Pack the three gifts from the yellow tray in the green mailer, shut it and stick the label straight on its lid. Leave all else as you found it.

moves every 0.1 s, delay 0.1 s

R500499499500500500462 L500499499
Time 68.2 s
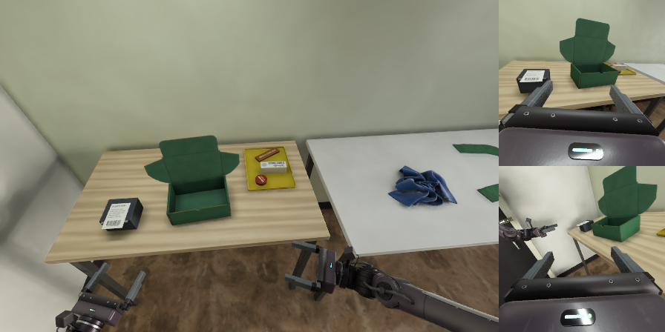C545 R527667321405507531532523592110e612596252 L405668314520507598598498480110e391599200

R501501498499501498500 L495499498
R504505498497503495500 L486500497
R506509497494505491500 L475500496
R508512496492507487500 L466499496
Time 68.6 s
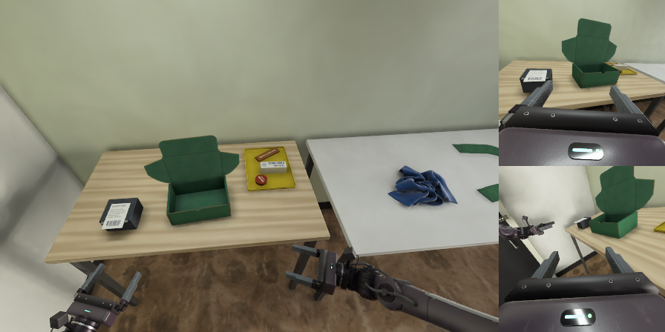C545 R528669320408516535538524589074e614594251 L399668313520507598598498480110e390598201

R509513495492508485500 L466499496
R510513495492508485500 L474499497
R510513496491508486500 L486499498
R511514495491508486500 L495500499
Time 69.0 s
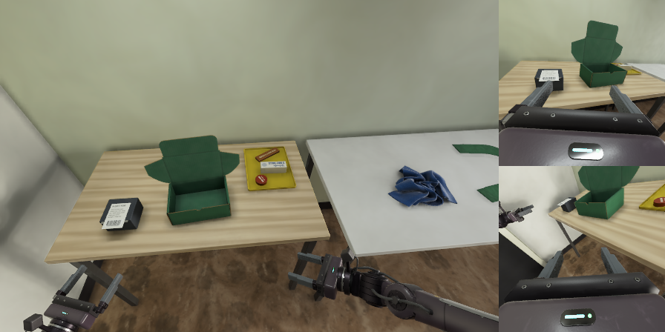C545 R532675319419540542554525580072e618587249 L388668312520507598598498480110e389597202

R511514495491508486500 L500499499
R511513494491508485500
R511512494491508485500
R511513494491508486500
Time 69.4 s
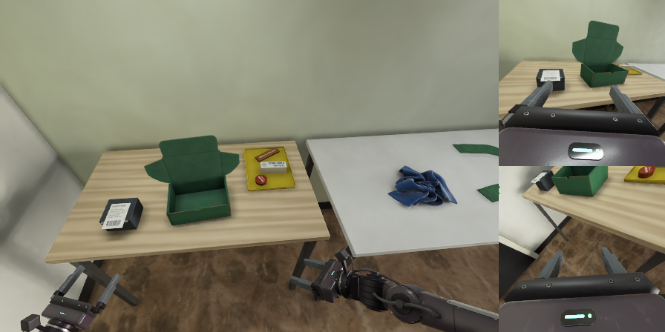C545 R537681316435563543568522570072e620584249 L388668312520507598598498480110e389597202

R512513494491508486500
R512512494491508485500
R512512494492508485500
R512512494492508485500
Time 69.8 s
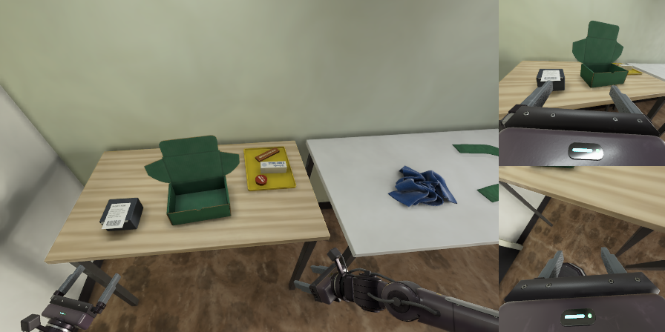C545 R542687314456580541580514558072e620584249 L388668312520507598598498480110e389597202

R512512493491508485500
R511511493491508486500
R511510494492507488500
R509507495494505490500
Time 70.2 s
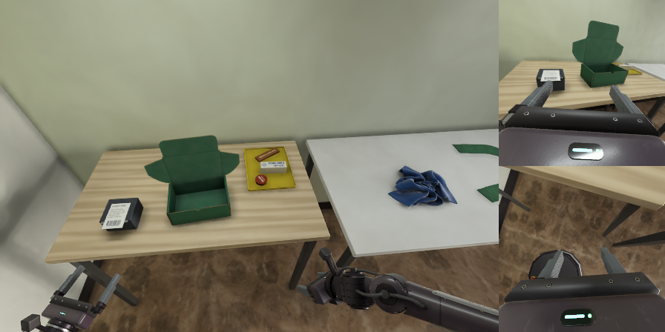C545 R547692312479592533588503547072e617588251 L388668312520507598598498480110e389597202

R505504496496503494500
hold
R501500499500501499500
hold
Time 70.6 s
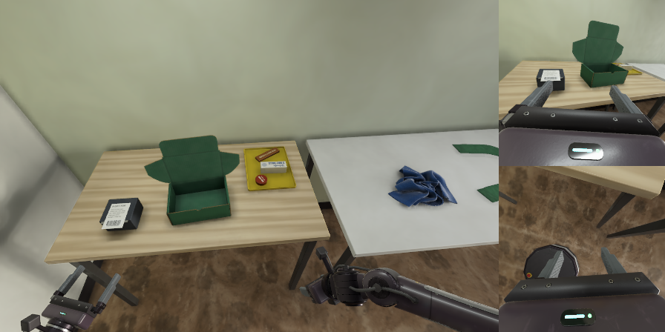C545 R548693311485594531590500544072e616590252 L388668312520507598598498480110e389597202

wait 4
L501499499
hold
hold
hold
B502500501
B507499502
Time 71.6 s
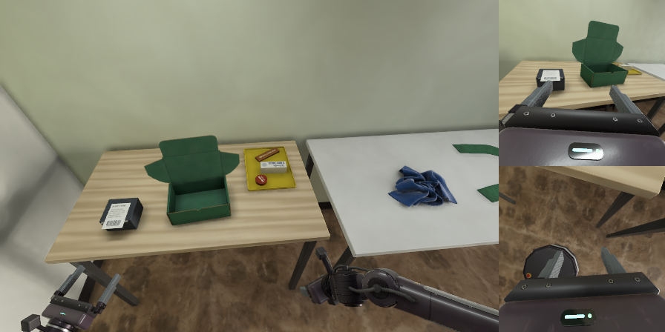C545 R548693311485594531590500544072e616590252 L388668312520507598598498480110e389597202

B514498504
B521498507
B527497509
B533497511
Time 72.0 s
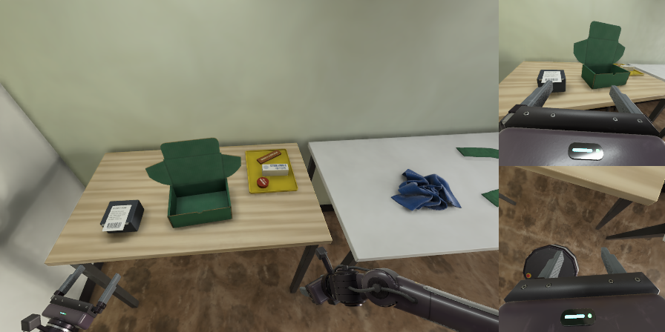C545 R548693311485594531590500544072e616590255 L388668313520507598598498480110e389597205

R500500500 B539496512
B544496514
B548495515
R501500500 B552495517
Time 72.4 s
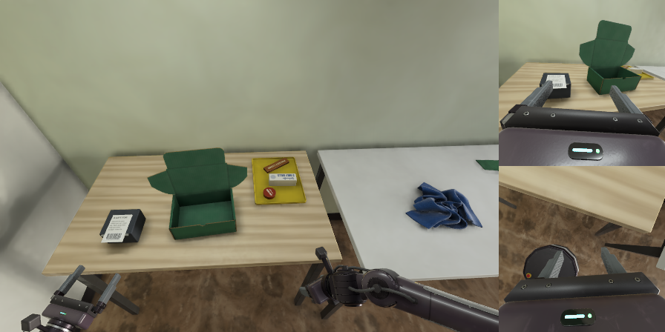C545 R548693311485594531590500544072e616590256 L388668312520507598598498480110e389597205

B555494518
B557495519
B558495519
B558494519
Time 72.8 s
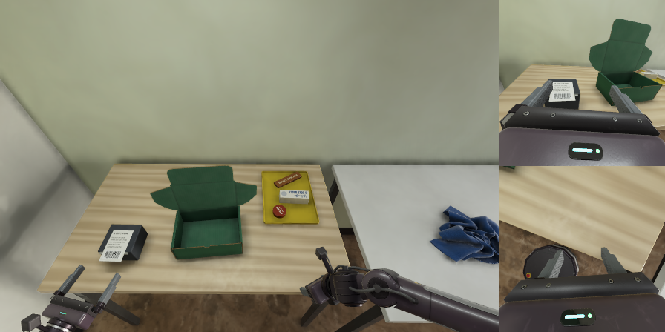C545 R548693311485594531590500544072e616590256 L388668312520507598598498480110e389597204

B559494519
B558495518
B556495518
B553494517
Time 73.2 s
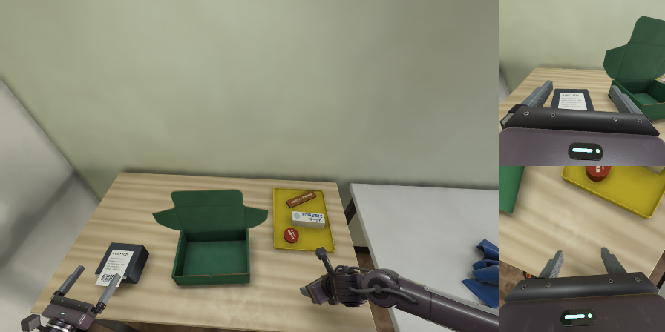C545 R548693310485594531590500544072e616590255 L388668312520507598598498480110e389597204

B550495516
B546495515
B541496514
B536496512
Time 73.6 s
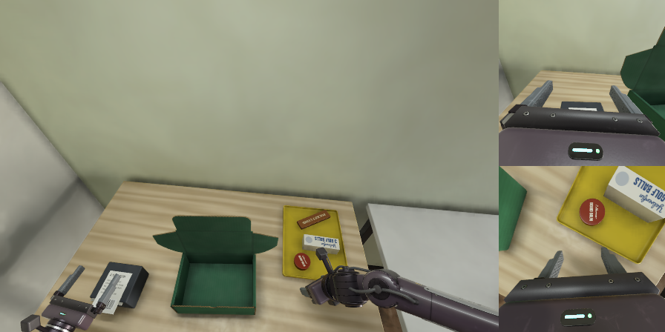C545 R548693310485594531590500544072e616590253 L388668311520507598598498480110e389597203

B530497510
B524497508
B518498505
B511499503
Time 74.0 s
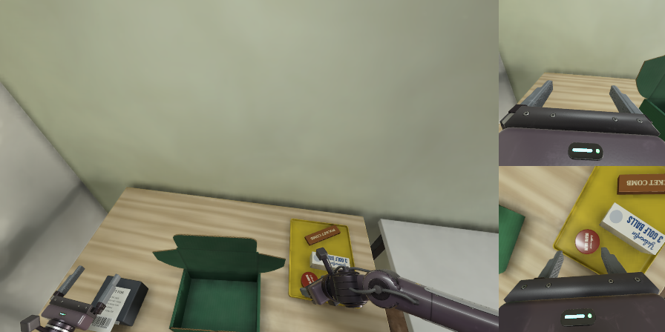C545 R548693310485594531590500544072e617590251 L388668311520507598598498480110e389597201

hold
hold
hold
hold
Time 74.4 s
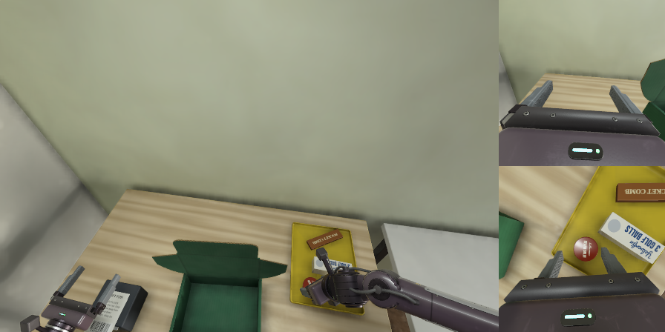C545 R548693310485594531590500544072e617590251 L388668312520507598598498480110e389597201

hold
hold
hold
hold
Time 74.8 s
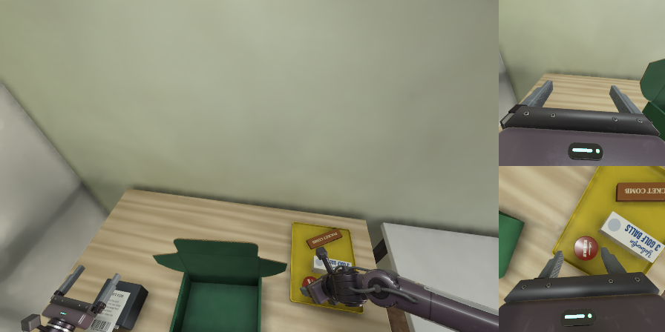C545 R548693311485594531590500544072e616590251 L388668312520507598598498480110e389597202

hold
R502508500499500499497
R504518502497500499500
R504522503497501499500
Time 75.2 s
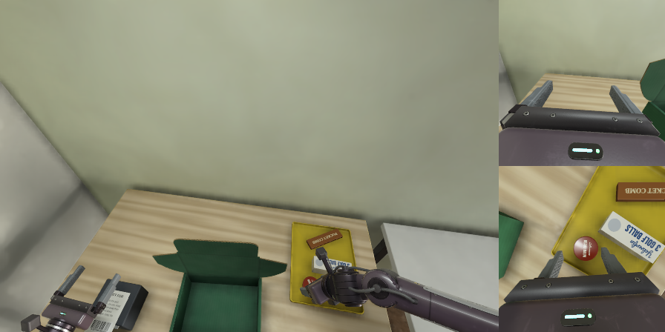C545 R549696311486594530590499544072e615592252 L388668312520507598598498480110e389597202

R503522503498501499500
R501519503
R500515501500500500497
R500508500
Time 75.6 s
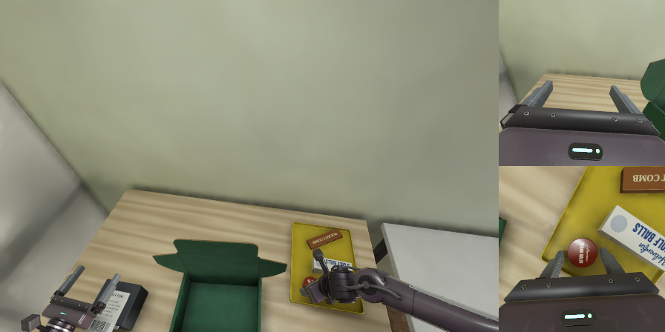C545 R550705312487595527590500543066e611598253 L388668312520507598598498480110e389597202

R500502500500500500497
hold
R501499499500500500497
R501499499
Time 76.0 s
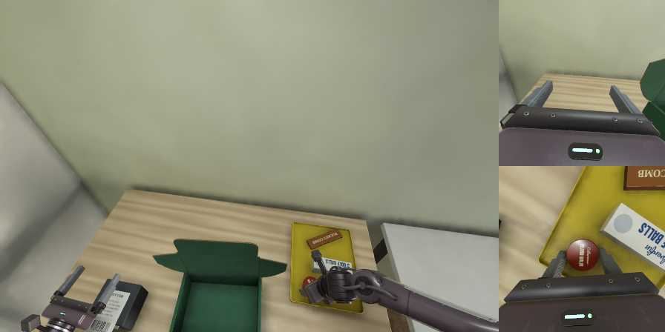C545 R549706313487595527590500543060e610598253 L388668312520507598598498480110e389597202

R500499499500500500497
hold
R500500500500500500497
hold
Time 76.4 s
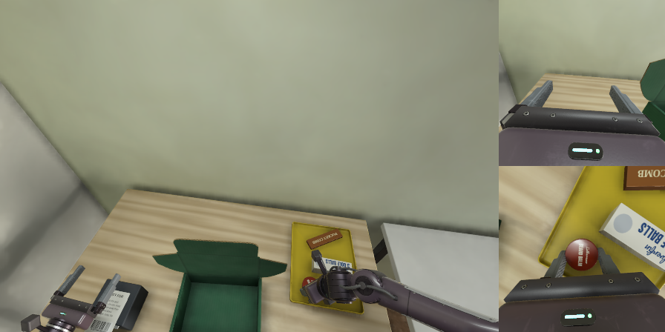C545 R549706313487595527590500543057e610598253 L388668312520507598598498480110e389597202

hold
R501487499
R500474498
R496462496
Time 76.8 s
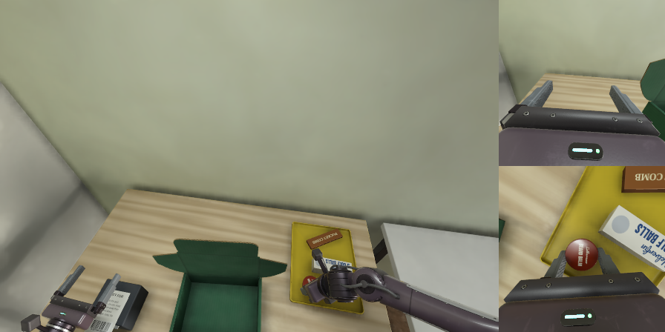C545 R549701313487595527590500543057e612595253 L388668312520507598598498480110e389597202

R491455492500499500500
R480460484500497500500
R468472476500495500500
R460483471500495500500
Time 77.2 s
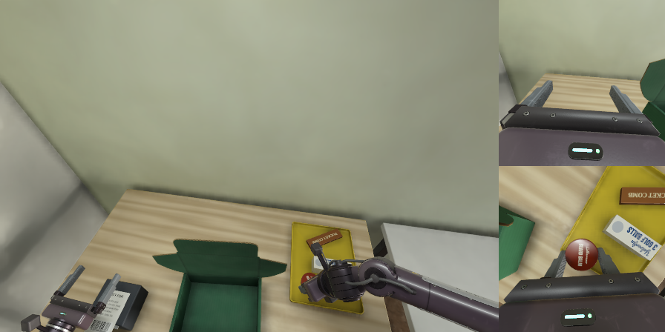C545 R541685306486595526588500547057e616590253 L388668312520507598598498480110e389597202

R457490470500495500500
R456494472500494500500
R454495475500494501500
R452496480500494501500e473529500
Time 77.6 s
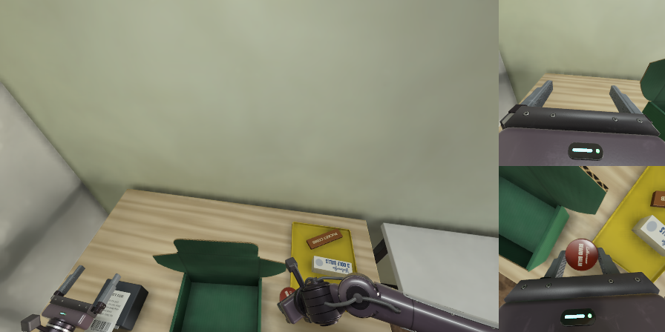C545 R521681295484595525584500554057e609600253 L388668312520507598598498480110e389597202

R450497486500494500500e467532502
R449497493500494500500e462531506
R448498498500494500500e458529508
R448499502500494501500e455526508
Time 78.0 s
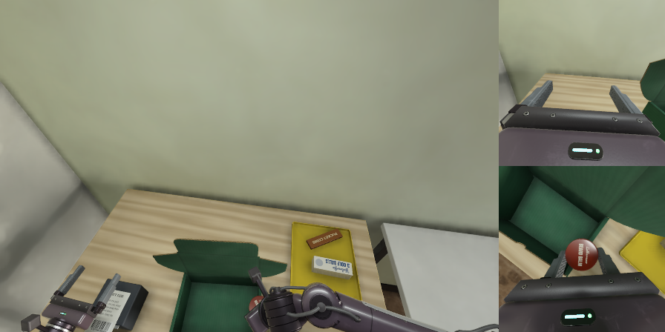C545 R499680291482595524579500562057e593613255 L388668312520507598598498480110e389597202

R449499505500495501500e453522509
R449499506500495500500e452517511
R450499506500495500500e452513513
R450499507500494501500e453509514
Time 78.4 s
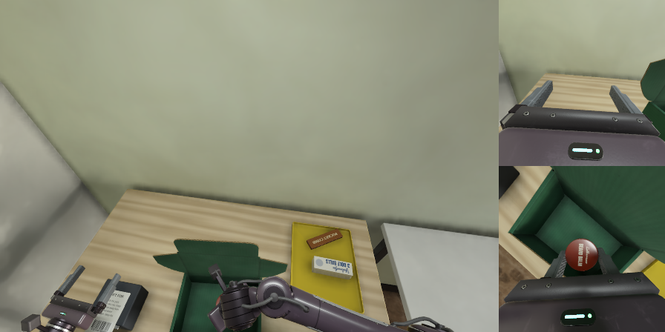C545 R476680294480596522574500568057e572621260 L388668312520507598598498480110e389597202

R451499507500494501500e454505514
R461499505500496500500e462501512
R473498503501497500500e474499509
R487499501
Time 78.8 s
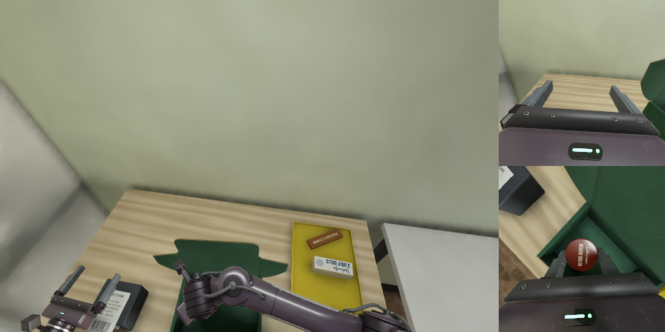C545 R458680296479596521569500573057e556622264 L389668312520507598598498480110e390597202

R498499499500500501500
R502499499
hold
hold
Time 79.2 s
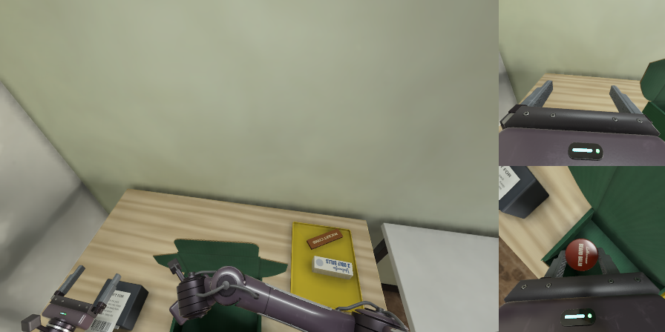C545 R457680296478595520569500573057e555622265 L389668312520507598598498480110e389597202

hold
R501510499
R503523500
R504536501
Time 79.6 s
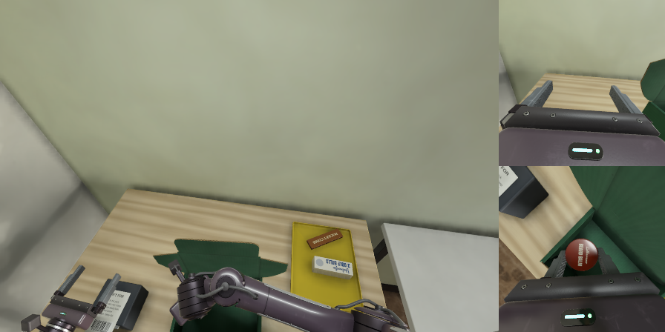C545 R457685297478595520569500573057e556621267 L389668312520507598598498480110e390597202

R503542501
R502540500
R501533499
R501523499
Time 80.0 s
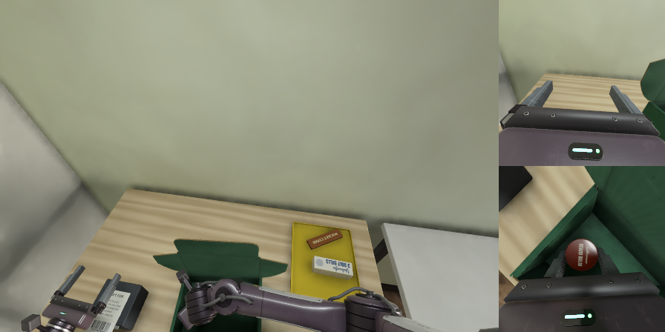C545 R458702297478595521569500573057e553620271 L389668312520507598598498480110e389597201

R502513499500500500511
R501505499
hold
hold
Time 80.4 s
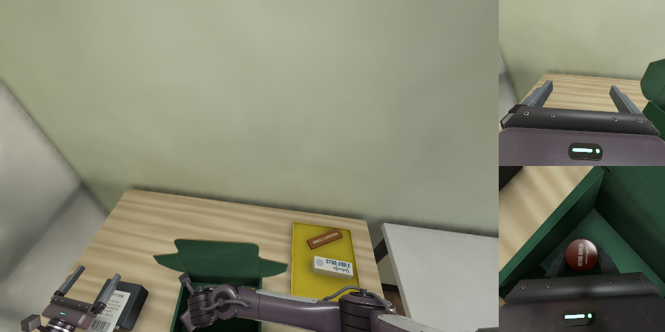C545 R458706297478595520569500573063e552619271 L389668312520507598598498480110e389597202

hold
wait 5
R502499499
hold
hold
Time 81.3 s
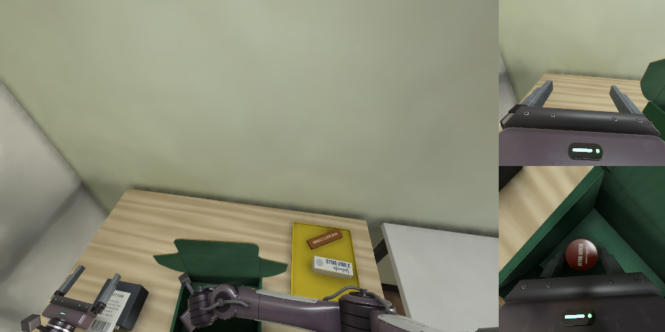C545 R458706297478595520569500573068e552620271 L389668312520507598598498480110e389597202

hold
R501487499e504501496
R501473499e508502495
R501460499e509502494
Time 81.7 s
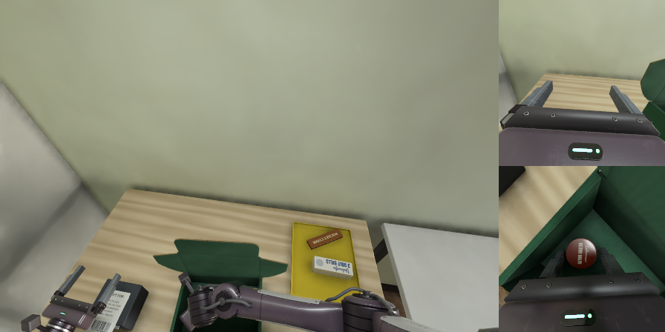C545 R458701297478595520569500573068e554620270 L389668312520507598598498480110e390597202

R502451499500500500497
R505448499500499500500
R513452498500498500496
R530468499500497500500
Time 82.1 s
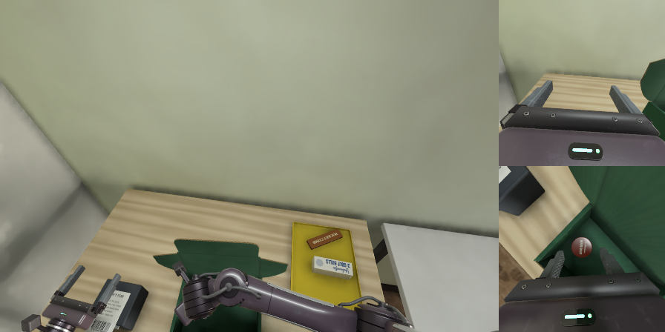C545 R461679297477595520567500574066e558622264 L389668312520507598598498480110e390597202

R546484498500495500500e530504473
R553495497500493499497e537500474
R555499497500493500500e538496478
R554500497500494500497e539492482
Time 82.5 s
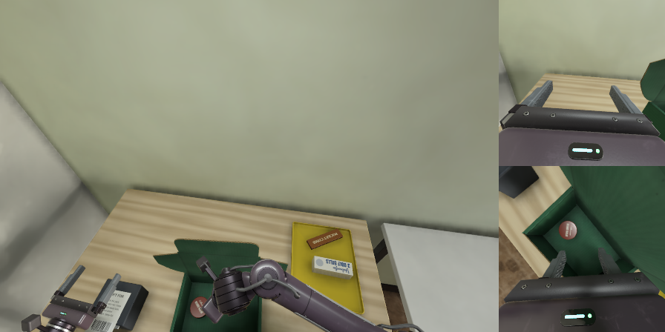C545 R482675296476595518561500580061e574622254 L389668312520507598598498480110e389597202

R553500497500493499500e539488485
R552500497500493499500e540483489
R553501498500493500500e543478492
R554502501500494500500e543474494
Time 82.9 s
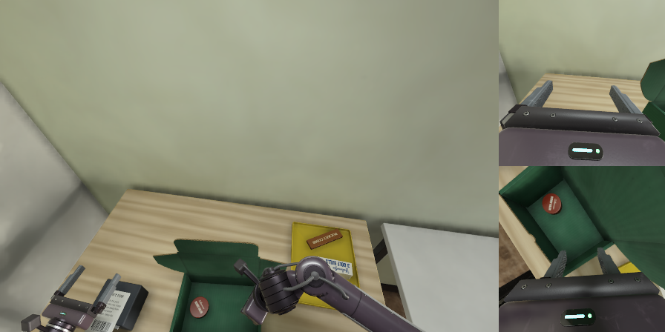C545 R505675295474595516552500585058e593614248 L388668312520507598598498480110e389597202

R554503504500493500500e540471496
R552504508500493500497
R551505512500493500500
R550506517500493500500
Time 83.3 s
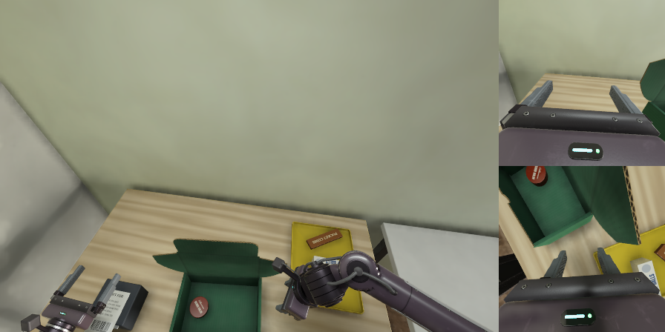C545 R527677299473595513543500590058e609600248 L388668312520507598598498480110e389597202

R548507520500493500500
R546509523500493500500
R545509526500494500500e507488506
R544509528500494500500
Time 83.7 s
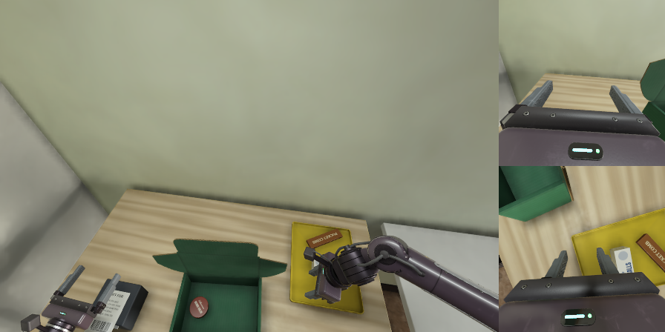C545 R547680310471595510533500594055e616591250 L388668312520507598598498480110e389597202

R543510528500493500500
R543510528500493500500
R541509526500494500500
R533507522500495499500
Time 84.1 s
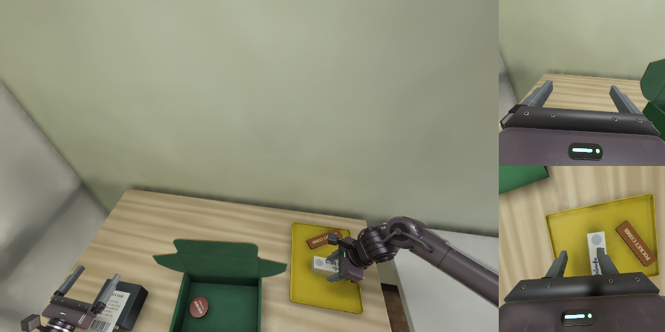C545 R566685322470595507523500597055e615590255 L388668312520507598598498480110e389597202

R523505515501496499500
R512503506
R504500501500500500500
R500499499
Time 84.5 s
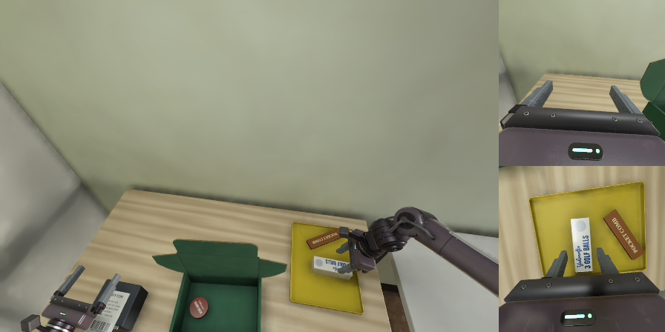C545 R572686326470595506520500598055e615590258 L388668312520507598598498480110e389597202

hold
hold
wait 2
R499500499
hold
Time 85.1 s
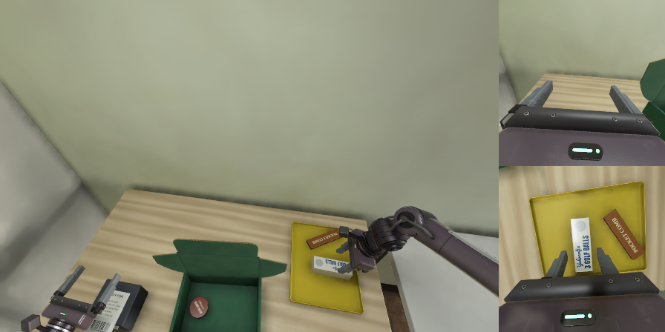C545 R572686326471595506520500598055e614590258 L388668312520507598598498480110e389597202

hold
hold
R498511500500500500497
R496522501500499500496
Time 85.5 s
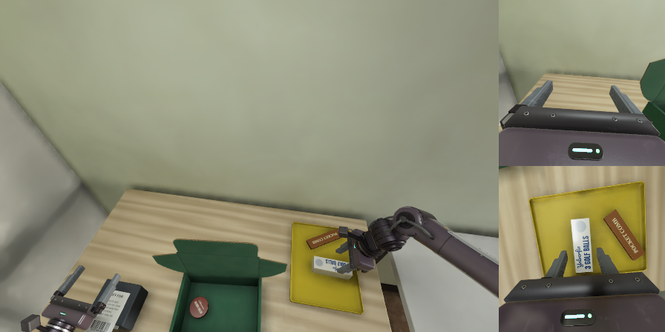C545 R572689327471595506520500598055e614592258 L388668312520507598598498480110e389597202

R494526500
R495524501
R495522500e491508507
R496517500501500500497e495503508
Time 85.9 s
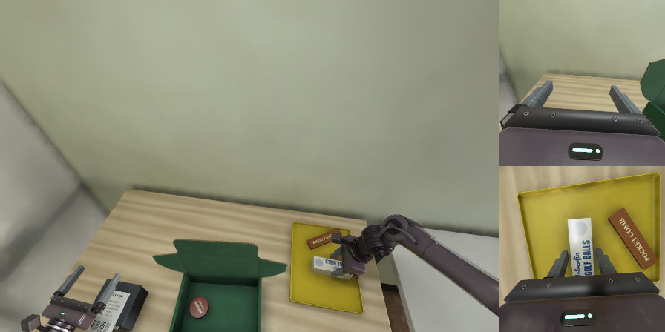C545 R569700327470595505519500598051e609597261 L388668312520507598598498480110e389597202

R499509499e498500505
R500503499500500500497
R500500499
R500499499500500500497
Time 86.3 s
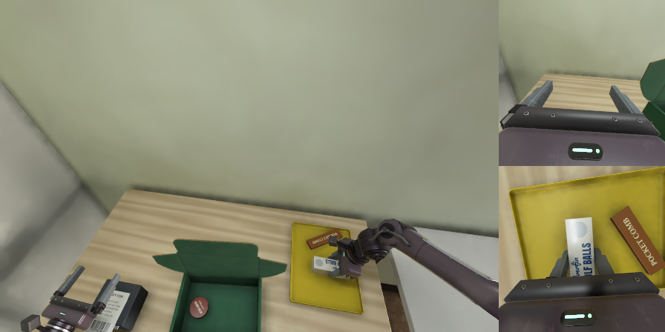C545 R569702327470595506519500598045e608597263 L388668312520507598598498480110e389597202

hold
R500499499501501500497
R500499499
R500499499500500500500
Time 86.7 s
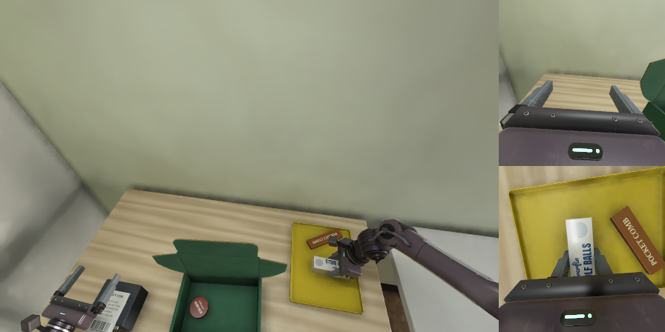C545 R569702327470595507520499598042e608597262 L388668312520507598598498480110e389597202

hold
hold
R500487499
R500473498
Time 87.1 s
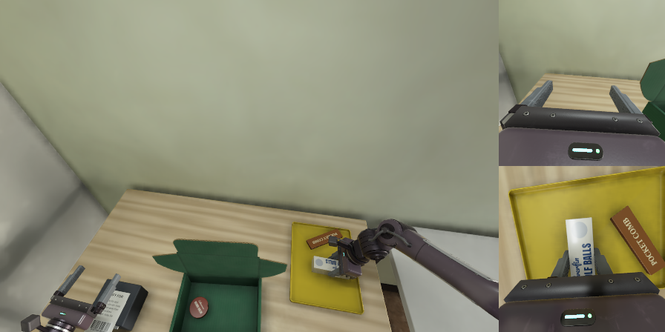C545 R569700327470595506519500598042e609596262 L388668312520507598598498480110e389597201

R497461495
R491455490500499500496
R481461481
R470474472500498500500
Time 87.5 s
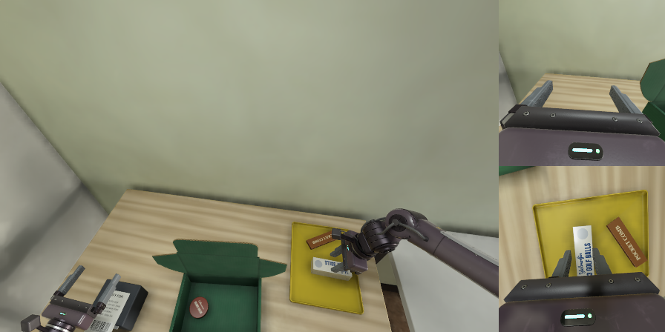C545 R564683323471595506519499598040e616587258 L388668312520507598598498480110e389597202

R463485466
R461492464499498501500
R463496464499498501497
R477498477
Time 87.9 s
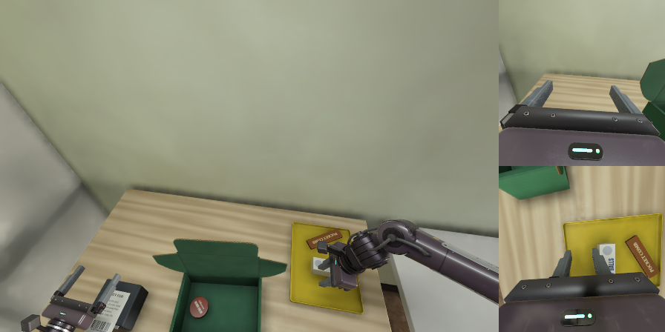C545 R548679308470595505516500599035e618586255 L388668312520507598598498480110e389597202

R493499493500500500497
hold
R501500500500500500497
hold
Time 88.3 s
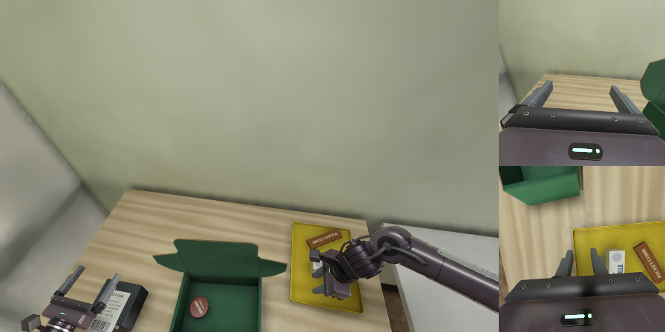C545 R546679306471595505516500599029e618587255 L388668312520507598598498480110e389597202

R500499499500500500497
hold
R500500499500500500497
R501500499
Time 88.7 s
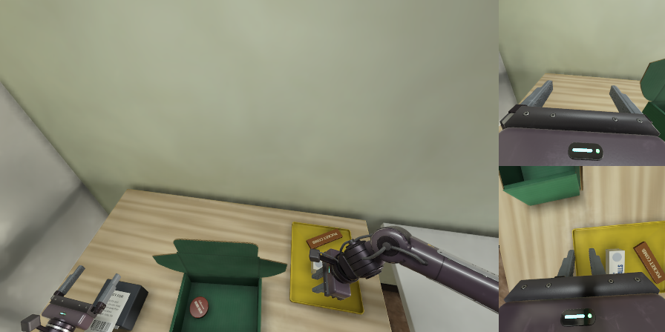C545 R546679306471595505516500599023e618587255 L388668312520507598598498480110e389597202

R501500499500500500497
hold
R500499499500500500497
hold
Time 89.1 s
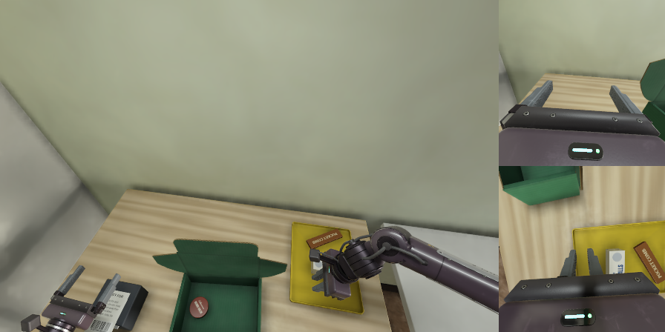C545 R546679306471595504516500599017e618587255 L388668312520507598598498480110e389597202

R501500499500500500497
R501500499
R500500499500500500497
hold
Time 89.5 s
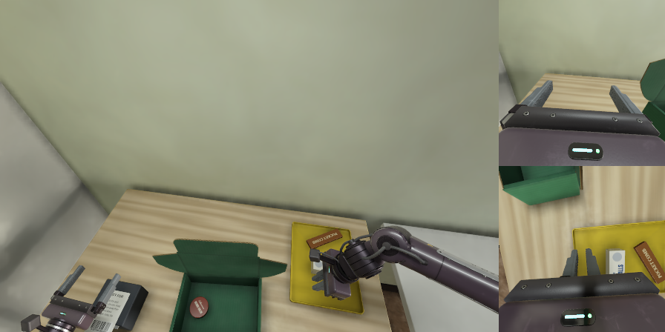C545 R546679306471596504516500599011e618587255 L388668312520507598598498480110e389597202

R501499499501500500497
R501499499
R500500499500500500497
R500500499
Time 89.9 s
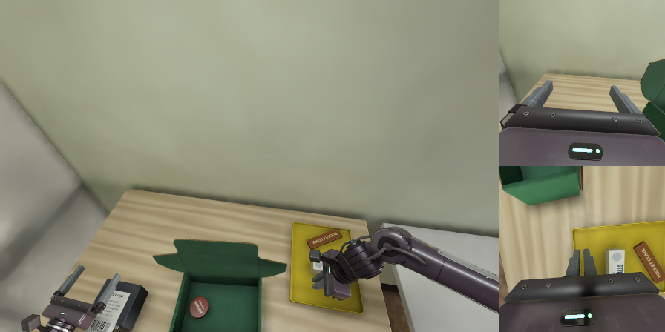C545 R546679306471596505516500599000e618587255 L388668312520507598598498480110e389597202

R501499500500500500540
R507501504500500500540
R515504510500501500540
R525508518500501500540
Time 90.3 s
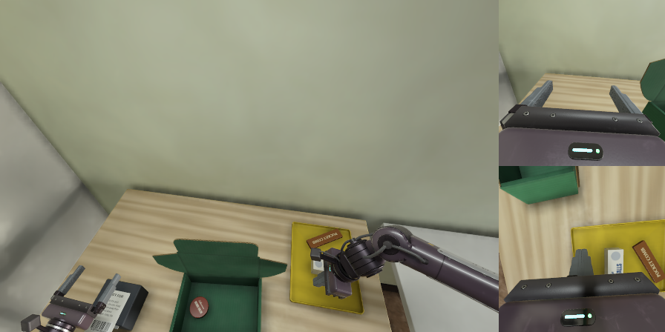C545 R549679309471596505516500599014e618586255 L388668312520507598598498480110e389597202

R534511525500501501540
R539512528500501501528
R539511528501502500500
R532509523
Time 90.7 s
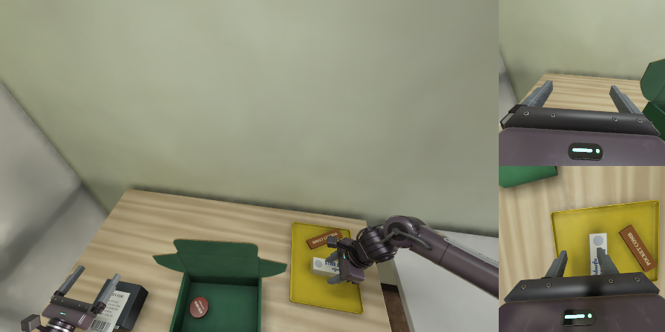C545 R565685321470595505518500598056e617586258 L388668312520507598598498480110e389597202

R523507516
R512504508
R504501503
hold
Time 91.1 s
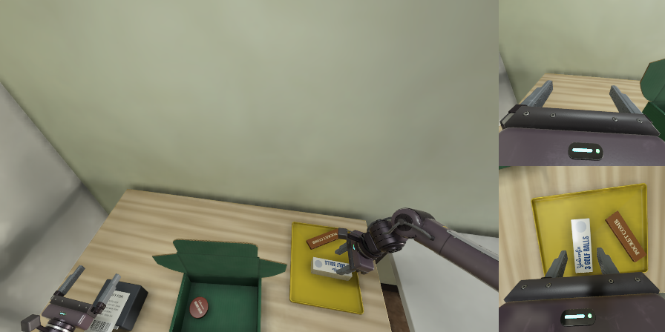C545 R571687326470595506518500598056e616587260 L388668312520507598598498480110e389597202

hold
R498510499500501500497
R496522499
R494526500
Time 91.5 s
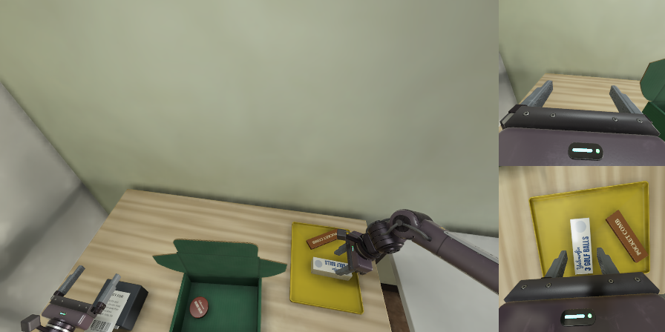C545 R570693326470595506519500598053e614590260 L388668312520507598598498480110e389597202

R495524501
R496521500500500500497
R497517500
R498510499500500499497
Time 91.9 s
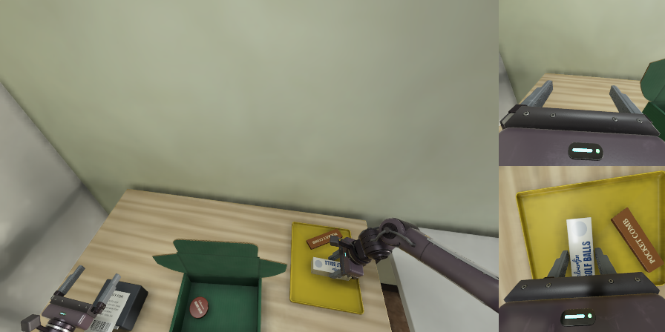C545 R568701326470595506519500598050e610595262 L388668312520507598598498480110e389597202

hold
R500499500500500500497
hold
R500499499500500500497
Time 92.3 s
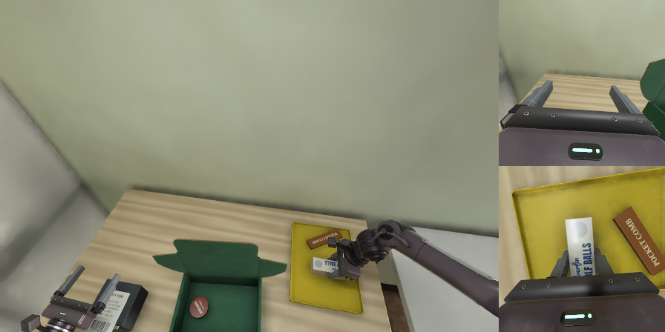C545 R568702326471595505519500598042e609596263 L388668312520507598598498480110e389597202

hold
R501498499
R501488499
R499474499
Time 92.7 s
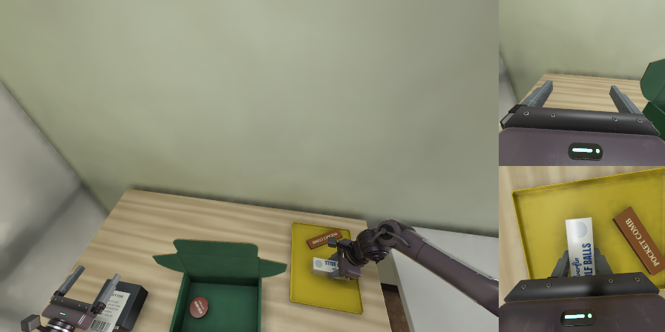C545 R568700326471596505519500598042e610595262 L388668312520507598598498480110e389597201

R496461496e514484492
R491455490
R481462481500499500500
R471473472500498501500
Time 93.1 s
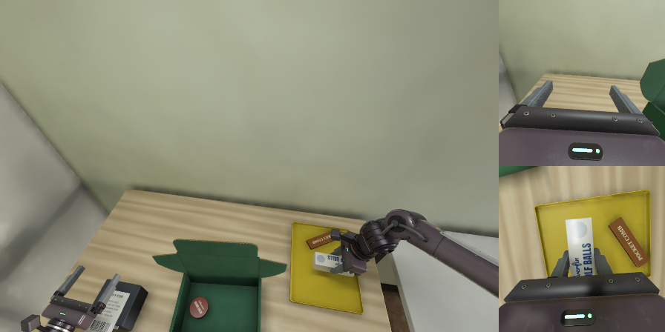C545 R564683322471596505519500598042e616587258 L388668312520507598598498480110e389597202

R464484467500498501500
R462492465500498500500
R461495464500498500500
R461496465500498500500
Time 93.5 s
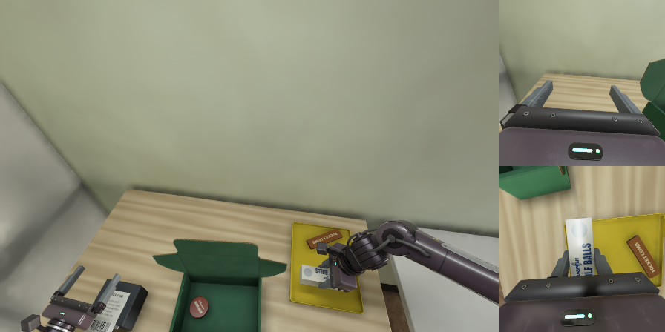C545 R548679307471596505516500599042e618586255 L388668312520507598598498480110e389597202

R460496466500498501500
R458496469500497501500
R456496473
R453496478500498500500e475533502
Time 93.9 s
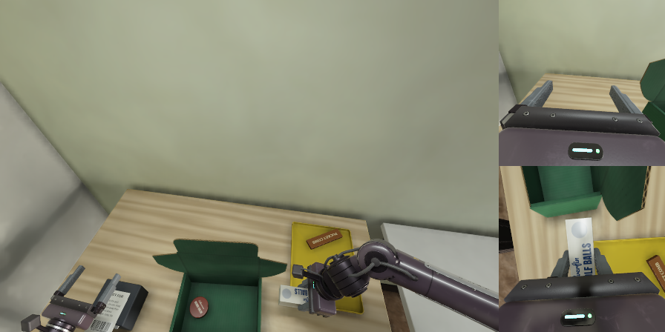C545 R529677294470595504513500599042e613594254 L388668312520507598598498480110e389597202

R451497485500498500500
R449498490500498500500
R449498495500498500500
R449499500500497500500
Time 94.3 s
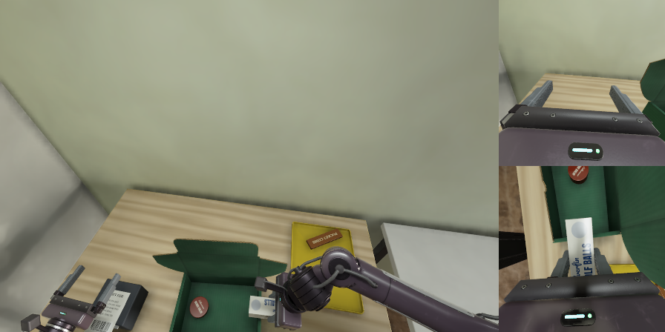C545 R507676290470595503510500600042e598608258 L388668312520507598598498480110e389597202

R449499504e451525517
R451499505500498500500e452520516
R462499504e462512513
R474499503500499501500e474507510
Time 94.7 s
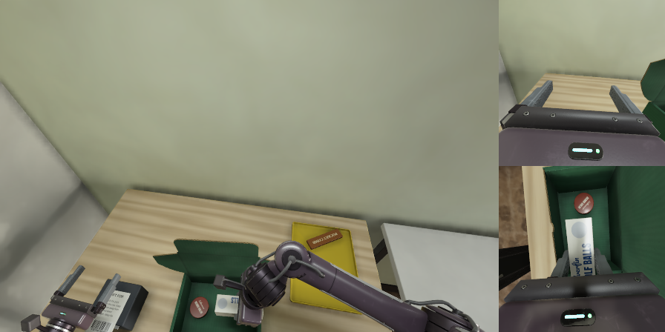C545 R486676292471596502506500600042e579617265 L389668312520507598598498480110e390597202

R487499501e486503505
hold
hold
hold
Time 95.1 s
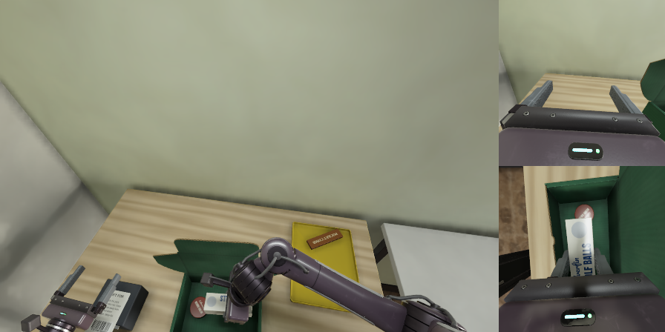C545 R483676292470595502506500600042e575618266 L389668312520507598598498480110e389597202

hold
hold
R501510499
R501523499
R502536499
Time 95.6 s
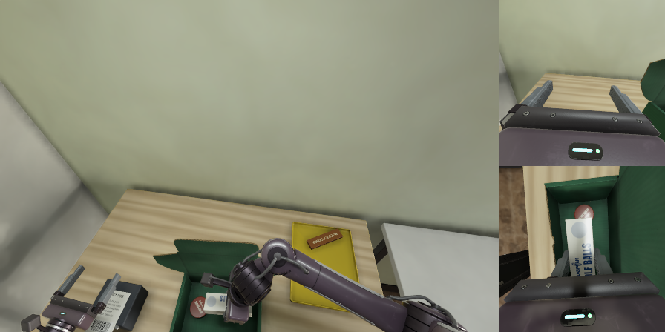C545 R483680292470595502506500600042e577618266 L389668312520507598598498480110e389597202

R502542499500499500500
R502541499
R501534500
R501523499
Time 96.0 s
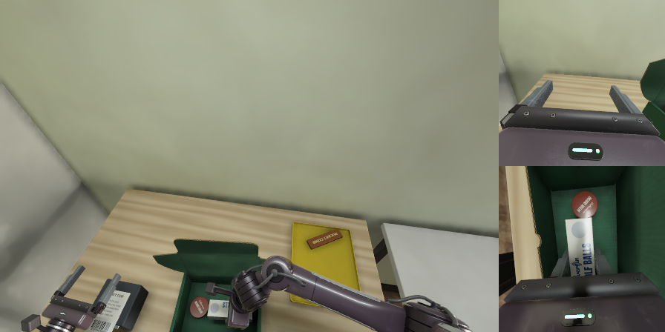C545 R483697292470596501505501600042e576618266 L388668312520507598598498480110e389597202

R501513499501500500510e497502497
R501505499
hold
hold
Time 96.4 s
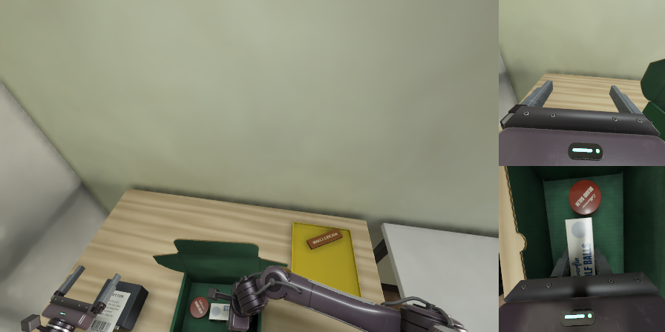C545 R483702292470595502505500600052e576618265 L388668312520507598598498480110e389597202

hold
hold
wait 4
R502487499
R502472499
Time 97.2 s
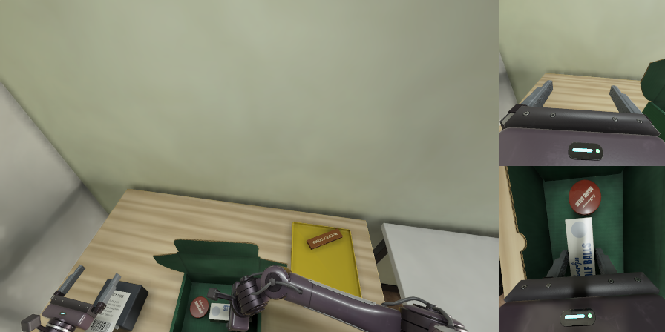C545 R483700292470595502505500600052e577618265 L389668312520507598598498480110e389597202

R501458499
R502451499499501500497
R509453499500505500497e503501494
R518462498500510500500
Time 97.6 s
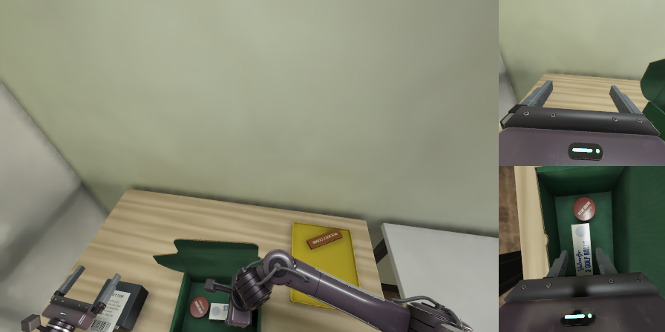C545 R484681292470595503508500600052e579618264 L388668312520507598598498480110e389597202

R526478497500515500500
R531492496500518500500
R533499496500519500500
R533500497501519500500
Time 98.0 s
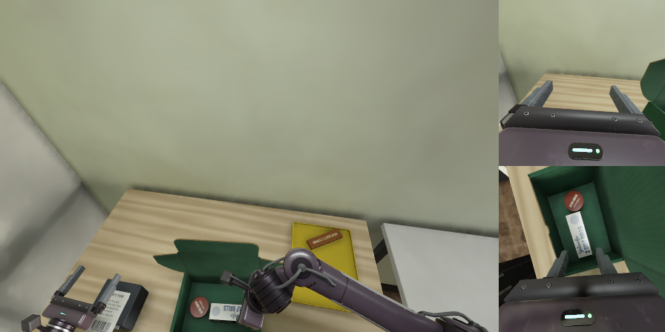C545 R497675291472595510533500594049e589615257 L389668312520507598598498480110e389597202

R532500497501518500500e529486480
R531500496500518500500
R532500496500519500500
R532500497501519500500
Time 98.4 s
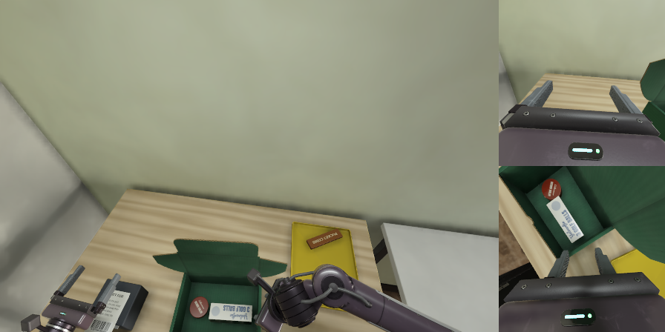C545 R510675290476595518558500581049e602607250 L388668312520507598598498480110e389597202

R533500497501518500500
R533500497501518500500
R531500498501519500500
R530501499500519500500
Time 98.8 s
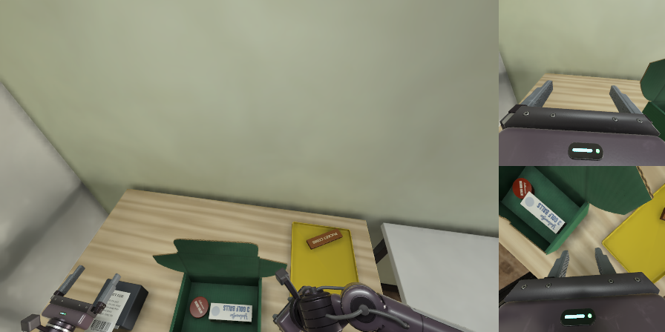C545 R524675289482595525579499562049e613596246 L388668312520507598598498480110e389597202

R528502503500518500500
R526502507501518500500
R524503511501519500500
R522504514501519500500e501498493
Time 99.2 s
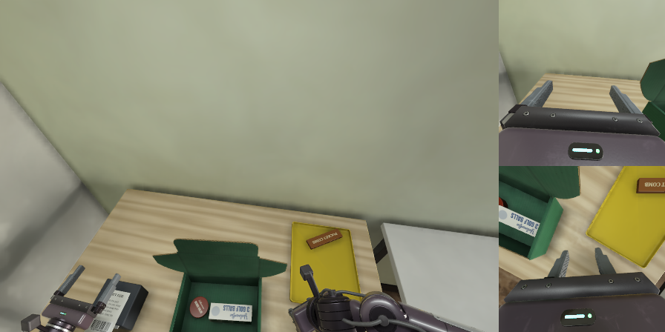C545 R535676292490595530593499537049e617590244 L388668312520507598598498480110e389597202

R520505518501518500500
R518506520500518500500
R516507523500518500500
R514507526501519500500
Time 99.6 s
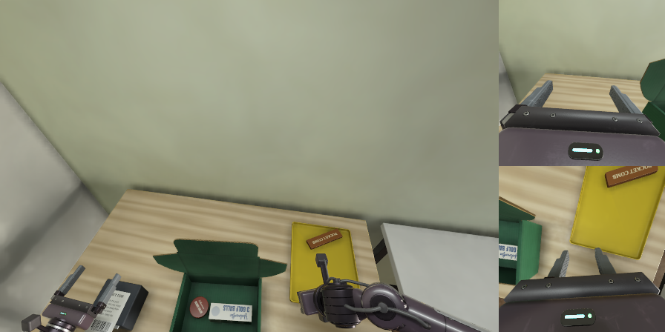C545 R543679301498595532600499510049e615594242 L388668312520507598598498480110e389597202

R514507527501519500500
R514507526500518500500
R514506526500518500500
R514506526501519500500
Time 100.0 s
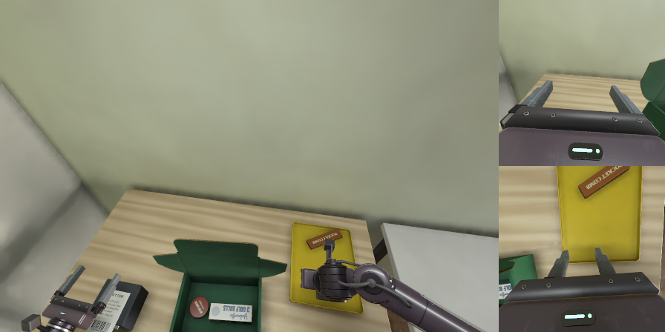C545 R549682314507595531598499481049e607603241 L388668312520507598598498480110e389597202

R514507526501518499500e478522501
R514507526500518499500e476521504
R514507526500519500500e477518508
R514507526501518500500e480514511
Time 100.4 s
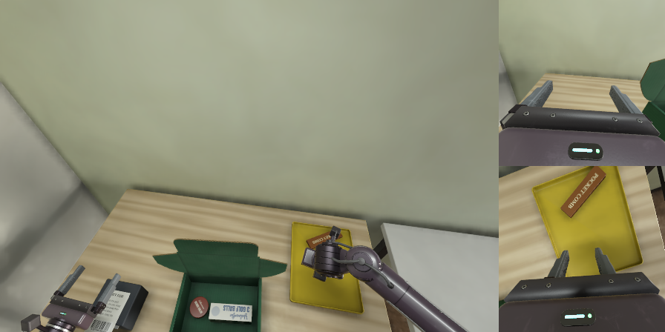C545 R555686325516595528589499454049e597611243 L388668312520507598598498480110e389597202

R514507525501518500500
R514506525501518500500
R513506526501519500500
R514507526501519500500
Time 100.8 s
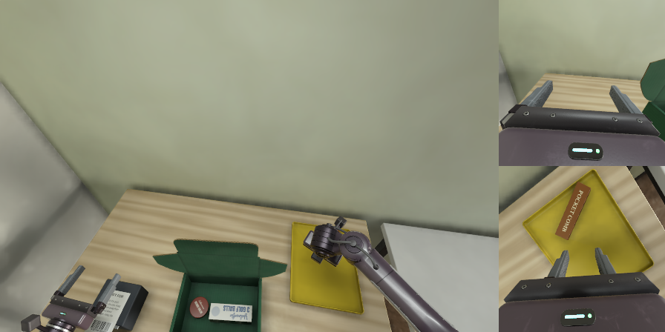C545 R561689337524594524573499431049e589616249 L388668312520507598598498480110e389597202

R514507525501518500500
R514507525501518500500
R513506525501518500500
R512506524500518500500
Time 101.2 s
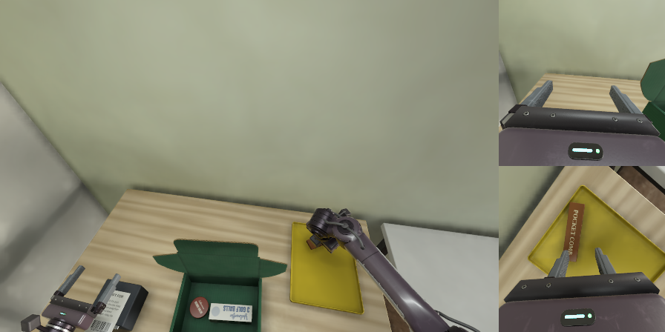C545 R566692348529594517551500414049e582618259 L388668312520507598598498480110e389597202

R510505519500515500500
R508503514501510500500
R505501506501505500500
hold
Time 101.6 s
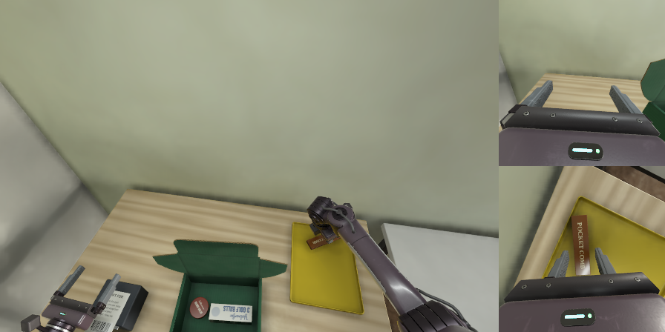C545 R570694355532594512536500407049e578617266 L388668312520507598598498480110e389597201

hold
hold
R502507500500500500497
R504515502500500500496
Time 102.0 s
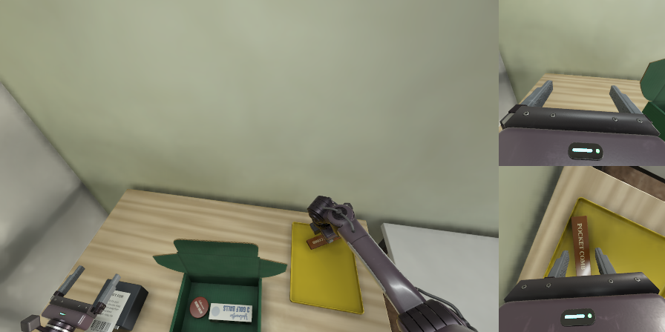C545 R570695355532594512535500406049e578617267 L388668312520507598598498480110e389597202

R505520502
R505521502
R504518500
R503513500501500500497
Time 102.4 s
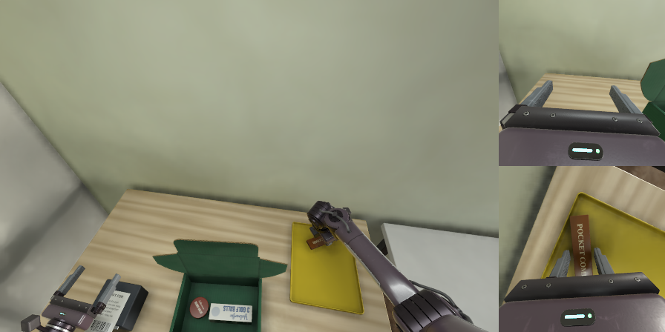C545 R572704356532594512535500407045e577616270 L388668312520507598598498480110e389597201

R502507499
R501501500500500500497
hold
R501499499500500500497
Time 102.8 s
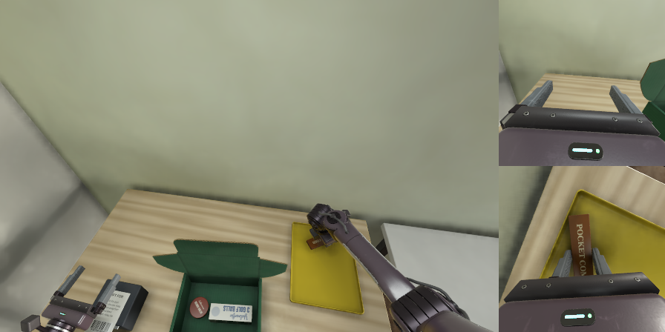C545 R572706356532594512535500406039e576615272 L388668312520507598598498480110e389597201

hold
R501499499500500500497
hold
hold
R500500499
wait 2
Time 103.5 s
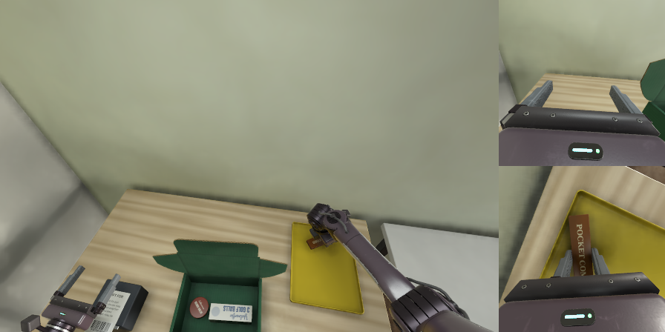C545 R572706356532594512535500406036e576615271 L388668312520507598598498480110e389597201

R501486499
R500471498500499501500
R499459495500497500500
R496454490500494500500
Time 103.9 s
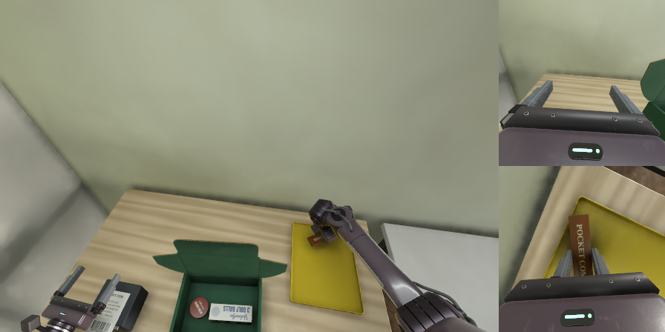C545 R571695355531594513537500407036e579616266 L388668312520507598598498480110e389597201

R493463483500489500500
R489478475500484500500
R487490472500481500500
R487496472500481500500
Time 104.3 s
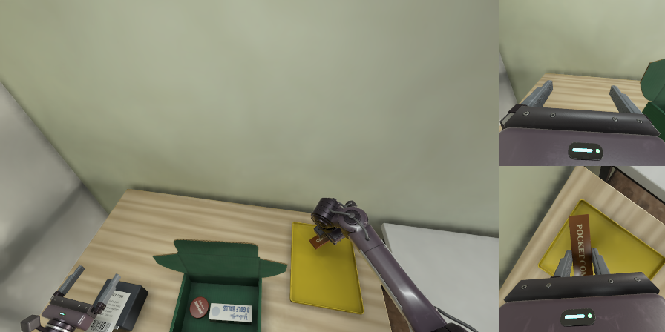C545 R567684346528594520557501418036e583618255 L388668312520507598598498480110e389597202

R486498472499481500500e513498475
R486499472499481500500e514496477
R486499472500481500500e517492480
R486498472500481500500e520489483
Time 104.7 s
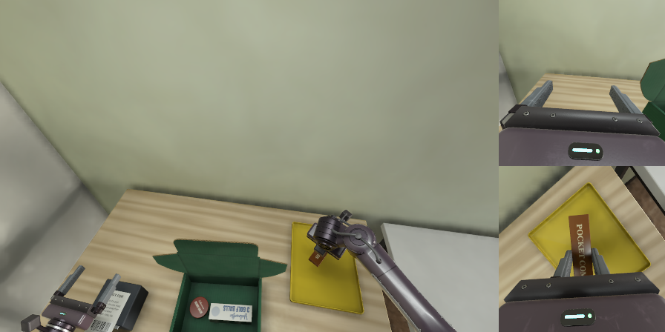C545 R561683334521594527578500438036e591616244 L388668312520507598598498480110e389597202

R486498472500481500500
R486498472500482500500
R486498472500482501500
R486498472499481501500
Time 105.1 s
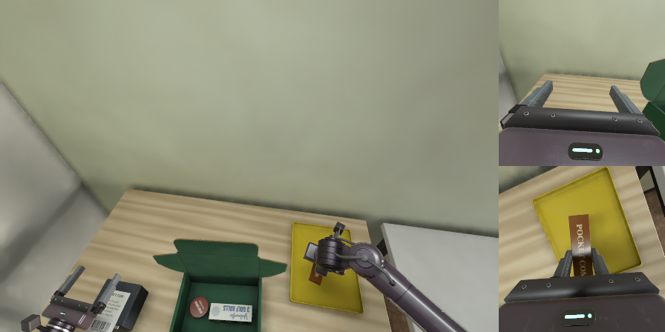C545 R554682322513594532593500462036e601608240 L388668312520507598598498480110e389597202

R486498471499481500500
R486498471500481500500
R486498471500481500500
R486498472500482500500
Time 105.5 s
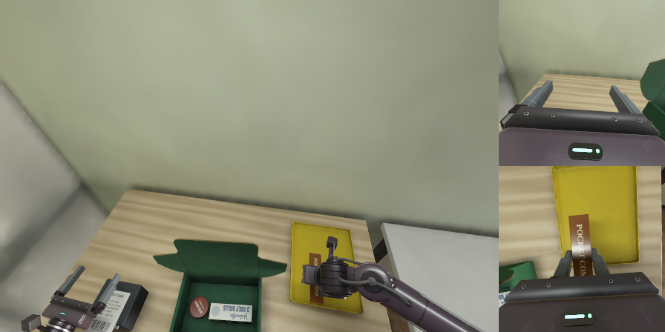C545 R547682310504594534600499491036e611598241 L388668312520507598598498480110e389597202

R486498472500482501500
R485498472500481501500
R484498473500481500500
R483498475500481500500
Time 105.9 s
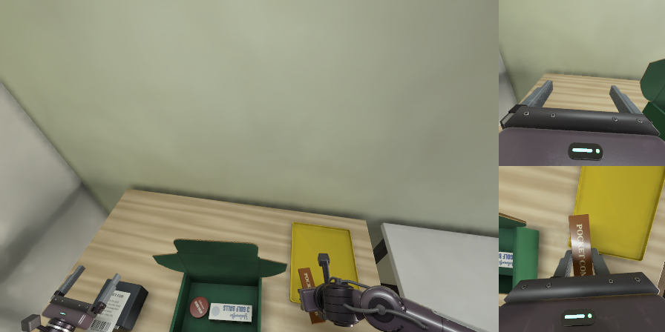C545 R541681298494594533598500519036e616591243 L388668312520507598598498480110e389597202

R481499479500481500500
R479499483500481500500
R476499487500482501500
R475499491500482501500
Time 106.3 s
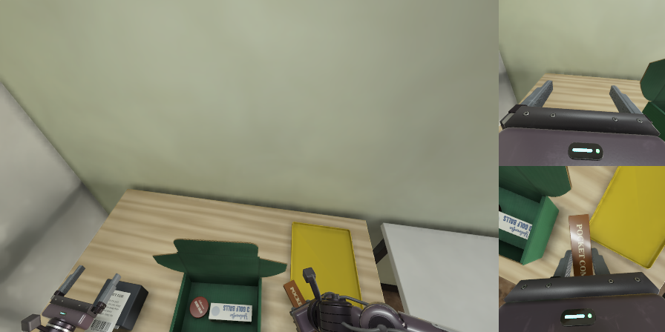C545 R531680291485594530589500546036e616591244 L388668312520507598598498480110e389597202

R473499495500481500500e489517502
R470499498500481500500
R469500500500481500500
R469500501500481500500
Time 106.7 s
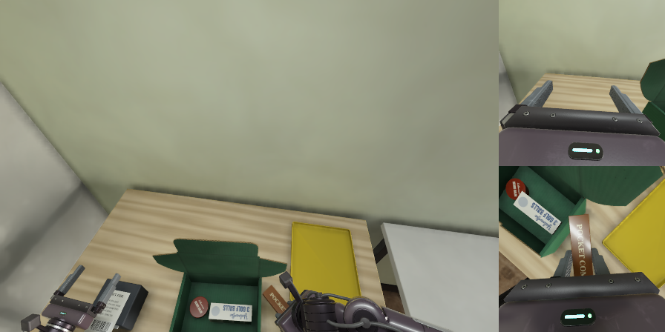C545 R518680290477594524572500570036e610599247 L388668312520507598598498480110e389597202

R469500501500481500500
R469499502500482501500
R469499502500482501500
R469499501500481500500
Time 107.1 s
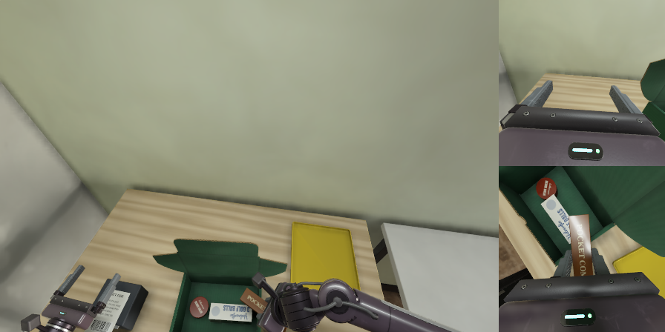C545 R504680291470594517549500587036e600608252 L388668312520507598598498480110e389597202

R469500501500481500500
R469500501499481500500e468516516
R470499502499481500500e467514516
R471499502500482500500e469511518
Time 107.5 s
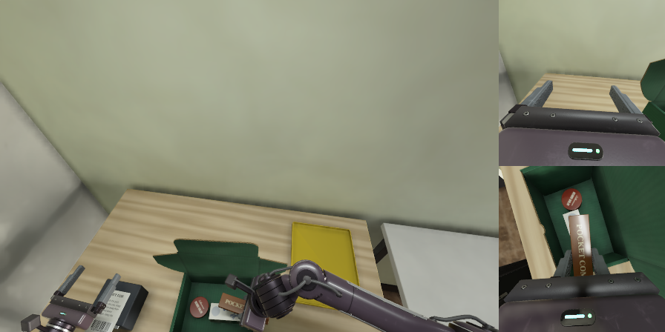C545 R490680292467594507522500598036e587615260 L388668312520507598598498480110e389597202

R477500501500486500500
R484499500500490500500
R492499499500494500500
hold
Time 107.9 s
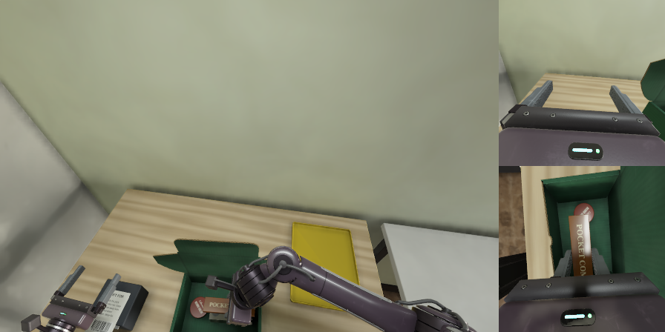C545 R482680292467594502505500600036e579617265 L389668312520507598598498480110e390597202

hold
hold
R501511499
R501522499500501500500
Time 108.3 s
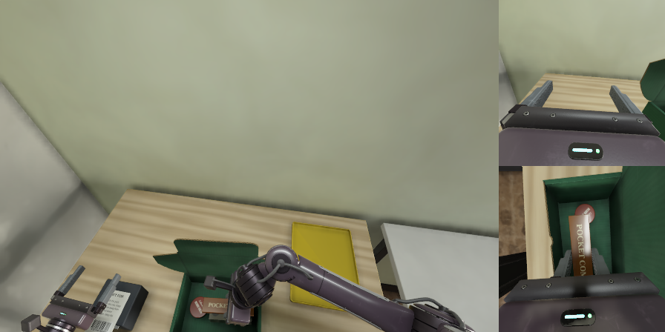C545 R482682292467594502505500600036e579617265 L388668312520507598598498480110e389597202

R502529499
R501529499
R501523499
R501513499500500500511
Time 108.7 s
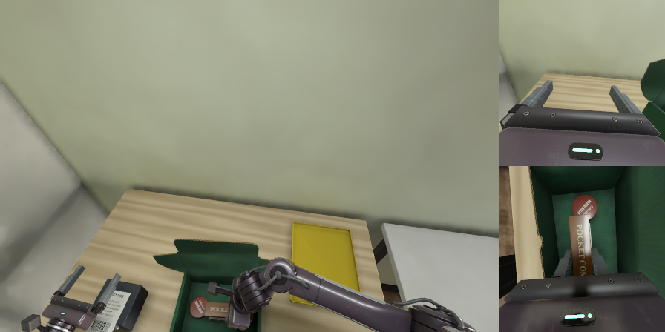C545 R482694292467594502506500600036e579617265 L388668312520507598598498480110e389597202

R501505500
R501501499
hold
hold
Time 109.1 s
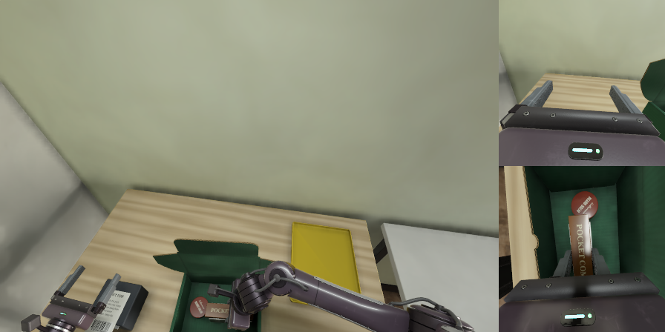C545 R483696292467594502506500600047e579617265 L388668312520507598598498480110e389597202

hold
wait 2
R501489499e501501497
R501477499e501501497
R501465499e500500499
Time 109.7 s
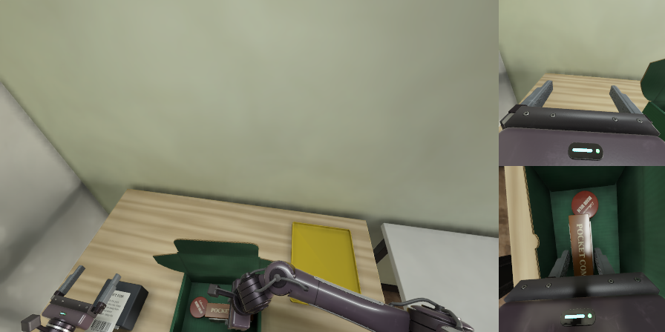C545 R482692292467594502506500600047e579618264 L389668312520507598598498480110e389597202

R501459499e497500502
R501464499e495501503
R501475500500500500500e494502503
R501487500
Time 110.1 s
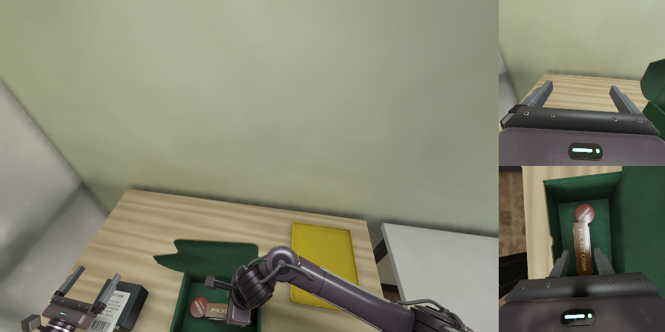C545 R483677292467594502506500600047e578618265 L388668312520507598598498480110e389597202

hold
hold
hold
B497502499
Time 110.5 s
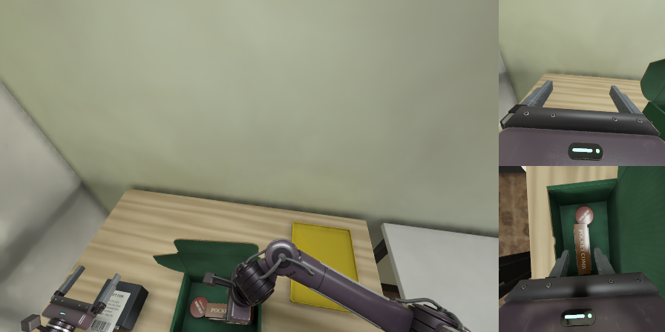C545 R483675292467594502506500600047e577618265 L388668312520507598598498480110e389597202

B490507495
B479515489
B468523484
B460530480
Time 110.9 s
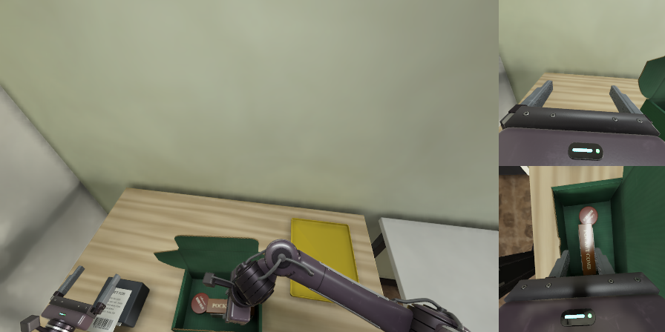C545 R482675290467594501506501600047e576618262 L388668310520508598598498480110e388597199

B455534477
B452537475
B451537475
B454534476
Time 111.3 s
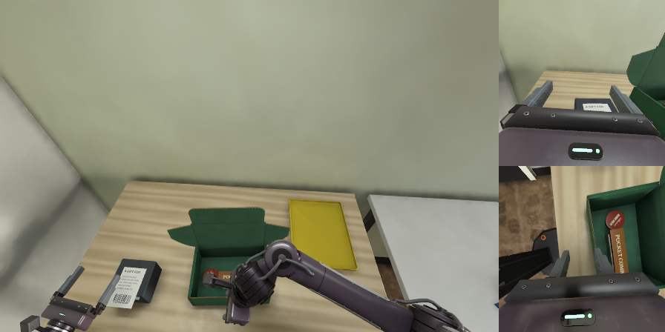C545 R482675292467594502506500600047e577618266 L388668312520507598598498480110e389597202

R501500501 B459530478
B466525482
B476518487
B486511493
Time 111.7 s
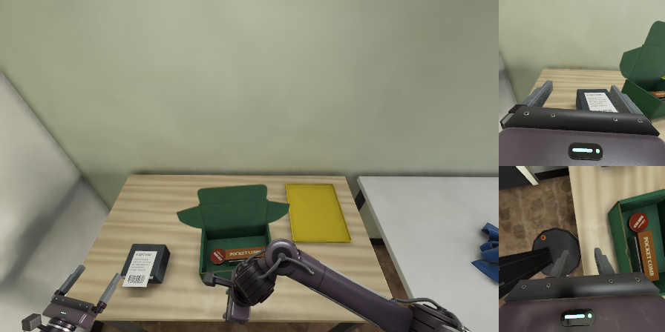C545 R483675293467594502506500600047e578618267 L389668313520507598598498480110e390597204

hold
hold
hold
hold
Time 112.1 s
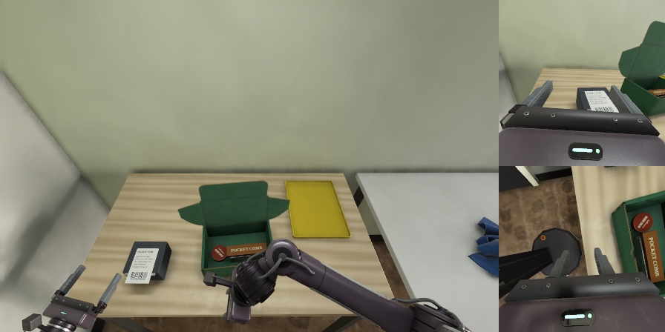C545 R483675292467594502506501600047e577618265 L389668312520507598598498480110e389597201

hold
hold
hold
hold
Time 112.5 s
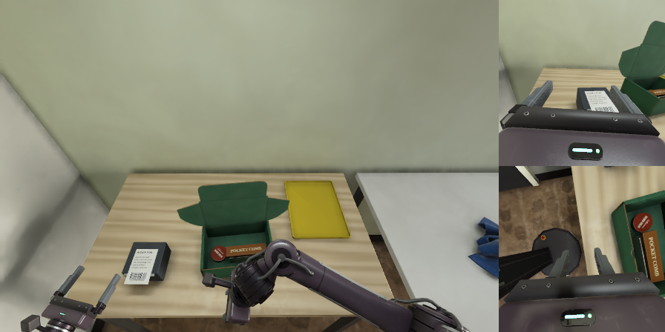C545 R482675292467594502506500600047e577618265 L388668312520507598598498480110e390597202

hold
hold
R511496505500499501483 L506497504498503502460
R522491512500499502500 L510495508496507504460
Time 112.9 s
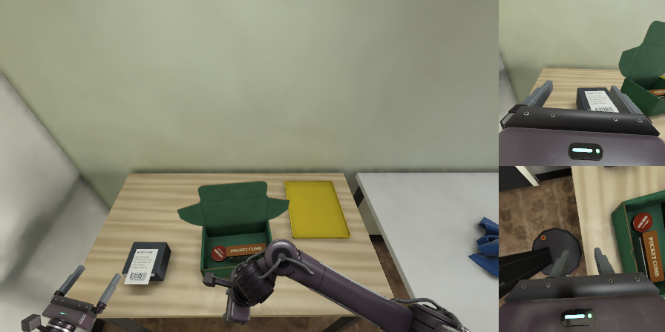C545 R484675293466594501506500600047e579617265 L389668313522508597598499478110e388596202

R533487520500499503500 L515493514495511507460
R540486525500498504500 L520492518494514508500
R543485527500497504500e537475508 L520492520493515509500
R544484527500497504500e536473507 L520492519492515509460
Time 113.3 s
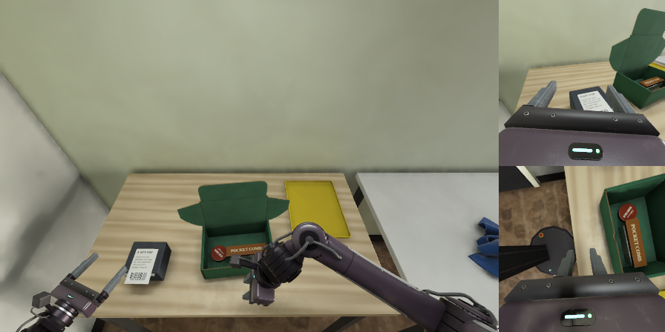C545 R500669303462592501503501600030e592609267 L397665320538520590591507460081e379588210

R543483526500498504500e532474503 L519491518492515509460
R543484525500498504500e532470505 L519492517493515509460
R543484526500498505500e529469504 L519492517493515509500
R543484527500498505500 L519492517492515508500
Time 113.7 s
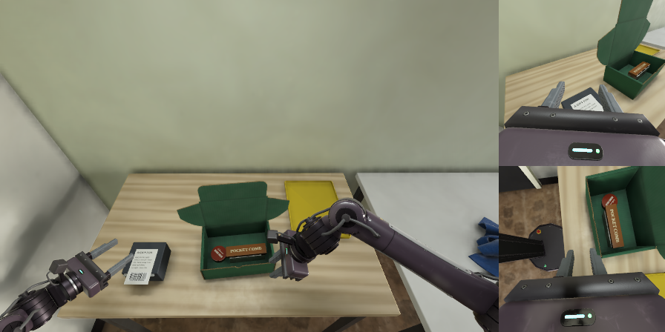C545 R518662315456590499499501600030e606596269 L405662329553536577579513439050e373581220

R543484527500498504500 L518491517492514509500
R542484527500497504500e515477503 L518492517493514509500
R540485529500497504500e511476509 L518491517493515509500
R535486534500497504500e506477516 L517491517492515509500
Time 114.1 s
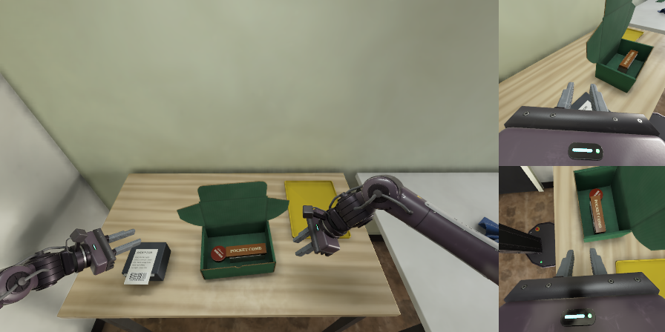C545 R536655328450587497495500600030e613586270 L412659337562551559562514423030e372580230

R525489541500498505500e496482526 L517492516492515508500
R516492547500498505500e487487534 L517492516492515508500
R505495550501497504500e477490542 L517491517492515509500
R496498551501497504500e469488547 L516491517493515509500
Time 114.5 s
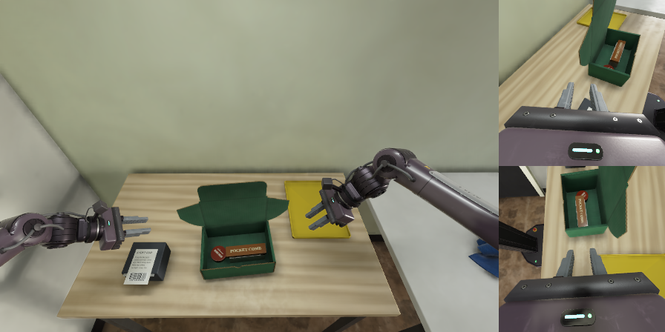C545 R544651348444583495491500600030e608579283 L419656344566565538541511409030e375581247

R489503548500498504500e462485548 L516491516493515509500
R485509543500499503500e456486544 L517492515492514509500
R484514527e464494530 L520495515493514508500e529487557
R486516509501500500500e477500515 L522501515494514508500e533482556
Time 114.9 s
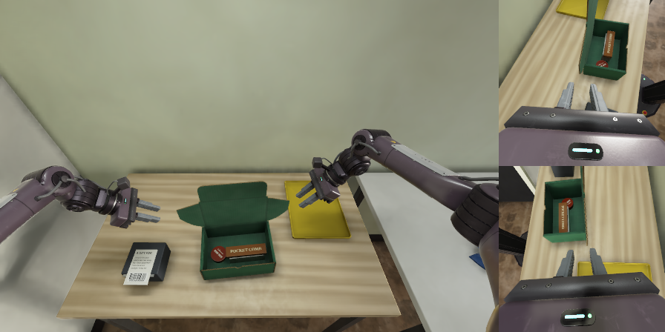C545 R538655365440580493489500599030e593574299 L427653351563576515519504402030e384578268

R493511499 L521508510496509506500e529487541
L518513504e520496523
L510510499
L503503497500500500500
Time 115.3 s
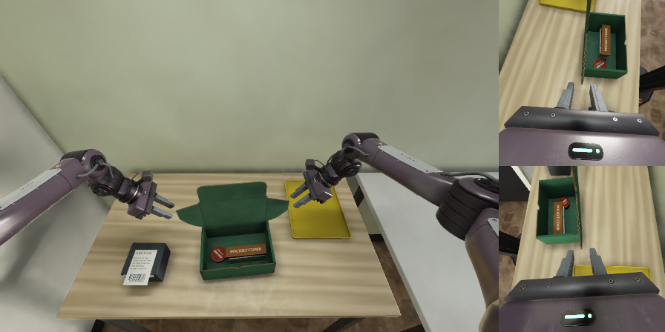C545 R535658366440580494489499599030e591574300 L433658355560580507511501401030e391575278

L500500498
hold
hold
hold
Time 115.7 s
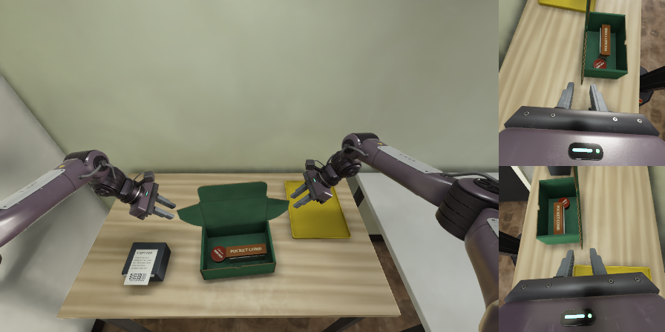C545 R536658366440580494489499599030e591575300 L434658355560580507510501401030e392575279

hold
R499499497 L500499496
R499499496
hold
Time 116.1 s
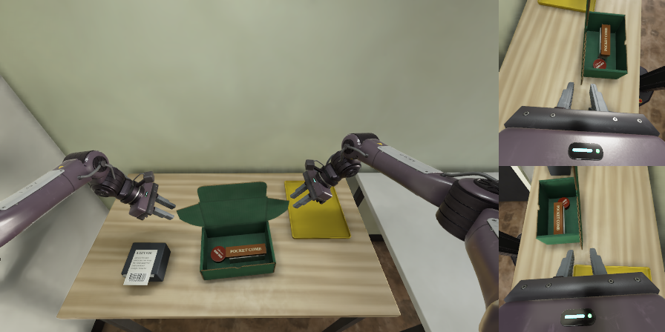C545 R535658365440580494489499599030e591575300 L433658354560580507511501401030e391575278

L501498498
hold
hold
R494505497 L506506499
R489512497e490502506 L511513499e511501509
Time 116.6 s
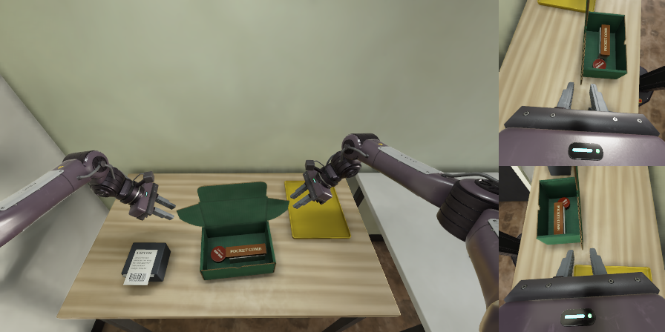C545 R534659365440580494489499599030e591575300 L434659355560580507511501401030e392576279

R485518497e487502507 L514519499e513501510
R484519498e485504507 L514519501e514502510
R485518497e485505506 L514518500e514503509
R489514497e487502505 L511513500e513502508
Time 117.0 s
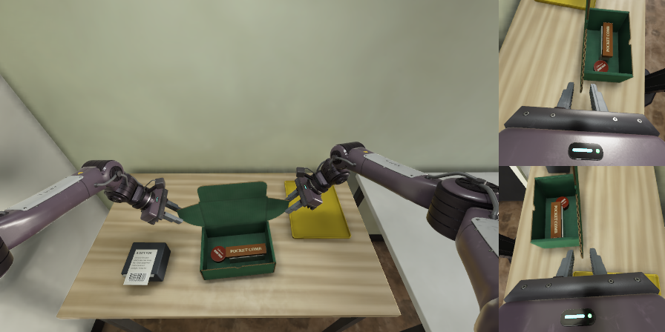C545 R528667365440580494489499599030e587576302 L441667355560580507510501401030e396576281

R494507497501500500500 L507507499
hold
hold
R500499498500500500470 L500499498500499500470
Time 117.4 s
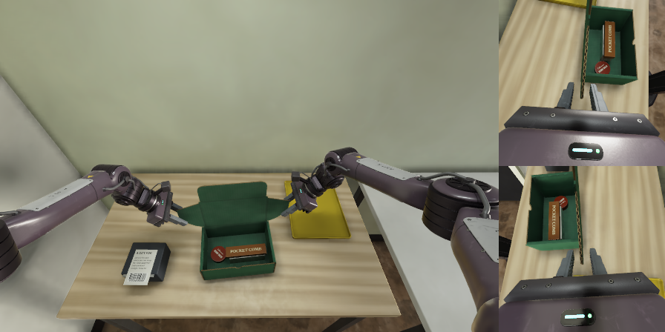C545 R526669365440580494489499599030e586576303 L442669356560580507510501401030e397577282

L500499498
hold
hold
hold
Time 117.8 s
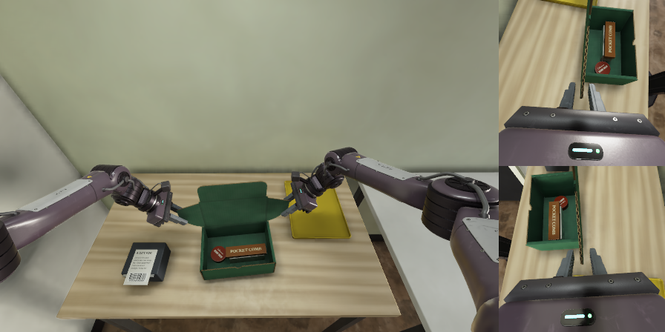C545 R526670365440580494489499599020e586576303 L442669356560580508511501401010e397577282

hold
hold
hold
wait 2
R500499496500504500500 L501499496500496500500
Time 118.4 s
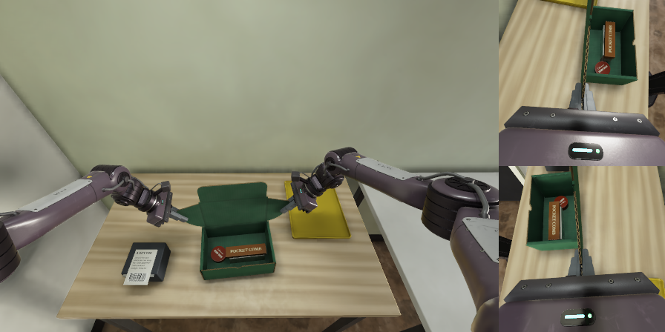C545 R526670364440580494489499599002e585576303 L442669355560580508511501401002e396577282

R500499494500509500500 L502499494500492500500
R500499491500513500500 L502500490500487500500
R499499489500516500500 L503500489500484500500
R498499489500518500500 L504500489500483500500
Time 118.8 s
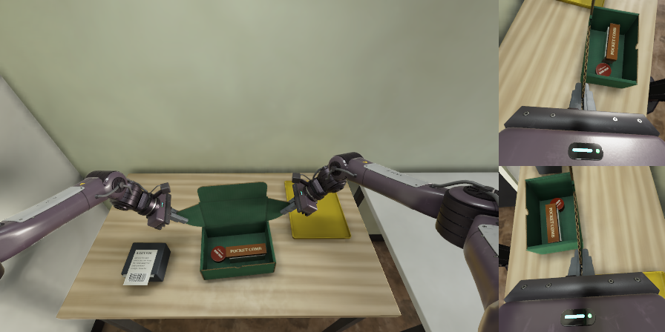C545 R526670362440580503504499600002e595579295 L443669353558580517526501403002e388580272

R498499490500518500500 L504499490500482500500
R497499491500518500500 L505499491500482500500
R496499491500518500500 L505500492500482500500
R496500491500518500500 L506500492500483500500
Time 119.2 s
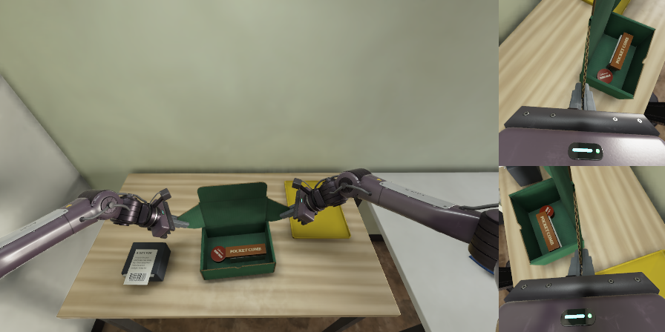C545 R526669359443580520531499595002e604581287 L444669350551580532551501414002e382582263

R495500490500517501500 L506500492501483500500
R495500490501517501500 L507500492501483500500
R495500491501517501500 L507500492501482500500
R494500492501517501500 L508500493501482499500
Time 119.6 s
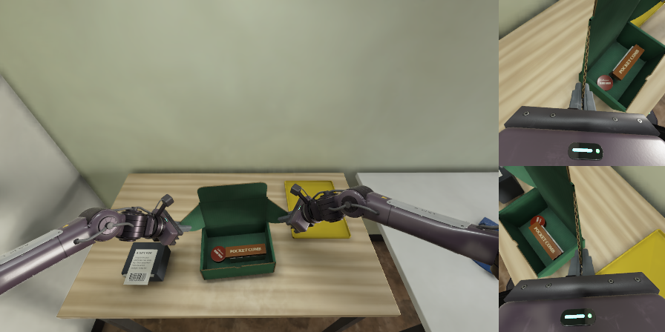C545 R524670355450579535556499583002e608583281 L446669347541579545572502431002e380584256

R493500492501517501500 L508500494501483499500
R493500492501517501500 L508500494501483500500
R493500492501517501500 L509501494501483499500
R492501493501517501500 L509501495502483499500
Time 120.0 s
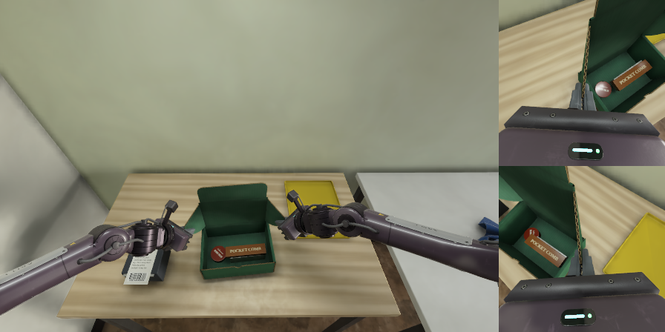C545 R521670352461578549576498565002e608587278 L450670344527578556588502453002e381588253

R492501494502517501500 L509501495502483499500
R492501493502517501500 L509501495503484499500
R492501493503517502500 L510502495503484499500
R491502494503517502500 L510502496504483499500
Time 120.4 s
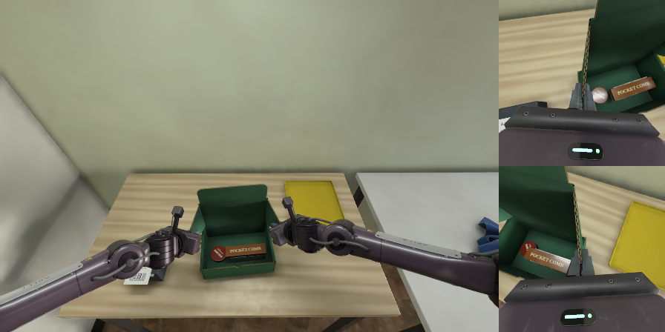C545 R518670350474576560591498542002e604592276 L453670343512576564598502478002e385594253

R491502494504516502500 L509503496505484499500
R491503494506515503500 L509504496506485499500
R491505494507514503500 L509505495508485499500
R493506493510512504500 L508507494511488499500
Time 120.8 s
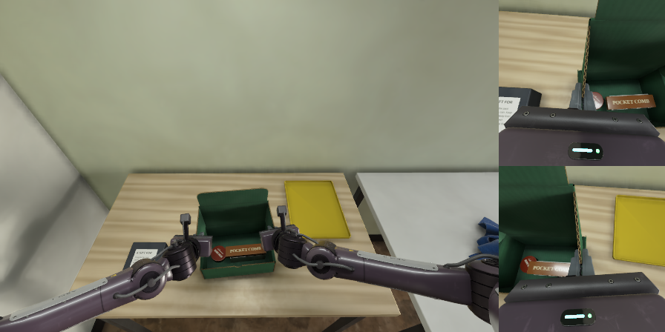C545 R514672347490569571599499514002e597599278 L458672341494570572600501508002e391600256

R495508492513508504500 L506509493514492499500
R498510492515502502500 L503511493516498501500
R501511493516498501500 L501511493516502503500
R501509495513497500500 L499509494513503503500
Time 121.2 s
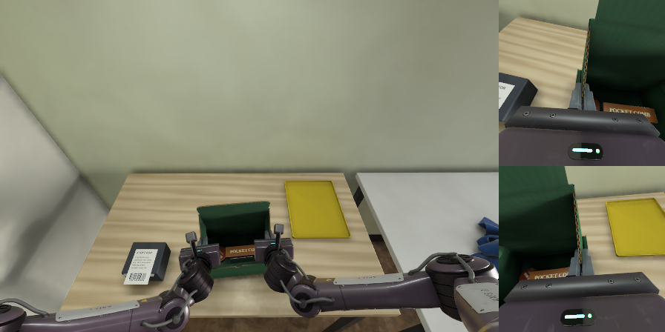C545 R514676344493551586600501508002e587604281 L459676338489551585599499514002e400604262

R501506496509497500520 L499506496509503502500
R501503497504498499500 L500503498504502502500
L500501499501501501500
hold
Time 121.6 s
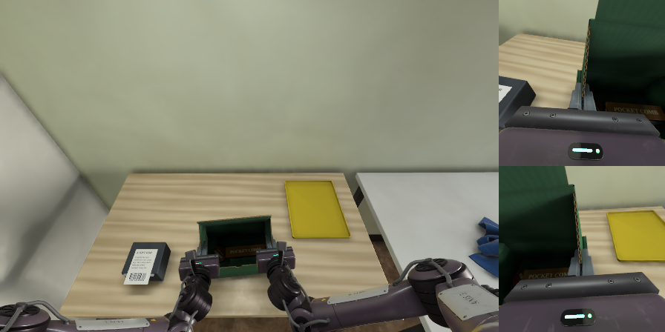C545 R514678344491544589599500510002e584606281 L459678338490544589599500511002e403606262

R499499499500500500500
L501500499500500500500
hold
hold
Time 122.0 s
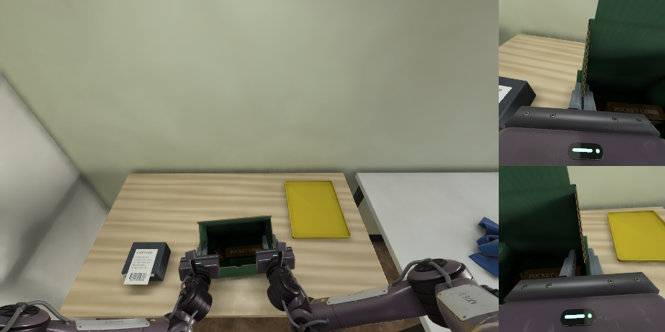C545 R514678344491544589599500510022e584606281 L459678338490544589599500511002e403606262

hold
hold
R501500500
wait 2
R500499500
hold
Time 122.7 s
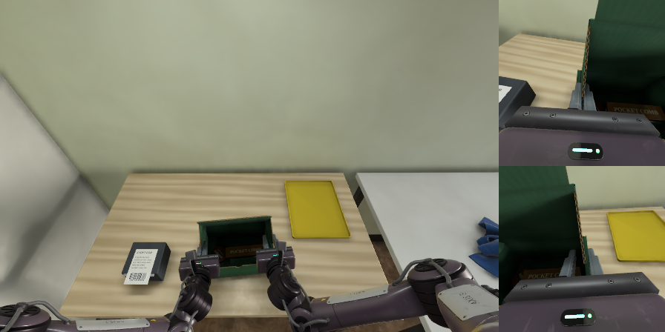C545 R514678344491544589599500510022e584606281 L459678338490544589599500511002e403606262

R501498497
R502494487
R502488476500499500536
R501479471500495498500e512492501
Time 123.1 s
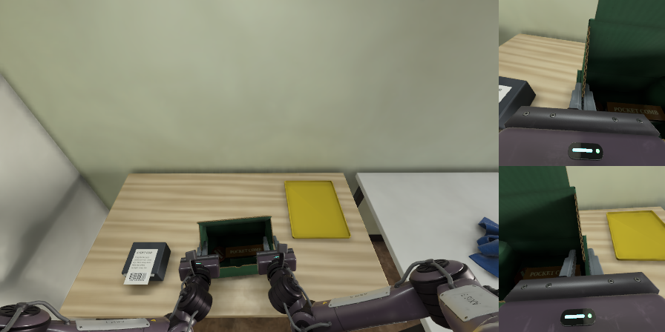C545 R515675339490544589599500511022e586606280 L459678338490544589599500511002e403606262

R500472473499491496500
R497469483499488495500
R495470492499485494500
R494471496499483493500
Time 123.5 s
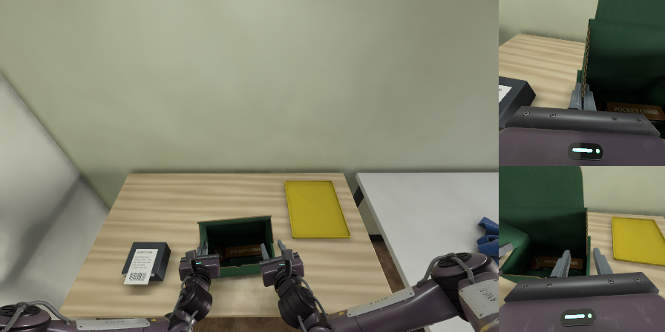C545 R513663331478547586596493528057e596597282 L459678338490544589599500511002e403606262

R493471497499482493500
R493471497499482493500
R494472496499482493500
R494472496498483493500
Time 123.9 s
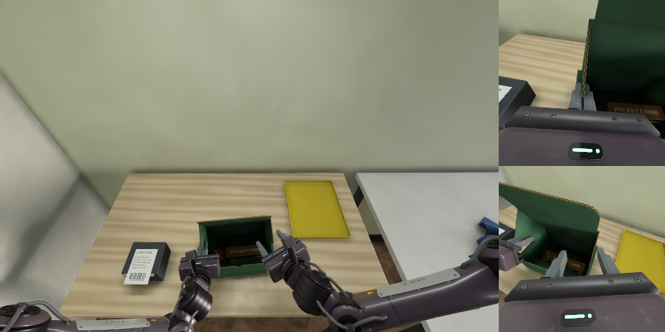C545 R511650330461551577583484553058e607582282 L459678338490544589599500511002e403606262

R494471496498483493500e521462495
R494471496498482493500e517464494
R493473496498482493500
R490475499498483493500
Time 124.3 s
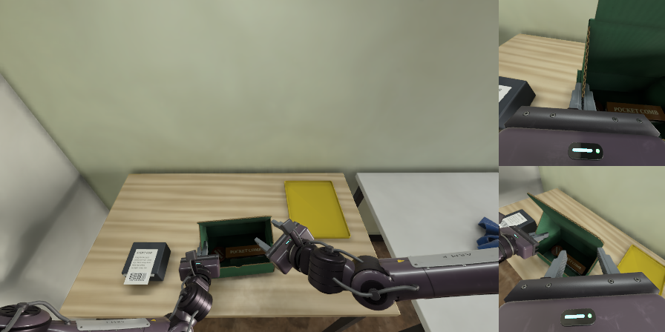C545 R508638329449558563565477573058e615567279 L459678338490544589599500511002e403606262

R487478502498483493500
R483482507498482493500
R479486512498482492500
R474488516499483492500
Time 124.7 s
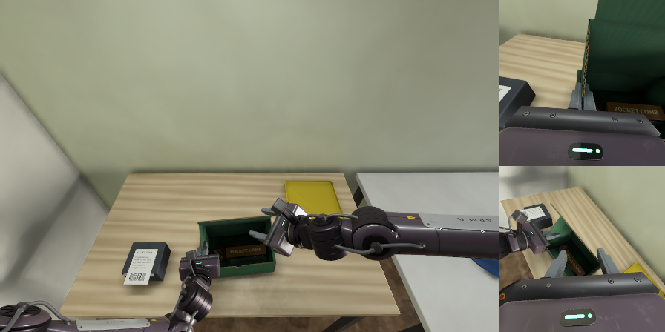C545 R500630332441565547541473587058e613560285 L459678338490544589599500511002e403606262

R471490520499483492500
R469492522498482493500e466487537
R468492522498483493500
R468492522498483492500
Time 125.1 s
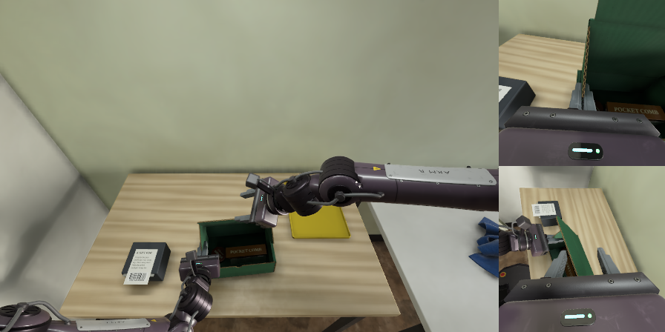C545 R487626342438573530514472595058e600555299 L459678337490544589599500511002e403606262

R469494521499483493500
R469508514499486495500
R469523506499491496500
R477530494499495497500
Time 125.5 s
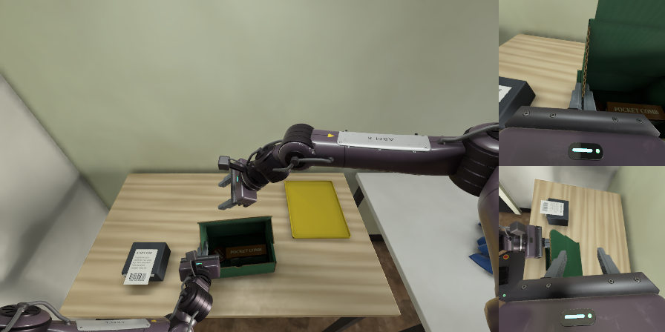C545 R473630348440579515491475596058e582554310 L459678337490544589599500511002e403606261

R487529484
R495525478498500500500
R499523477495501500500
R501527481493501500500
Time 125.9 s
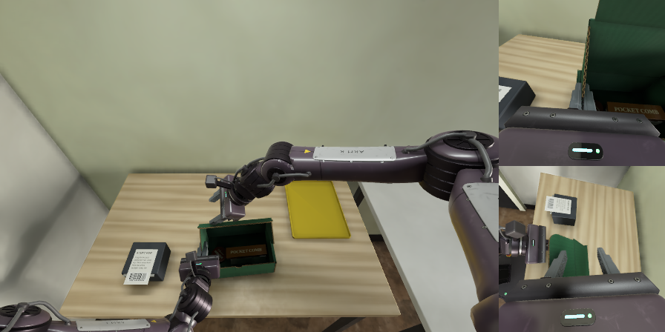C545 R470640341441580511490479597057e578560311 L459678337491542590599500510002e403607261

R501532486492500499500
R500534493491500499500
R500533498490500499500
R500528502490500499500
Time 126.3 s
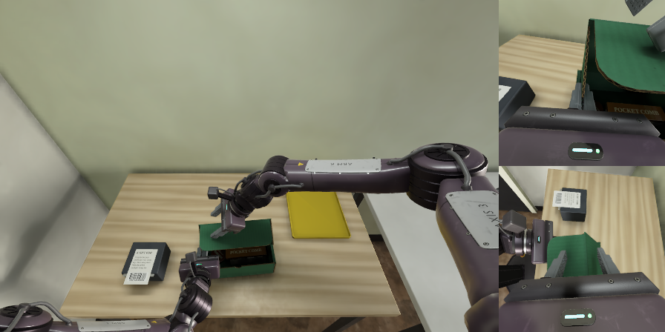C545 R470653339442581500490492599057e574566311 L459678337490542590599500511002e404607261

R500523505492500499500 L500499500498500500520
R501514505496500499500
hold
hold
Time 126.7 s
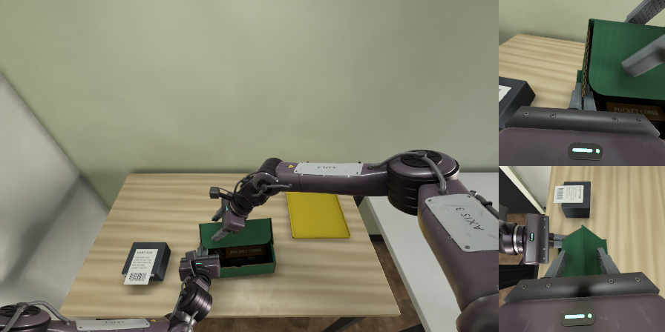C545 R469659340442581493489501599058e569569312 L459678338491544590599500510002e403606262

hold
hold
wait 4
L500499500
hold
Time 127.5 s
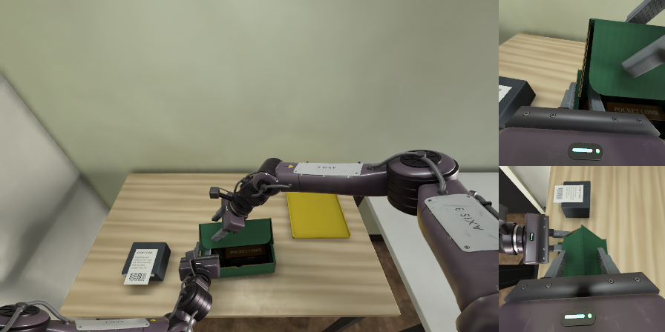C545 R469659340442581493489500599058e569569312 L459678338490544589599500511022e403606262

hold
L501500499
hold
L501498497
L502494488
L503488476
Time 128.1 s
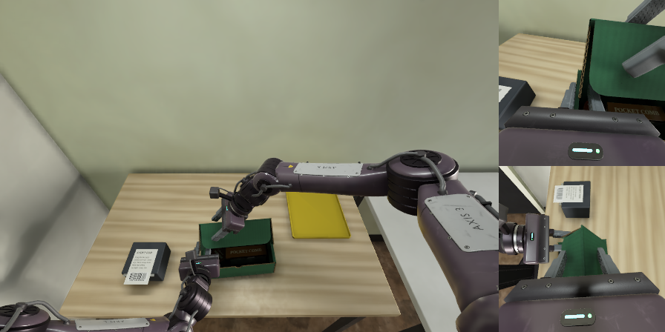C545 R469659340442581493489501599058e569569312 L459677337490544589599500511022e403606261

L504482464
R502501499 L500480457e492507475
R503504496505501500500 L482484465e480502462
R503508492510500500500 L463490478501499500504e468490461
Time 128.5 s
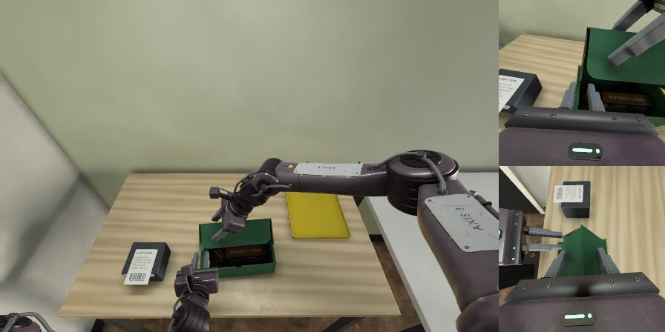C545 R469659340442581494489500599058e570569311 L459670321491545589599500510022e397607251

R503513488515500501500 L460491493501499496500e466478474
R503516486518500502500 L468490504501499491500e470474488
R503518486519500502500 L492487514502499486500e483482500
R503519487519501502500 L514486518501498483500
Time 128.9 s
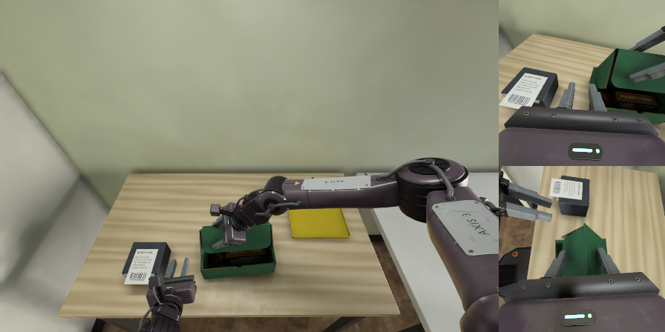C545 R470665335440579512489477597058e576574309 L444666320493544589599491512026e386598245

R503519488519501502500 L521487517501497482500
R503520489519500502500 L517490512501498482500
R503519491518500501500 L508495506501498482500
R503518491515501501500 L498500500501498482500
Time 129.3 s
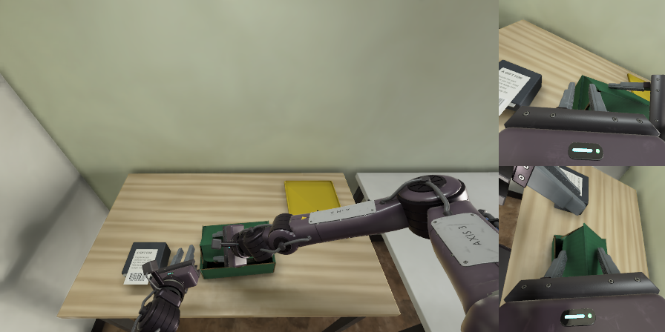C545 R470673330438571534491450586058e577582305 L451661327502543590592464515026e384597245

R504514490505502498500 L487507493501498482500
R504510487495503495500 L480511488502498482500
R503508485488503494500 L475514485502498482500
R502510484484503493500 L473514484501498482500
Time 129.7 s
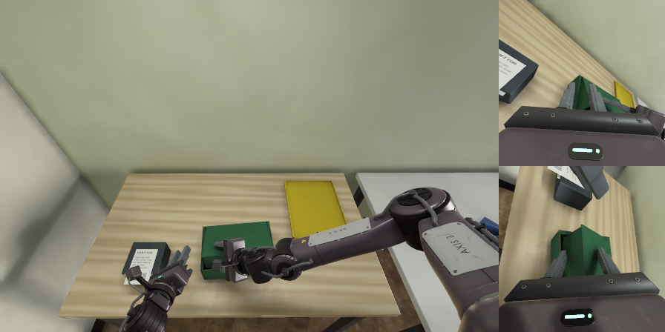C545 R471678326442572538491448585058e576584304 L445665324511539591578440517026e380593239

R502514487483503491500 L473515483501497482500
R502518490485503489500 L472515483501497482500
R501518493489503489500 L472515484501498482500
R501516495493502492500 L472514484501498482500e499499495
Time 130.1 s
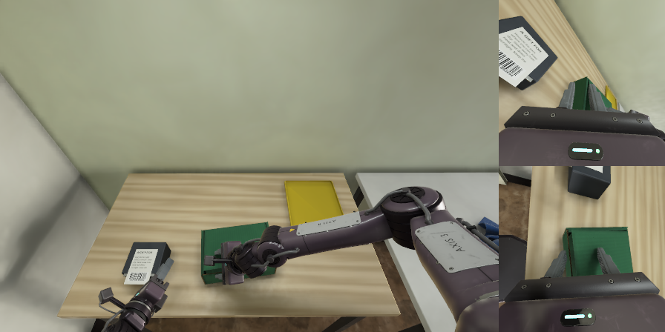C545 R472684321455586523490469595058e568586306 L432672317518534592558421518026e378590234

R501510497497501496500 L472514483501497482500
R502502498 L473514483501497482500
R503489497 L474514483501498482500
R505477498499500500460 L473514484501498482500
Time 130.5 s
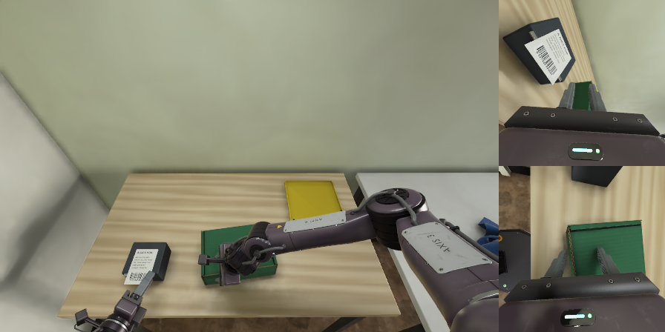C545 R472687320460589520490474596058e567586306 L420679310523527594533407519026e379592231

R509465503499500500460 L472514484501497482500
R515462509499500499460 L473514484501497483500
R524474522498500499500 L479511487501498486500
R532489533496500499500 L485508491501498490500
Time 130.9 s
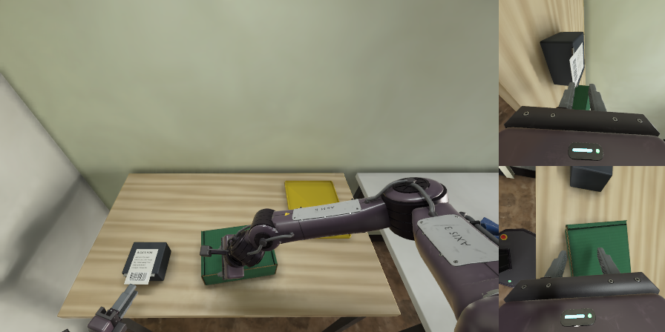C545 R477673323461590519490475596055e575578308 L408685303526519595507402518026e385600227

R535496539496500499460 L492504495500499495500e508508493
R535498539496500499467 Le502502495
R535498538496500498500
R534497537496500498500
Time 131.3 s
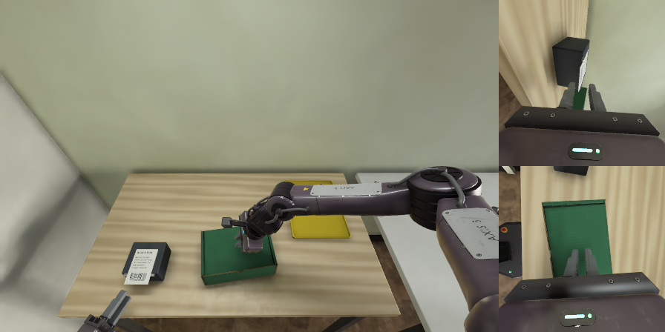C545 R492672340463592513490482598000e580572308 L404687301526517595500402517026e387602225

R527497530497500499500
R520498520
R511499509499500499500
R504499502
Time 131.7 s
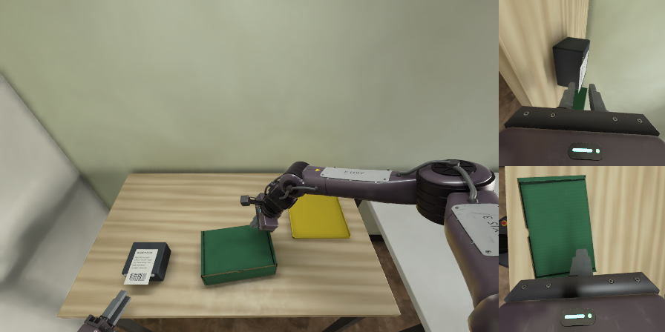C545 R502671352464593509489486598000e581570308 L404687301526517595501402518026e387602225

hold
hold
L503500507
L505501514
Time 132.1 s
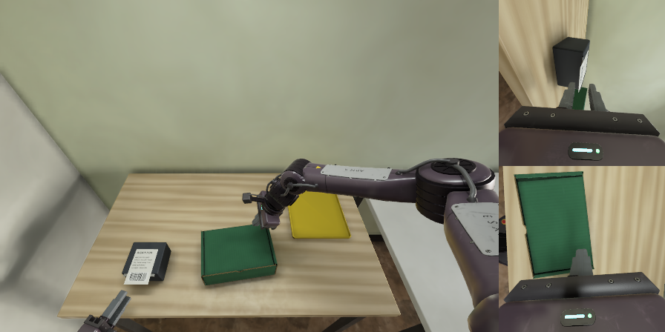C545 R502671352465593509489486598000e581570308 L404687302526517595501402518026e387602225

L507502518
L507503519
L506502518
L505501515
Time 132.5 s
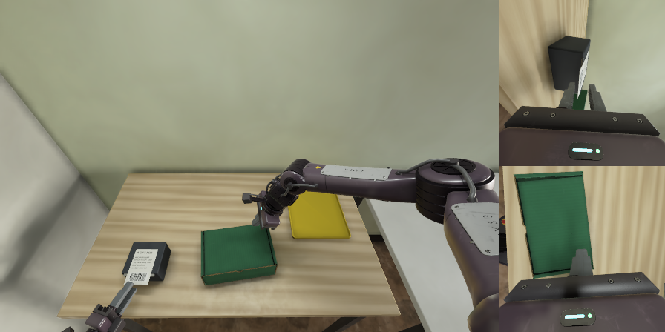C545 R502671352465593509489486598000e581570308 L407688310526517595500402517026e388604228

L504501508500500499500
hold
hold
L500498498500499501474
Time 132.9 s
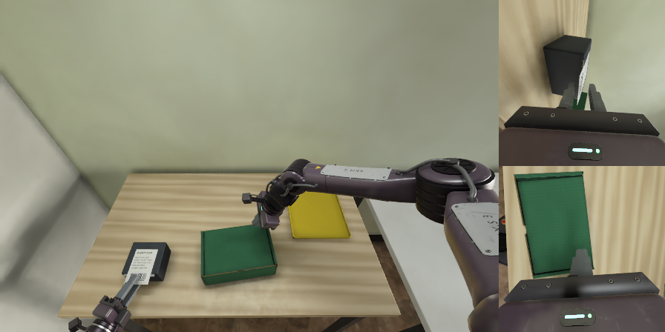C545 R502671352465593509489486598000e581570308 L408689313526517595500402517026e389605229

hold
L501499499500500500500
hold
hold
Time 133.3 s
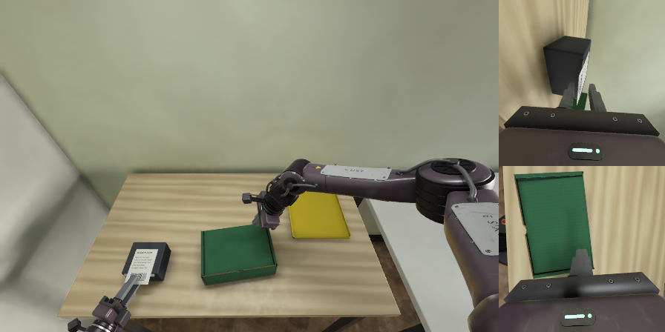C545 R502671352465593509489486598000e581570308 L408688313526517595500402518017e389604229

hold
hold
hold
L501489497
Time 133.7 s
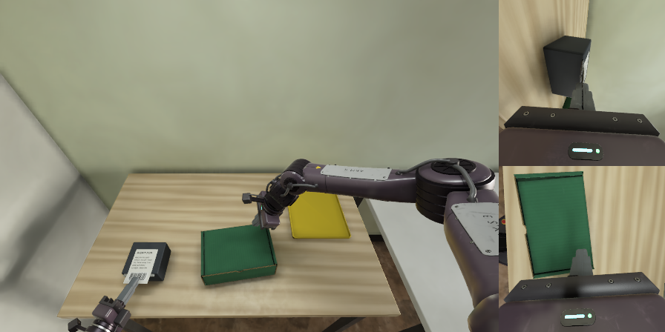C545 R502671352465593509489486598000e581570308 L408688313526517595500402517000e389604229

L501476494
L501466489
L503460488
L517464492
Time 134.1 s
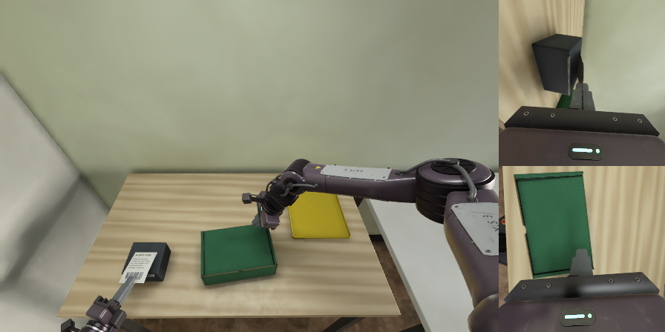C545 R502671352465593509489486598000e581570308 L408677310525517595500402518000e379592227

L532473499501499500500
L544486507501498500500e503505507
L550497512500497500500e511518511
L552500514500497500500
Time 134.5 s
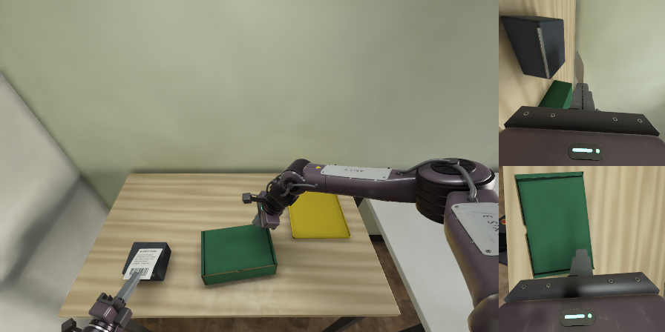C545 R502671352465593509489486598000e581570308 L422668311523517596500402517000e379592229

L552501513500497500500
L551500513500497500500
L551501513500498500500
L551501514500498500500e529527513
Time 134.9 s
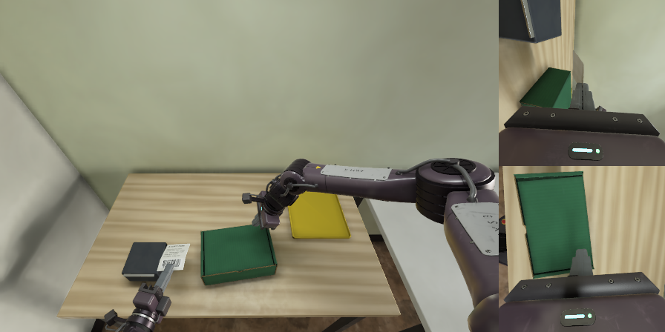C545 R502671352465593509489486598000e581570308 L445669317519517597499402517000e388603232

L551501514500497500500e532527514
L551500514500497500500e536526513
L550501513500497500500e539525511
L550501513500497500500e542522511
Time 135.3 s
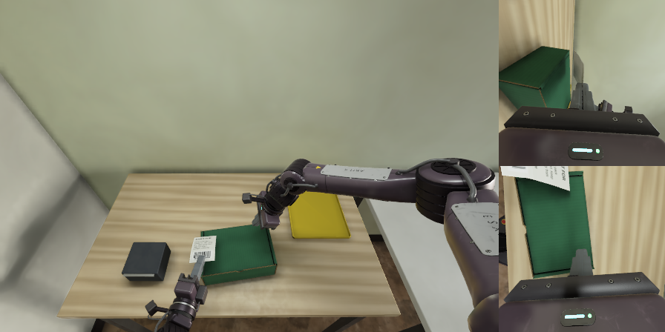C545 R502671352465593509489486598000e581570308 L467669324515517598498401517000e404615237

L549501512500498500500e543519511
L540499510500498500500
L527500506
L513500503
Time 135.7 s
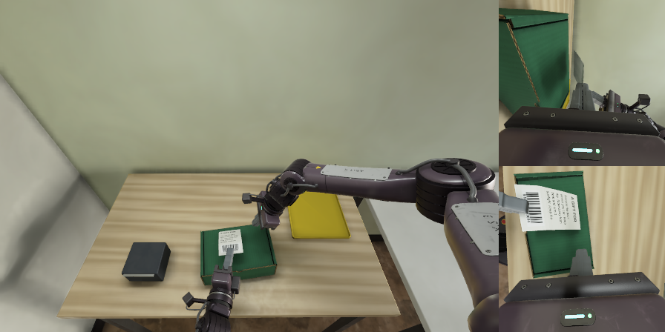C545 R502671352465593509489486598000e580570308 L485670329511517598497401517000e419621241

hold
L499499499
hold
hold
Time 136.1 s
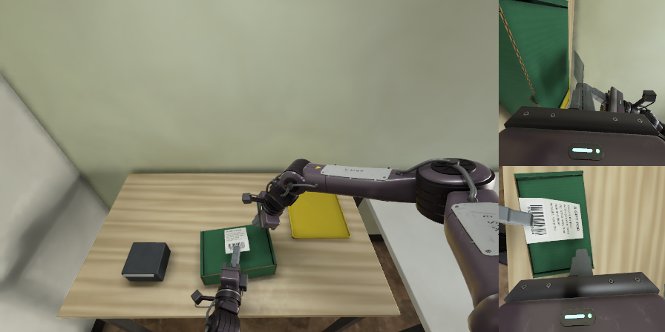C545 R502671352465593509489486598000e580570308 L488670330511517598497402517000e420622241

hold
L500507497500499500500
R498500499 L500515496
R488504497 L500517495
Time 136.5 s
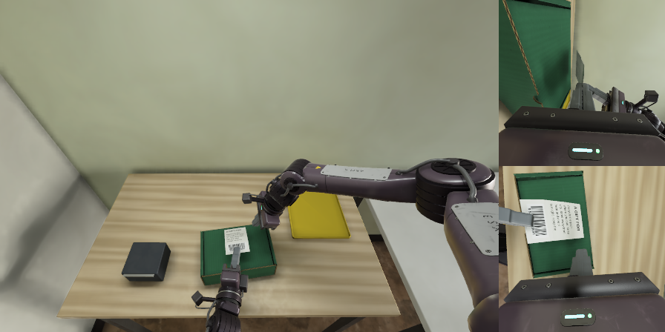C545 R501671352465593509489486598000e580570308 L488673329510517598497402517000e422622240

R476509494501499500500 L500517496
R462514492501497500500 L500516497
R456518492500497500500 L499513497
R466522493500498500500 L499507497
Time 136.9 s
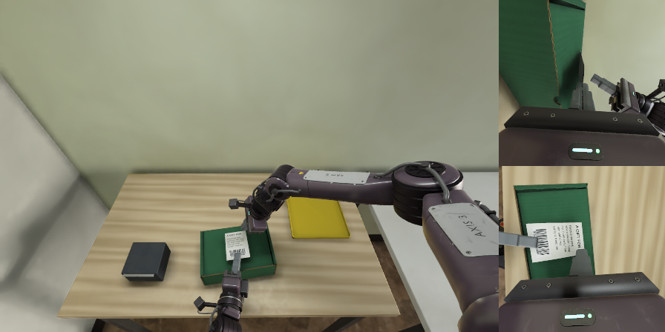C545 R487677350464593508486486598000e568575310 L488680328510517598497402517000e427624239

R482523495
R494518497
R500511499 L501499499500500500513
R501505500
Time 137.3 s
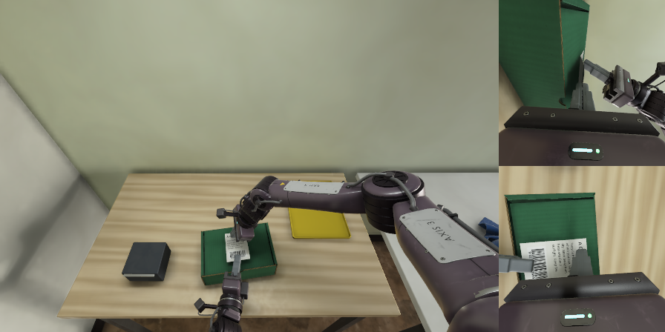C545 R482685349464593508485486598000e561580310 L488681328510517598497402517000e427624239

hold
L501499499
hold
hold
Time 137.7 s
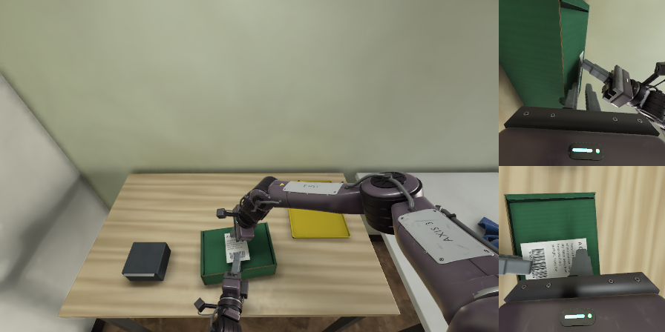C545 R482685349464593508485486598000e561580310 L488681329510517598497402517013e427624240

hold
hold
R501502500 L499498489
R501501500 L496495478500500500540
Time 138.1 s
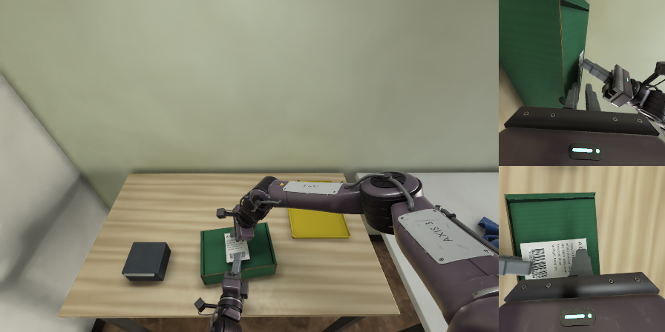C545 R482685349464593508485486598000e561580310 L488681327510517598497402517013e427624239

R501499500 L487490470500500500540e479497489
R501498498 L477485467501500500540e470493487
R502494492 L467482472501500500540e463489480
R503491483 L462479478500500500540e460485480
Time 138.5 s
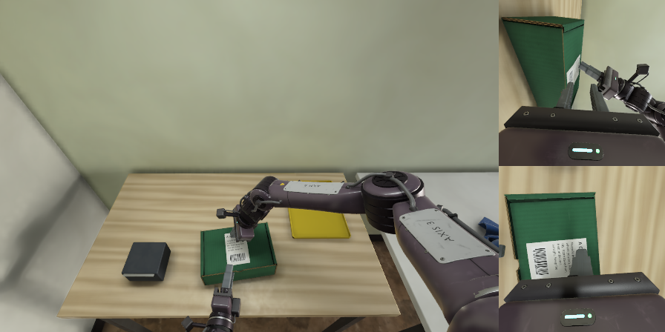C545 R483684347464593508485486598000e563579309 L479675314510517598497402517046e414621231

R504495479 L460477481500500500534e459481481
R504504478 L462478483e463479481
R503509485 L470483486501500500500
R501509494 L479488491
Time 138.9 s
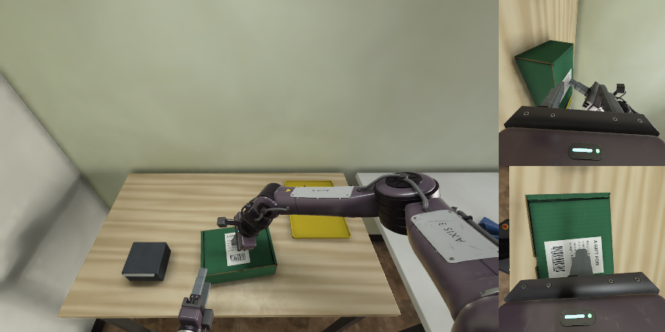C545 R484684340464593508485486598000e568580309 L463666307511517598497402518080e398612224

R501506499 L489494496
L497498498
hold
L501500500
hold
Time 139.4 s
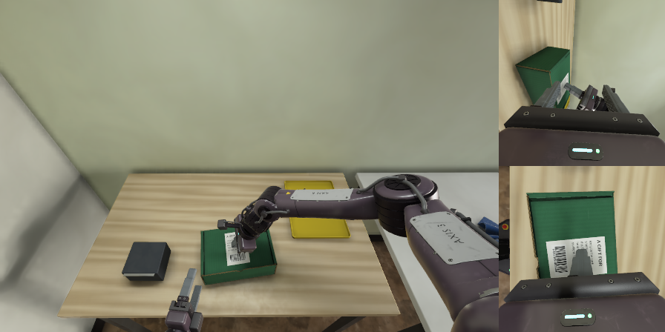C545 R484685340464593508485486598000e567580309 L460665306510517598497402517080e396610223

hold
R501503499
R501501499
R501500499
R501498498
R502494492
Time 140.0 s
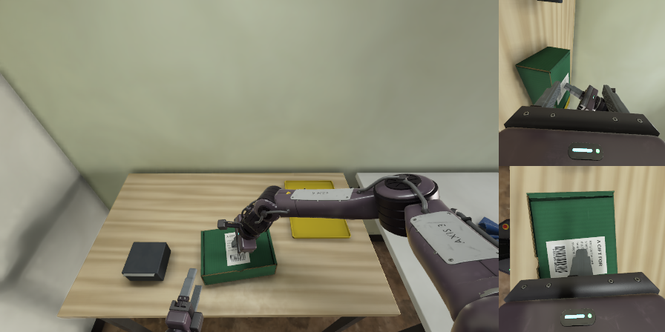C545 R484685340464593508485486598000e568580309 L460665306510517598497402517080e396610223

R503491484
R504495479
R504503478
R503509484
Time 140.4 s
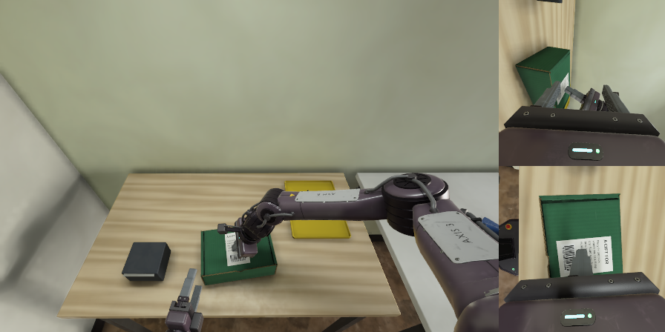C545 R485683333464593508485486598000e572580308 L460665306510517598497402517080e396610223

R501511493
hold
R500504499
hold
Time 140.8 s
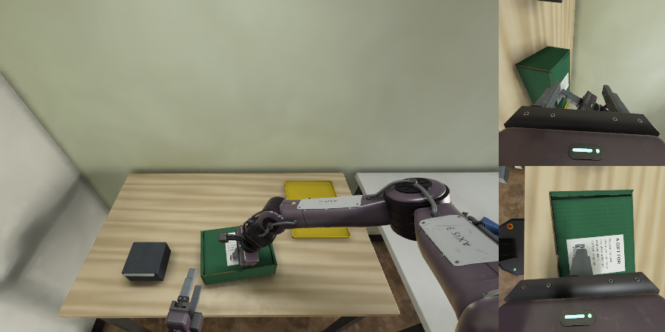C545 R485686331464593508485485598000e572581308 L460665306510517598497401517080e396610223

hold
R500503499
R500501499
R500500499
R500497499500499500540
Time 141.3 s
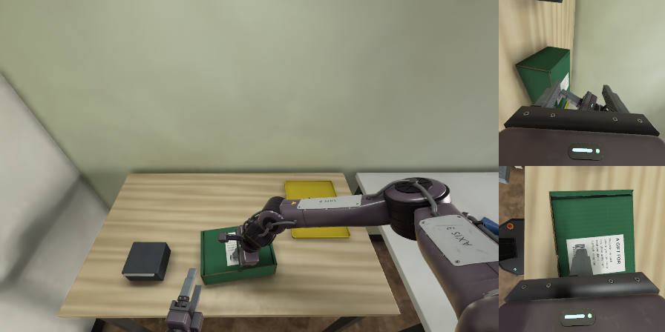C545 R485685330464593508485486598000e572581307 L460665306510517598497402517080e396610223

R502486499500499500540
R507474499500500500540
R521467499500500500540e525477500
R536465498500500500540
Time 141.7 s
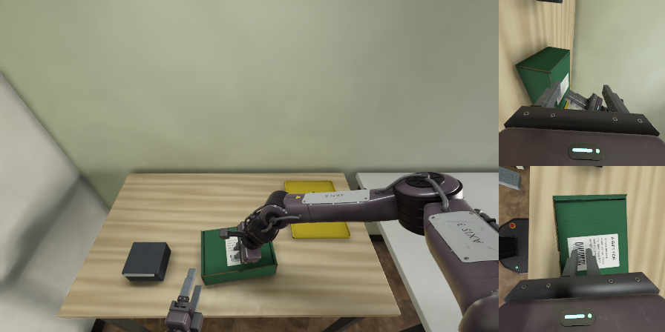C545 R490676330464593508485486598029e579575307 L460665306510517598497402517080e396610222

R543465498500500500540
R541467498500500501536
R533473498
R523480498
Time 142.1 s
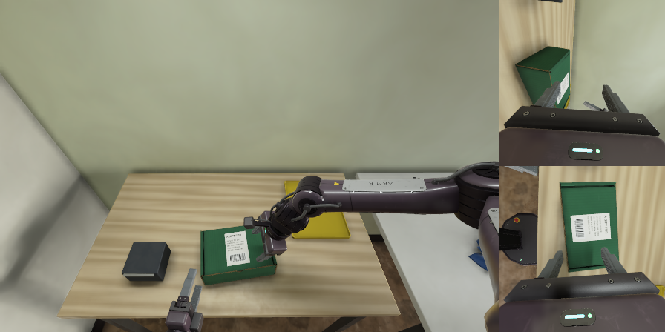C545 R506662330463593508485485598079e595565302 L460665306510517598497402517080e395610223

R512490499
hold
R499500499
hold
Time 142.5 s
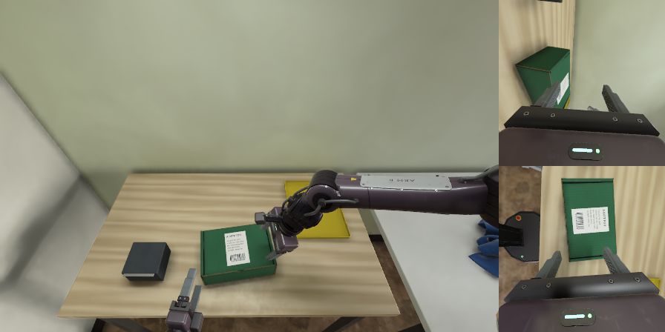C545 R509660330464593508485486598079e598563300 L460665306510517598497402517080e396610223

hold
hold
hold
hold
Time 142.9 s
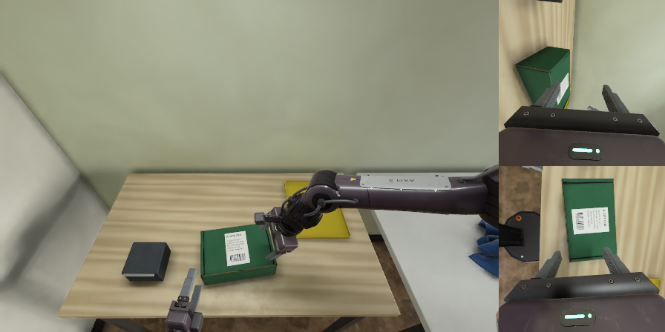C545 R509660329464593508485486598079e598563300 L460665306510517598497402517080e396610223

hold
hold
hold
hold
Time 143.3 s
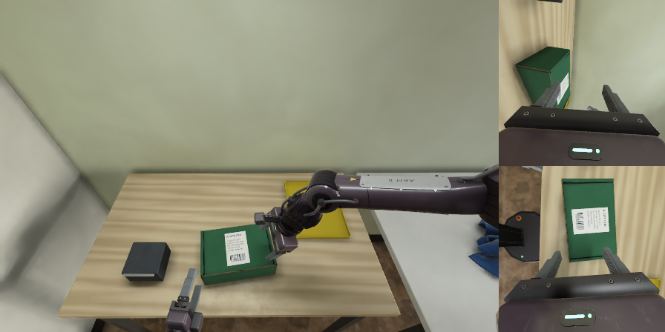C545 R509660329464593508485486598079e598563300 L460665306510517598497402517080e396610223

done
